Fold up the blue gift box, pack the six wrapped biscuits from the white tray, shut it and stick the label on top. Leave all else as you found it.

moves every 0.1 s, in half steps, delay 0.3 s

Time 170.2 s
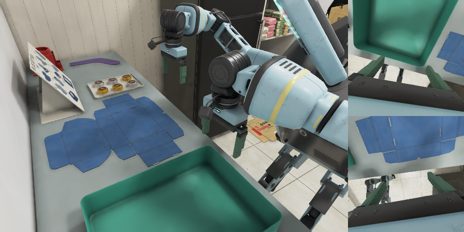C535 R499601464501600500444501583110e547560522 L529605369499600500443500582110e587563319

hold
B500499500
B499497500
B499495499
B499492499
B498489499
B497486499
B497483499
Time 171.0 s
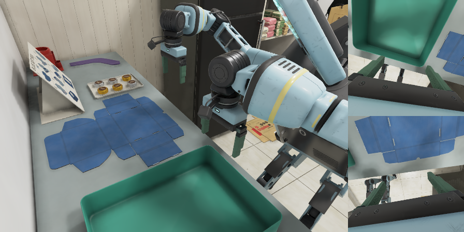C535 R499600465501600500445501583110e547560523 L529605371499600500444499583110e586563320

B496481498
B496479498
B495477498
B495475498
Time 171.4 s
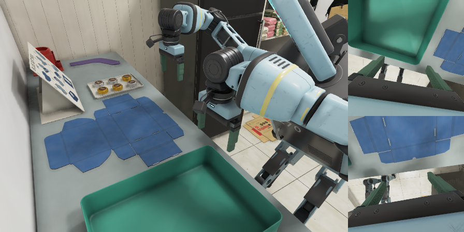C535 R497600471501600500445500583110e545560529 L526605376499600500444499583110e584563325

B495472498
B494470497
B494469497
B494467497
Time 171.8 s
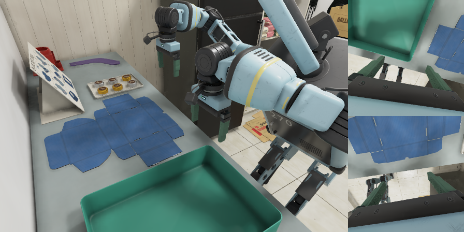C535 R493600481501600500445500584110e542560539 L522605387499600500444499583110e579563335

B493466497
B493465497
B493464497
B493462497
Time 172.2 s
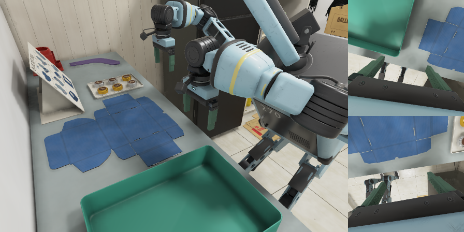C535 R488600495501600500446500584110e537560553 L516605401499600500445499584110e573563349

B492461497
B492461496
B492461496
B492461497
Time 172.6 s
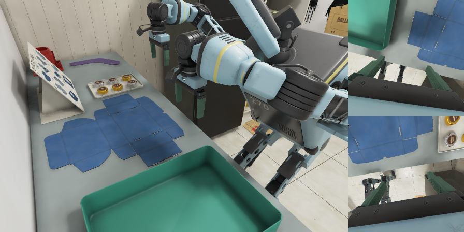C535 R482600512501600500447500585110e532560569 L510605417499600500446499584110e566563364

B493461497
B493461497
B492462496
B492463496
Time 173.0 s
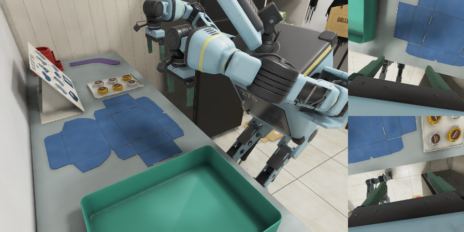C535 R477600530501600500448501585110e527560586 L503605435500600500447500585110e559563382

B493463497
B493464497
B493465497
B494467497
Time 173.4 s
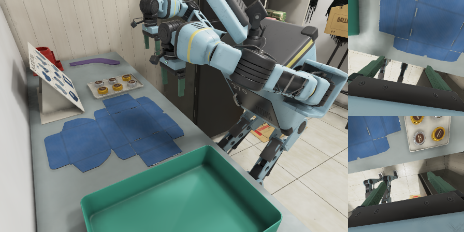C535 R471600548501600500449501586110e522560604 L497605452500600500448500585110e551563398

B494468497
B494470497
B494472498
B495474498
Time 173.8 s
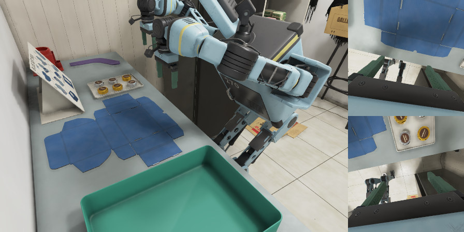C535 R466601564501600500450501586110e517560619 L491605468500600500448500586110e545563414

B495476498
B496478498
B496480498
B497482498
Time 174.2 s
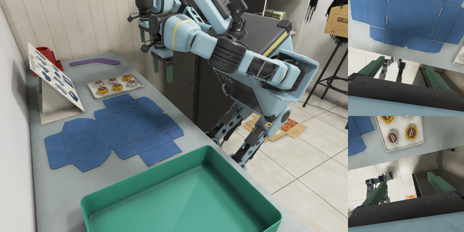C535 R462601577501600500450501587110e514560632 L486605481500600500449500586110e540563426

B497485499
B498488499
B498491499
B499493500
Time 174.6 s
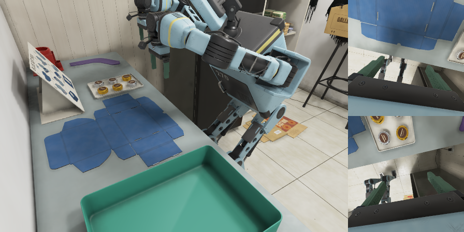C535 R459601587501600500451501587110e512560641 L483605491500600500450500586110e536563435

B499496500
hold
hold
hold
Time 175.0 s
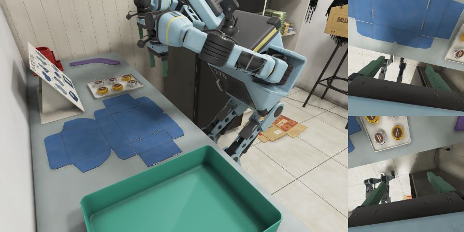C535 R458601591501600500451501587110e510560646 L481605495500600500450500586110e535563440

hold
hold
hold
hold
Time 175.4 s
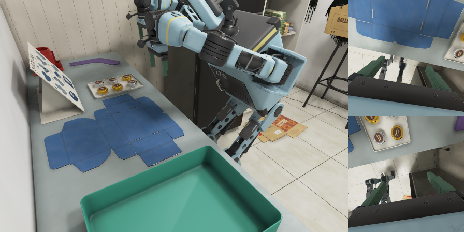C535 R458600592501600500451501587110e511560646 L481605495499600500450499586110e535563440

R499504503497502499500
R499508504496504499500
R498510507495504497500
R498512507493506498500
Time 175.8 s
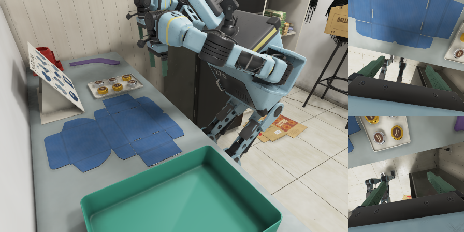C535 R458601592501600500451501587110e510560646 L481605495500600500450500587110e535563440

R497518505491508497500e498532513
R497522503490508495500e494540515
R496524501490508495500e492542513
R495526497488506496500e492544513
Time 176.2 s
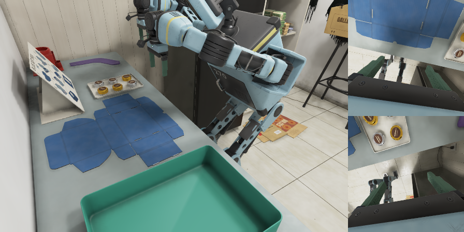C535 R458603593502600495455506589110e511564648 L481605495500600500450499587110e535563440

R496530493487506494500e489548510
R494534487487506492500e483552506
R493534479487504492500e475556500
R492532471487504492500e474556498
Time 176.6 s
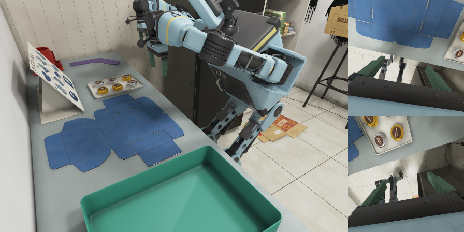C535 R457609593506599485460516590110e509573651 L481605495499600500450499587110e535563440

R494532462489502493500e470552493
R494530456491498492500e464548487
R494526449491496492500e459542478
R491522442492496494500e455540473
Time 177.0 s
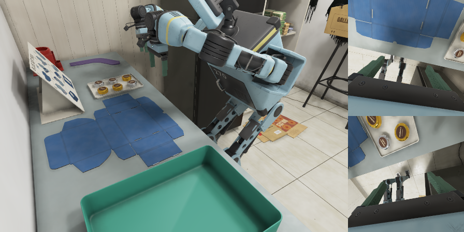C535 R455616587511596475465527589110e504585651 L481605495499600500450499587110e535563440

R492516437494496496500e453532465 Le501498502
R495512434499494496500e450520464
R495506428499492498500e447512456
R495504428502492499500e448504452
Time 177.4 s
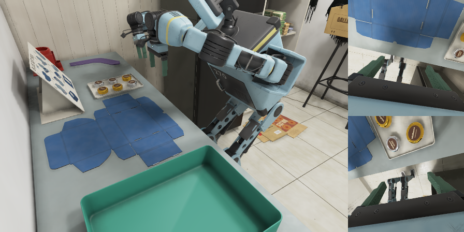C535 R454621576517594470464534587110e495595647 L481605495499600500450500586110e535563440

R499500433504492501500e452498451
R500494437506492504500e456488451
R500492443506494506500e465482457
R501490447509494508500e466478455
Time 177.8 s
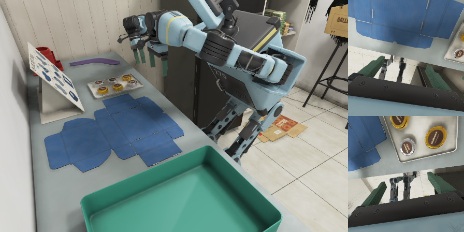C535 R453623560520594472459534585110e484598637 L481605495500600500450500586110e535563440

R501488451509494508500e471470459
R501488458510496509500e474468460
R502488463510496509500e477472463
R502488468510496509500e484472463
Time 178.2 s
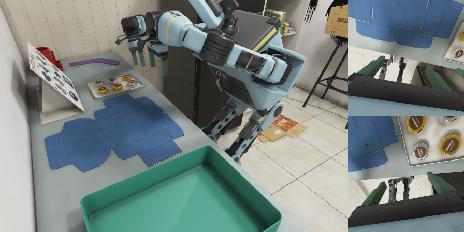C535 R453621548516596479453526584110e475594627 L481605495500600500450500587110e535563440

R499486473509498508500e488468470 Le502496499
R499490479509500508500e492470475
R499490485507500508500e494480481
R501492489504498507500e498480488
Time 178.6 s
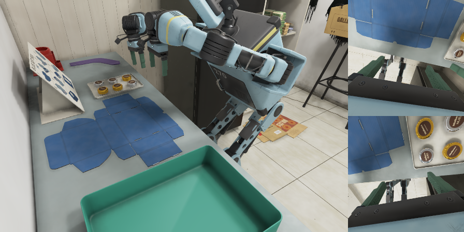C535 R453618540510599487449516585110e471588618 L481605495499600500450500587110e535563440

R499496492
R500496494503500501500
hold
hold
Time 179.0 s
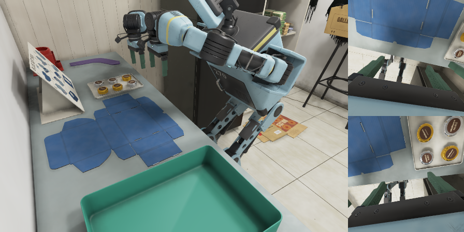C535 R453616537505600492448509585110e469582614 L481605495500600500450500586110e535563440

hold
R485502488 L501506460
R470504472 L502514417503500501500
R461504458 L502518392
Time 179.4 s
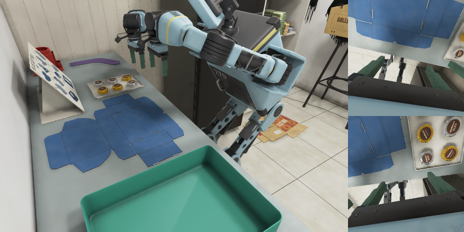C535 R453616537505600493448509585110e469581613 L481605495499600500450500587110e535563440

R455504454 L504520385503498501500
R453504455 L503520383503498501500
R451504453e485494444 L504520385503500501500
R450504451e490490444 L504520385503500501500
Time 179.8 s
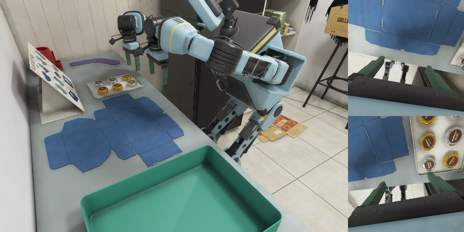C535 R446616530505600493448509585110e466581607 L481608477499600502450498586110e539566429

R452506453 L503518383503498501500
R452510453 L502520381503498501500
R453514455 L501518384503500501500
R457530460 L502520386503500501500e533516468
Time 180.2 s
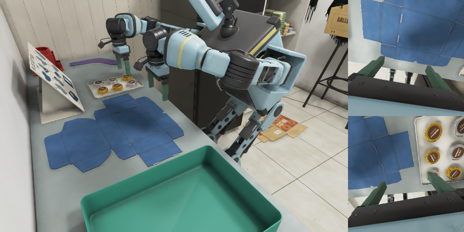C535 R435618520505600493448509585110e463580594 L482612451497600504449495586110e549571413

R464542468 L502526387
R479548482 L503546402503498501500
R494548494 L502566423
R499542498 L501570458
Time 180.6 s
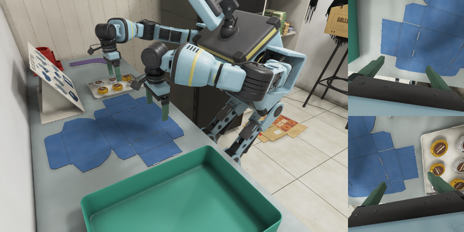C535 R425622510505600493448509585110e461581581 L482616425496600507449492586110e557576404

R500532500498500501500 L502564487
R501516502 L502538499
R501504502
hold
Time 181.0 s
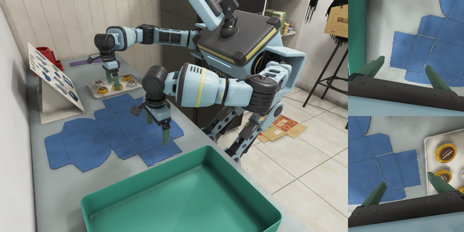C535 R423632509505600493448509585110e460586578 L482630411496600508448491585110e561584399

hold
R501538496e501508502 L497538497500502500500
R504576492502502499500 L496572493
R504582492 L496578495500502500500
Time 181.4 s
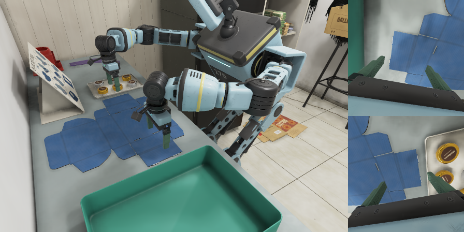C535 R423633509504600492448509585110e460587579 L482633411496600508448491585110e562586399

R503564497 L499564496
R502538499 L500540500
R500522500 L500522500
R500514500 L500514500
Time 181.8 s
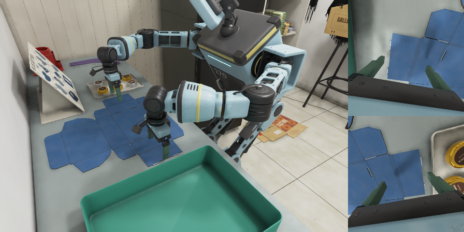C535 R424647507505600493449508586110e460592578 L481647410496600508449491586110e561591399

R500512500 L500514500
L500516500
R500510500
L500514500
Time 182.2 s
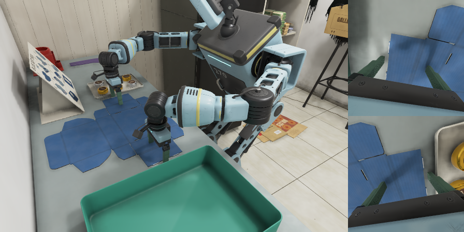C535 R424652508504600493449508585110e460595578 L481650410495600506449492586110e561594398

hold
L499512503
R504504492 L494506508
R508500485 L491500518
R511498482495500497500 L487496523506500504500
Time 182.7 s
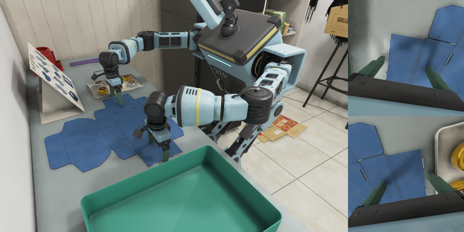C535 R424652508504600494449507586110e460595578 L481651410496600505449493586110e561594399

R511496488495500497500 L494496519506500504500
R528496497495500497500 L515496520
R549498501e500492532 L535496524
R563498506e501494540 L550496530e546492474
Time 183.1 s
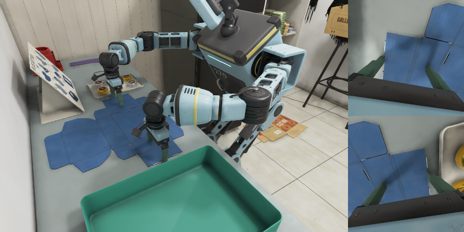C535 R425652506504600493449508586110e460595577 L480651412496600506449493586110e560594399

R568496509e502502544 L557498532
R570496508e503502541 L558496533
R570498508e504498532 L557498532
R566496507e504498532 L553498531
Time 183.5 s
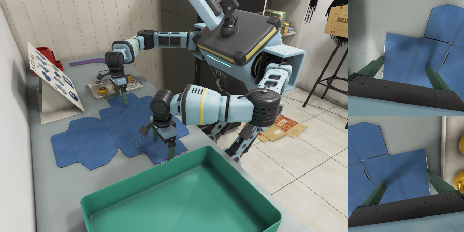C535 R433652508504600493449508586110e460594583 L488650415495600506449492585110e566593395

R558498504495498497500e503498522 L546498529
R539500496 L523500524
R521496487 L502496518507500502500
R513488483492498494500 L492486520510502505500
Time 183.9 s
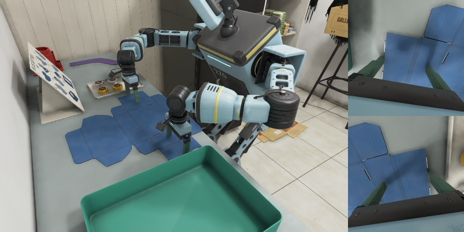C535 R446651512504600493449508586110e461594592 L501650419495600506448492585110e577592390

R515472480487498492500 L488472521513502508500
R516462478484498491500 L487462523516502509500
R517462475484498489500 L485460526518502511500
R518466473484500489500 L486464528518502511500
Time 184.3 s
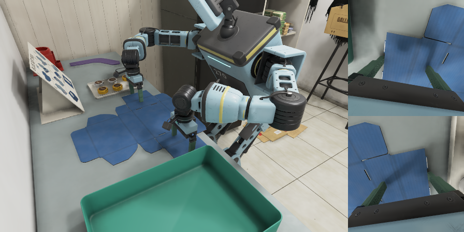C535 R449651513504600493449508586110e461593593 L505650420495600507448492585110e580592389

R517474475484500489500 L486474528516502509500
R516488478 L487486523
R511500484
L492506515
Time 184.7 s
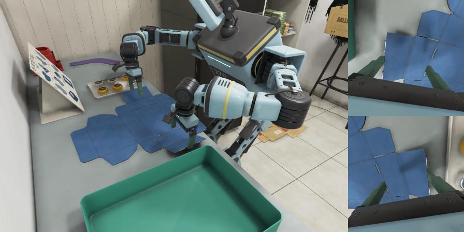C535 R451642512508599487450515585110e462592595 L504641422491599514448484584110e582591389

hold
R508510491 L496508512
R498514507492498496500 L503514497508502504500
R488522521495498497500 L511522482504502501500
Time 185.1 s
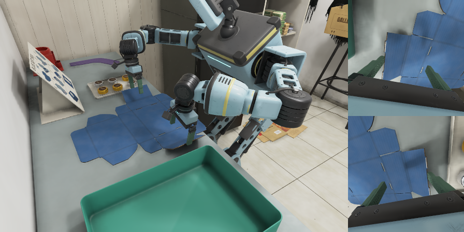C535 R451639511509598484450518584110e462591595 L503638423490598515449482584110e582590389

R484538522503500501500 L512536479497500499500
R489550516508500504500e501512504 L510548486492500496500e503510497
R497542503505500503500e498506494 L503540495494500496500e494506502
R503522495503500501500 L497522503497500499500
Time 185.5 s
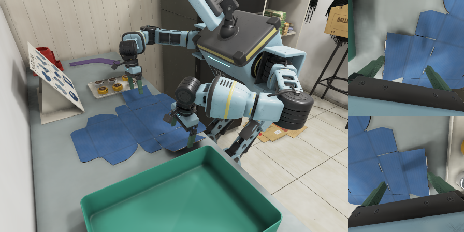C535 R450642513510598483449519584110e462593597 L504641421490598516450481584110e584591388

R509504489497500499500 L492504513503500503500
R511490484492500496500 L489490518508500506500
R512466479487500494500 L488468521511500507500
R518448471484500491500 L484450528514500510500
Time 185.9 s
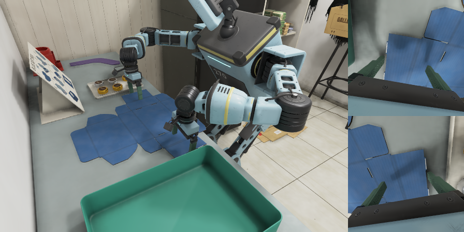C535 R449650514508599487448515584110e462594596 L505649419492599512449486585110e583593389

R523442463482498489500 L477442539518502511500
R528450457482498489500 L473450545521502512500
R529458454487500492500 L469458546
R535470446e493486460 L467468553e463480515
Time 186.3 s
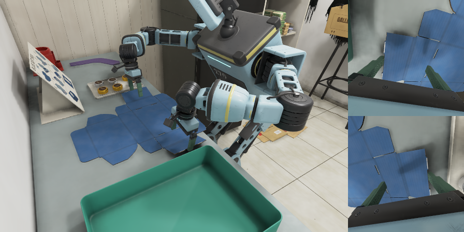C535 R450643512511598482450521584110e462593597 L504642422489598517449480583110e584592388

R537488441e494484449 L465488558
R535506442 L464506556
R531522447 L468522551
R526534458 L474534542
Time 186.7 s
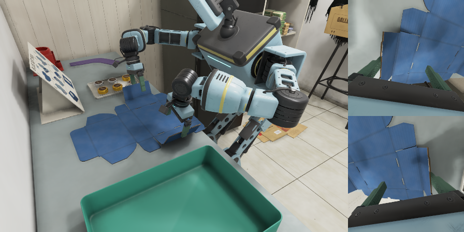C535 R456634502515595474451530582110e461591592 L498633432484595525450470582110e578589390

R518536471 L481538532
R513538481 L488538521
R507530489 L494534513
R504522492 L496528508
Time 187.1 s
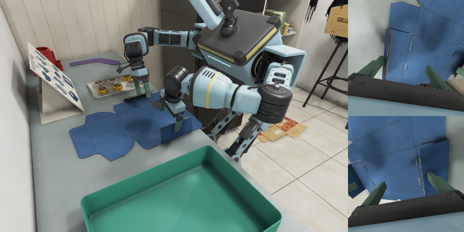C535 R463638491516595474451530582110e460591582 L491637442485596525450471582110e569589394

R501514496 L499518503
hold
hold
hold
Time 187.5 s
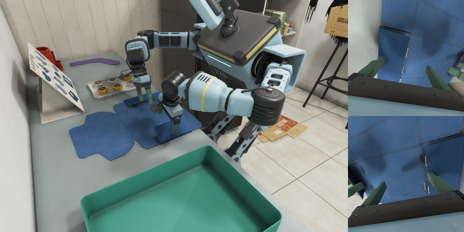C535 R465645489516595474451530581110e460595580 L489643446484595525451470582110e567592395

hold
R500506500 L499500504
R500512500 L498496513
R499512498 L491492524
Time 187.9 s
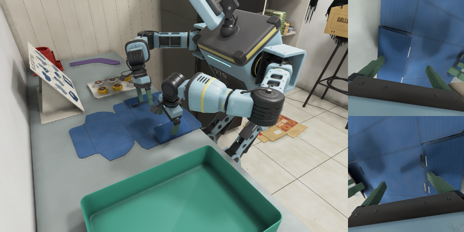C535 R465645489516595474451530582110e460595580 L489643446484595525451470582110e567593395

L483494531
R500504500 L483504525
L490516514
R500496500 L496514506
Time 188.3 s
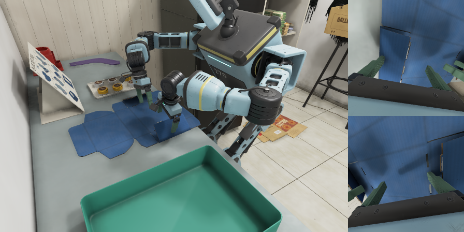C535 R465647488516595474451531581110e460596580 L488642449484595526450470582110e565592396

R497488505 L499504503
R482464535 L503480495
R467442564500498500500e504470556 L508454487
R462440568e507470559 L520444470e530472484
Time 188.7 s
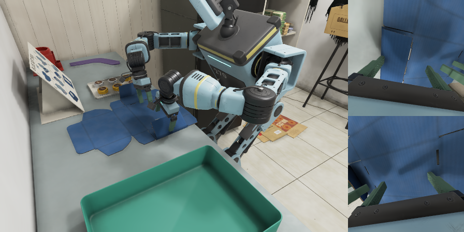C535 R465647488516595474451531581110e460596580 L486643452484595525450470582110e562593398

R467452559503500501486e507480546 L529454454500500500486e544474479
R469470559510500505500e508482535 L538470443492500496500
R472482560516500509487e507480527 L541480446486500490489
R482464542516500509500 L531462466484500489500
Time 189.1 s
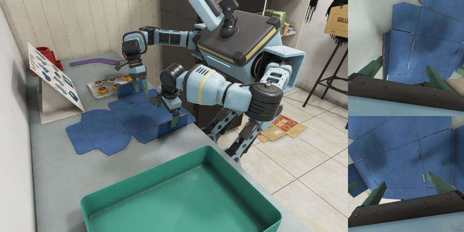C535 R458636501516595474450531581110e461591590 L489634447484595526451470581110e565589396

R499442515513498508494 L518442496487494492496
R512456473511488507500 L511454532494472500500
R517488444511478507495 L514486561499448504497
R518506429510474509500 L514504573503436508500
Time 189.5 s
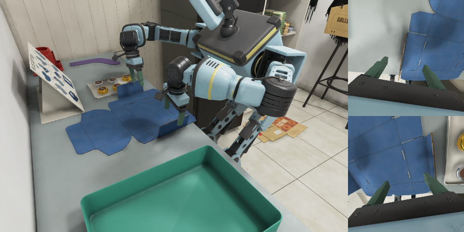C535 R453628511510598483448520583086e462587596 L497627438489598516449481583088e571584394

R516508429510474509494e501484413 L514504573503436509496
R517508431509474508500 L517506575501436510500e477472520
R518508433507474508496 L515510571501434510497e470468525
R516526440507478508500 L515520569504434511500e462470532
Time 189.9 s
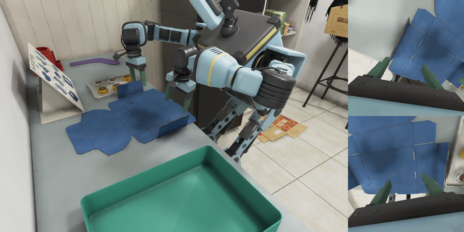C535 R457625499506600492435510575075e461583582 L500623451480598510421478558081e570578396

R511548452506482506500 L517534562503434509496
R507562470503488503500 L515544558503434509500
R503568489 L515554556503436509497
R499566498 L518560553503436509500
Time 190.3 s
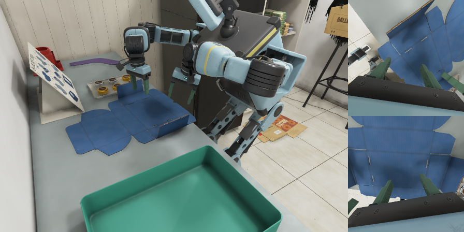C535 R460629485501600499422501562071e463581564 L504627467470595499405471514074e563572401

R500562500 L517564551503438509500e431510565
R500550500 L512564536503454508500
R500536500 L507558521501472504500
R499524498 L504538507
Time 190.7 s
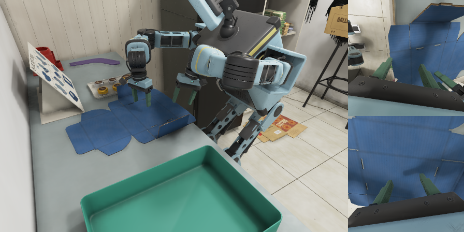C535 R461644483500600500420500559071e462588560 L507639479467593485413464467071e549572412

R500518500 L503522501
R500516500 L500514500500500500500
R500518500 L500512500
R500512500 L500508500
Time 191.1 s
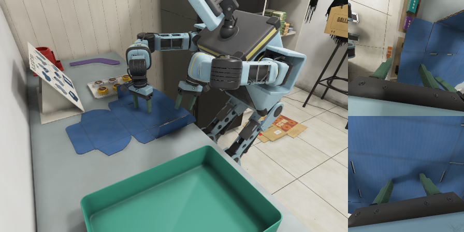C535 R461651483500600500420500559071e462593560 L509650483468593480421462452071e540577421

R500512500500500500500
hold
hold
R497498503e500488500 L492498507500498500500
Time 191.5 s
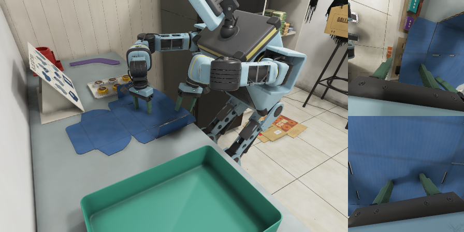C535 R461652483500600500420500559070e462594560 L509652483468593480421462452071e540578421

R490486508e499486509 L484498514
R473482522500496500500e496494525 L479498520500498500500
R461488534500492500500e494496532 L478498522500496500500
R465500527 L480498522500496500500
R481514513500498500500 L483500518
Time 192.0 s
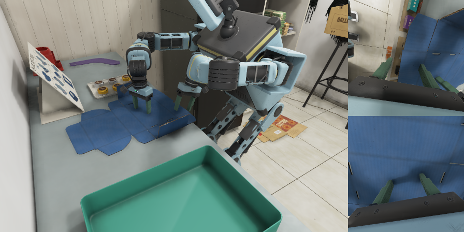C535 R460651483500600500420500559071e462592560 L507652485468593480421462451071e539578423

R495520504 L486500515500498500500
R499520503 L487498513
R501514502 L492498507501498502500
hold
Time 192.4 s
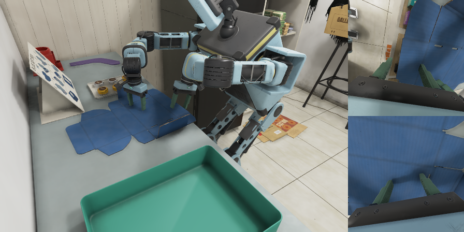C535 R453651489500600500417500556071e461592565 L503652489469593479422463449071e535579428

hold
hold
hold
hold
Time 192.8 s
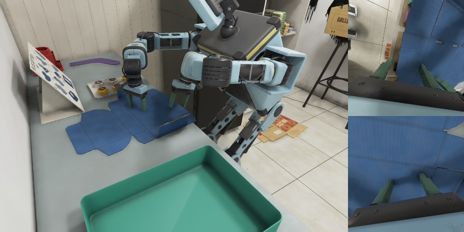C535 R453652489500600500417500556071e461593565 L501651491469593479423462448071e534579430

L497502499
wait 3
R501522502 L484500497501500497500
R501530502 L468500494
R499532503 L472490492
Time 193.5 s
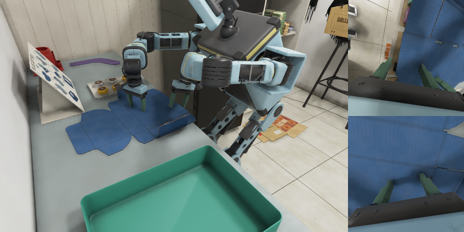C535 R453652489500600500417500556071e461593565 L501652491468593479423462448071e534579429

L483476493
L484462491501500502497
L480456485
R501532502502498499500 L477456482499500503489e514470491
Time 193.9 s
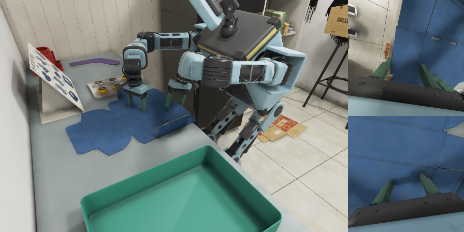C535 R453652489499600500417500556071e461593565 L497650490470593480423464448073e534580429

L476460479499500503477
R504532505501496497500 L471466470497498503500
L468472460496498506500
R504532505502494499500 L461478452492500513500
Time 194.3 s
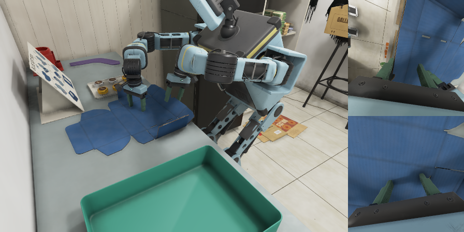C535 R453652489499600499417500556070e461593565 L495641488470593480422464448055e537575427

R504532507 L456484445485500520500
L459498442481500525500
L466510442478500528500
L471520446479498530500
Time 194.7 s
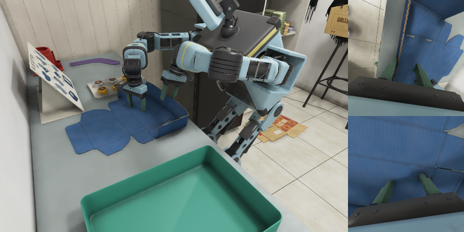C535 R453652489499600499417500556070e461593566 L488635480464590477425457450049e540572424

L478524459479498530500e497502503
L484528472479500526500
L487528479482500523500
L487528479487498513500
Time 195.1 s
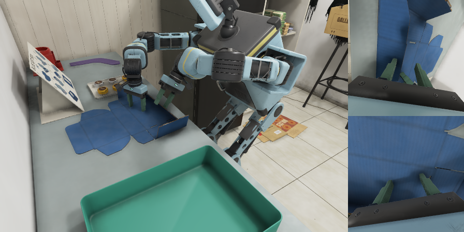C535 R453652489499600499417500555071e461593566 L482637470446577465437436457048e541572422

hold
hold
hold
L490520482
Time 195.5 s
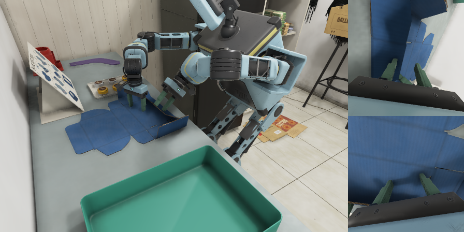C535 R453652489498600498417500555071e461594566 L481638469437565459446424463047e540572424

hold
hold
hold
hold
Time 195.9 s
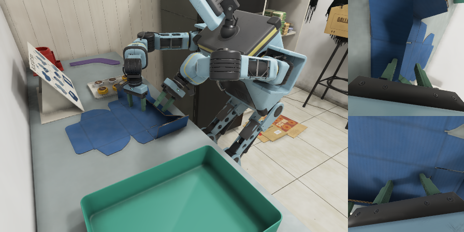C535 R453652489498600498417500555071e461594566 L480639469437566459446425463047e539572424

hold
hold
hold
hold
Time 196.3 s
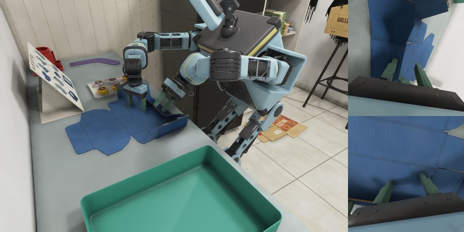C535 R453652489498600498417500555071e461593566 L480639469437566459446425463047e539573424

hold
hold
hold
hold
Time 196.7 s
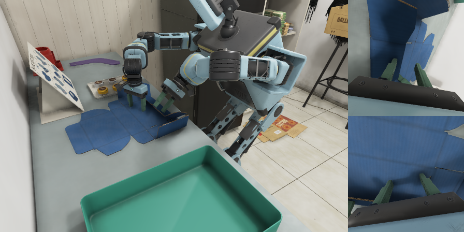C535 R453652489498600498417500555071e461593566 L480639469437566459446425463048e539573424

hold
hold
hold
hold
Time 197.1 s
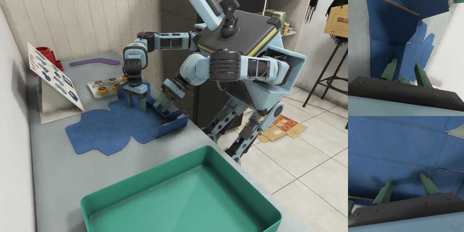C535 R453652489498600498417500555071e461593566 L480640469437566459446424463048e539573424

hold
hold
hold
hold
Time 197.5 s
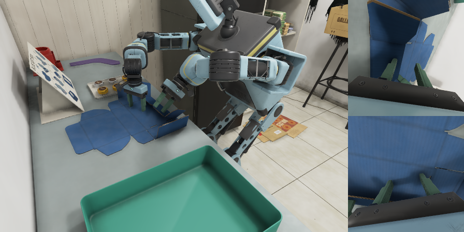C535 R453652489498600498417500555071e461593566 L480640469437565459446424463048e539573424

hold
hold
hold
L510496505511500477500
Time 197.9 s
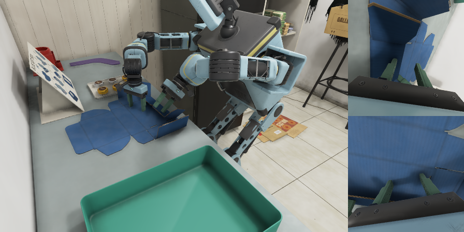C535 R453652489498600498417500555071e461593566 L480640469437565459446424463048e539573424

L525476525525502456500
L532450544528504457500
L526432546520506466500
L511442513511524471500
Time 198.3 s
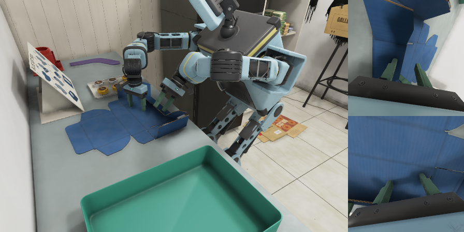C535 R453652489499600499417500555071e461593566 L482638470445575463438434458048e540572423

L496460476504546475500
L486482452500558481500
R504528505 L482494445499564484500
R502504506503498497500 L478500442497566484500e533518459
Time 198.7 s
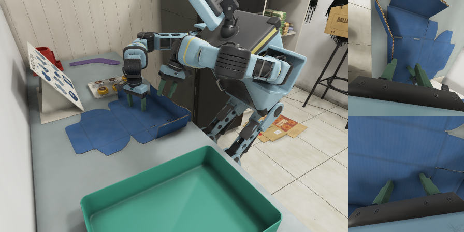C535 R453652489499600499416500555071e461593566 L486626475463591480418458461048e544568420

R494476508503502497491 L478502440497564484497
R463460508499514498500 L475504437497564484497
R434462511497526497485 L473512431496564482500
R418476515497534497500 L464520425496564482500
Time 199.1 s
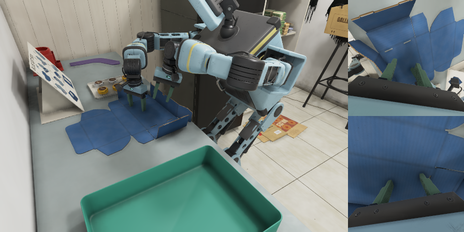C535 R453652489500600501416500555071e461593566 L482624463469595495405469505048e552571410

R410482515497536497493e502492499 L457526422497564484500
R411490519497534497500e502494493 L454530420497564484500
R416494526497532497500e503498495 L456536420497562484500
R430508542495522497500 L468558430496550489500
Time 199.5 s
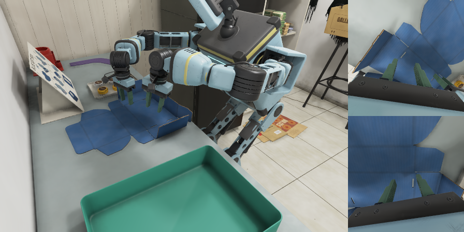C535 R438644492502600498430503571047e461591567 L475627447482598505416482550045e554578406

R446524554495510497500 L483582444497536492500
R468534538 L496582468499518496500
R487536517497500499500 L500566487
R497530505 L503544497
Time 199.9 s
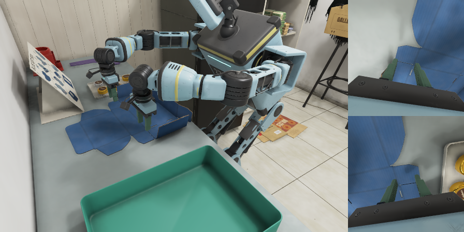C535 R421645500504600494445507583046e461591567 L467638431495600508441490580045e547585411

R501520502 L502524499498500501500
R500514500 L500514500
R500514500 L500512500
hold
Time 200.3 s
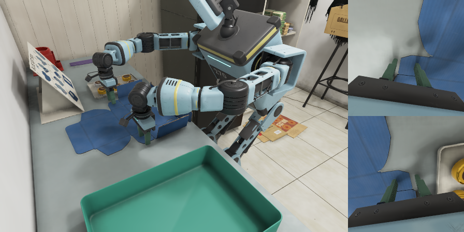C535 R419651503505600493446509583046e460595571 L467650428496600508445491583045e546593411

hold
R505506490 L497506511
R513502481 L494504519
R516500478497498499500 L491502522504500501500
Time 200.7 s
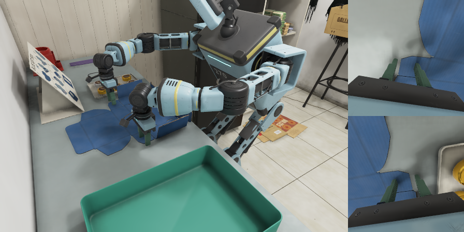C535 R419652503504600493446508583046e460596571 L467651428496600507445492583045e546594411

R513500481495498497500 L493500517505500503500
R517500475 L504502501
R528500463 L516502486
R536500450e502496476 L525502473
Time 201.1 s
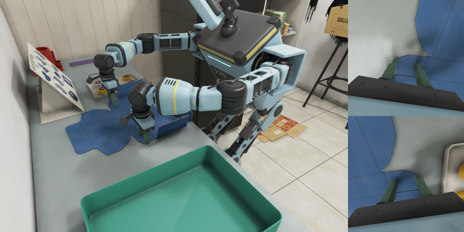C535 R420652501505600493445508583048e460596569 L466651430496600507445492583046e545594412

R537500447e503494472 L525502468e531496473
R538500449 L526502470e532494475
R533500453 L521502474e527500478
R523500467 L509502490
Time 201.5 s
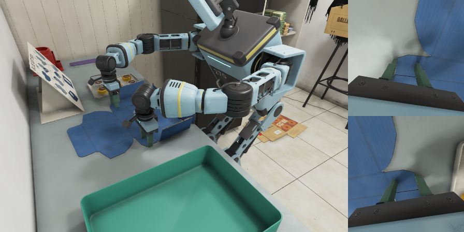C535 R424652495504600493446508583049e461595566 L470651425495600507445491583046e548594408

R515498480 L499500504504500501500
R511484484492500494500 L495488510508500506500
R513468483486500490500 L492472515513502508500
R515458480484498489500 L490458520516502509500
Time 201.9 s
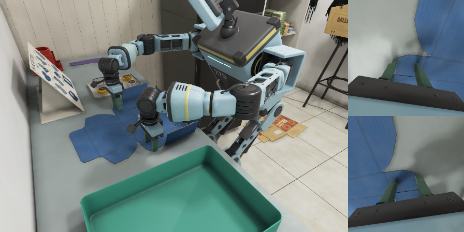C535 R429652490504600493445508583049e461595562 L474651419495600507445492583047e554593404

R516460478484498491500 L487456525516502509500
R515474480 L489474523
L491494518
hold
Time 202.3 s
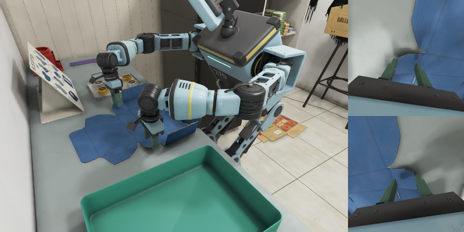C535 R430645488509599487446516583049e461594563 L474645419491599514445484582048e556592402

hold
hold
R495512504 L502512499503500503500
R482522516499498498500 L508522487503500501500
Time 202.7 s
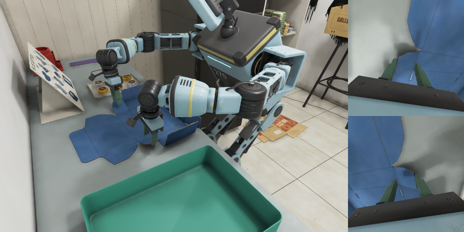C535 R430643487510598485446518582048e461593563 L474642420490598515445482582047e556591402

R482534516503500501500 L508534485499500498500
R491538510505500503500 L505538490495500497500
R500528500503500503500 L502528499497500497500
R504512492e501498496 L496512506
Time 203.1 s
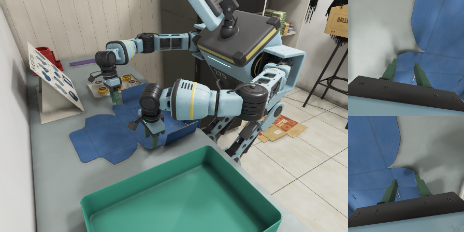C535 R428646490510598485445518582046e461594564 L475645418490598515445482582045e557592401

R508498487495500497500e501494496 L490496514505500503500
R513486481489500493500 L487486519509500508500
R515474480489500493500 L486476522510500509500
R519468475489498493500 L484468527511502507500
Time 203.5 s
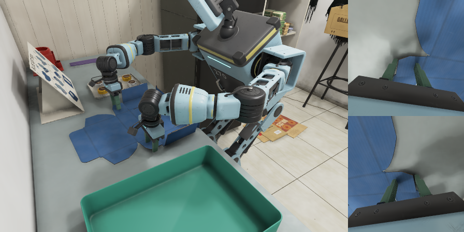C535 R428651489509599487445516582046e461596564 L474650419492599514445484582045e556594402

R524458465486498490500 L477458537516502509500
R530456456480498485500 L471456546519502513500
R529460454478500486500 L468460544522500514500
R534470451478500486500 L466468549522500516500
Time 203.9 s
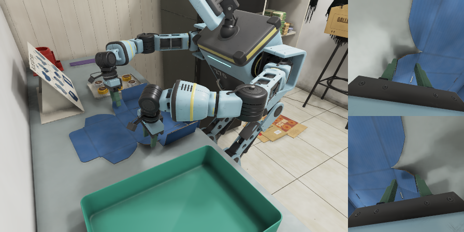C535 R430644486513597480446524581047e461595564 L472643422487597520446476581046e557593401

R535488448478500484500 L465488552522500516500
R533506449478500486500e501520491 L467506551520500515500
R529522454487500492500 L469522546513500508500
R524532465 L477534537
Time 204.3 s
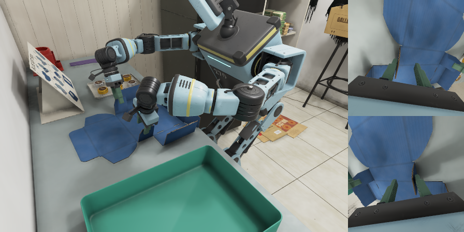C535 R437637475523591466449541576047e461595562 L465636432477591535450458576045e555593403

R517536475 L483536525
R511536484 L488536515e491510510
R506530492 L494530508
R503524495 L497524505
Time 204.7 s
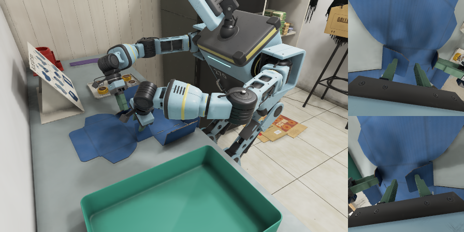C535 R443642466528587459452550572046e462599559 L459641441473587542452450572045e551598406

R501514497 L499514503
R501510497 L499510503500500500500
hold
hold
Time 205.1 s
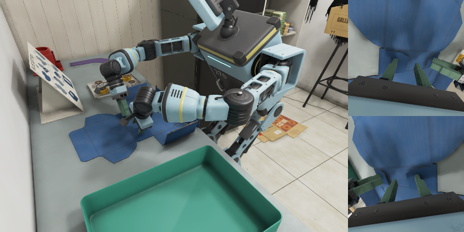C535 R444647465527587458452550572046e463602557 L458646443473587542452450572045e550600407

R497492505 L503482495
R492474513 L508456487499500498503
R486460522 L524446471489498493500
R485460526503500501496 L540456470479498488510
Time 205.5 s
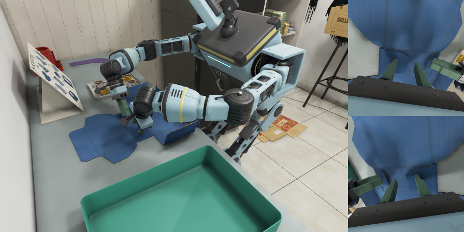C535 R444647465527587459452549572046e463602557 L458646443473587541452450572045e550600407

R480470530510500505500 L550480492465496489500
R475480534518500511489e501464502 L556500523456496494515
R474494536527500518500 L553510550454494501500
R479506532533500523479 L541516566457494504522
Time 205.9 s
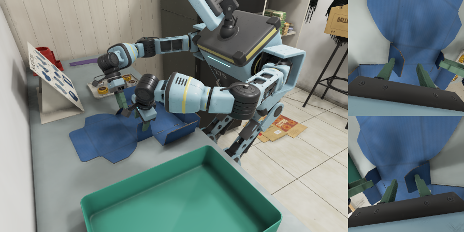C535 R441639470526588460451548573046e462599560 L465636438477593530448462577058e552593405

R486514522532500521500 L513528570466498499500e453472543
R488518515530500520486 L490538565476498491513e438488561
R489518512528500520500 L486544547486500490500e449506551
R493516511525500519500 L492548528494500494500e467518532
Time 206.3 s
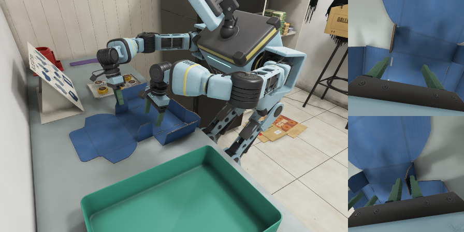C535 R436639477514597480446524581022e462592558 L475639449476597497445489583093e553584405

R497510503516500509500 L497536509
L499522503500500500500
L501514502
L501514502
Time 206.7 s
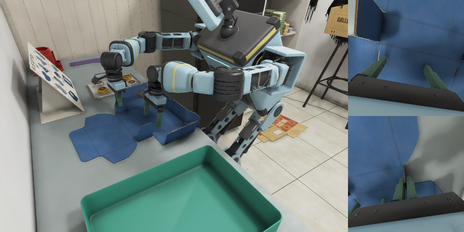C535 R434642479500600499445501583006e465589551 L472649458482598488444500583100e542584416

L500514500
hold
hold
hold
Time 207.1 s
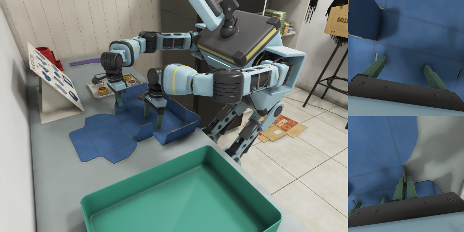C535 R434642479500600500445500583006e465589550 L472651458481597488444499583099e542586416

hold
R497504499
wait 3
R500500500500500500497
hold
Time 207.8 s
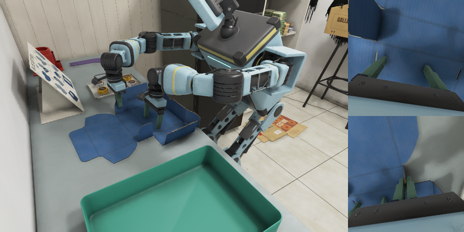C535 R434642479500600500445500583006e465589550 L472651458481597488444499583099e542586416

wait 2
R501498502501500502500 L500516500
R506494504497500505497 L500520500
R514488510496500506500 L500524500
R525484517494498508500 L500528500
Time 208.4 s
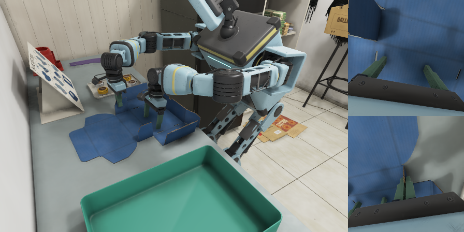C535 R434642479500600500445500583002e465589550 L472651458481597488444499583099e542586416

R534482520492498509500 L499530498
R544486525494498508500 L499530496499498498500
R549494526494496508500e492486553 L499530496
R549504528492494509500e494488551
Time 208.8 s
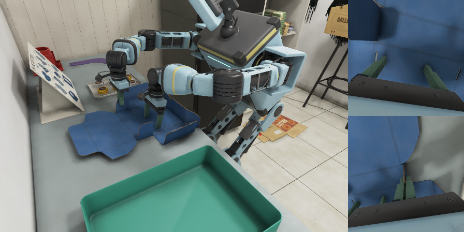C535 R437641482493600496445499583003e463587557 L472651459481597488445499583099e542586416

R549516526494494508500
R546526525496496506500
R541536520497496505500
R535542518497494503500 L498530494
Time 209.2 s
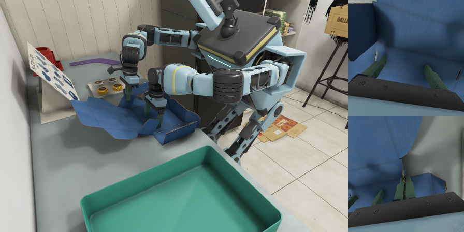C535 R444639487481598488446500584003e461585570 L472651459481598489446499584100e542586416

R527550512500496500500
R514554504
R504554499
R498554494
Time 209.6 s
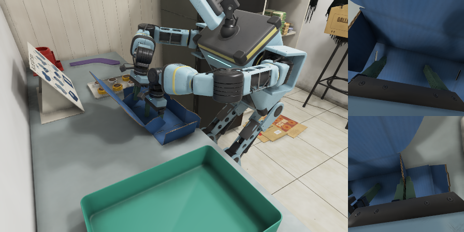C535 R452642492472594482446500584003e461586578 L472651459481597488446499584100e542586416

R494550494
R494546496
R495542497
R496540499e499510496
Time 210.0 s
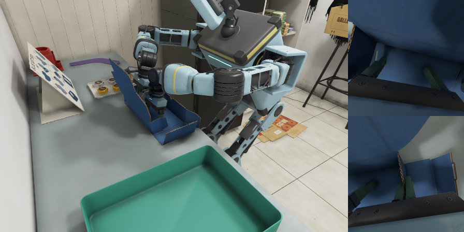C535 R454647493472594482446499584003e460588579 L472651459480597488445499583099e542586416

R496542501
R496544501
R496544501
R493534498
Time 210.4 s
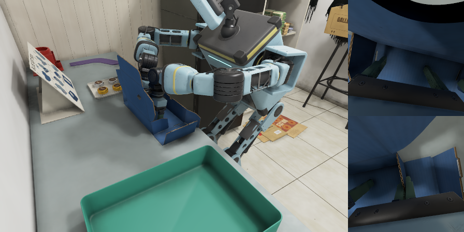C535 R454649493471594481445500583002e460589579 L472651459480597487444499583099e542586416

hold
hold
L501506496501500496480
L501482496501500496460
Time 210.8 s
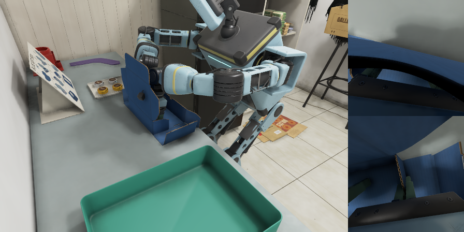C535 R455651494472594482444500583003e460590580 L472651459480597487444499583099e542586416

L501456496499502498461
L508440497502502499460
L530440496503500497472
L556444492506500492475
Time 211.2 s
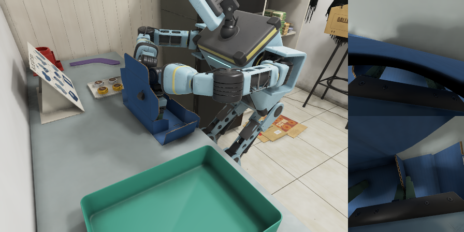C535 R454652493473594482444500583002e460590579 L473649458482598488444500583083e542586416

L575450490507502489500
L585456490506502487490e552470461
L592460492508502487500
L594466496507500489497
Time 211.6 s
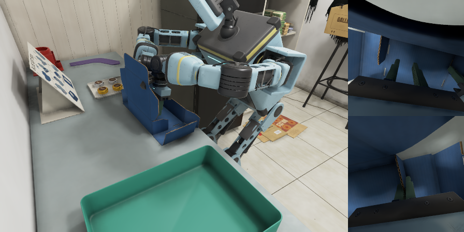C535 R454652493473594482444500583002e460590579 L480636457484598490444500583029e547579412

L594482509506500492500
L594496523504500492500
L592510530e532492483
L582526532e523494488
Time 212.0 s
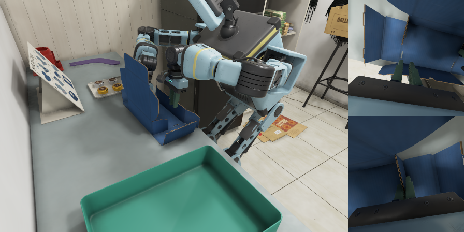C535 R454652493473594482444500583002e460590579 L500627456492600495446500584016e559574403

L554556522
L525584511
L505582503
L498562501
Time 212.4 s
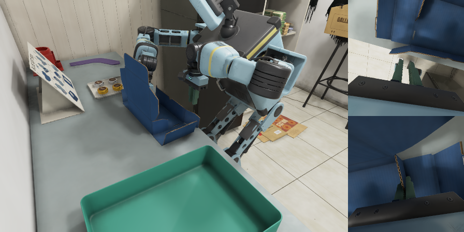C535 R454652493473594482444500583002e460590579 L520628462494600496446500584016e567573399

L497536499
hold
hold
hold
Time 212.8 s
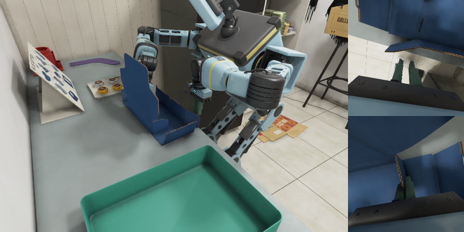C535 R454652493473594482444500583002e460590579 L523644463495600496446500584016e564581398

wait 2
L495502497
hold
L496502499
hold
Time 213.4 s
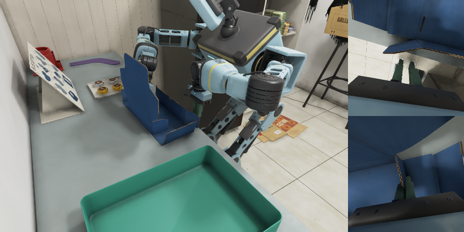C535 R454652493473594482444500583002e460590579 L523646463495600496446500584016e564582398

hold
L490498472500500500484e521496489
L483492442e540496480
L477492436501500502500e542500480
L471494444
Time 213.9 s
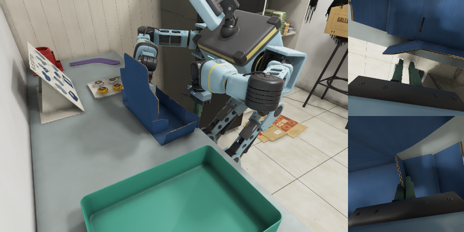C535 R454652493473594482444500583002e460590579 L523646462495600496446500584016e564582398

L465496457
L459496467
L453496478
L446496489
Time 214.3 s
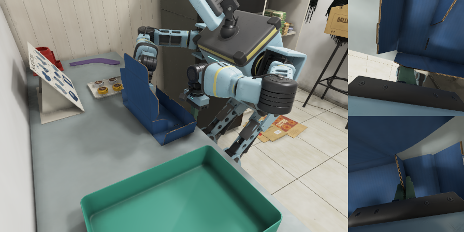C535 R454652493473594482444500583002e460590579 L518644449493600497446499584000e572582394

L442504503
L439514518
L441522532e447502530
L446528548
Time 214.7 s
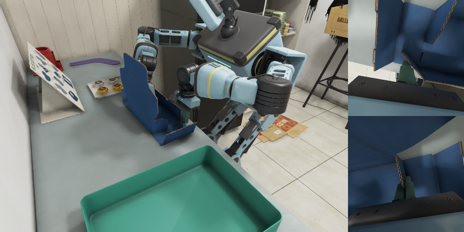C535 R454652493473594481445501583002e460590580 L508642445494600496445500584000e569583395

R517524488500492494497 L456530557
R496504499500500500500 L496502499500500500510
L497502491502502499505
hold
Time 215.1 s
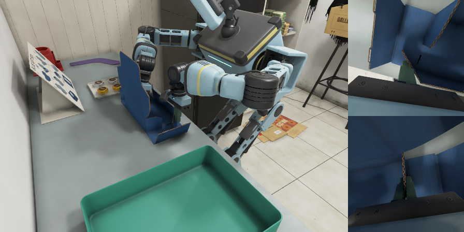C535 R451652496471594485449497586005e460590580 L500642448495600494444503583000e561582400

hold
R507504496
hold
R506508498499496498500 L503512495503504501500
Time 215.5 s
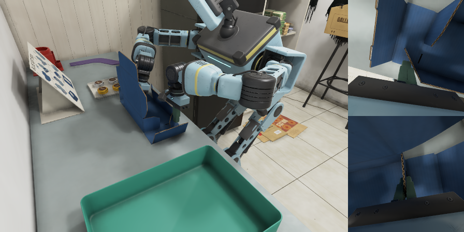C535 R450652496470594485450498587005e460589581 L500642448496600493444503583000e560582400

R506514504499496496500 L507526483503510503500
R507520508500496494500 L509532476503512503500
R507524508 L508530478504510501500
R507526508502498493500 L492518488502506499500
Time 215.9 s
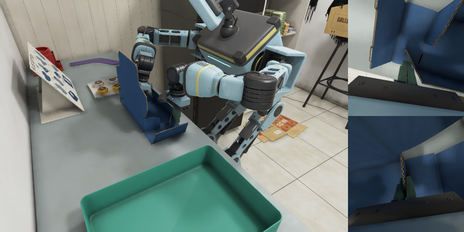C535 R450652496471594485451499587004e460590581 L500644447495600495446502584000e561582400

L472506497
R506526506503496495500 L457500510500502500500
L453498518
L458498527
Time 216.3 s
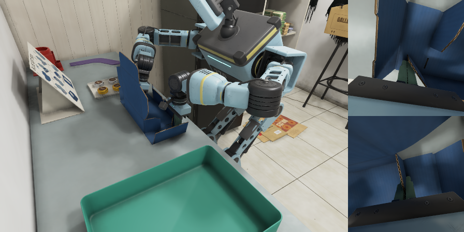C535 R450652497471594484451500587003e460590583 L500649443494600497451500587000e565586397

L467496532e465494527
L477496525e479490518
hold
hold
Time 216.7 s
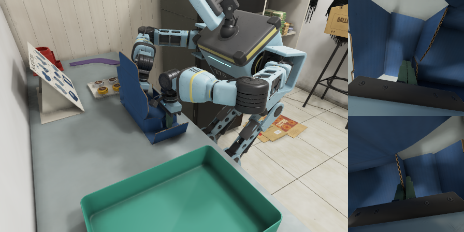C535 R450652497472594483451501587003e460590583 L491648448494600497452500588000e557587402

L498500501
hold
hold
L495498516500498500500
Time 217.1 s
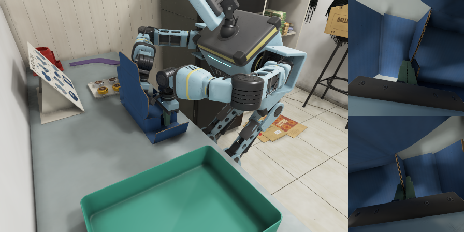C535 R450652497472594483451500587002e460590583 L489648450493600497452499588000e554585404

L494496532499496498500
L494498540
L498500539500498500500
L503502539
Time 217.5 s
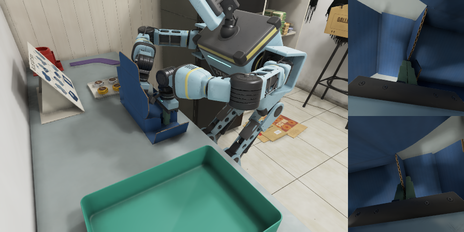C535 R450652497472594483451501587002e460590583 L489647452493600497451499587000e553585405

L506502536
L509502533
L511502526
L507500515
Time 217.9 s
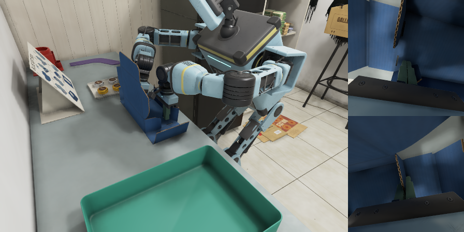C535 R450652497472594484450500587002e460590583 L489647461494600497450500587000e549585409

hold
hold
hold
hold
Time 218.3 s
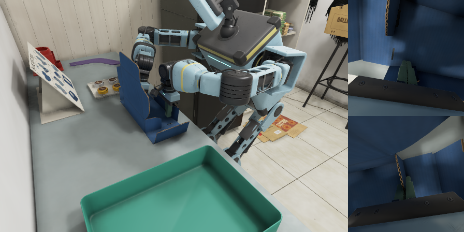C535 R450652497472594483450500587002e460590583 L491647465494600497450500587000e547585411

hold
L500502500
L502502499
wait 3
L491496473
L487490448
L496482438
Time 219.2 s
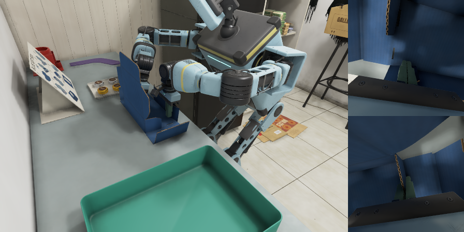C535 R450652497472595484450500587002e460590583 L491647465494600497450500587000e547585411

L509472444500500500521
L516456454504500499500
L518442465508500497540e539474477
L515438474511500496540e534472482
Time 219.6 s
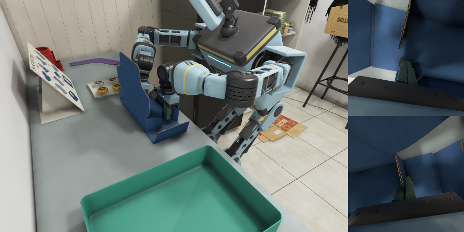C535 R450652497472595484450500587002e460590583 L490645456494600497450500587000e551584407

L511442477512500498540
L513454477510500499540
L513464477509500501540
L513478477509500503540
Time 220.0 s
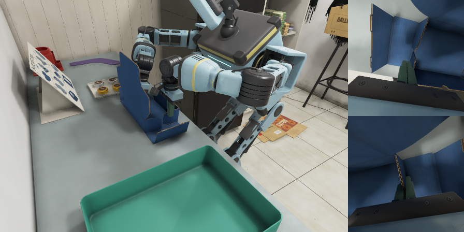C535 R450652497472595484450500587002e460590583 L494633448495600502450495586002e559579401

L511492477510500505540
L509512482510500505540
L505532490508500504535
L494568508
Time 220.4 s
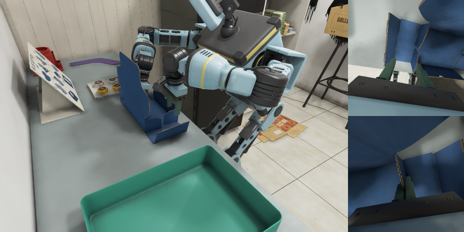C535 R450652497472595484450500587002e460590583 L497624443494599510450488586060e566578397

L484596522497500499500e477534506
L486592522497500497500
L494570513
L497544503
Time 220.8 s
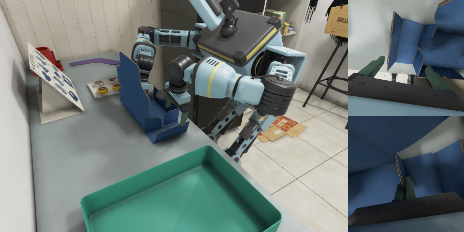C535 R450652497472595484450500587002e460590583 L498632441491598515451482585109e570584394

L498526501
L498516501
L500512500
hold
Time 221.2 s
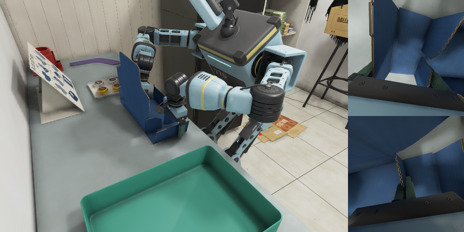C535 R450652497472595484450500587002e460590583 L496648444492599514450484585109e566590396

hold
R506532504 L495508510497500499500
R506538504 L492506520497500497500
R506540504 L487502525
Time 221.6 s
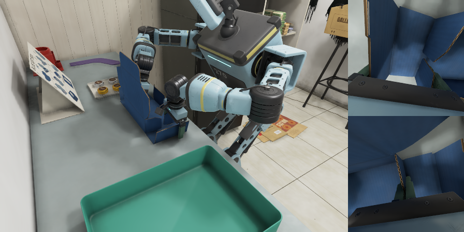C535 R450652497472595483450500587002e460590583 L496649444492599513450485585109e566591396

L488498521504498501500
L490488514506500504500
L491474510508500506500
L489466512511500507500
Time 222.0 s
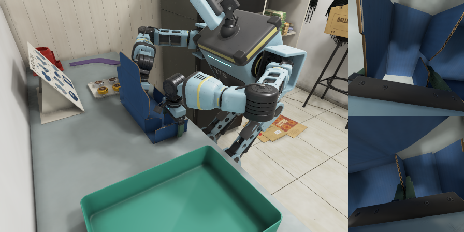C535 R450652497472594483450500587002e460590583 L495650448494599511450487586110e562591398

L486462515513500508500
L482458523516502509500
L480458528520502510500e506490498
L482462535525504504500
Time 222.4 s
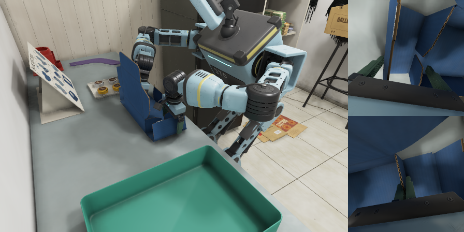C535 R450652497472595483450500587002e460590583 L495645449491598515450482585110e564590397

L488468540528506497500
R506540504 L490470539532508494500
L489468537532510496500
L491472535531510498500
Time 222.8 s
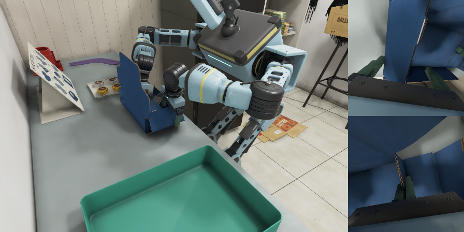C535 R450652497472595484450500587002e460590583 L493636454488595527451470582110e565588397

L491478528528508497479
L497492511518504498500
L504506494506502500466
L508512487
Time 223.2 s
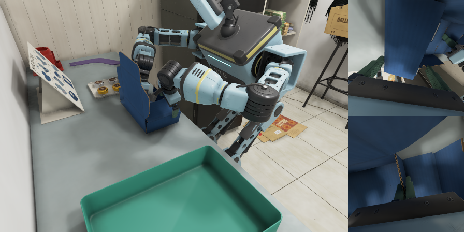C535 R450652497472594483450501587002e460590583 L491629462494587549456454577110e562591398

L509514484502500499490
L508518487502500499490
L505518490502500499490
L501518497502500499490
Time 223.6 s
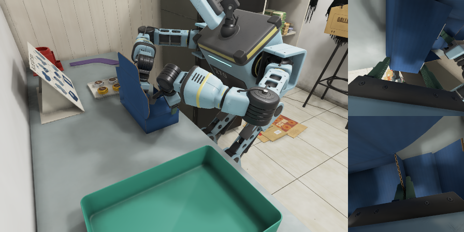C535 R450652497472594484450500586002e460590583 L492629461495583555456449574083e563594397

hold
hold
hold
hold
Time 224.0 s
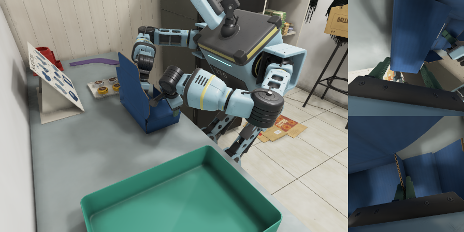C535 R450652497472594484450500586002e460590583 L494630458495584554456449574081e566594396

L487500519509500503523
L479486532515500508529
L483480525523500513500
L492480507529500518500
L499486498526500515500
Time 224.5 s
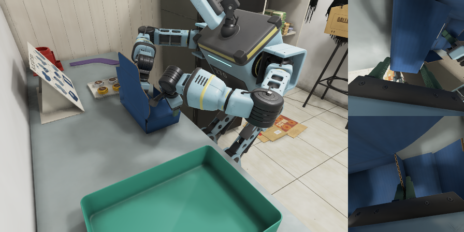C535 R450652497472594484450500586002e460590583 L493629459495583555457448574085e565595396

L501492496520500510479
L502502493511500507500e518512492
L504514488503500503461
L504516488
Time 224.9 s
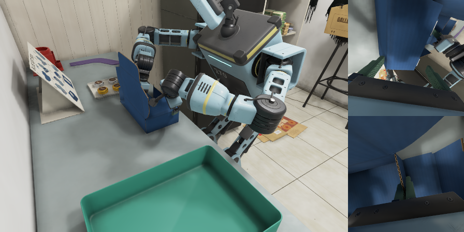C535 R450652497472594483450500586002e460590583 L492625462487571569463432563110e569600394

L504518488502500499476
L503516489
L502512493
L500508494
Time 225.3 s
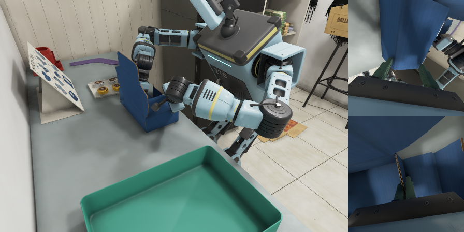C535 R450652497473595482450502586002e460591584 L493627460485568572465428560068e573602392

hold
hold
hold
hold
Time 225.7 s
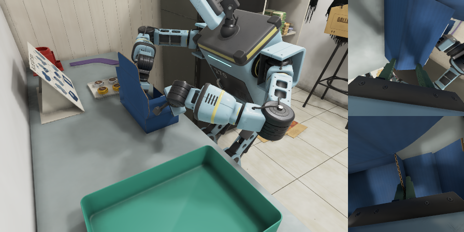C535 R450652497472595483450500586002e460590583 L494629458485567573465428560054e574604392

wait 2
L496504499
hold
L497502499
hold
L497502499497500499500
L498506507487500494500
L498510513477498487500
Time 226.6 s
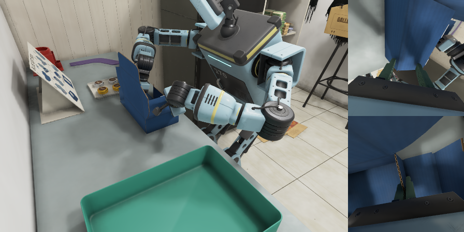C535 R450652497472595483450500586002e460590583 L494630458485567573465428560054e574604392

L496510512471498482500e461458515
L494510508470500480500e453456522
L494510506470500480500e455462523
L496510506470500480497e453462529
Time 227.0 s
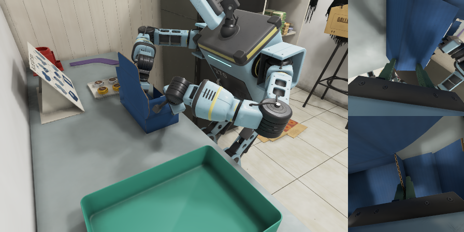C535 R450652497472595483450500586002e460590583 L494630459488574566461435566055e571601393

L497514503473502477500
L498516501477504476494
L499524503484504478500
L501528502489504480497
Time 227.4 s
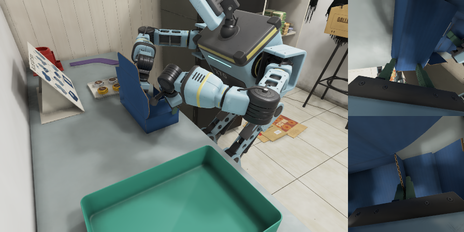C535 R450652497472595484450500586002e460590583 L494632460500588547453459578054e562592398

L501530502492502482500
L501528504494502483500
L501520502496502489500
hold
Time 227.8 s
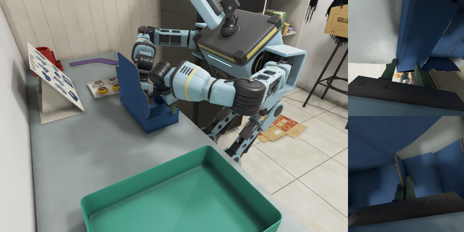C535 R450652497472595484450500586002e460590583 L494635460515593534450477584047e554589404

hold
hold
L500516500495500491497
L502526499490502482496
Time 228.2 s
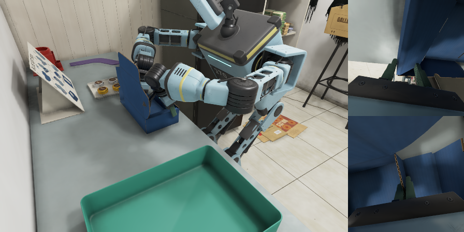C535 R450652497472595484450500586002e460590583 L495638461523592531449484585046e550590407

L504534499487502479500
L506536500482500479500
L508534497481500481500
L507528496480500485500
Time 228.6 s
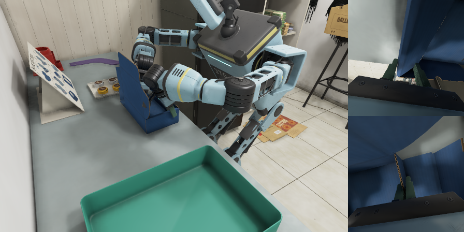C535 R450652497472595484450500586002e460590583 L495640460528592527449490585043e548590409

L506520492485500492500
L505512490491500499482
L504508488
L503504489500500500460
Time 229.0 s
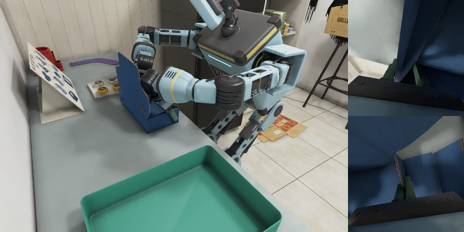C535 R450652497472595484450500586002e460590583 L497646460540590515449509585043e542591415

L502500493506500498460
L499496496514500497460
L499494496518500498500
L497494497520500497467
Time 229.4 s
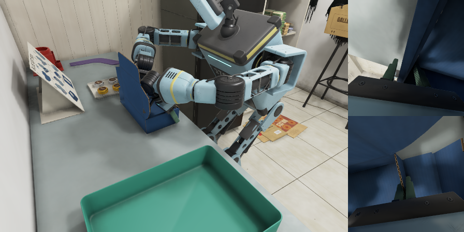C535 R450652497472595484450500586002e460590583 L498647458540591512449512585043e543591414

L499496496512500498500
Le498496501
hold
hold
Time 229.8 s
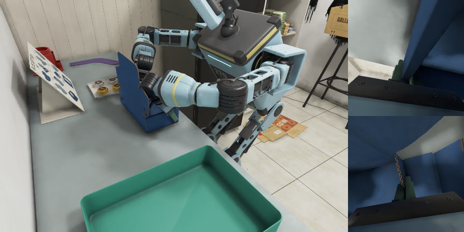C535 R450652497473595483450501587002e460590583 L498646458540589523449501586013e545593411

hold
hold
L498508501504500494500
L498518501506500494500
L498522501
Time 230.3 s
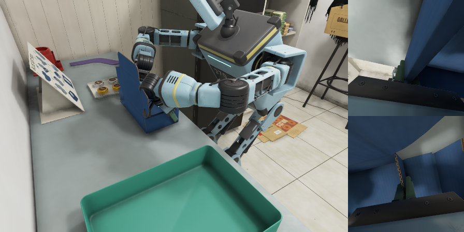C535 R450652497472595483450501587002e460591583 L498646458540588523449501586009e546592411

L498526501504500492510
L498532501
L498536501
L500536500
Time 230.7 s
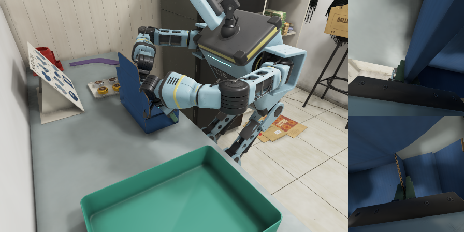C535 R450652497472595484450500587002e460590583 L498647458540588524449500586009e546593411

L501538502
L503536501506500485491
hold
hold
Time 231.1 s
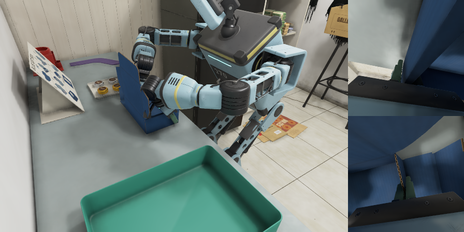C535 R450652497472595484450500587002e460590582 L498648458537590524448499586019e546594410

hold
hold
hold
L503530503507502483489
L503526503
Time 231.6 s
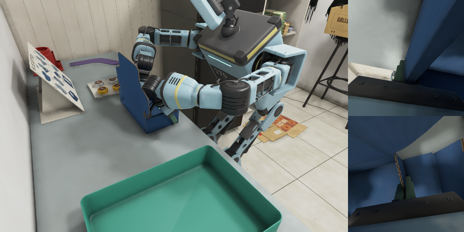C535 R450652497472595484450500587002e460591582 L498649457536590523448499586011e546594410

L503528503
L503530503509500482510
L503534503
L503536503
L505540503
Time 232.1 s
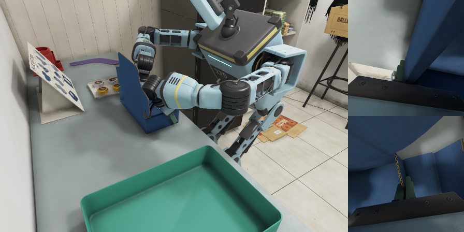C535 R450652497472595484450500587002e460591583 L498649457536590523449499586010e546594410

L505542503
L505542503506502479490
L507540502508502478500
hold
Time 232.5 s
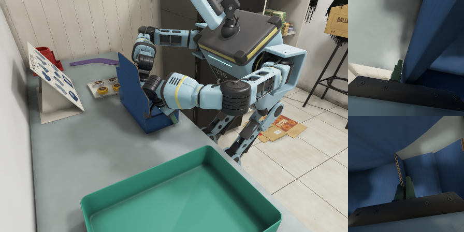C535 R450652497472595484450500587002e460591582 L497649457535591523448498585020e547594410

hold
hold
hold
R504524505503498495513
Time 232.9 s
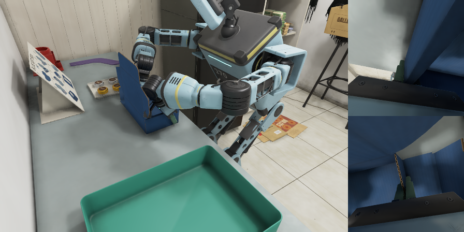C535 R450652497472595484450500587002e460591582 L497649457535591522448499586011e547594410

R504504505503498495520
R503472508503498495500
R501438508503498495500e505464509 Le484532516
R504414507504498492500e507452508 Le484530516
R511408513505498490496e508454510
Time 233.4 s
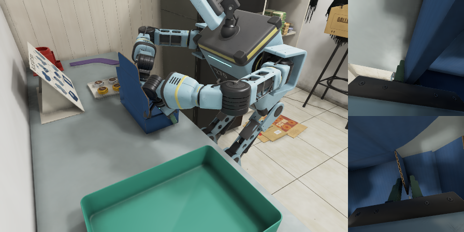C535 R451651498474595485449500586022e460590583 L497649457535591522448499586010e547594410

R534432531508498487500e508464518
R558458548508498487500e508476531
R576482557508498487500e508486542
R582494561508500487500e508490544
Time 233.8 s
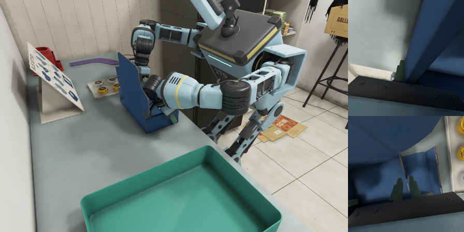C535 R454632502479597487448501586018e461582585 L497649457534591522448499585010e547593410

R584504562510500486500e508494537
R581512559508500487497
R554546541507500489500
R525582519
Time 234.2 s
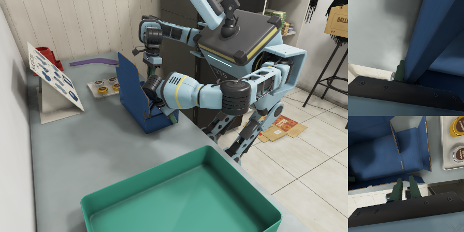C535 R472627515488599492447500585018e463578593 L497649457534591522448499586010e547593410

R506588504
R497572499501500497500
R495540497
R495516497
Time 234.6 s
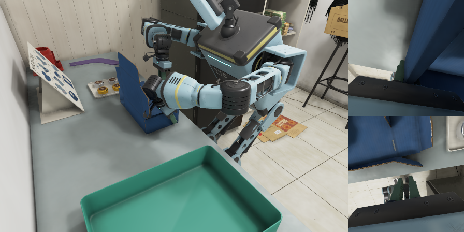C535 R483639523494600496447500585015e464582598 L497649457534591522448499586010e547593410

hold
hold
hold
hold
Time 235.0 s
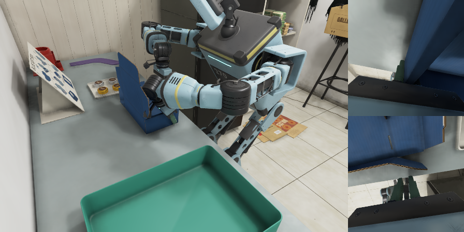C535 R483646523494600496447500585015e463587598 L497649457534591522448499586010e547593410

R492502496
R490504495
R492504494
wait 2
R471510508500502500484e504496518
R446518514500504500500
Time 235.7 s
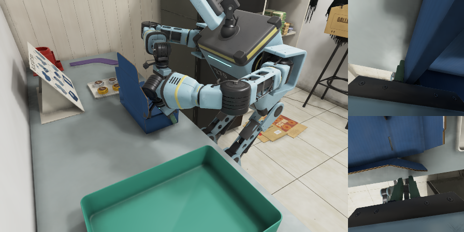C535 R482646522494600496447500585015e463587598 L497649457534591522448499586010e547593410

R435520507
R434520497
R435512490
R442504484
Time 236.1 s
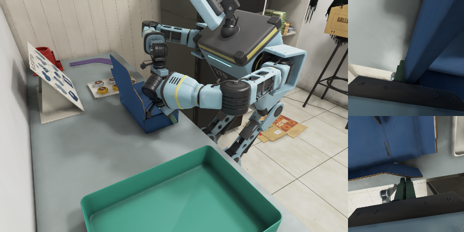C535 R477647524494600496449500586000e464587601 L497649457534591522448499586010e547593410

R451498468
R461498452
R475500439
R489500434e490490434
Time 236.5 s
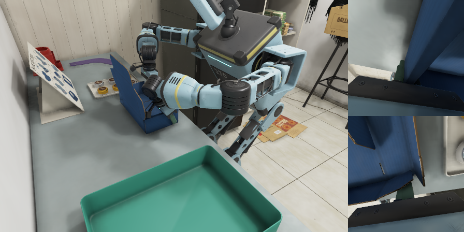C535 R464649522494600496449500586000e463589601 L497649457534591522448499585010e547593410

R505498439
R519496449
R530500458
R533504468
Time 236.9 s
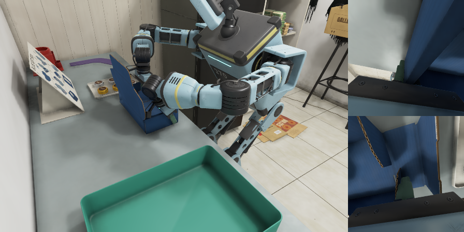C535 R459648511494600496449500586000e461588589 L497649457534591522448499585010e547594410

R536506475
R536506482
R530506490
R524506496
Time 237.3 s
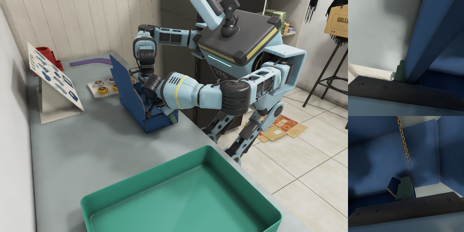C535 R466647502494600496449500586000e460587580 L497649457534591522448499585010e547594410

R512506498
hold
R501506497501500497500
Re501494497
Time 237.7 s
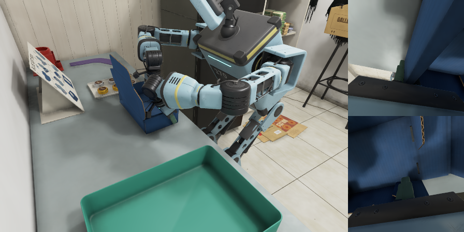C535 R473648500493600496449500586000e460588577 L497649457534591522448499585010e547594410

R501504497
hold
R496504499
R474500504
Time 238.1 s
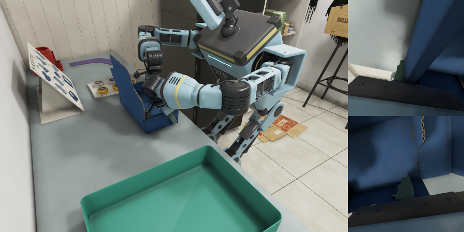C535 R474648500494600496450500586000e460587577 L497649457534591522448499586010e547593410

R449494513
R441486526
R449476536499500498520
R463460535499500496500
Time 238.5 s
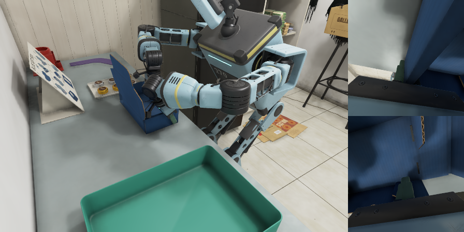C535 R472648500494600497449500586000e460587577 L497649457534591522448499586010e547593410

R474446530497500492540
R480440523499500490531e508476531 Le485532513
R482444521498500488539e508476529
R483456518496500489500
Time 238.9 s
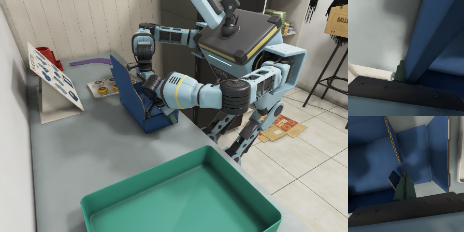C535 R462641507495600496449501586012e461585586 L497649457534591522448499586010e547593410

R484468516493500492533
R486484515493500492500
R485492513491500492531
R487510511492500494500
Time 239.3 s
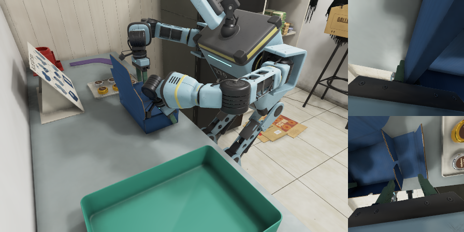C535 R459628513503600493449508586065e463581593 L497649457534591522448499586010e547593410

R489532506494500496500
R496572495
R501602485502500499500
R502598487503500501500e494530489
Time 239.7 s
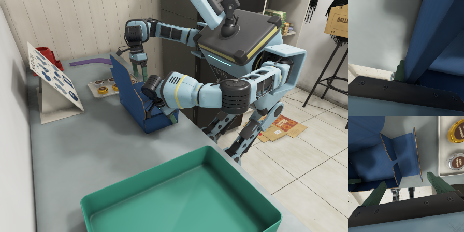C535 R457626516508599486450516585110e464583599 L497649457534591522448499586010e547593410

R499576492
R496544495
R497526497
R495518497
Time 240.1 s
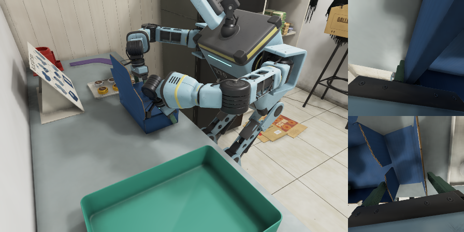C535 R458644515509599486450516585110e463590599 L497649457534591522448499586010e547593410

R495516497
hold
hold
R499510490504500501500 L509536503
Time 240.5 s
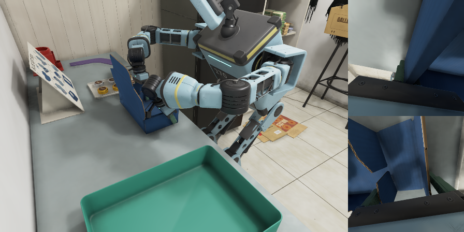C535 R458651514508599486450516585110e462593598 L497649457534591522448499586010e547593410

R502510480505502503500 L509534503
R506506473
R509502476497500497500
R505490484492500494500
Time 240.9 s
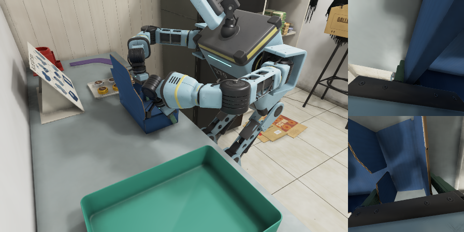C535 R458651514507599489450513586110e462592597 L497649457534591522448499586010e547593410

R507478483487498494500
R508468478487498492500
R509462476484500491500
R513462468482500489500
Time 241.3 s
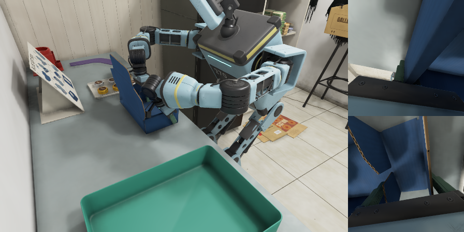C535 R459650512507599489451513586110e461592594 L497649457535591522448499586011e547593410

R518462465478498486500e502492506
R525466462480494479500
R528470470487494473500
R529470473489492468500
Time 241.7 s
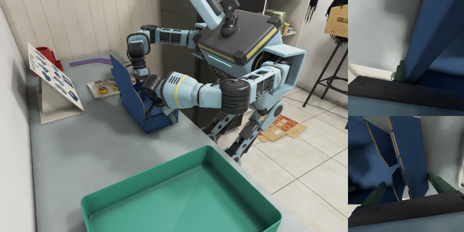C535 R460642510511598482452521585110e462591596 L497649457535591522448499586011e547593410

R525470475489490468500
R516478480487492473500
R510482486482496477500
R508486491482496479500
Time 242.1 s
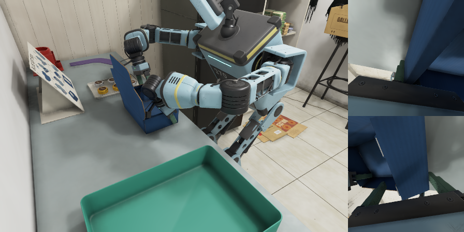C535 R466634503528592473453538580110e462591594 L497649457535591522448499586010e547593410

R504488492483496480479
R497500499
R491512510496500495460
R488516515499498498472
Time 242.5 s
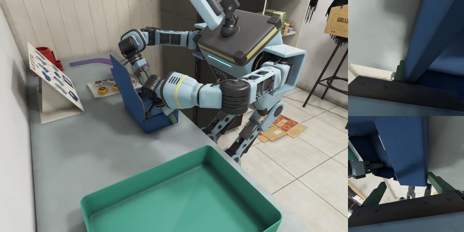C535 R470629501546582465458555572110e461594594 L497649457535591522448499586010e547593410

R486516515500500500472
R489516510
R492512507
R493510504
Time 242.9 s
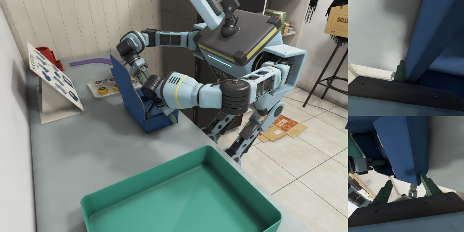C535 R469630503550577461460560569069e462597597 L497649457535591522448499586010e547593410

R494506500
hold
hold
R496506495510500505500
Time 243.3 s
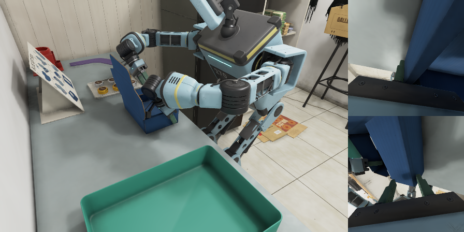C535 R468632505550578461460560569054e463598600 L497649457535591522448499586010e547593410

R496508495520500510500e494474475
R497508492526500515500
R497510492530500515497
R498514494532498513500
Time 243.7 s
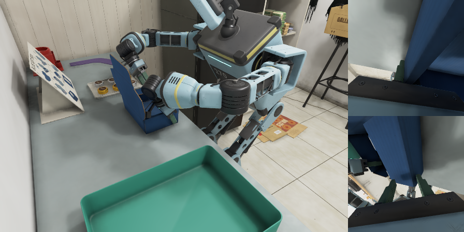C535 R468632505548580464459557571054e462597598 L497649457535591522448499586010e547593410

R497518499533496510495
R498526501531496504500
R500534500529496499500
R501538502529496499497
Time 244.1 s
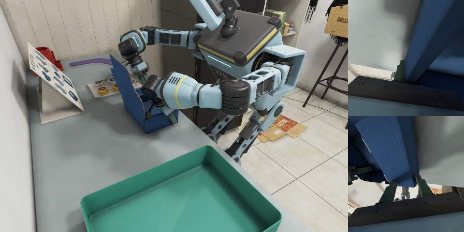C535 R468634504540590483454536581051e461591589 L497649457535591522448499586010e547593410

R501540504532498500500
R499538504530500502500
R497536505529500505500e504500461
R498532507525500506500e504494463
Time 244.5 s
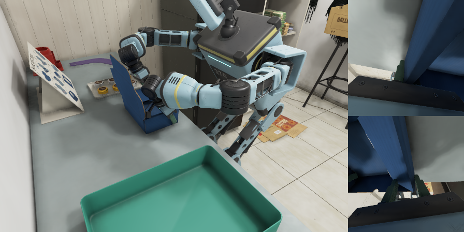C535 R469640505538592505450516585044e460590578 L497649457535591522448499586010e547593410

R497526505520500508497
R494518506511498509500
R491510510504498507484
R491508510501500504500
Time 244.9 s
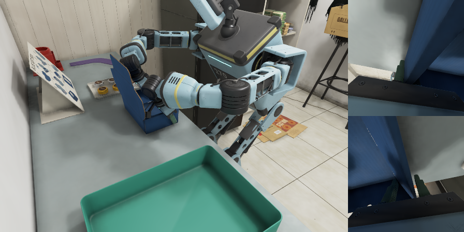C535 R469647507535590525450496587044e461590569 L497649457535591522448499586010e547593410

R492506507500500500472
R491502505498500494500
R494500500496500489500
R496498499499500484500
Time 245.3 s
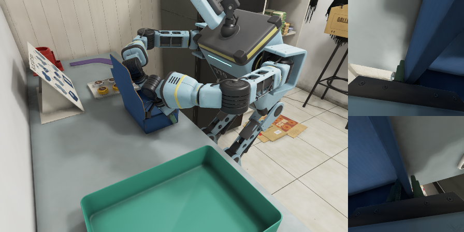C535 R469649509530591529450489586025e461590568 L497649457535591522448499586010e547593410

R496498501500500481500
R496498501501502485500
R496496501
L511536501
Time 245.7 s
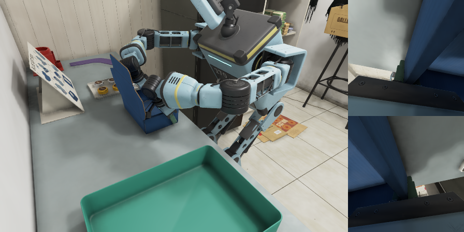C535 R468648509536590524450497586009e460592571 L497649458535591523448498585010e547593410

hold
R498498501
R498506501503504489500
R499514503
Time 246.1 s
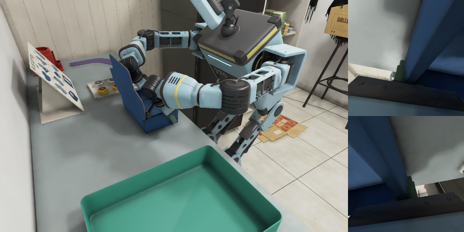C535 R468648509538589524449498586008e460592571 L497649458535591523448498585010e547593410

R499520503504504488500
R496526501504504488510
R496532501
R497536503
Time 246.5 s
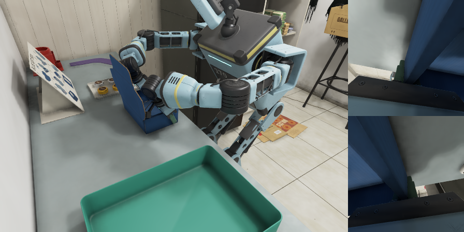C535 R468649509538589524449499586008e460593571 L497649458535591523448498585011e546593410

R497536503
R497538505
R497538505509502484491
R500536506511502484500
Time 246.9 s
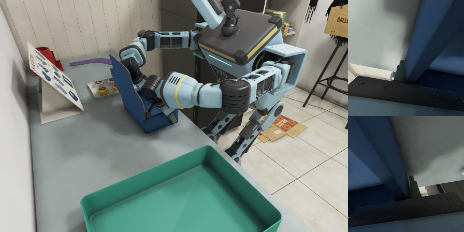C535 R468650509538590522449500586018e460593572 L497649458535591523448498585010e546593410

hold
hold
hold
hold
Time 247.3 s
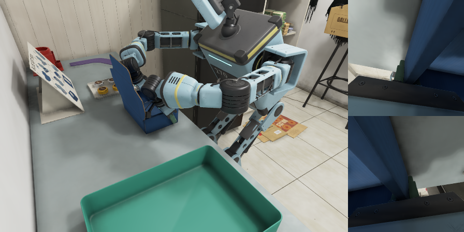C535 R468650509537591521449501586013e460594572 L497649458535591523448498585010e546593411

R498522507514502485510 L506520498508504478512
R498508507514502485521 L503506497508506478524
R500498506 L501496497
R499492504508502487506 L499490498504502488508
R499478503501502497500e500484500 L500476500498502501500
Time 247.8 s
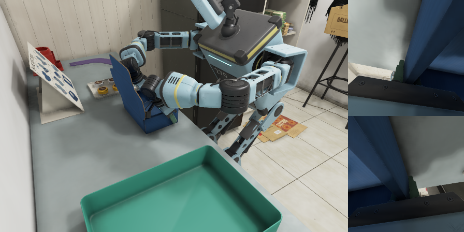C535 R468650509538590521449501586022e460594572 L497648458537590523449499586020e546593411

R500466500495500510500e501470515 L500466500492502509500
R502472499495500510500 L502474499494500508500
R500490500
hold
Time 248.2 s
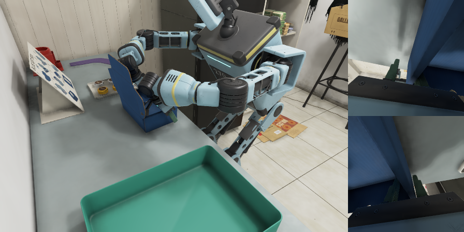C535 R467646509538590522450500587036e460592573 L497644457538590521450500587036e545591411

hold
L500500500
hold
R503500501
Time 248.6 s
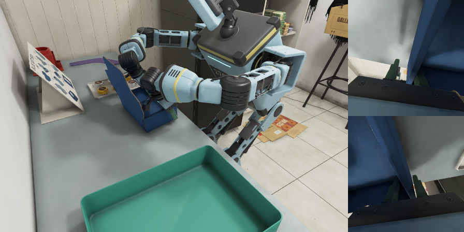C535 R467643509535591520450500587036e460589574 L497642457535591520450500587036e547589410

R505500503
hold
R501500502
hold
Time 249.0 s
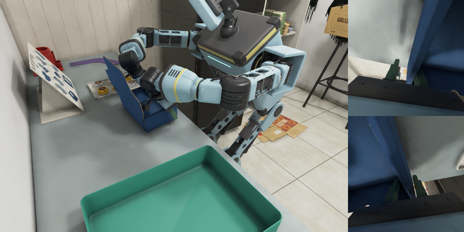C535 R468643509535591520450500587036e460589574 L497642457535591520450500587036e546589411

hold
R494514500505494503500 L504514507497494499496
R487524500510488505496 L509526514494488496500
R489528504513490506500 L506528513492492494496
R491524510511496507496 L501522510492498496500
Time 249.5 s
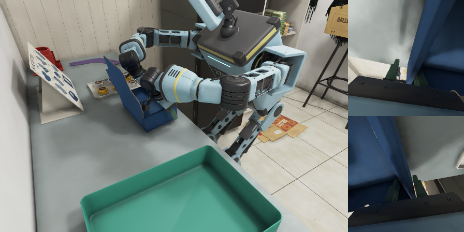C535 R468643510535591520450500587036e460589575 L497642457535591520450500587036e546589411

R492514513505500503500 L499512509499498496496
R495504510499500496496 L498504507503500497500
R497498505497500491500 L499498503508500497496
R498494501498500488496 L498494501509500497500
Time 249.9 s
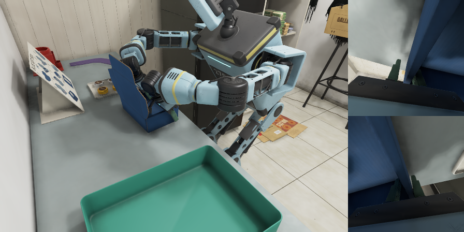C535 R466648510530591529445491583028e460590570 L498647460537591518445506583029e545591412

R500494500501500489500 L500494500506500494496
R500496500503500491496 L500496500504500492500
L500498500503500495496
R499502503501502497496
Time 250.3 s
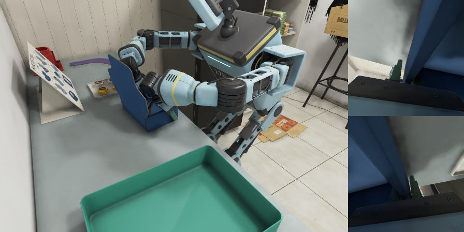C535 R465648512535589528445496583020e460592572 L497647461539589522445503583021e544592412

R499504503502502499500 L502502499501500497496
R499502503502502499496
L503502497499502498497
R499502503502500499497
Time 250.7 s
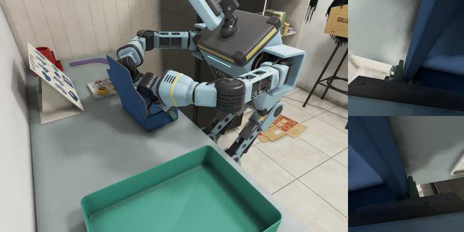C535 R465647511539588529444497583013e460592571 L497646461542588524445503583014e544593413

L503502497499502498497
R499502503503500497500
R499502503505500496500 L503502497500502494500
R499504503 L503504497
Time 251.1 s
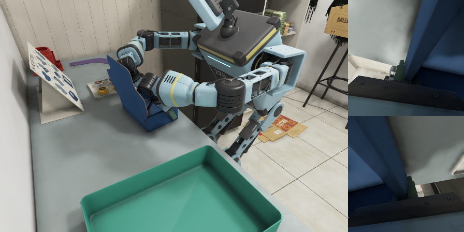C535 R465647511538588529445497583009e460592571 L497646461541588525445503583011e544593413

R499508503 L503508497
R499514503 L503512497499502496500
R499518503 L503516497
R499522503 L503520497500502494497
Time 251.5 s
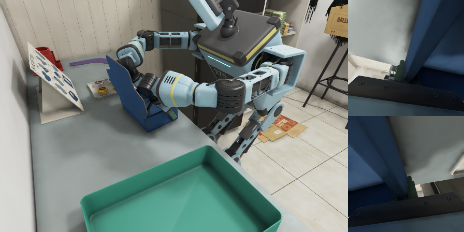C535 R465647511539587529444498583009e460592570 L497646461542587526444502583010e544593413

R497524503 L503524497
R497528503e501508491 L503528497
R497534503 L503532497
R497538503 L503538497
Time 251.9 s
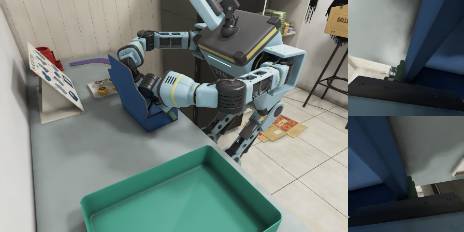C535 R465648511538588528444498583009e460593571 L497647461540588525444502583010e544594413

R497540503 L503542497
R497540503 L503540497501502489506
hold
hold
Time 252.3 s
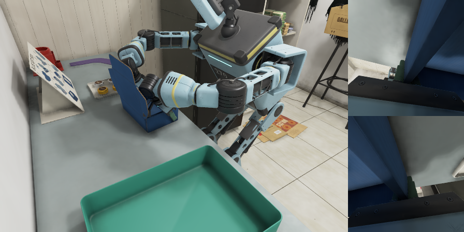C535 R465649511537589527444498583009e460593571 L497647461539588525444501583010e544594413

hold
hold
hold
hold
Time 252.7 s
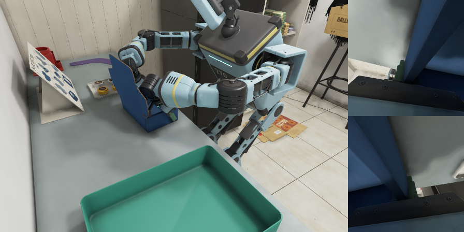C535 R465649511536589527444498583009e460593571 L497648461538589524444501583010e544594413

hold
hold
hold
R499528503506504487507 L504526501508502487510
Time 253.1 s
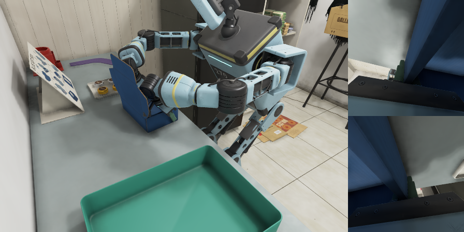C535 R465650511536589527444498583009e460593571 L497648461537590524444501583010e544594412

R501522502504504486512 L504520501511502488513
R499514504 L504514501
R499504504509502490509 L504504501505500490507
R497478503503502501500 L502472499496500501500e502470499
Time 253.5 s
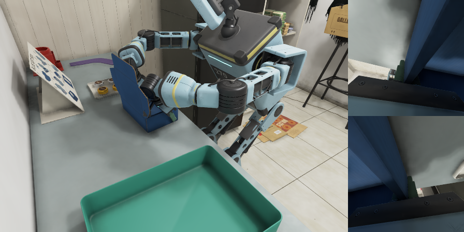C535 R465650511536590526444499583016e460593571 L497648461537590524444500583015e545594412

R496446501490502514500 L499436498487500517500
R499414498479502526500 L497404497480500534500
R497406503475500534509e508440554 L503398491476500542514e519458487
R479424532477500537500e511450578 L513408468480498547500e571432459
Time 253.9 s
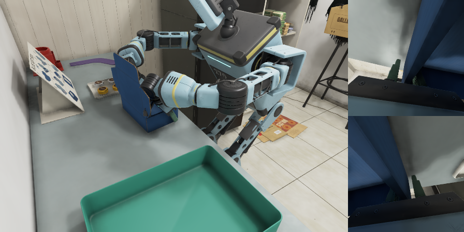C535 R465648511536590525444499583030e460592573 L497646461537590524445501583030e545592411

R463448561478500535514e516472604 L522420446486498553514e604426444
R454464577480492528500e522492609 L521418438487504555500e610452444
R450474576485480520513e524504595 L511422437486512553508e599478454
R452488552496464506500 L485426442484526546500
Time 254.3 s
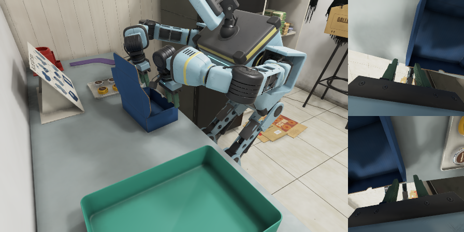C535 R462630514513599509445500583039e462580586 L498625457507599508444497583044e555577405

R459498529506450494506 L461436448481538538505
R460512530509444490500 L445446455479546530500
R458524550508446493500 L439450462479550526504
R458534571502454499500 L442454471480548522500
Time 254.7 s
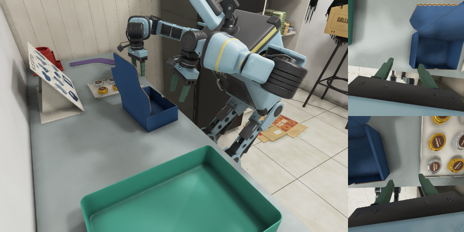C535 R452623529498600498432500574066e466580605 L499607444467594499457486589066e576570395

R463538580497462503500e524524566 L450462477481540519500
R471534571497472503500e527514561 L470480487489524512500
R478526554497480503497e521512544 L492494494
R486514528499488503497e513508525
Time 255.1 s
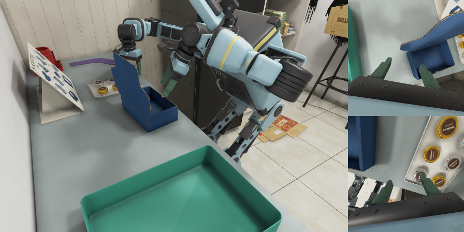C535 R443628539503600502409501542072e467585610 L487596435448586501494495600075e578571394

Re503506508
R500500500
hold
hold
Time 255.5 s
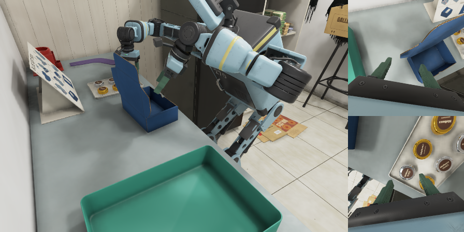C535 R438634551501600500404501526069e472587620 L483593434444583503505500600075e577572394

hold
hold
hold
L503498501
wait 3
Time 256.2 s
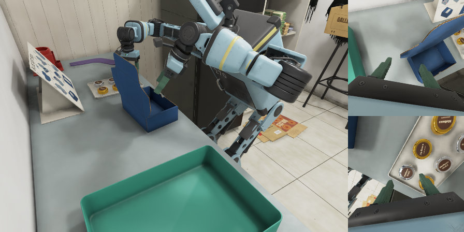C535 R438634551500600500404500526069e472588620 L483593434444583503504500600075e577572394

R497532503
R496562506
R498566507498500501500
R499554503499500503500
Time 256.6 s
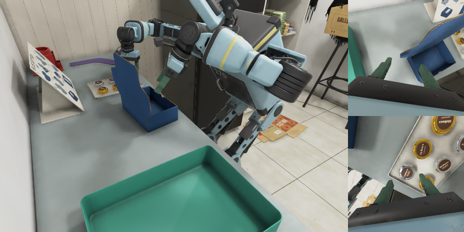C535 R438634551500600500404500526069e472588620 L484593434444583503504500600075e578572394

R500546500
R500538500
R501522502
hold
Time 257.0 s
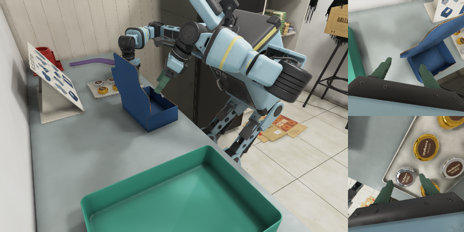C535 R438646552500600500404500526069e472592622 L484593434444583503504500600075e578572394

R500500500
R499500498500500500480
hold
R500500500
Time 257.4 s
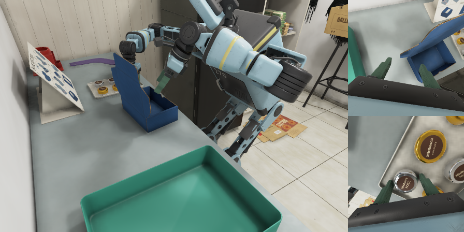C535 R438652552500600500404500526069e472594622 L484593434444583503504500600075e578572394

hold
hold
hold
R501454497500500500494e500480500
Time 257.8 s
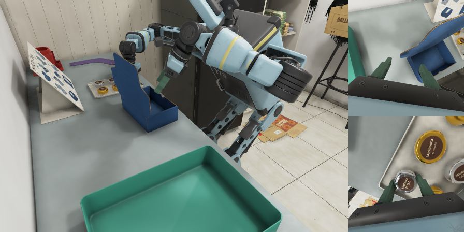C535 R438652552500600500404500526054e472594622 L484593434444583503504500600075e578572394

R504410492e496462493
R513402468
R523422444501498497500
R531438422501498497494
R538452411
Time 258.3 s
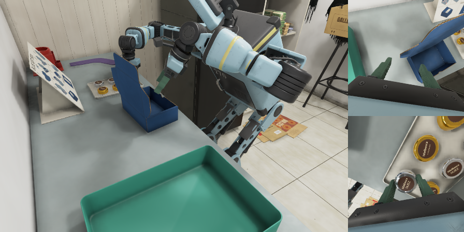C535 R438642551499600500404499526055e472590621 L484593434444583503504500600075e577572394

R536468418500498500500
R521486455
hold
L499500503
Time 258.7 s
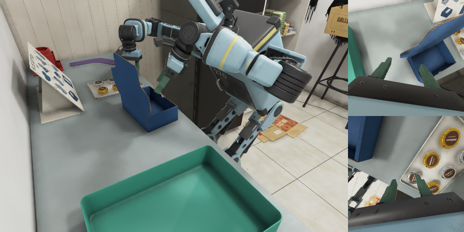C535 R444627536500600500403500526049e467584609 L484593434444583503504500600075e577572394

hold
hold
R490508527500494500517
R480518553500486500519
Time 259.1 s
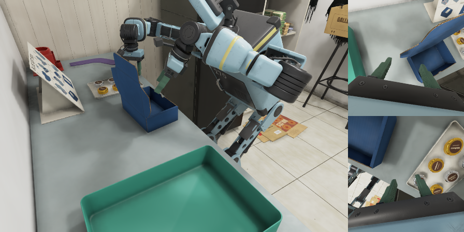C535 R447625530500600500403500525049e465583604 L484593434444583503504500600075e577572394

R474522568500484500500
R473522570500484500507
R478520560500484500500
R483514544500488500500
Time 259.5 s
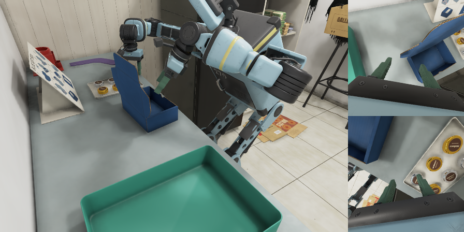C535 R445627536500600500402500520063e467585609 L484593434444583503504500600075e577572394

R491508524
R496502508
hold
hold
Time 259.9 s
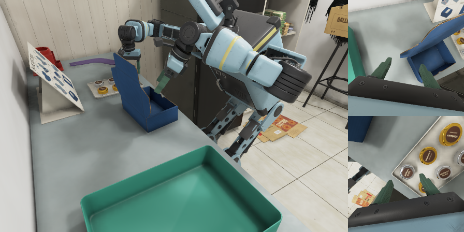C535 R440632549500600500400500509070e471588619 L484593434444583503504500600075e577572394

hold
hold
hold
R501500502
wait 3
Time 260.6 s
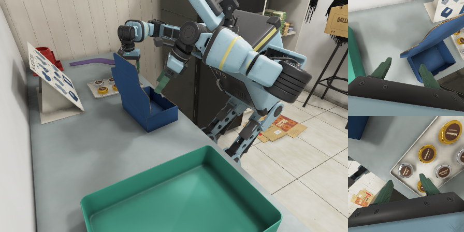C535 R440632550500600500400500509070e471589619 L484593434444583503504500600075e577572394

R499534498e499504503
R499568498e501514504
R500572500
R500562500
R499552498
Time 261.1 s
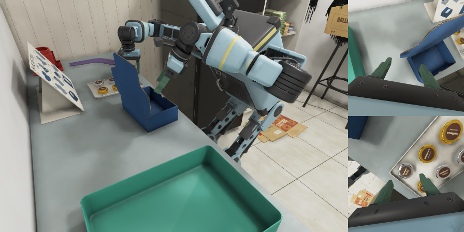C535 R440635550500600500400500509070e471589620 L484593434444583503504500600075e577572394

R500542500501498502500
R500522500
R500506500500500500500
R500500500
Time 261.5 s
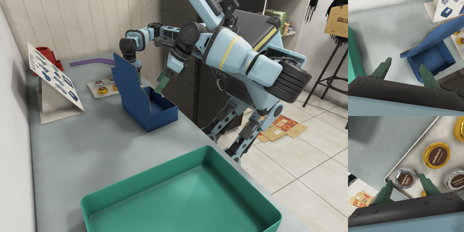C535 R440649550501600500400501509070e471593620 L483593434444583503504500600075e577572394

R500500500500500500479
hold
hold
hold
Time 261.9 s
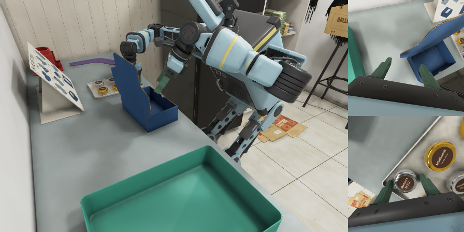C535 R440652550500600500400500508070e471594620 L484593434444583503504500600075e577572394

hold
hold
R501456497500500500495
R505412490498502501500
R515404468e489462479
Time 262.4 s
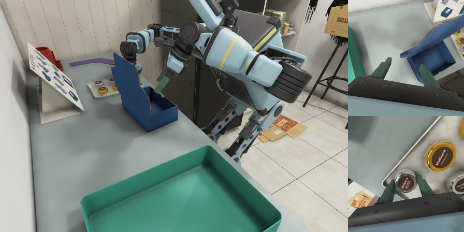C535 R440652550500600500400500508053e471594620 L484593434444583503504500600075e577572394

R524420446499504498500
R530436425501506497500
R533450415500506500500
R538464411500506500500
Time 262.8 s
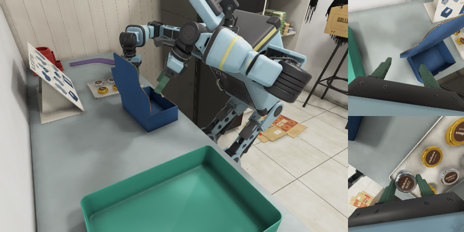C535 R441637547499600499400500509053e470590618 L484593434444583503504500600075e577572394

R544472409500506500500e481476424
R545484407500504500500e485474418
R549492406497504499500e489478417
R549496408497504499500
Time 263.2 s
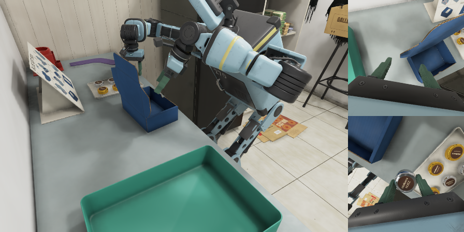C535 R448626529500600500401500513053e465584603 L483593434444583503504500600075e577572394

R551498407498504501500
R549500408500504500500
R549500406e508490404
R549500408500504500500e514488411
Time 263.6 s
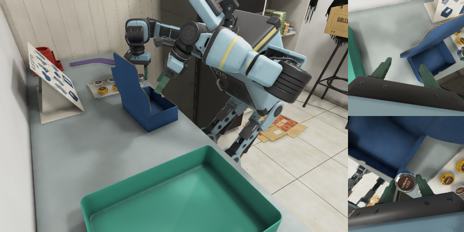C535 R459623508500600500401500517053e462579585 L483593434444583503504500600075e577572394

R551502407498504501500e520490409
R550510409497504499500e523498412
R546522417
R535554442500502500500
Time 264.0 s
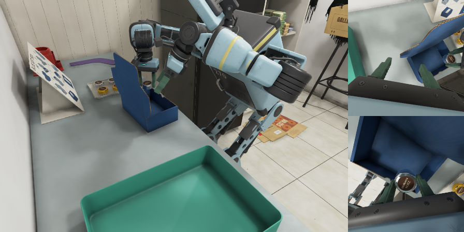C535 R469623487500600500402500520053e463577564 L483593434444583503504500600075e577572394

R523582469
R515592489
R512584498e495540497
R511566503e496526501
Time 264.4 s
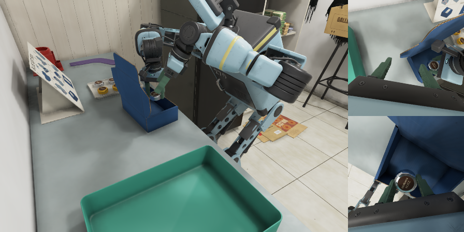C535 R479629470500600500402500522053e468579546 L484593434444583503504500600075e577572394

R511546503498500501511
R507524502
R503508501
hold
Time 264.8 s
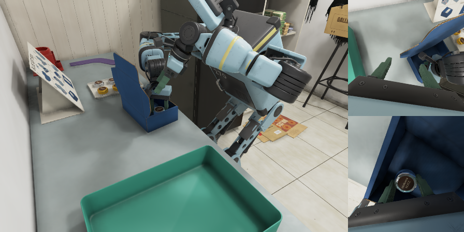C535 R482647469500600500403500522053e467588545 L483593434444583503504500600075e577572394

hold
hold
R497454505
R492410509
R483392512e503444514 Le498500501
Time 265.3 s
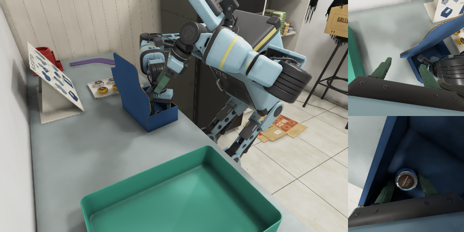C535 R483650469500600499402500522064e467590545 L484593434444583503504500600075e577572394

R475404519502502499500e503446520
R462430544
R453460573500500500503
R448482589500500500500
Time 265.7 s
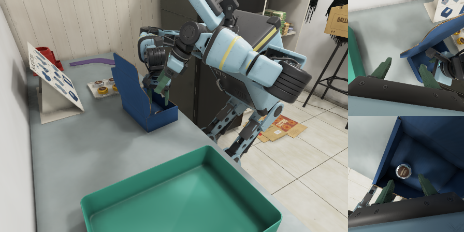C535 R480632471500600499403500523064e467582547 L484593434444583503504500600075e577572394

R447494594500502500500
R447500594e486504596
R447500594e493502591
R449498593e498506587
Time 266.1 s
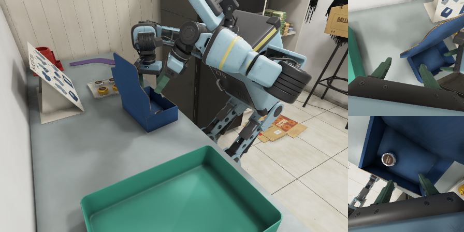C535 R470624487500600499403500523067e464578561 L483593434444583503505500600075e577572394

R449498593502502499504e503510590
R447498594e508510586
R447498594503502501504e512508580
R447498594e515512577
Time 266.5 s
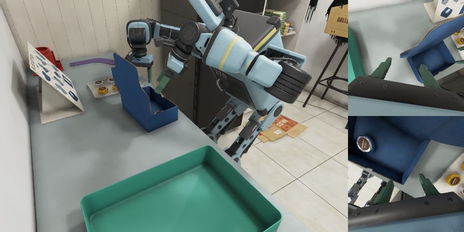C535 R459624508500600499403500524067e462579583 L484593434444583503504500600075e577572394

R448500596e519512576
R450506595500502500500
R451510594
R453516594
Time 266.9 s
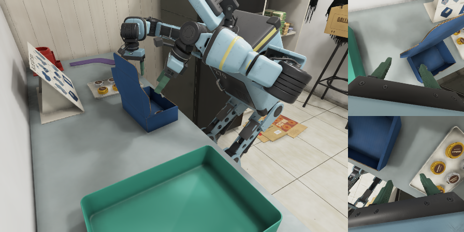C535 R447623529500600500403500525072e464582601 L484593434444583503504500600075e577572394

R453522594501502502500
R455528593
R460532589502502499497e529514547
R467528577502504499497e525508536
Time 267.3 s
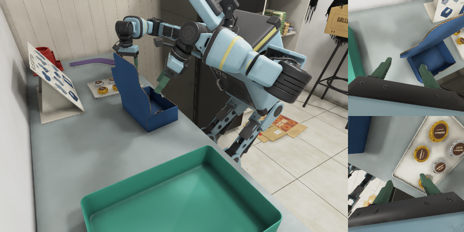C535 R437626550500600499403500526072e470586616 L483593434444583503504500600075e577572394

R474520559
R485512532
hold
R500500500
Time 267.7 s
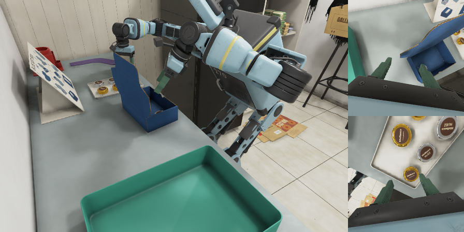C535 R429633568500600500404501528069e476589627 L484593434444583503504500600075e577572394

hold
hold
hold
R499530503
R496560506
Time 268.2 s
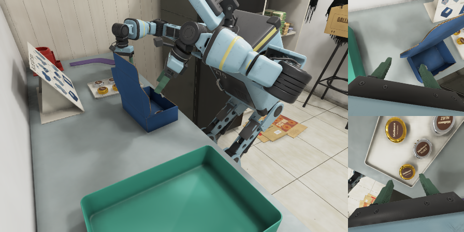C535 R428634571500600500404500528069e477590629 L484593434444583503504500600075e577572394

R496566506
R499556503
R500546500
R500538500
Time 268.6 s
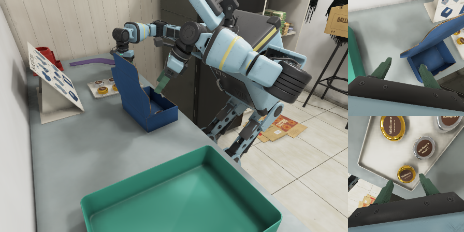C535 R427642571500600500404500528069e477592629 L484593434444583503504500600075e577572394

R500522500
hold
hold
R500498500500500500480
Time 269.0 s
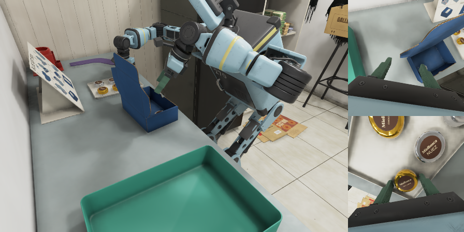C535 R427651572500600500404500528069e478595630 L484593434444583503504500600075e577572394

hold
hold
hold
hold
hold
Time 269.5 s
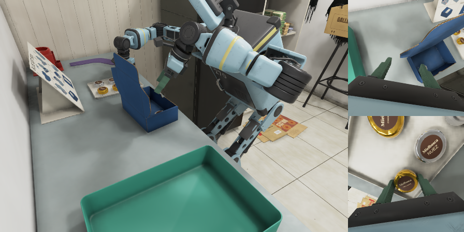C535 R427652572500600500404500528057e478595630 L484593434444583503504500600075e577572394

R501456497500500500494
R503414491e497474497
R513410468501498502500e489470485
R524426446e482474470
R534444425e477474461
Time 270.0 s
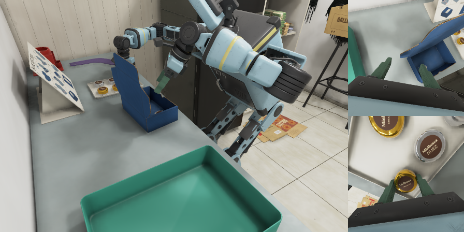C535 R427648571500600500404500528054e478594630 L483593434444583503504500600075e577572394

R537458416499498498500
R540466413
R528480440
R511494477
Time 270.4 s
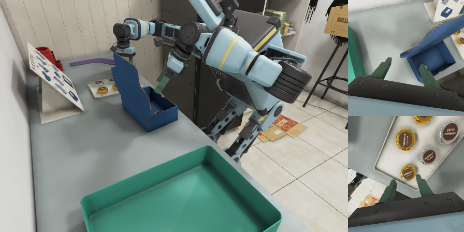C535 R432631560499600500404499527048e474588624 L484593434444583503504500600075e577572394

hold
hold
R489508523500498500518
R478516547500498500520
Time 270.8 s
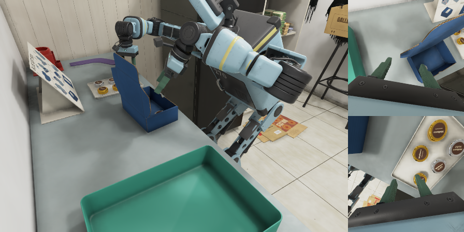C535 R438626548500600500404500527048e470586617 L484593434444583503504500600075e577572394

R473520564500498500500
R473520564500496500508
R477516552
R482514540
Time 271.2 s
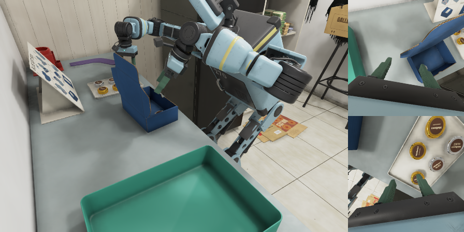C535 R435628553500600500403500526062e472587620 L484593434444583503504499600075e577572394

R491508522
hold
hold
hold
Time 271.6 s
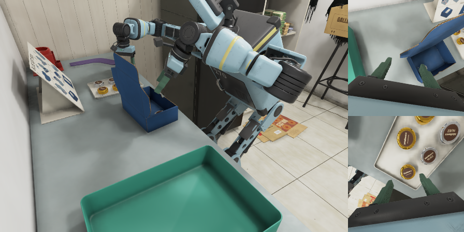C535 R430632564500600500403500524070e475590626 L484593434444583503504500600075e577572394

hold
R498534501
R497568499
R498574501e501514504
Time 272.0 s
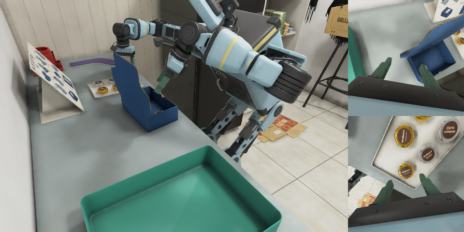C535 R430632565500600500403500524070e476590627 L484593434444583503504500600075e577572394

R500560500
R500550500
R500542500
R500524500
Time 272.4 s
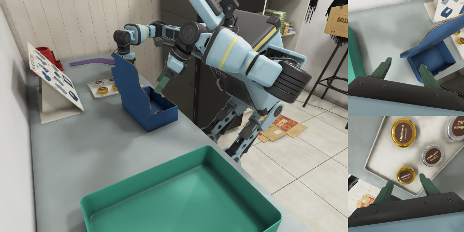C535 R430643565500600500403500524070e476593627 L483593434444583503504500600075e577572394

hold
hold
R500500500500500500479
hold
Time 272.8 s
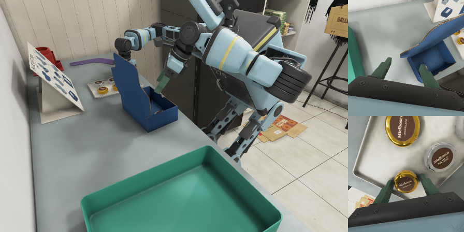C535 R430652565500600500403500524070e476595627 L483593434444583503504500600075e577572394

hold
hold
hold
hold
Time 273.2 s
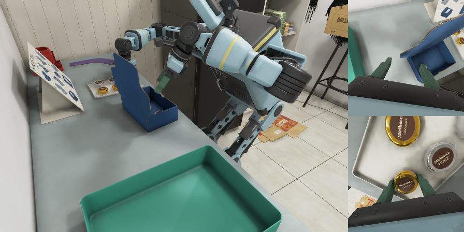C535 R430652565500600500403500524056e476595627 L484593434444583503504500600075e577572394

R501454497500498500494
R503410491
R515406468e487470479
R527424442e479468463 Le500500500
R535440423e473472452
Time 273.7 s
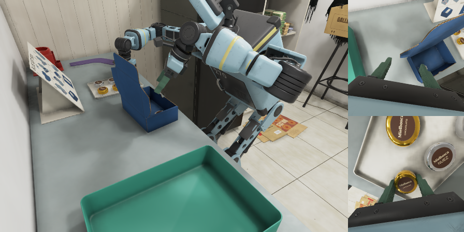C535 R430648565500600500403500523054e476594627 L483593434444583503504500600075e577572394

R538454413e471478444
R542464410e470478436
R545472407e475476437
R547480406499498498500
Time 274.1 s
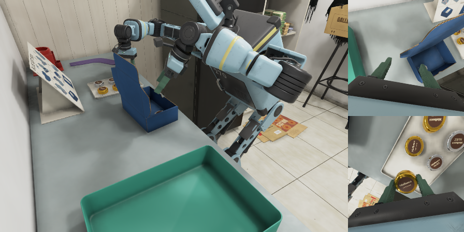C535 R435631554500600500403500523053e472588621 L484593434444583503504500600075e577572394

R549486406
R550494405
R550498405e485486423
R549500406e489484417
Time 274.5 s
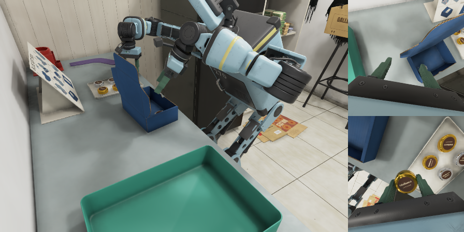C535 R444624534500600501403500523053e466583606 L484593434444583503504500600075e577572394

R549500406e494486418
R552502404
R551502407
R550508409
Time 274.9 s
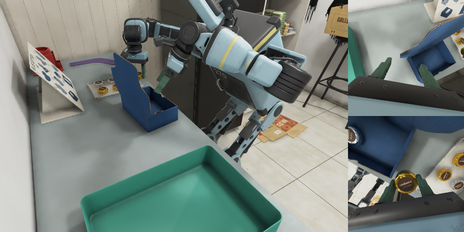C535 R455623513500600501403500522053e462580588 L483593434444583503504500600075e577572394

R547520415e511502418
R538552439e508514441
R525582466
R513592489
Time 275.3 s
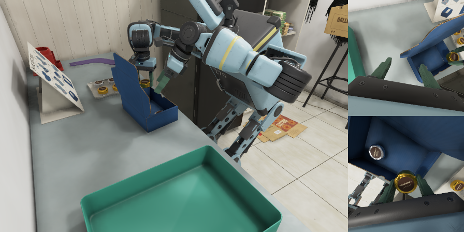C535 R466624492500600501403500522053e462579568 L483593434444583503504500600075e577572394

R509586501
R507568508
R509550508500500500510
R506526506
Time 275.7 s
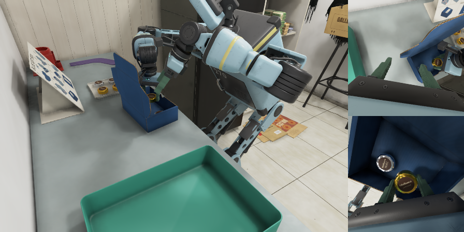C535 R472640483500600501403500522053e463585559 L483593434444583503504500600075e577572394

hold
hold
R500500500
hold
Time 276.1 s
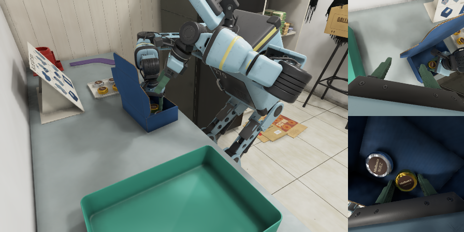C535 R474651484500600501403500522063e462592560 L483593434444583503504500600075e577572394

hold
R501454491e504472492
R503408482500498500500e508450487
R492390488e508444491
R477402506500500500503e507448508
R453432535
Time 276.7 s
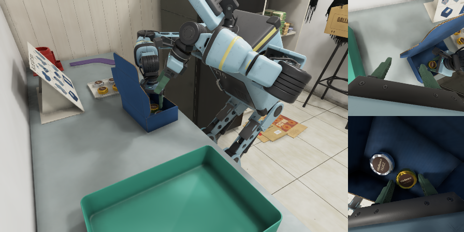C535 R474644483500600500403500522063e462589560 L483593434444583503504500600075e577572394

R432460561
R424484576
R424494580500500500504
R425498580e496506575
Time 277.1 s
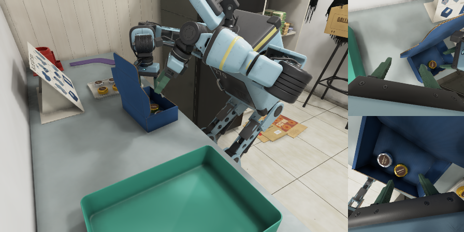C535 R467626487500600500402500522066e463579562 L484593434444583503504500600075e577572394

R425498580e499502568
R425498580e501504561
R424502580e503510558
R424510582e506512555
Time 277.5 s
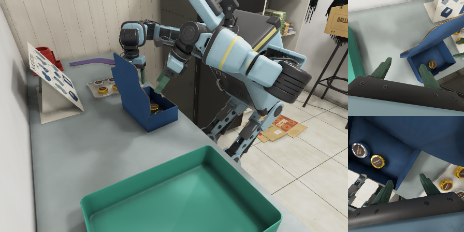C535 R450624505501600500402501522070e461580578 L484593434444583503504500600075e577572394

R429518583e508510554
R432528582
R435530577501502502500
R447536568
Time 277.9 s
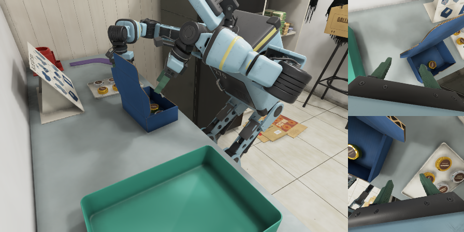C535 R434626523501600500402501522070e462582592 L484594434444583503504499600075e577572394

R460526551
R478516528
hold
hold
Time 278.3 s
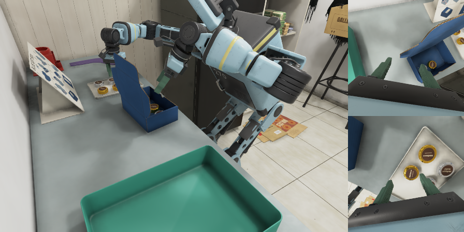C535 R421632539501600500403501523070e464586601 L483593434444583503504500600075e577572394

hold
hold
hold
R498530501
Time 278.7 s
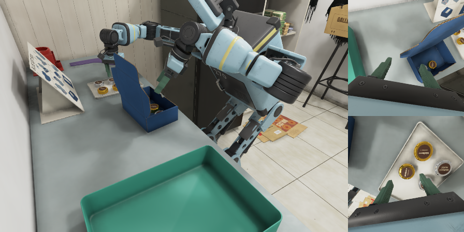C535 R419633541500600500403500523070e464588603 L484593434444583503504500600075e577572394

R497560503
R497566503e499518503
R498556501
R500546500
R501540502
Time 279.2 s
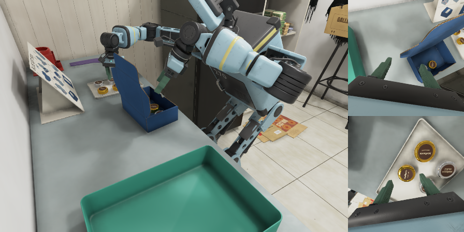C535 R419640541500600500403500523070e464590603 L484593434444583503504500600075e577572394

R500520500
R500506500
hold
R500500500500500500478
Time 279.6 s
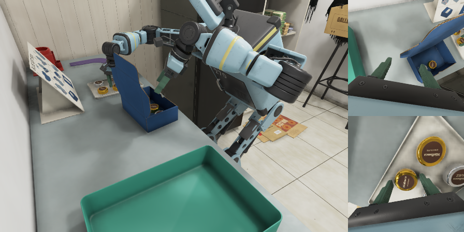C535 R419651541500600500403500523070e464594604 L483593434444583503504500600075e577572394

hold
hold
hold
hold
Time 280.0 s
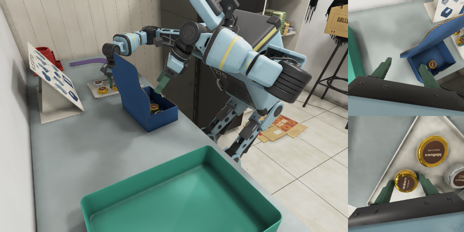C535 R419651541500600500403500523059e464594604 L484593434444583503504500600075e577572394

hold
R501454497500500500494
R506412492
R521404474
R537422454500500500500e497464478
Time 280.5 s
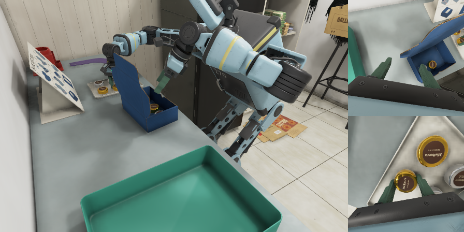C535 R419651541501600501403501523054e464594604 L483593434444583503504500600075e577572394

R549438437e496466468
R556452428e496472461
R564466426e494480456
R568474427e494482451
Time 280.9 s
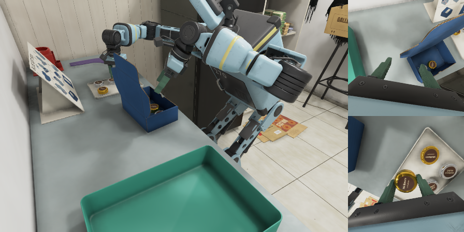C535 R424631534500600500403500523054e464587601 L483593434444583503504500600075e577572394

R571480423
R573490427
R575494427
R575502428e499490441
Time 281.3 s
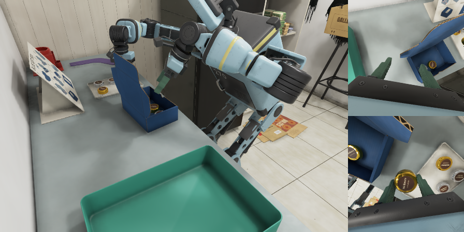C535 R439624518500600501403500523054e462582591 L484593434444583503504500600075e577572394

R575512428e501492441
R569524435e502502442
R549556456e498522463
R527584480e495540485
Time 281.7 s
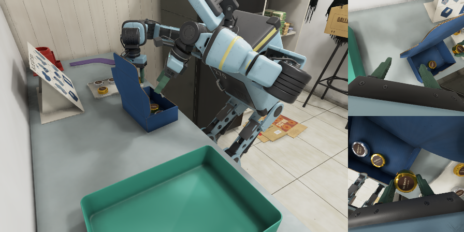C535 R455624501500600501403500523054e462580579 L483593434444583503504500600075e577572394

R512590498e494542500
R507582508e494540508
R506564511e496532512
R506548511500498500510e497520511
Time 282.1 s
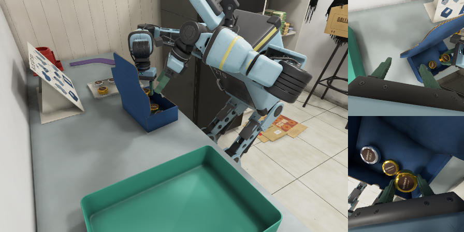C535 R465638493500600501403500523054e461584570 L483593434444583503504500600075e577572394

R503528508e499510509
Re499510498
R499504498501500502500
R500496500
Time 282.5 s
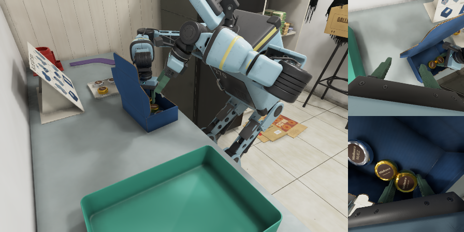C535 R466649496501600499402501522062e460590573 L484592434444583503505500600075e577572394

hold
hold
hold
R499456496
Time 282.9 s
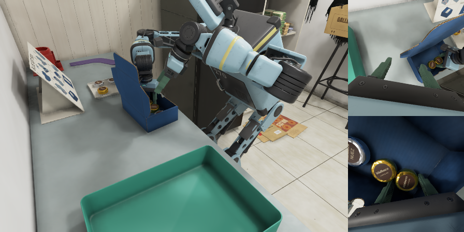C535 R466651496500600500402500522064e460591573 L484593434444583503504500600075e577572394

R496410493
R491394492
R481404500498504501503e506452500 Le502500499
R460430526494508502500e504466537
R441458556493512504503e501484565
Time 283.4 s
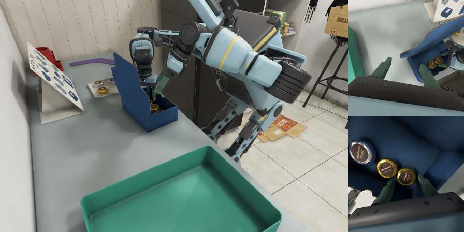C535 R465641495500600500402500522064e461587572 L483593434444583503504500600075e577572394

R432480573491516505500
R429492579489516506500
R429500579489516506500
R431498578489516506504
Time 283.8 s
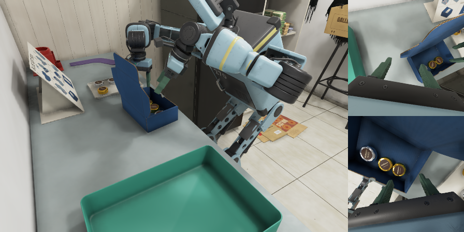C535 R457625500498600497404499527068e461580579 L484593434444583503504499600075e577572394

R431496578489516506500e517508577
R431498578491516505500e518508568
R432504580492518507500e523510568
R434510579489518506500
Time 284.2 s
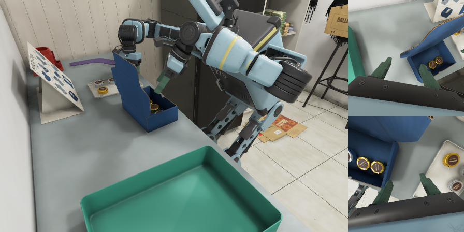C535 R442624518493599489408498539072e463583598 L483593434444583503504500600075e578572394

R434514581487518506500
R436520580488518508500
R438526580490518508500
R441528577489518506497
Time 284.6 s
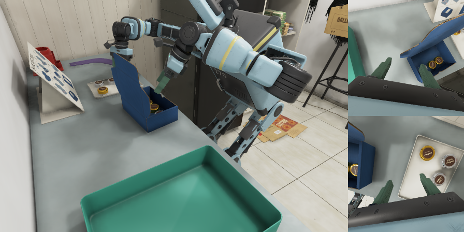C535 R427625535487597482414498551072e468586613 L484593434444583503504500600075e578572394

R452526565489516506497
R462520551493512504500
R480510528497508503500
R494504508
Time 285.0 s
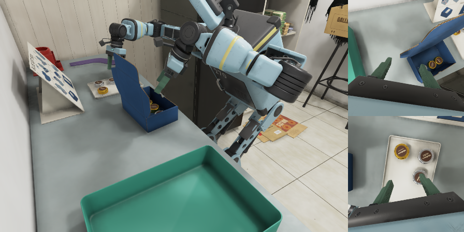C535 R413630553479595476422499562069e474591624 L484593434444583503504500600075e578572394

hold
hold
R498530501e501502502
R497560503e501508502
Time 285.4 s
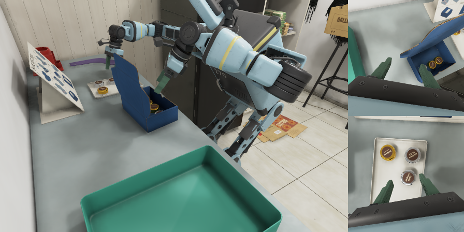C535 R408633560476593474426500567069e476593628 L484593434444583503504500600075e578572394

R497566503
R498556501
R500546500
R500538500
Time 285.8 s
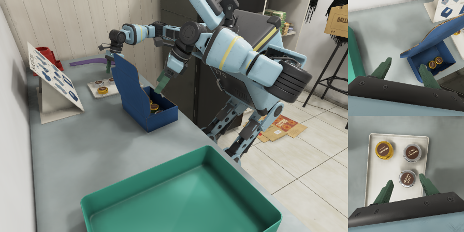C535 R408641560476593474426499567069e476594628 L483593434444583503504500600075e577572394

R500520500
R500506500
R500500500
R500500500500500500479
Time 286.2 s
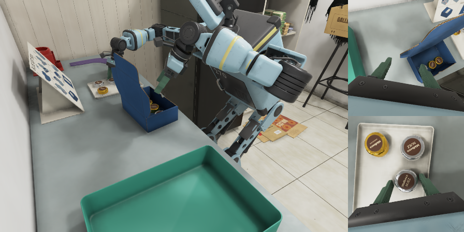C535 R408651560476593474426500567069e476597628 L483593434444583503504500600075e578572394

hold
hold
hold
hold
hold
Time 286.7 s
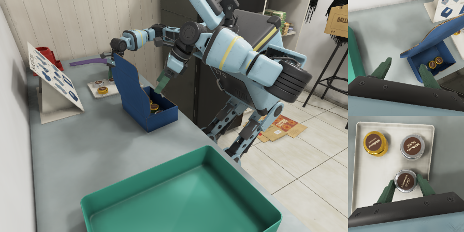C535 R408651560476593474426500567056e476597628 L483593434444583503504500600075e578572394

R502454499500498500493
R506412494497498499504
R523408473497494499500
R540428449500488500500e489476485
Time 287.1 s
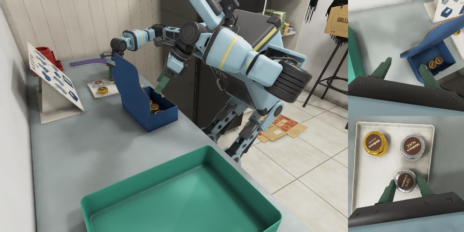C535 R408650560476594474426500567053e476597628 L483593434444583503504500600075e578572394

R550444430502484499500e484476476
R556458422500482500500e482482472
R559466417500482500500e481486468
R561470416500482500500e479486463
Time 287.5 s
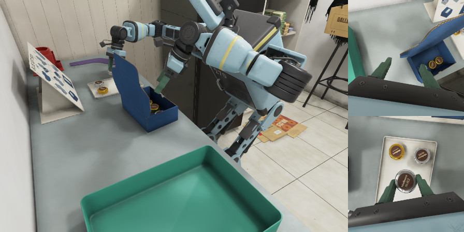C535 R414632552477593472422500562053e476592627 L484593434444583503504500600075e578572394

R561480416500484500500e477488457
R560486415497486499500e478486454
R559492413497486499500e476488447
R559496413500488500500e477490442
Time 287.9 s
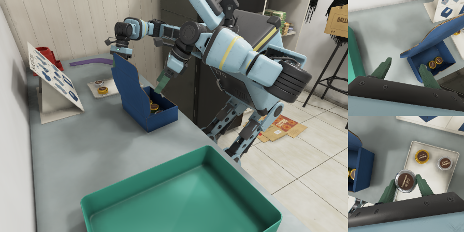C535 R427624534481593469414500551053e471589620 L484593434444583503504500600075e577572394

R561500412500488500500e479486437
R559498413500488500500
R560498415500488500500
R561498412498488501500
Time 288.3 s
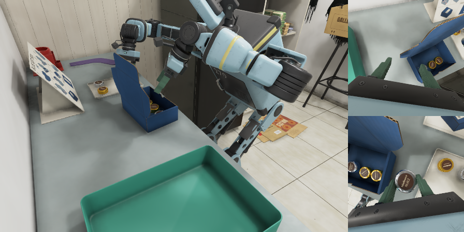C535 R440623515485593468409500542053e466586609 L483593434444583503504500600075e578572394

R561500412497488499500
R560500415499488498500e494486418
R560500415500488500500e498484418
R559502413498490501500e502490413
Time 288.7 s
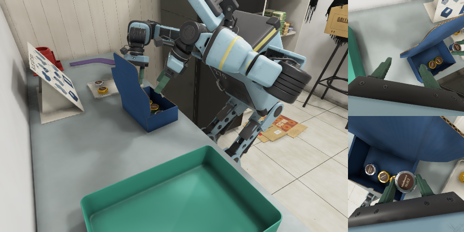C535 R453623496487593466406500534053e462584593 L484593434444583503504500600075e577572394

R556514414500490500500e505502414
R549530418500490500500e507512420
R533556430e507524434
R517578444e507536445
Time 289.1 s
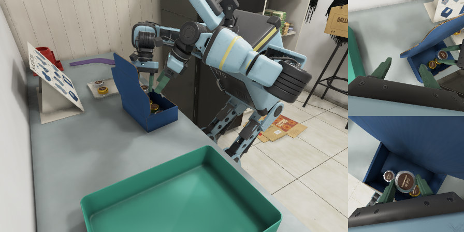C535 R466624476491593465403500526053e461581574 L484593434444583503504500600075e577572394

R507586458e504542463
R502580468e504542469
R499566479e503536482
R500546487500498500511e503524489
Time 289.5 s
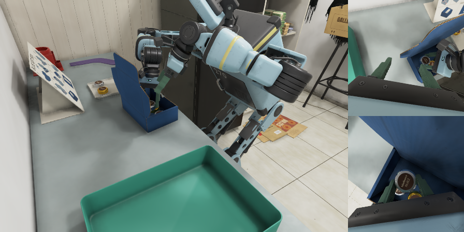C535 R473637462492593465403500523053e463586558 L483593434444583503504500600075e577572394

R501524496
hold
hold
hold
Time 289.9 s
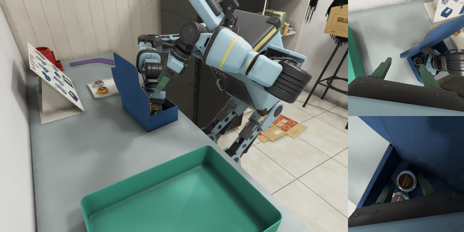C535 R473650458492593465402500522064e464594553 L483593434444583503504500600075e577572394

R500502500
hold
hold
hold
R499458511
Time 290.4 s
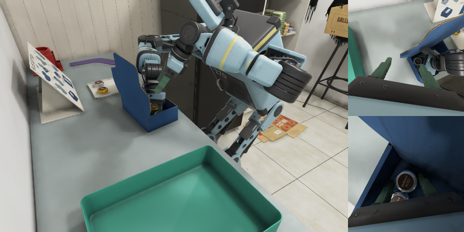C535 R473650458492593465402500522064e464594553 L484593434444583503504500600075e577572394

R498416524
R496402537e494448538
R493414549500500500500e493452549
R479428562e491466562
R465446573500502500503e491480575
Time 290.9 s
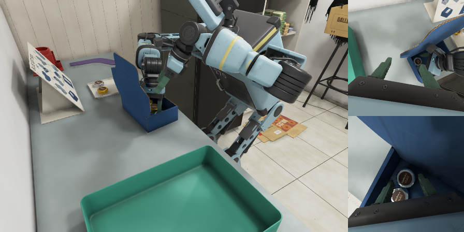C535 R472641460492593465402500522064e463590556 L483593434444583503504500600075e577572394

R451470582e493490585
R444490584500502500500
R441498583
R441498583502502499503
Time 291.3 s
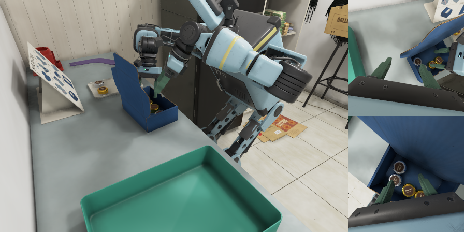C535 R468625473492593465403500523066e462582569 L484593434444583503504500600075e578572394

R439498584502504499500
R441496583e513506576
R441498583500502500500e515504571
R439498584501504502503e517510568
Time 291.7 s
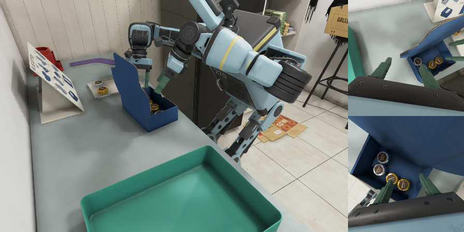C535 R456624492492593465403500524070e461584588 L483593434444583503504500600075e577572394

R437498582e517510558
R435498577502504499500e516508547
R425502567502504499500e511506532
R417506553500504500500e504506513
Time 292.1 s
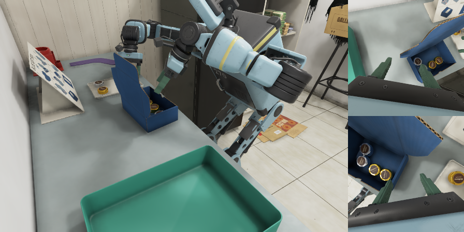C535 R443623510491593465404500526073e465586604 L484593434444583503504500600075e577572394

R408510533500506500500e494502489
R404516515500508500500
R403522505501508502500
R410530507501508502497
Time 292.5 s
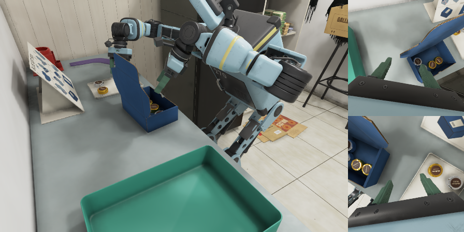C535 R426623525490593465404501529073e467588611 L484593434444583503504500600075e578572394

R434536516501508502500
R461538523501508502500
R483524518
hold
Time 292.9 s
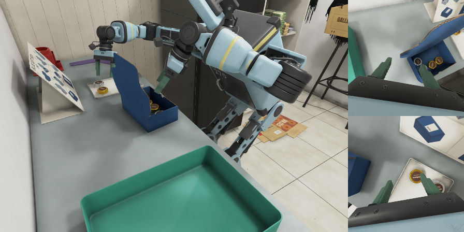C535 R405628528488593466406501534071e464589603 L484593434444583503504500600075e577572394

hold
hold
hold
hold
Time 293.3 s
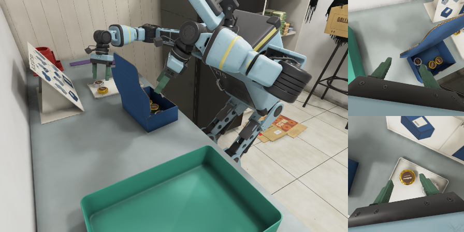C535 R400633532487593466407500537070e464592603 L484593434444583503504500600075e577572394

R499530498
R497560497
R497568499
R500556500e501516504
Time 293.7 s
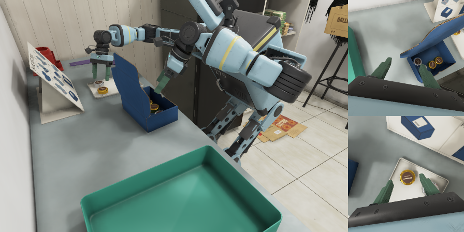C535 R400633532486593466407500537070e464592603 L484593434444583503504500600075e577572394

R502546499
R500536500
R500522500
hold
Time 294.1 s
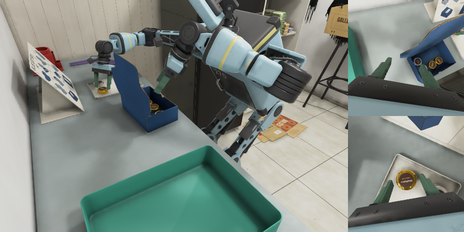C535 R400647531487593466407500537070e464597603 L483593434444583503504500600075e577572394

hold
R500500500500500500478
hold
hold
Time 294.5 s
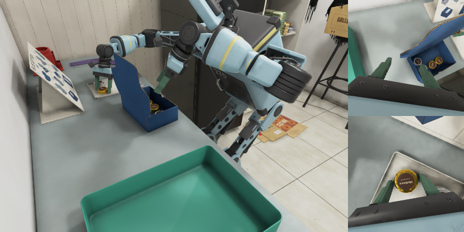C535 R400651531487593466407500537070e464599603 L483593434444583503504500600075e577572394

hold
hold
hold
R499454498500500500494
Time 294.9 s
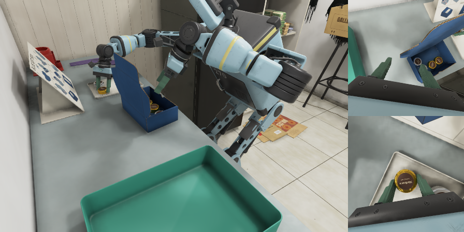C535 R400651531487593466407500537053e464599603 L483593434444583503504500600075e577572394

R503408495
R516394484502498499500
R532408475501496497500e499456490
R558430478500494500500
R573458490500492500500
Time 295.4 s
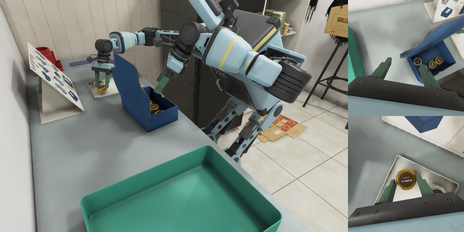C535 R400641531486593466407500537054e463595603 L483593434444583503504500600075e577572394

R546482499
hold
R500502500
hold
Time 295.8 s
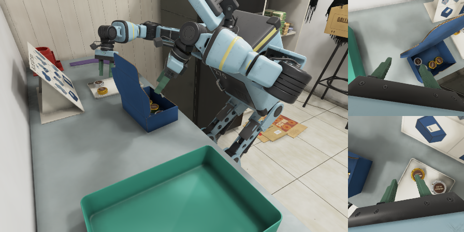C535 R412625527488593466406500533047e465589605 L484593434444583503504500600075e577572394

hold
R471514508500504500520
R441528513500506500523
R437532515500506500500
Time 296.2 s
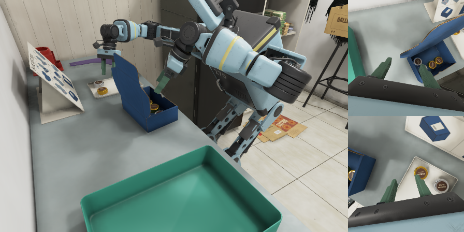C535 R413625527489593466405500532047e465588606 L483593434444583503504500600075e577572394

R449526513
R471514508501502502500
R491504503501502502500
hold
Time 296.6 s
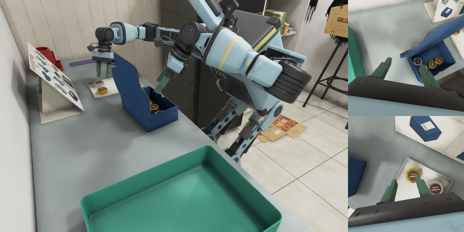C535 R404630529488593467407501536047e464590602 L483593434444583503504500600075e577572394

hold
R500500500
hold
hold
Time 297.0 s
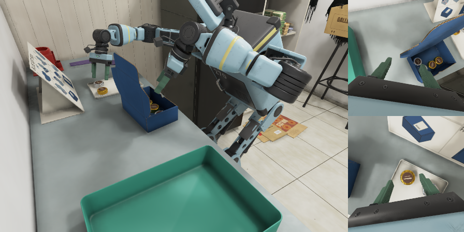C535 R400631530487593467407500537070e463591601 L484593434444583503504500600075e577572394

R499534498
R497568497
R497574499
R497562499e501520502
R500550500e501514502
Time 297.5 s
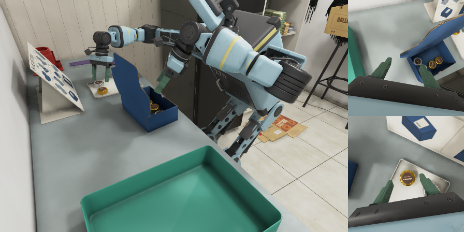C535 R400636530487593467407500537070e463592601 L484593434444583503504500600075e577572394

R500542500e500514500
R500524500
hold
hold
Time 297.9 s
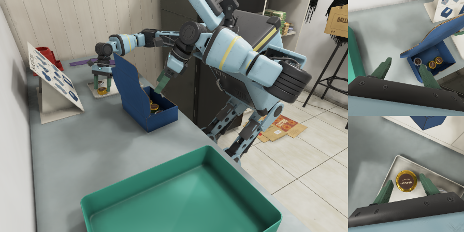C535 R400649530487593467407500537070e463598601 L484593434444583503504500600075e577572394

R500502500500500500478
hold
hold
hold
hold
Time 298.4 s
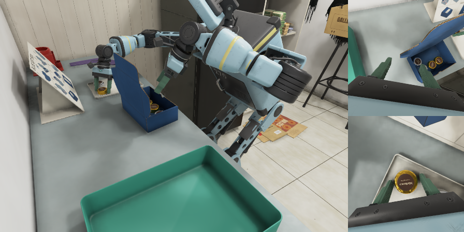C535 R400651530487593467407500537065e463599601 L484593434444583503504500600075e577572394

hold
R500456500500500500494
R502410499
R515392487500498500500
R533406478500496500500e502458499
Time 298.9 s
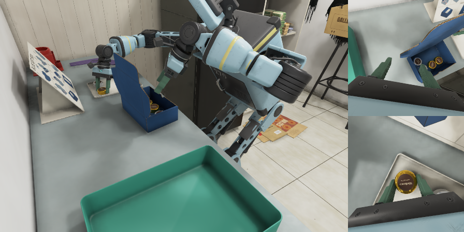C535 R400651530487593467407500537053e463599601 L484593434444583503504500600075e577572394

R562430483500492500500e507466521
R589454494500492500500e514482542
R602472495499492498500e517490549
R604480488499492498500
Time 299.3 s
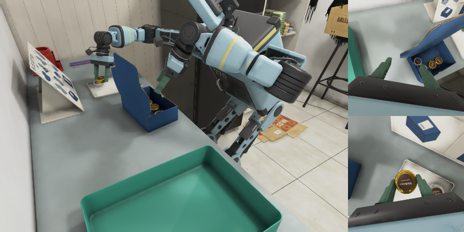C535 R403631527487593466406500535052e463591601 L484593434444583503504500600075e577572394

R599492469499494498500
R590494447500494500500
R581498427499494498500
R571500417499496498500e484484446
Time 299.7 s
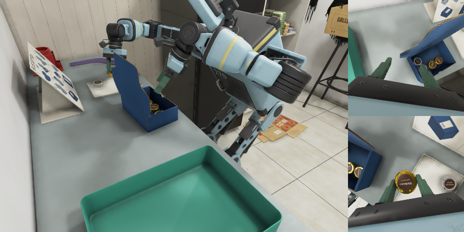C535 R424624525489593466405500530052e467588610 L484593434444583503505500600075e577572394

R566502413500496500500
R563500411500496500500
R563502411
R561504412499496498500
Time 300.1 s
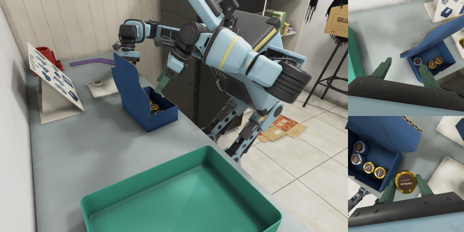C535 R442623511490593466404500527052e464586604 L483593434444583503504500600075e577572394

R559512413e494492420
R552524415498498501500e497496423
R535552429498498501500e499518433
R518580446e498536450
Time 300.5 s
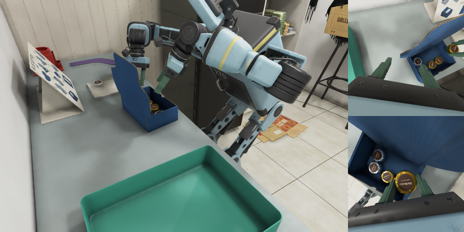C535 R456624491492594466403500524052e461584586 L483593434444583503504500600075e577572394

R502588461e499540465
R497584472
R496568482
R499550490500500500512
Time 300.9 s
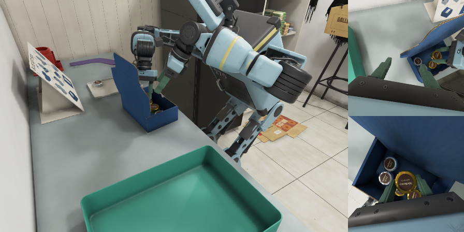C535 R464635475492594466403500523052e461587571 L484593434444583503504500600075e577572394

R499526498
R500508500
hold
R500500500
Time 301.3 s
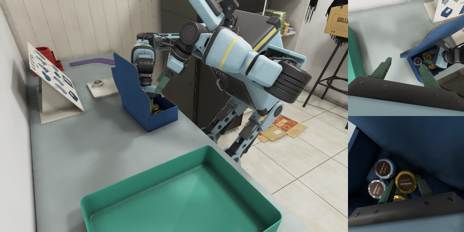C535 R463650471492593465403500523052e461595567 L483593434444583503504500600075e577572394

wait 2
R501456508
R503414520e499456522
R502400531e500448532
R498410543500500500500e501452542
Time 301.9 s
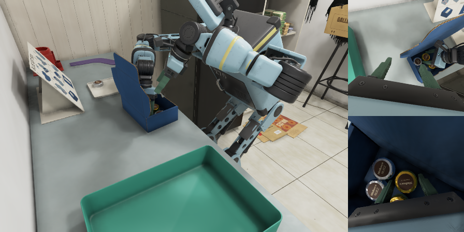C535 R463651471492593465403500523064e461596567 L483593434444583503504500600075e577572394

R482428559500502500500
R463452573500504500503
R450476582500504500500
R442490585500506500504
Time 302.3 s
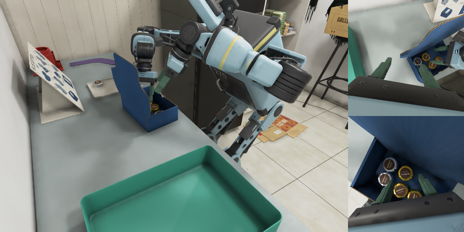C535 R463631477492593465403500523064e461586574 L484593434444583503504500600075e577572394

R440496585502506499500e511504577 Le502500499
R440496585502506499500e514504573
R439496584500506500500e517506568
R438498584500506500504
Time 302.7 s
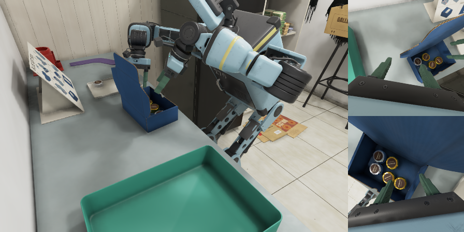C535 R453624495491593465403500526069e461585590 L483593434444583503504500600075e577572394

R436498580500508500500
R431500576502508499500
R422502568503508501500
R417506560501508502500e505504515
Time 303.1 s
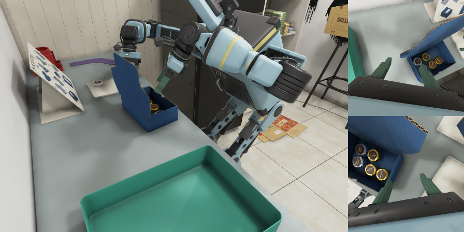C535 R440623513489593465405500530073e465586606 L484593434444583503504500600075e578572394

R411508549500510500500
R406510540500512500500
R405514536500512500500
R406518540501510502500
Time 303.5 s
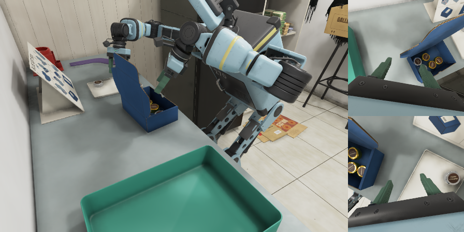C535 R423624529487593466407500536073e468589613 L484593434444583503504500600075e578572394

R418526551501510502500e492504482
R429530560501512502497e495502491
R448530560501510502500
R466524549500508500500
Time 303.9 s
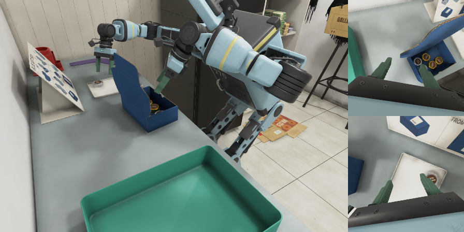C535 R402627538485593467410501543073e466590608 L484593434444583503504500600075e577572394

R482512529
hold
hold
hold
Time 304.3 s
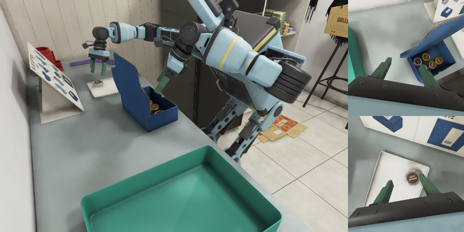C535 R390633550483593468413501550070e465592608 L483593434444583503504500600075e577572394

hold
hold
R498514501500486500500
R494526502500472500500
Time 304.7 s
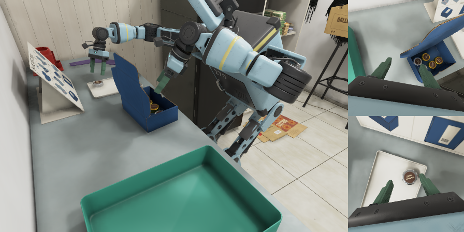C535 R390633551482593469413500550070e465592608 L484593434444583503504500600075e577572394

R492532503500468500500
R494532502501470502500
R496540501501472502500
R497548503500476500500
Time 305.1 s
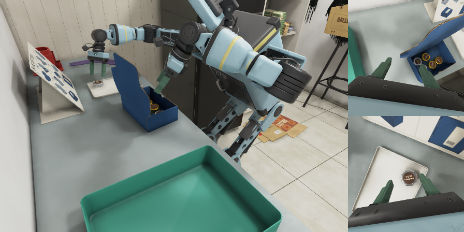C535 R389637552487593466408500538070e465593606 L484593434444583503504500600075e577572394

R496552501500486500500
R498548501
R500528500
hold
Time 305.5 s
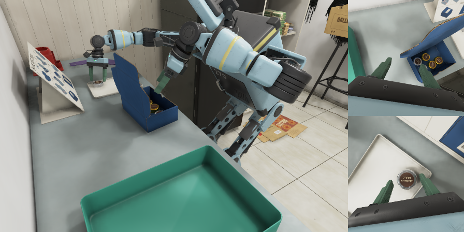C535 R388646552493593465402500519070e463597602 L484593434444583503504500600075e577572394

R500502500
R500502500500500500478
hold
hold
hold
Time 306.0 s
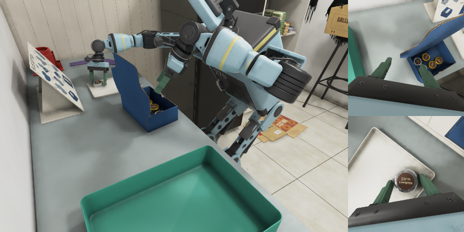C535 R388651552493593464402500519070e463600601 L484593434444583503504500600075e577572394

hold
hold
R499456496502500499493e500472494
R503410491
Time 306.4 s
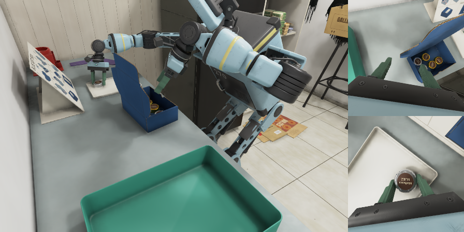C535 R388651552493593464402500519054e463600601 L484593434444583503504500600075e577572394

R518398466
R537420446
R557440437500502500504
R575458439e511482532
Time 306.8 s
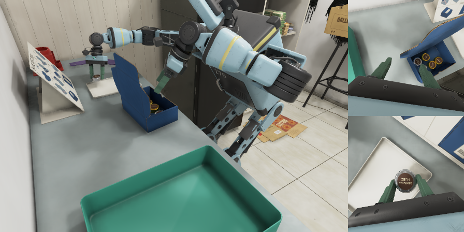C535 R389639551493593465402500519053e463595601 L483593434444583503504500600075e577572394

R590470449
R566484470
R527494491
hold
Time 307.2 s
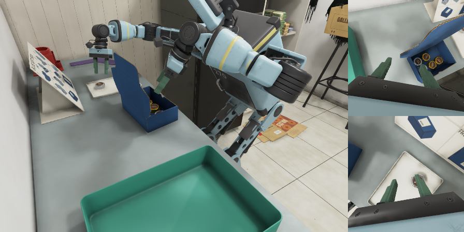C535 R403627537493594466402500520047e464590604 L483593434444583503504500600075e577572394

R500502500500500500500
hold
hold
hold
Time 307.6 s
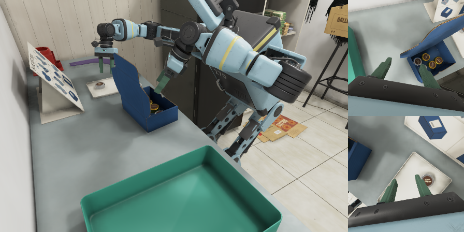C535 R409625535493594465402500520047e466589608 L483593434444583503504500600075e577572394

R483506512500514500518
R467512522500526500520
R460514526500530500500
R460514526498532501500
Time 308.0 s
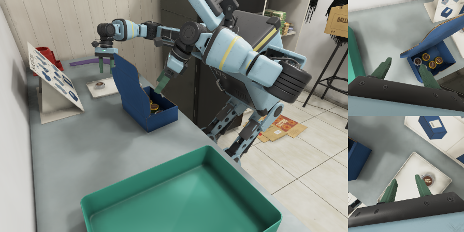C535 R408626535492594466402499521048e466589608 L484593434444583503504500600075e577572394

R460514526498532501500
R462514525500530500503
R463514523500528500500
R465512522500526500500
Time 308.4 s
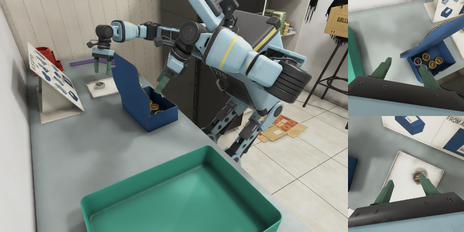C535 R400629541484593468410500544067e466590609 L483593434444583503504500600075e577572394

R480508515500516500500
R494502506500506500500
hold
hold
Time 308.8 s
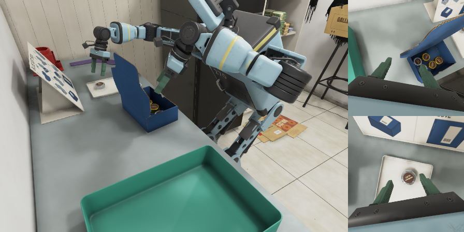C535 R392631546478593472420500561070e465591607 L483593434444583503504500600075e577572394

R499534498
R499568498e503520508
R498574501e502520506
R498562501
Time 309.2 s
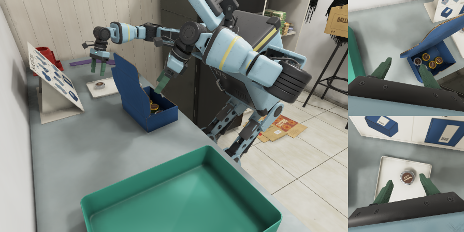C535 R392632546478593472421500562070e465591607 L484593434444583503504500600075e577572394

R499550498
R501542497
R500524500
hold
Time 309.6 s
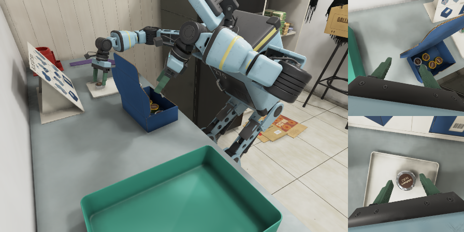C535 R392647546478593472421500562070e465596608 L484593434444583503504500600075e577572394

hold
R500502500500500500478
hold
hold
hold
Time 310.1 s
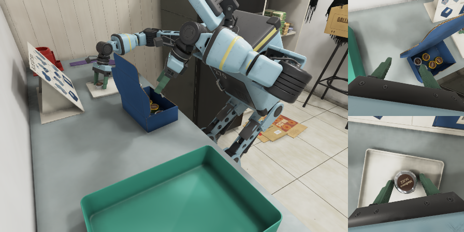C535 R392651546478593472421500561070e465598608 L484593434444583503504500600075e577572394

hold
hold
R502458499500500500494
R504414494
R516400473500496500500
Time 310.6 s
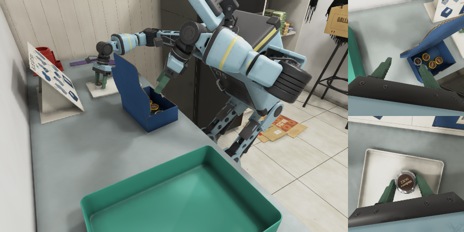C535 R392651546478593471421500562053e465598608 L484593434444583503504500600075e577572394

R533414453502490499500e497462484
R554434446502484499500e500464494
R574452450500482500500
R590470461500482500500
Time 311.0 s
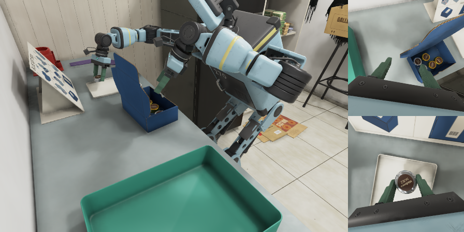C535 R393637543478593471420500561052e465594607 L484593434444583503504500600075e577572394

R599478469500482500500
R599486467499484498500
R596490459499484498500
R590494447499484498500e499490492
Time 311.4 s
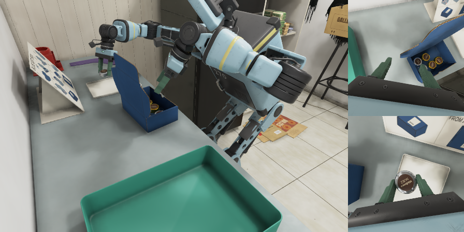C535 R409626533482594470414499550052e466588609 L484593434444583503504500600075e577572394

R585496433499484498500
R576498424500486500500
R569502418500488500500
R564500415497488499500e483490438
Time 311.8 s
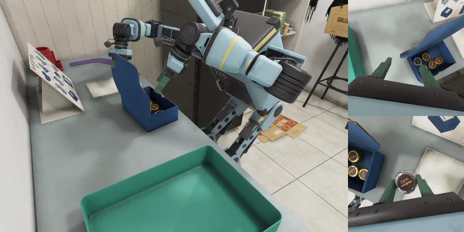C535 R430623524486594468408499539052e467587611 L483593434444583503504500600075e577572394

R562502414497488499500e485490436
R558510415500490500500e487492429
R550526418500490500500e486500427
R530556433
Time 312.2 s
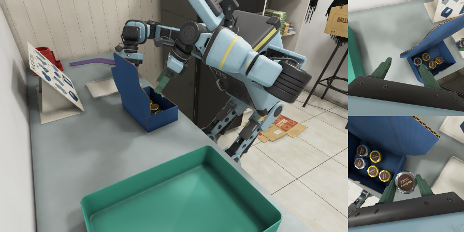C535 R445623506489594466405500530052e463586600 L483593434444583503504500600075e577572394

R509582453500496500500
R496588470
R492582482
R492568490e499528496
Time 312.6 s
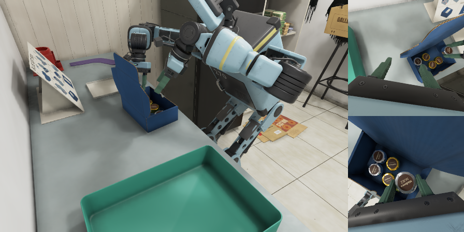C535 R456630489491594466403500523052e461586584 L484593434444583503504500600075e577572394

R496550495498500501512
R499526498
R500508500
hold
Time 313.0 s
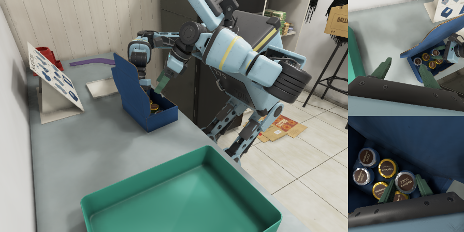C535 R455648484492594466403500522052e460595580 L483593434444583503504500600075e577572394

hold
hold
R501466504
R505430509
R510412516
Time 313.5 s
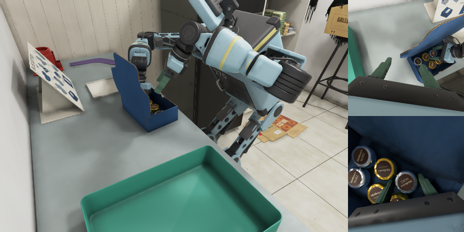C535 R455651483492593465403500522064e460596580 L484593434444583503504500600075e577572394

R508410523e504452520
R497410528498500501500
R484412533494500502503
R467422539490502501500
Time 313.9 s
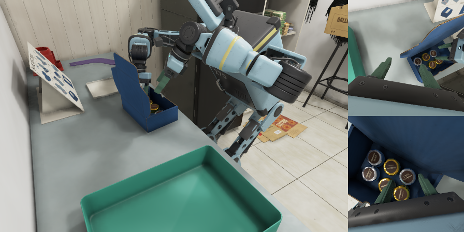C535 R456636486492593465403500523064e460591582 L484593434444583503504500600075e577572394

R452426539488502502503
R446430541488502502500
R444432540486502503500e512484542
R444434540487502504500
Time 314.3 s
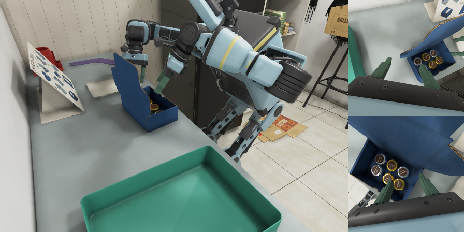C535 R451618494490591460403500523070e462584590 L484593434444583503504500600075e578572394

R446434539487502504504
R455440534489502504500
R465458527491502503500
R479478513
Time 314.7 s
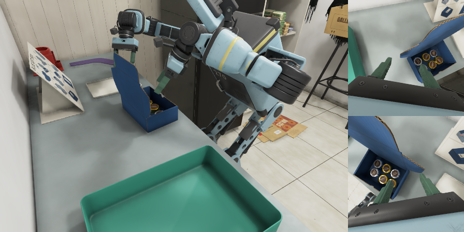C535 R439602502487586451403500525074e464581599 L484593434444583503504500600075e577573394

hold
hold
hold
R496528482499502498500 L481528500
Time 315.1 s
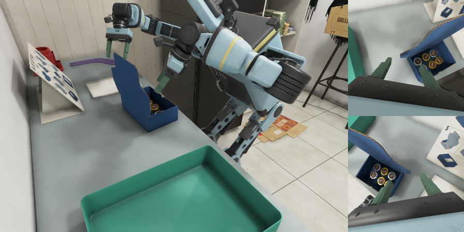C535 R432595507485583446403500526074e465580603 L484593434444583503504500600075e577573394

R490554463 L465554501
R485566456 L456566500500502500500
R488562458 L456562500498506501500
R492556463 L460556501498506501500
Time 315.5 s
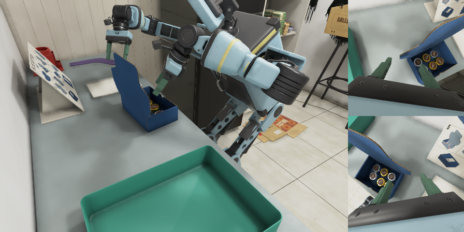C535 R432599505486583446404500526074e465581602 L481597434444583503504500600075e576574394

R492548469e494514481 L466548501500506500500
R494528483 L481530500
R498508494 L494510500
hold
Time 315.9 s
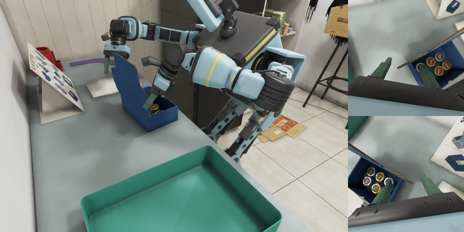C535 R429612496486583446404501526074e462587596 L472610434444583504508500600075e570580395

hold
R511500501500512500482 L503500509500488500482
R521500499500524500464 L506500519500476500463e491480510
R527498497500528500500 L507498527500470500500
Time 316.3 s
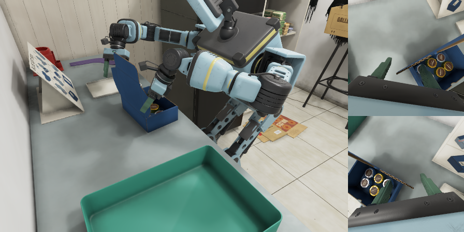C535 R429614494486583446404500526074e462587594 L470613434444583505509500600075e568582396

R526500496500530500463 L504498526501468502468
R531500485498532501500 L499500534501468502500
R528506482500534500478 L495506529499466498483
R521508482501536497500 L493504523499464498500
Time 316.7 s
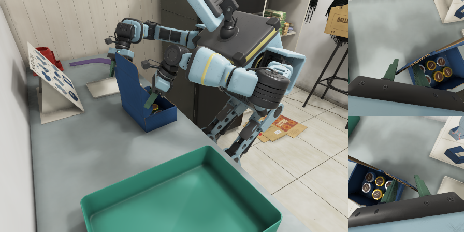C535 R432614495476583450410500543037e462586596 L471612437444583495490500600033e566579397

R518502485501536497493 L494502521498464501492
R515500489500536500500e500478468 L494500515498464501500
R511500490500536500500 L495500510499464498500
R509500490502534499500 L494500508499464498500
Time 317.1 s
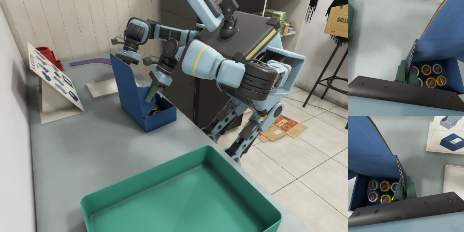C535 R438614492464583457424501565003e462583592 L471613444447583481465500594004e559575403

R508500491500532500500 L496500508498468501500
R508500493496520506500 L499500503496482506500
R508502493489508512500 L503502497491496511500
R511504488484502520500 L504506488485504520500e516498486
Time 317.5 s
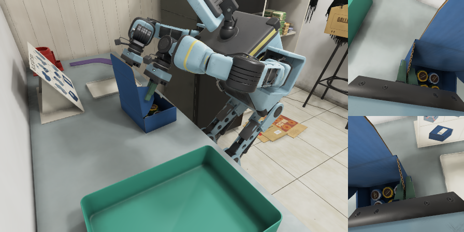C535 R439614491453583470446500584002e462579585 L470613445455583467440500580002e552573410

R512506485481502525500 L504508482481506525500e523500480
R511506484482502523500 L503508482483506525500e520500483
R510506486485502520500 L501506485485504520500e513504487
R508506487487504517500 L500506487487502517500
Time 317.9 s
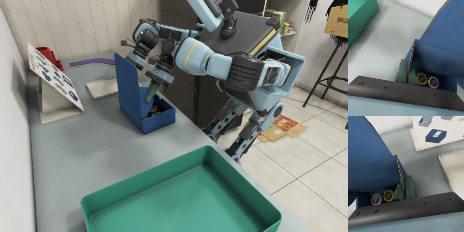C535 R441615489441574467452501588002e462579583 L470614444447574459437498578002e552572410

R508506487489502516500e498508488 L500508487489504516500
R508506487489502516500e498506488 L502508487489504516500
R509508489489502516500e497510491 L503510489489504518500
R509508489489500518500 L501510489489502518500
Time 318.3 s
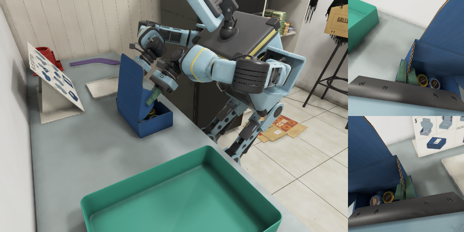C535 R443617486430560463455503589002e461582582 L471615440435560453440497580002e555573407

R506510487487502519500 L500512487487502519500
R508512487486502522500 L501512485486504522500
R510514486485502524500 L503516484485504524500
R509512489487502523500 L502514487487504523500
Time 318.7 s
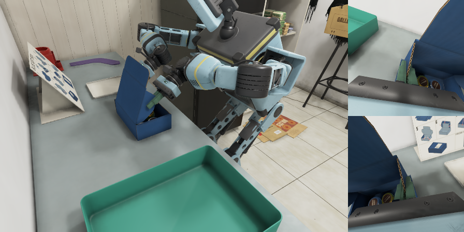C535 R444618484422547460456504590002e461584579 L471617437427547450442495581002e557575404

R508510491489500518500e500512481 L501512491489502518500
Re501506489
R503500497499500503500
hold
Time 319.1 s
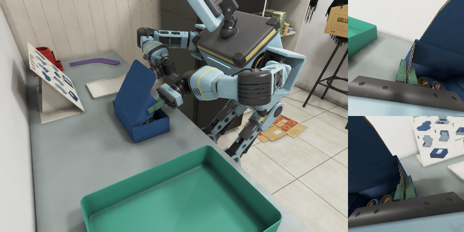C535 R446621482414529457457506590002e460590574 L472620434419529449445494583002e559580402

hold
L498500501
L498502501498500501518
hold
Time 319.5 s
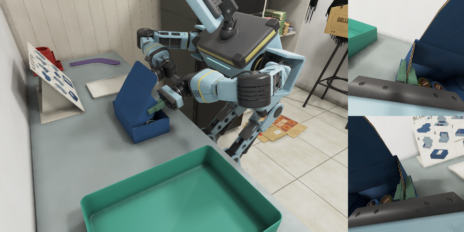C535 R446622481414527458458506590002e460591572 L472620434419527448445494583002e559582402

hold
hold
L505498503
L527490518
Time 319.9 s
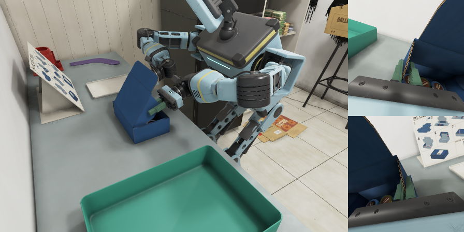C535 R446622481414527457457506590002e460591572 L472620434419526448445495583021e558582402

L552480535503500501503
L554466549515494506500e492472513
L543456553528486509506e479454530
L519454551539480514500e472446541
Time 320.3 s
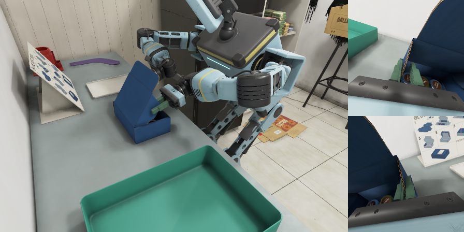C535 R446622481414527456456506590002e460591573 L476619437419526448445494583024e558582402

L499456547546476516505e471458539
L491456541547476516500e477464537
L490454539548476518506e479474532
L491454541548476518500
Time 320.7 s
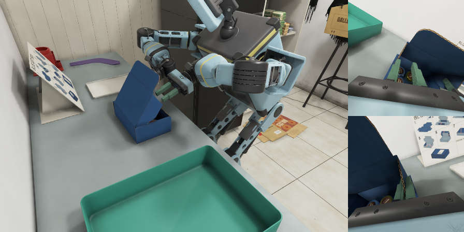C535 R446622481414528456456506590002e460590573 L483610448422531446438471573035e555573407

L489456542548476518505e479492524
L489456542548478518500e481490525
L489456542546478518506e484482528
L489456542546478518500e484484528
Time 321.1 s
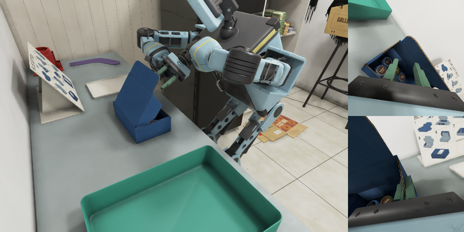C535 R446622481414528456456506590002e460590573 L481600457427542446433440544046e550568414

L490458539544478517500e487484525
L494476525528486509500e486504515
L497492509e482532502
Le478546499
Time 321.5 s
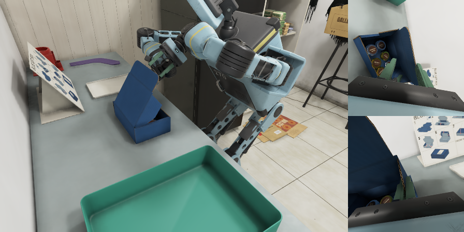C535 R446622481414528457457506590002e460590573 L479590466430552451438422507052e546565420

Le480550496
L499496503503498503505e482538504
L496480520522490509500e490502514
L488468534536482513503e484494527
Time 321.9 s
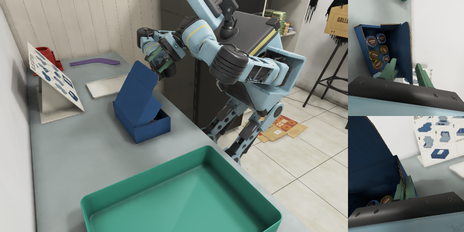C535 R446622481414528457457506590002e460590573 L478588468430554453440420498052e542570422

L479476524532484513500e486498522
L473498509522488509500e498492507
L483502499512494504500
hold
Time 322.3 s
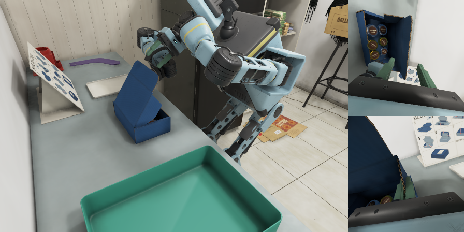C535 R446621481414528457457506590002e460590573 L476584473430558457446419478060e539573425

hold
hold
L480520484504502494494e511494488
L460540469507502489492e515492482
L457542466506500492500e508502487
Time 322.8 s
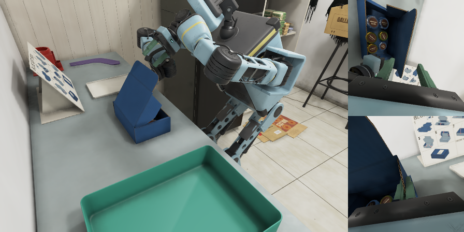C535 R446622481414528457457506590002e460590573 L473584473431559459449419470060e538572426

L465536476501500497478
L482524489
L497510499500500500472
L503504503
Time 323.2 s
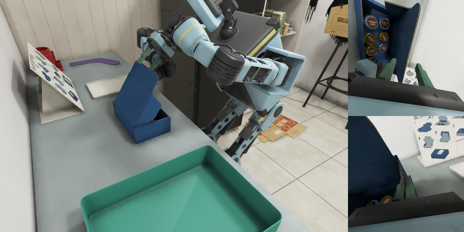C535 R446622481414528457457506590002e460590573 L467590469434564461445423467052e540572424

L505504503500500500484
L505504503
L503498501
L501500502
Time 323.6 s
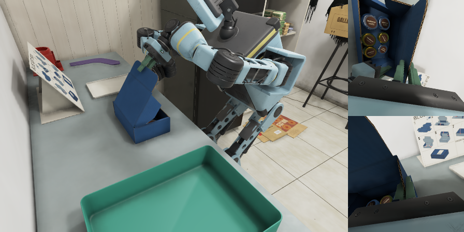C535 R446622481414528457457506590002e460590573 L465594467434564461445423467011e540574423

L501500502
hold
hold
R502502499498498501518
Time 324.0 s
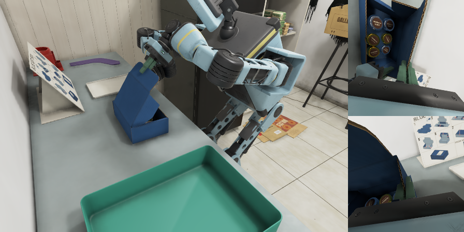C535 R446621481414527457457505590002e460590572 L466595468435565461444424468002e540574423

hold
hold
hold
R505498503
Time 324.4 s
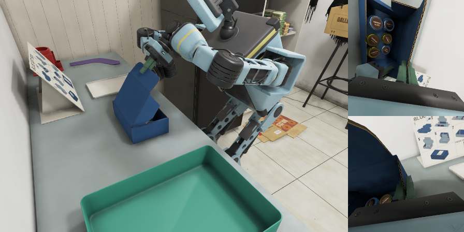C535 R446622481414526457457506590012e460590572 L466595468434565461444424467002e540574423

R530492515
R554484530499500496497
R553484544495496485500e499492534
R535492547492488469496e500488576
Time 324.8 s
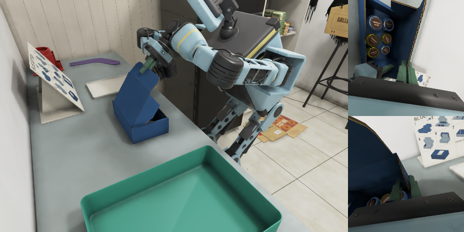C535 R447621482414526457456506590020e460590573 L466595468434565461444424467002e540574423

R508504544488484458500
R487510536486482452500
R473516534487482449496
R475516525487480449496
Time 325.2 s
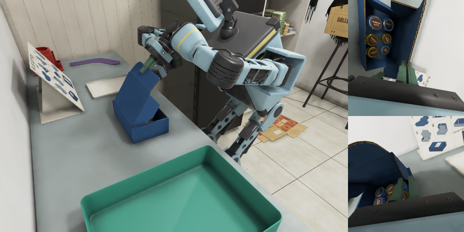C535 R457619490422538450453518586014e460589581 L466595468434565461444424468002e540574423

R481520506494478449500
R482522491498474450500
R484526476501472451500 L500500500
R484528470503472453500e492512482
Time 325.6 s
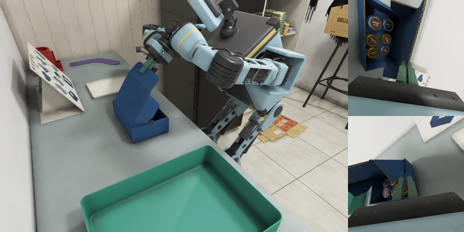C535 R453623496449558436453544577010e464592605 L466595468434564461444424468002e540574423

R485528467506472454500e485524461
R490524470505474458500e485526454
R496514482502482474500e491516473
hold
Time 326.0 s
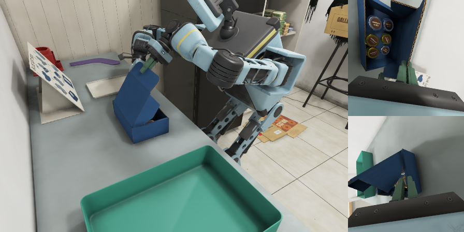C535 R449628491487570430457560568010e465593607 L466595468434564461444423467002e540574423

hold
hold
hold
R502510499499504498500
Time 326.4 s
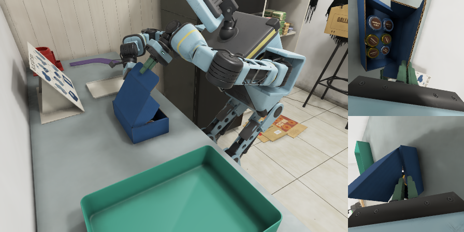C535 R448631488505572431460565565010e463597601 L466595468434564461444424467002e540575423

R504518501499506498500
R504524501499506498500
R500524500
R500528500500500500500
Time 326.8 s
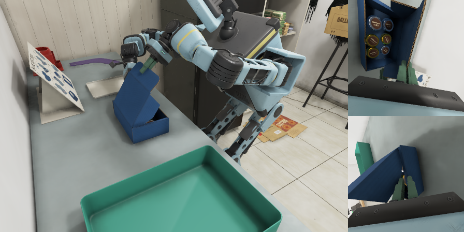C535 R448632488504572430462566565010e463597601 L466595468434565461444424467002e540574423

R500536500
R501536502
R503536501
hold
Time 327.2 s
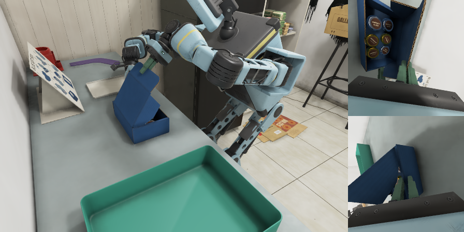C535 R448635488503570429463567564012e463599602 L466596468435565460444424467002e540575423

R503534501508500499507
L501492504499504504500
R503536503 L501494504495506510500
L503498503493506517500
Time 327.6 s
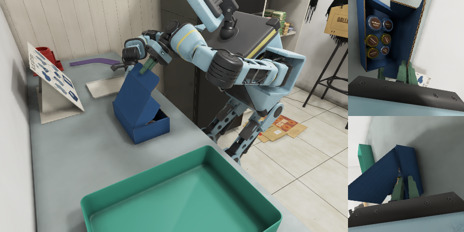C535 R448635487503569427463569563013e463600603 L466596468435565460444424467002e539575423

R503538501 L503498503490506520500
L503500503489506523500
R503538503 L505500503485504526500e508490493
L506502504483504531500e510474499
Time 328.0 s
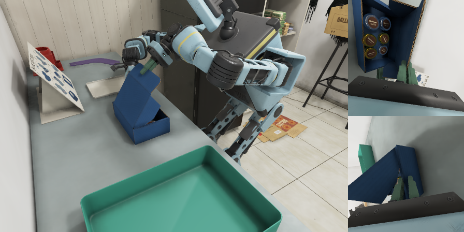C535 R448635487503568427464569563013e463600603 L466597468431559458449419470002e540575423

L505504503482504534500e509466508
L506506504481504532500e504466513
L505506503481504532500e500470519
L503506501479504532500e496474525
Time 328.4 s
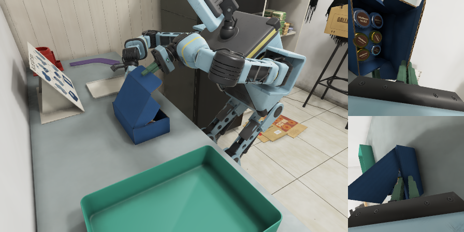C535 R448635487503568427464569563014e463600603 L467598468421540453466408479002e541573422

L503508501479502532500e491474535
L503508501481502532500e488476540
L502508499481502532500e484482546
L499510498479502532500e481484551
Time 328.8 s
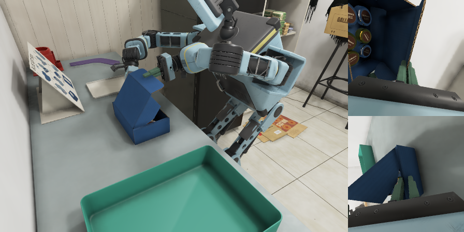C535 R448635487503568427464569563014e463600603 L467601469415515450488401492002e540567427

L499510498481500532500e478494554
L499510498481500532500e477492565
L497510497480500530500e478490573
L497508497486500522514e484496558
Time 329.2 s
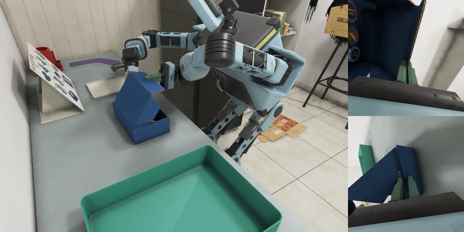C535 R448635487503568427464569563014e463600603 L468603469414488450511401506002e537564436

L497508497499500503500e497494522
L497514497507500483525
L499524496514500472500
L500530500517500469512
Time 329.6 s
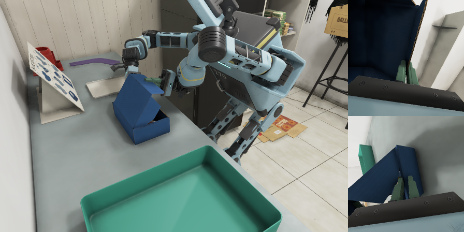C535 R448635487503568427464569563014e463600603 L467605469418468453529405515012e532563450

L503534501519500468500
L504534505519500468507
L504538505518500466500
L506538504520500464505
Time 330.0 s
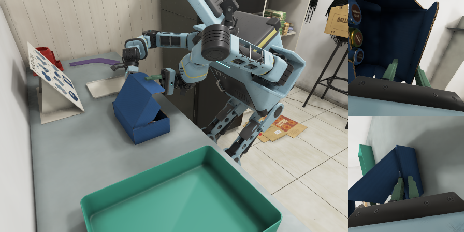C535 R448635487503568427464569563013e463600603 L468609469414489451510401505043e535560446

L506536504520500464500
L506532504520502466505
L506530504520502466500
L506530504520500466506
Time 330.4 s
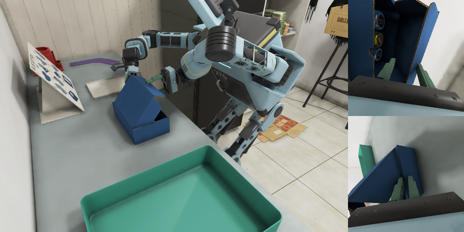C535 R448635487502568427464569563013e463600603 L470615470415517451485401491057e537560440

L506534506519500468500e510502480
L509536508518500471505
L506540506513500477500
L503544503508500485500
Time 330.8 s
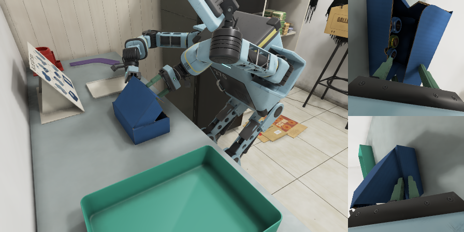C535 R448635487502568427464569563013e463600603 L473621472421543455463410478069e540560434

L498546501
L495546497503502495497
L492540496
L492532496501500496496
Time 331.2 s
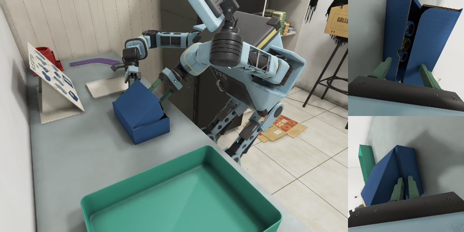C535 R448635487502568427464569563013e463600603 L476628473428555459452417472075e540562432

L493524498
L496522499501500497495
L496520499
L498518501499500498495
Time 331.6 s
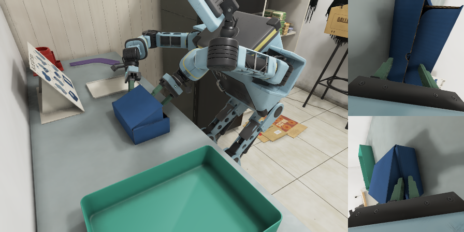C535 R448635487502568427464569563013e463600603 L476634473428556459451417472068e538566432

L498516501
L501506502501502497484e500494506
L511470513
L517434520501500497477
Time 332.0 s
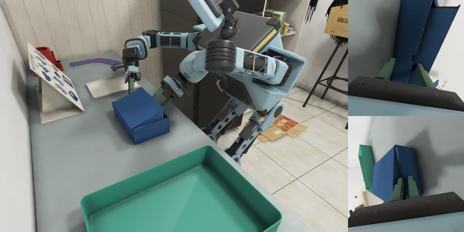C535 R448635487502568427464569563013e463600603 L477637474428556459451417472057e537568432

L511420507504500492500e530462484
L493424485508500487480e534486457
L470440466511500482500e530502452
L452460457512500479493
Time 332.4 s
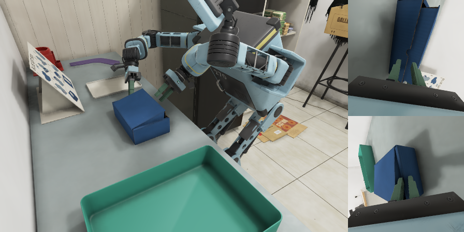C535 R448635487503568427464569563013e463600603 L480628477429558460450418471021e539563433

L446482463511500482500
L453498472508500485500
L469504483
hold
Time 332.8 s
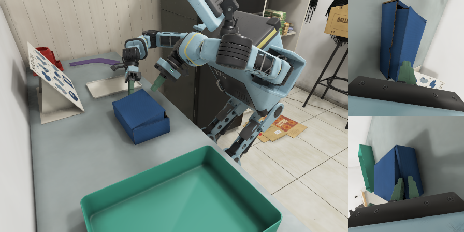C535 R448635487503568427464569563013e463600603 L473616470438570465439429465000e545561424

hold
hold
hold
hold
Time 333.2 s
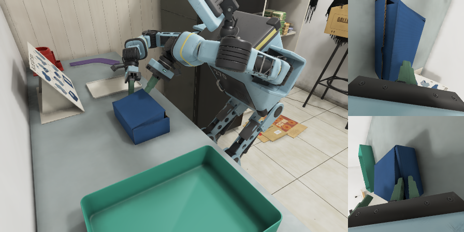C535 R448635487503568427464569563013e463600603 L468616467441574467436433463000e545563423

L496502499
L493504498
hold
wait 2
R501516502506500500510 L498538501
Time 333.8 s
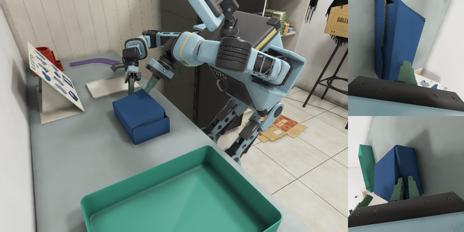C535 R448635487503568427464569563013e463600603 L468616467441574467436433463000e545563423

R499498504500500500504 L500568500501498497500
R496486506 L499562498
R493488511 L502536499
L502530499
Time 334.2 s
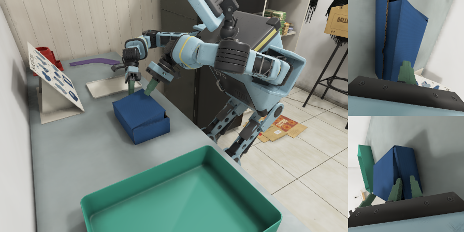C535 R448636488503568427464569563023e463600603 L468622467442574467436433463000e544565423

L499530498
L499518498
L499506498
R500500500
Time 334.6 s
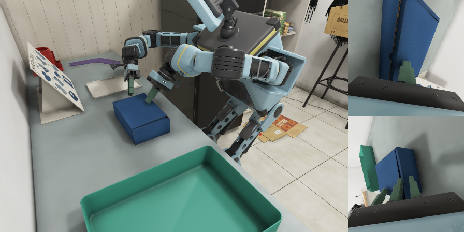C535 R447634489503568427464569563017e464600605 L468630467442575467436433462000e542570423

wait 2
L499508498e501496502
L499512498
L500514500
L500514500
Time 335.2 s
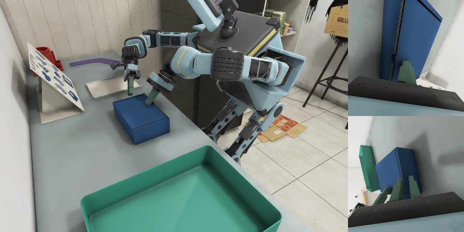C535 R447634489503568427464569563017e464600604 L468632467442575467436433462000e541571423

hold
hold
R502500493 L501474496
R506500487 L506438487501498497510
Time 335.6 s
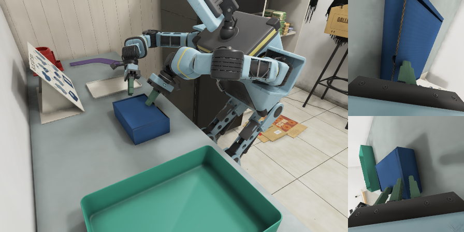C535 R447633489503568427464569563017e464600604 L468633467442574466436433463000e541571423

R507508489 L528434457501498504507
R503518497e499500498 L554460427500498506500
R501522497 L565482411500496506500
R499520498 L568490408500496506509e591498425
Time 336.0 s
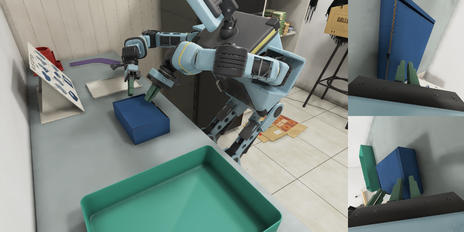C535 R448634488503568427464569563017e464600603 L469624465442574466436433462010e543568422

L569494405502496506500e602504428
R500520500 L566496406502496506508e606522431
L565498404500496506500
L565496404500494506505
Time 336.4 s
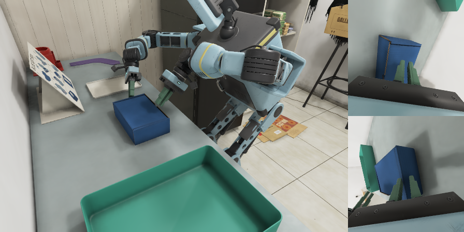C535 R448636487503567426464570562019e464600604 L484620445439571465441430460013e561565406

L566494406500494506500
L566494408500496506504e625560464
L566494406502496506500e630560478
L565496404502496506504
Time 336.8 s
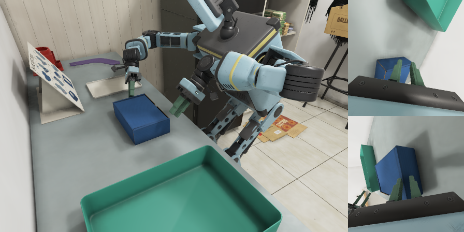C535 R448636487503566425464570561019e464601604 L498619424437568463446427458022e586572392

L566494406501496508500
L566494406500494506504
L567496404500494506500
L565496404500496506503
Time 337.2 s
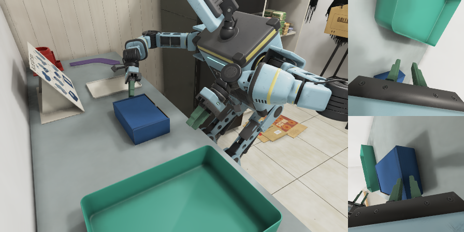C535 R448636487503566425464570561019e464601604 L513617403434565462451425456030e614584387

L565496404500496506500
L566500406
L566502406501498504500
L565502404501498504503
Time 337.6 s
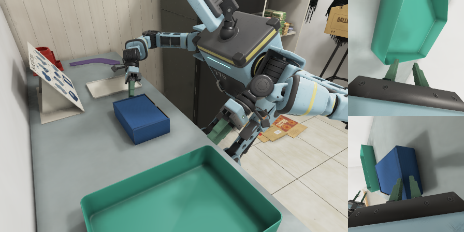C535 R448636487503566425464570561019e464601604 L528616381432562460457422454037e639596392

L565504404
L565508404e527522523
L566508406
L567508404
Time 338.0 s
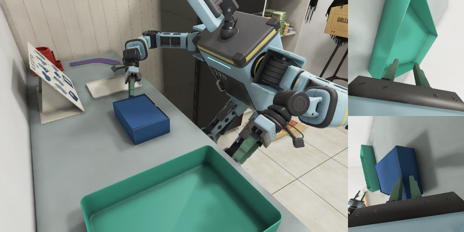C535 R448636487503566425464570561019e464601604 L543616360431560460460422453040e653602400

L567510404
L567508404
L568510406
L566508406
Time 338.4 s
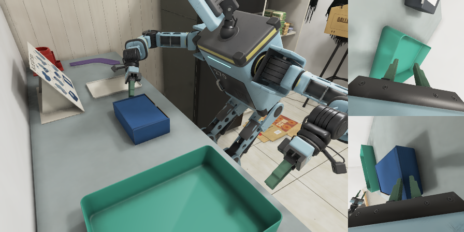C535 R448636487503566425464570561019e464600604 L558617339431560460460422453040e658605404

L565508404
L561510410
L545522434
L527532461
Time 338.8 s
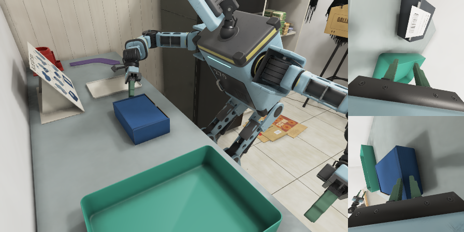C535 R448636487503566425464570561019e464600604 L573619318431560460460422453040e656604403

L513524481
hold
hold
hold
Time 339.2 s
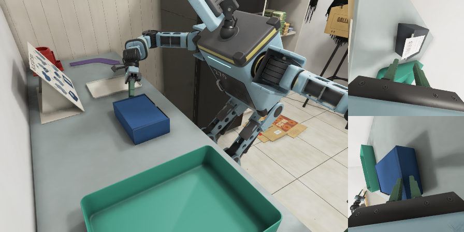C535 R448636487503566425464570561019e464600604 L582624306431560460460422453040e651601399

L487526479500500500500
L476546460
L476538460
L482518472500500500472
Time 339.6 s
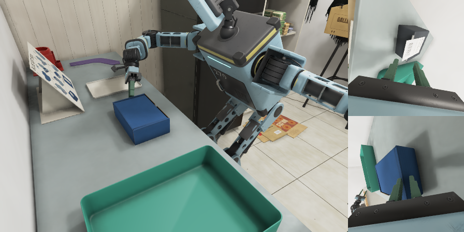C535 R448636487503566425464570561019e464600604 L582625305431560459460421453040e651601399

L486498484
L490486491500500500460
L494488496
L497496497
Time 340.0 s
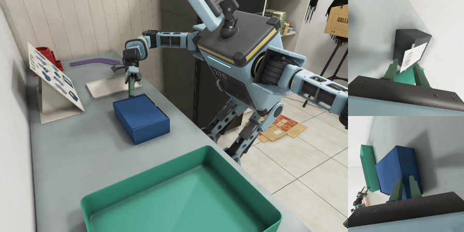C535 R448636487503566425464570561019e464600604 L577631298431560460460421453040e642598393

hold
L494498494
hold
hold
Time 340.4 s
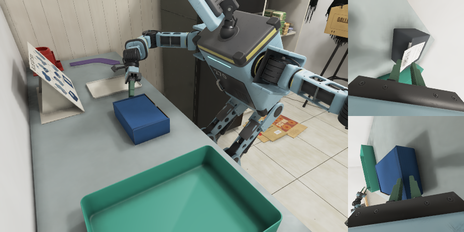C535 R448636487502566425464570561019e464600604 L577629297431560460460422453018e640597393

hold
hold
L499474498
L496440493501500497500
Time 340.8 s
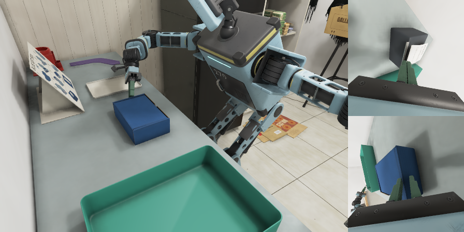C535 R448636487503566425464570561019e464600604 L576628297430559459460421454000e639597392

L491422492
L489418493
L487418498
L478422510
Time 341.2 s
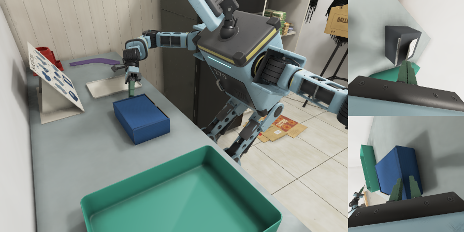C535 R448636487503566425464570561019e464600604 L576619296431559459460421454000e638596392

L461446536
L449472563
L444490578
L438500586
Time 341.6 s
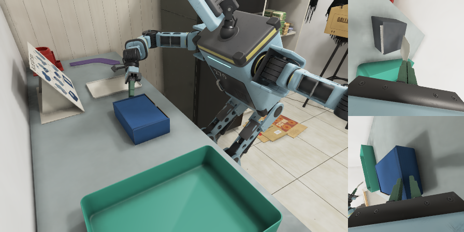C535 R448636487503566425464570561019e464600604 L572602298431560460460421453000e634591390

L436504587
L437506589
L439506588
L439506588
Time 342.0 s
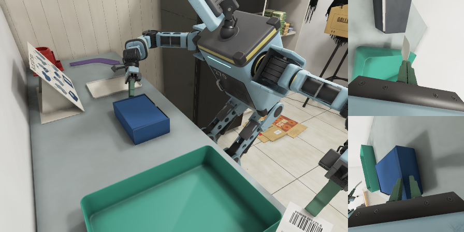C535 R448636487503566425464570561019e464600604 L560600316431560459460421453000e642595394

L436504587
L436504587
L436506587
L437504589
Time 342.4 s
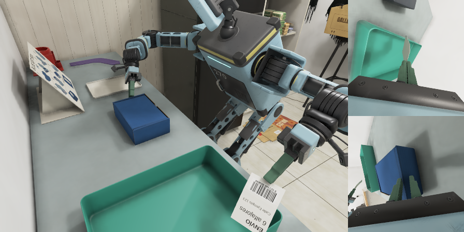C535 R448636487503566425464570561019e464600604 L547601335431560459460421453000e646597396

L439504588
L438504586
L438504586
L439504588
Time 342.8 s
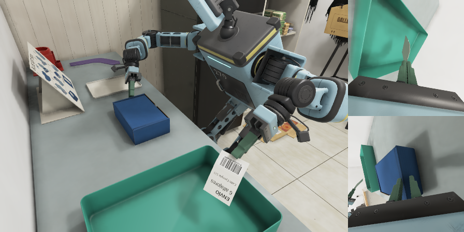C535 R448636487503566425464570561019e464600604 L533601355431560459460421453000e643596394

L440504585500502500500
L436504587e435474484
L436504587502504499500e425470485
L437504589e422466488
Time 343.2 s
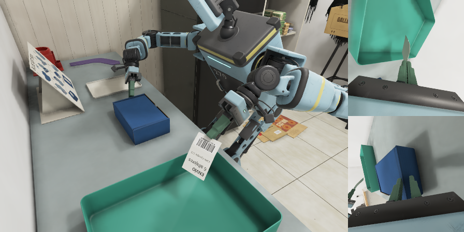C535 R448636487503566425464570561019e464600604 L520602375431560460459421453000e634592390

L438508586501506497500
L438508586501508497500
L437508589503510497500
L437508589503512497500
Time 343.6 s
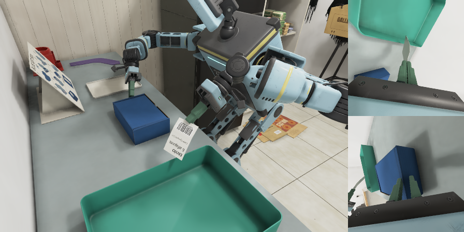C535 R448636487503566425464570561019e464600604 L507603395430560462458422454000e618586387

L437506589503512497500e408472516
L438508586503512497500e412472521
L438508586503514497500e413482525
L437508589503514497500e411488530
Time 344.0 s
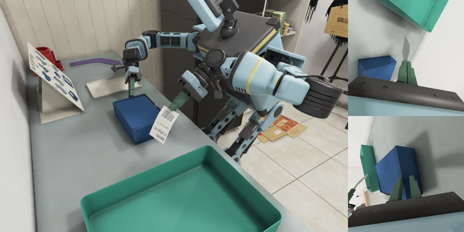C535 R448636487503566425464570561019e464600604 L493604415429563468453424456000e598581387

L436508591503514497500e411488536
L437508589505514496500e417488541
L437508589505512496500e417492547
L439508588503512497500e422494549
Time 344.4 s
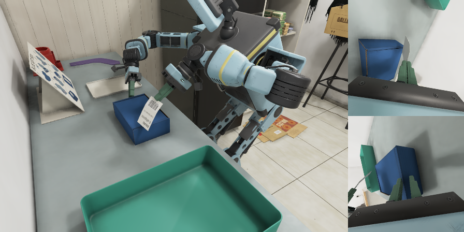C535 R448636487503566425464570561019e464601604 L480606435428565477446426459000e578576393

L448508577501512497500e434496548
L458506558502510499500e450498540
L475504532502506499500
hold
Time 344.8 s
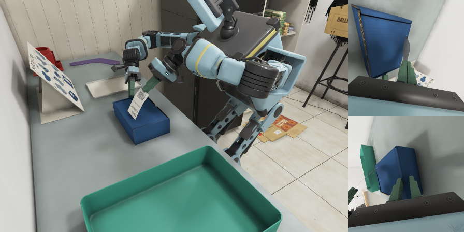C535 R448636487503566425464570561019e464601604 L467607454428568485440429463000e560574403

hold
L499500498
hold
hold
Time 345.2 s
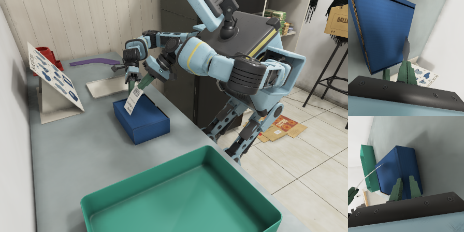C535 R448636487503566425464570561019e464601604 L462608461428568488439429464000e553574409

hold
L499500498
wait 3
L502518499497500505500
L508534499493498511500
L516538503489498516500
L520532510486500522500
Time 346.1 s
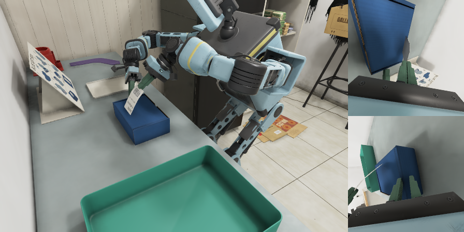C535 R448636487503566425464570561019e464601604 L463608460428568488439429464000e553574408

L522534514487500523500
L519534513489500518500
L516538511493502511500
L516540509497500505500
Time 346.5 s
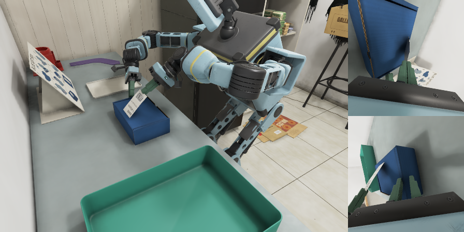C535 R448636487503566425464570561019e464601604 L466615461420558483448420470000e553578407

L513542508e491522503
Re499506496 L509538508500500500516e492516503
L505524503e495508504
Re499498496
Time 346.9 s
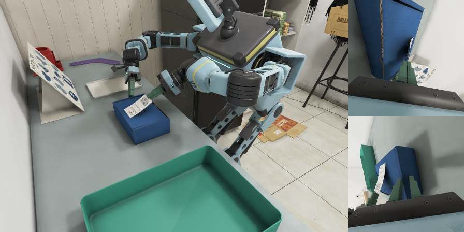C535 R448636487503566425464570561019e464601604 L470623464415549480457414475000e552584406

hold
L500498500
L516492509
L527476516500500500493
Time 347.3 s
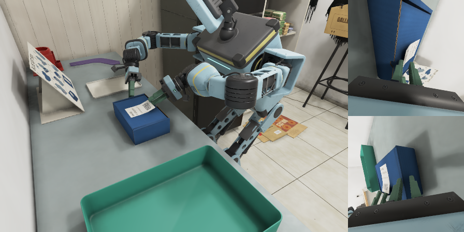C535 R448636488503566425464570561019e464601604 L472628465415548480457413475016e551586407

L522460514
L511454507
L503470503
L500490500
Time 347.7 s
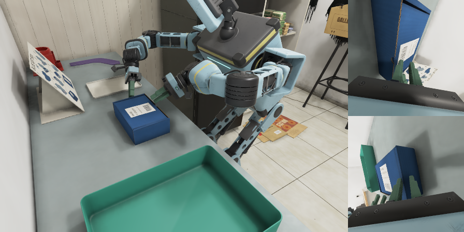C535 R448636487503566425464570561019e464601604 L475625467415548480457413475014e551584407

hold
hold
hold
hold
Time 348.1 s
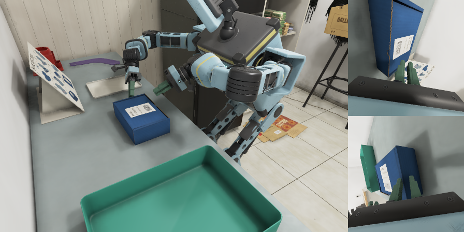C535 R448636487503566425464570561019e464601604 L477618468415548480457413475008e552580408

R500534500 L466506480502492480503
R500544500 L434512461506484460492
R500546500 L424512456508482455500
R500546500508500499507 L426512455506482456500
L427518457506484462500
L428526456505488471500
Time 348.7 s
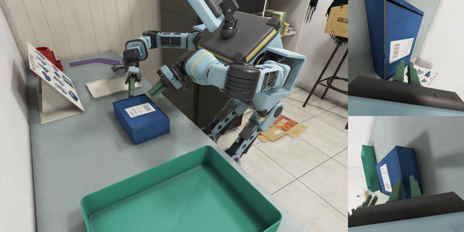C535 R448636488502565424464571560021e464601604 L470619464424561476446421470003e550579410

L436538460503492482500
L447546467
L468546479
L491536492
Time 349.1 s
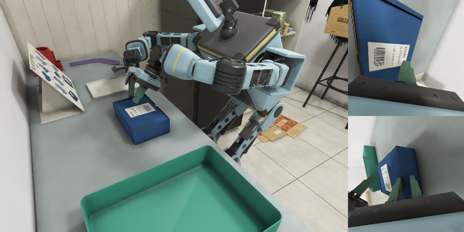C535 R448636488502564423464572559022e464602605 L455623455448581472430441460000e541580419

L513522506e508498491
L528510516500500500500
L539512523
L542512524
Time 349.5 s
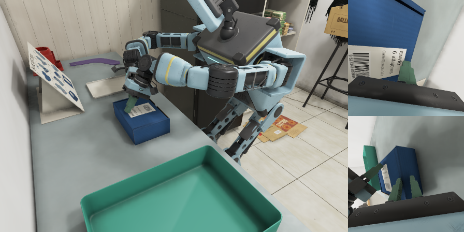C535 R448636488502564423464572559022e464602605 L448631451451582471429443459000e538585422

L542512524
L542512524
L541512527
L541512527
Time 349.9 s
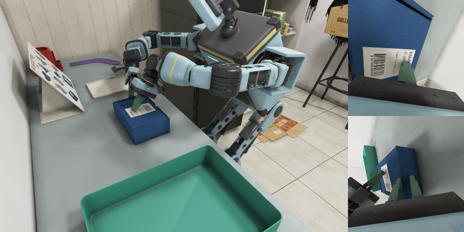C535 R448636488502564423464572559022e464601605 L455632455449581471430442459000e540583419

L542510526
L539510523
L526510515
hold
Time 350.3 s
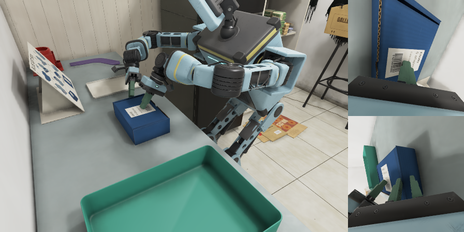C535 R448636488502564423464572559022e464601605 L464632460449581470430441459000e542582418

hold
hold
L474494485
L448480471
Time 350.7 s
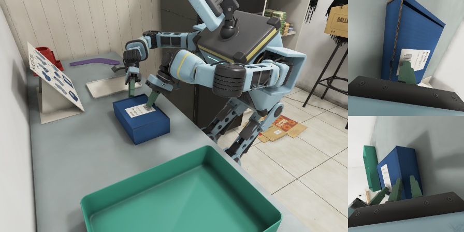C535 R448636488502564423464572559022e464601605 L469632463450581471430442459000e542581417

L429482458
L426492455
L428504456
L439514463
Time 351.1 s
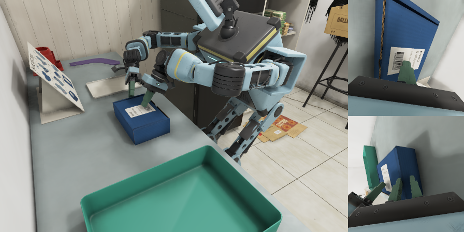C535 R448636488502564423464572559022e464601605 L462629460451582471429443459000e542581418

L460524475
L484526491
L508518504
L523516513e509496489
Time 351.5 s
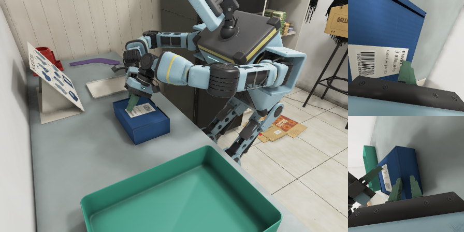C535 R448636488502564423464572559022e464601605 L449630451451582471429443458000e538584421

L534518518e508492491
L537518523
L540518525
L540518525
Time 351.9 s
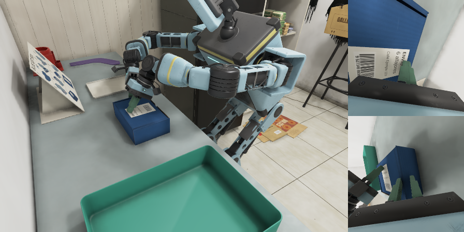C535 R448636488502564423464572559022e464602605 L451631452449581470431441459000e539584421

L538518525
L538518525
L540518525
L540518525
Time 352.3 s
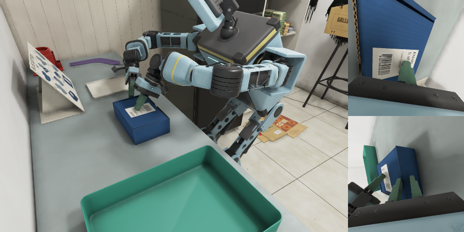C535 R448636488502564423464572559022e464602605 L458632457449581470431441459000e541583418

L540518525
L534518525
L523518518
hold
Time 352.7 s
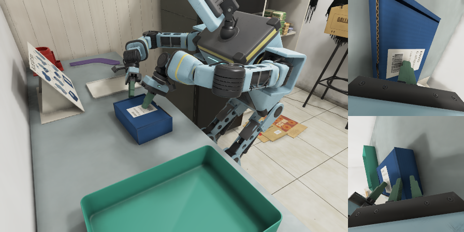C535 R448636487502564423464572559021e464602605 L466632461449580470431441458000e542582417

R501530497
hold
hold
R499502503 L499512504
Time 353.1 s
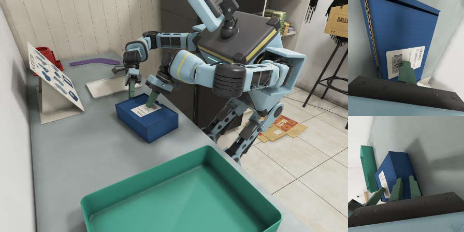C535 R448640488502567425464570562018e464602605 L469632463449581469431441459000e542581417

R493494511502498499504 L501508502
R487484517 L503496501
R483480518502500499505 L509484503
R488476515 L519486513
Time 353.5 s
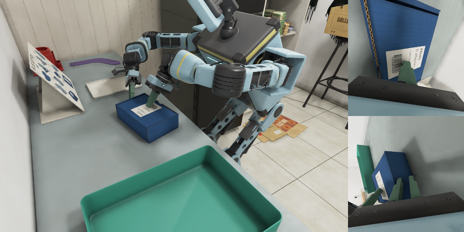C535 R448641489503568426464569562018e464602604 L469632463450581470430442459000e542581417

R493470511500500500504 L523500520
R492466509 L518516515
R494470506 L509524508
R497482503 L503516503
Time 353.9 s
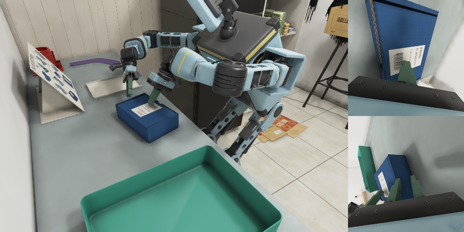C535 R445635492503568427464569563030e465601606 L472630464451582471429443459000e543580416

L501510502
hold
hold
hold
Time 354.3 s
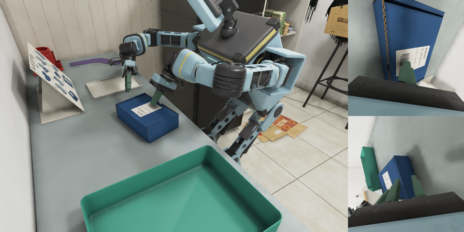C535 R444630493503568427464569563030e465599607 L473632466450582471430442459000e542581417

hold
R497502499
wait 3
R504488507506498504507 L503484501501500497519
R508474516511494509517 L506458498501500497538e510470499
R510462524514490510500 L521438489503496497500
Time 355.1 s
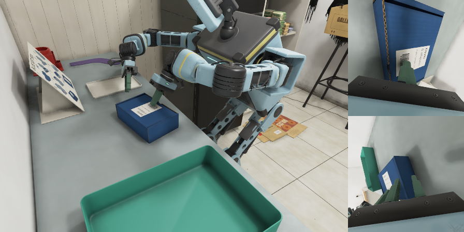C535 R444630493503568427464569563030e465599607 L473632466450581471430442459000e542581417

R513456525516488511512 L542434482504492494538
R513454527519488513500e501460497 L564436472508488491500
R513456525519488513508 L577442466509486489521
R512460523516488511500 L581446464508484487500
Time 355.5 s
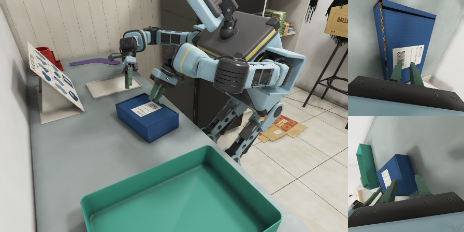C535 R445625496502573432458563565047e465596607 L476625465452583471429444457028e545576416

R509464520513490508504 L577448466506484487507
R508472516511492507500 L566456471505488490500
R506480513508494506500 L550468479506490492500
R503490508 L525484487
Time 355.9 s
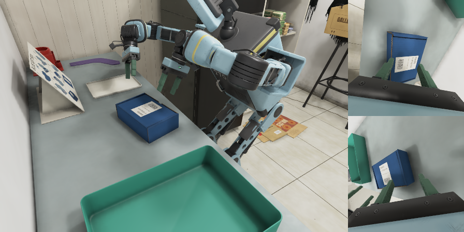C535 R448615502501581442446549568066e465588607 L491611458461588472430452447063e555569409

R501498502 L507496496
hold
hold
hold
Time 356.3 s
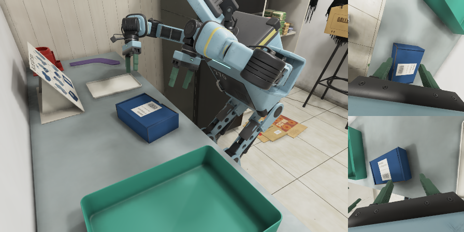C535 R449611505500585447441543569070e466585607 L502604453468591473432458441070e562567404

hold
R499500498
hold
hold
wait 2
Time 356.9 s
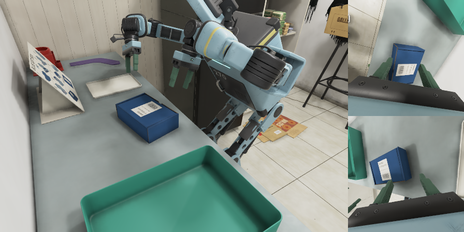C535 R449611505500585447441543569070e466585606 L502604453468591473431458441070e563566404

hold
hold
hold
hold
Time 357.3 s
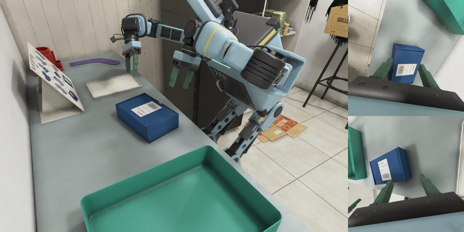C535 R449611505500585447442543569070e466585606 L502604453468591473431458441070e562566404

hold
hold
hold
hold
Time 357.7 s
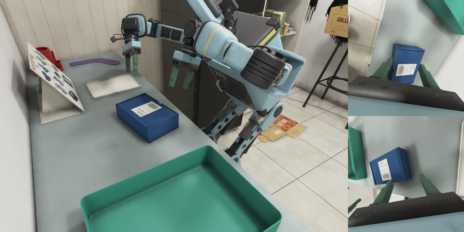C535 R449611505500585447442543569070e466585606 L502604453468591473431458441070e562567404

done
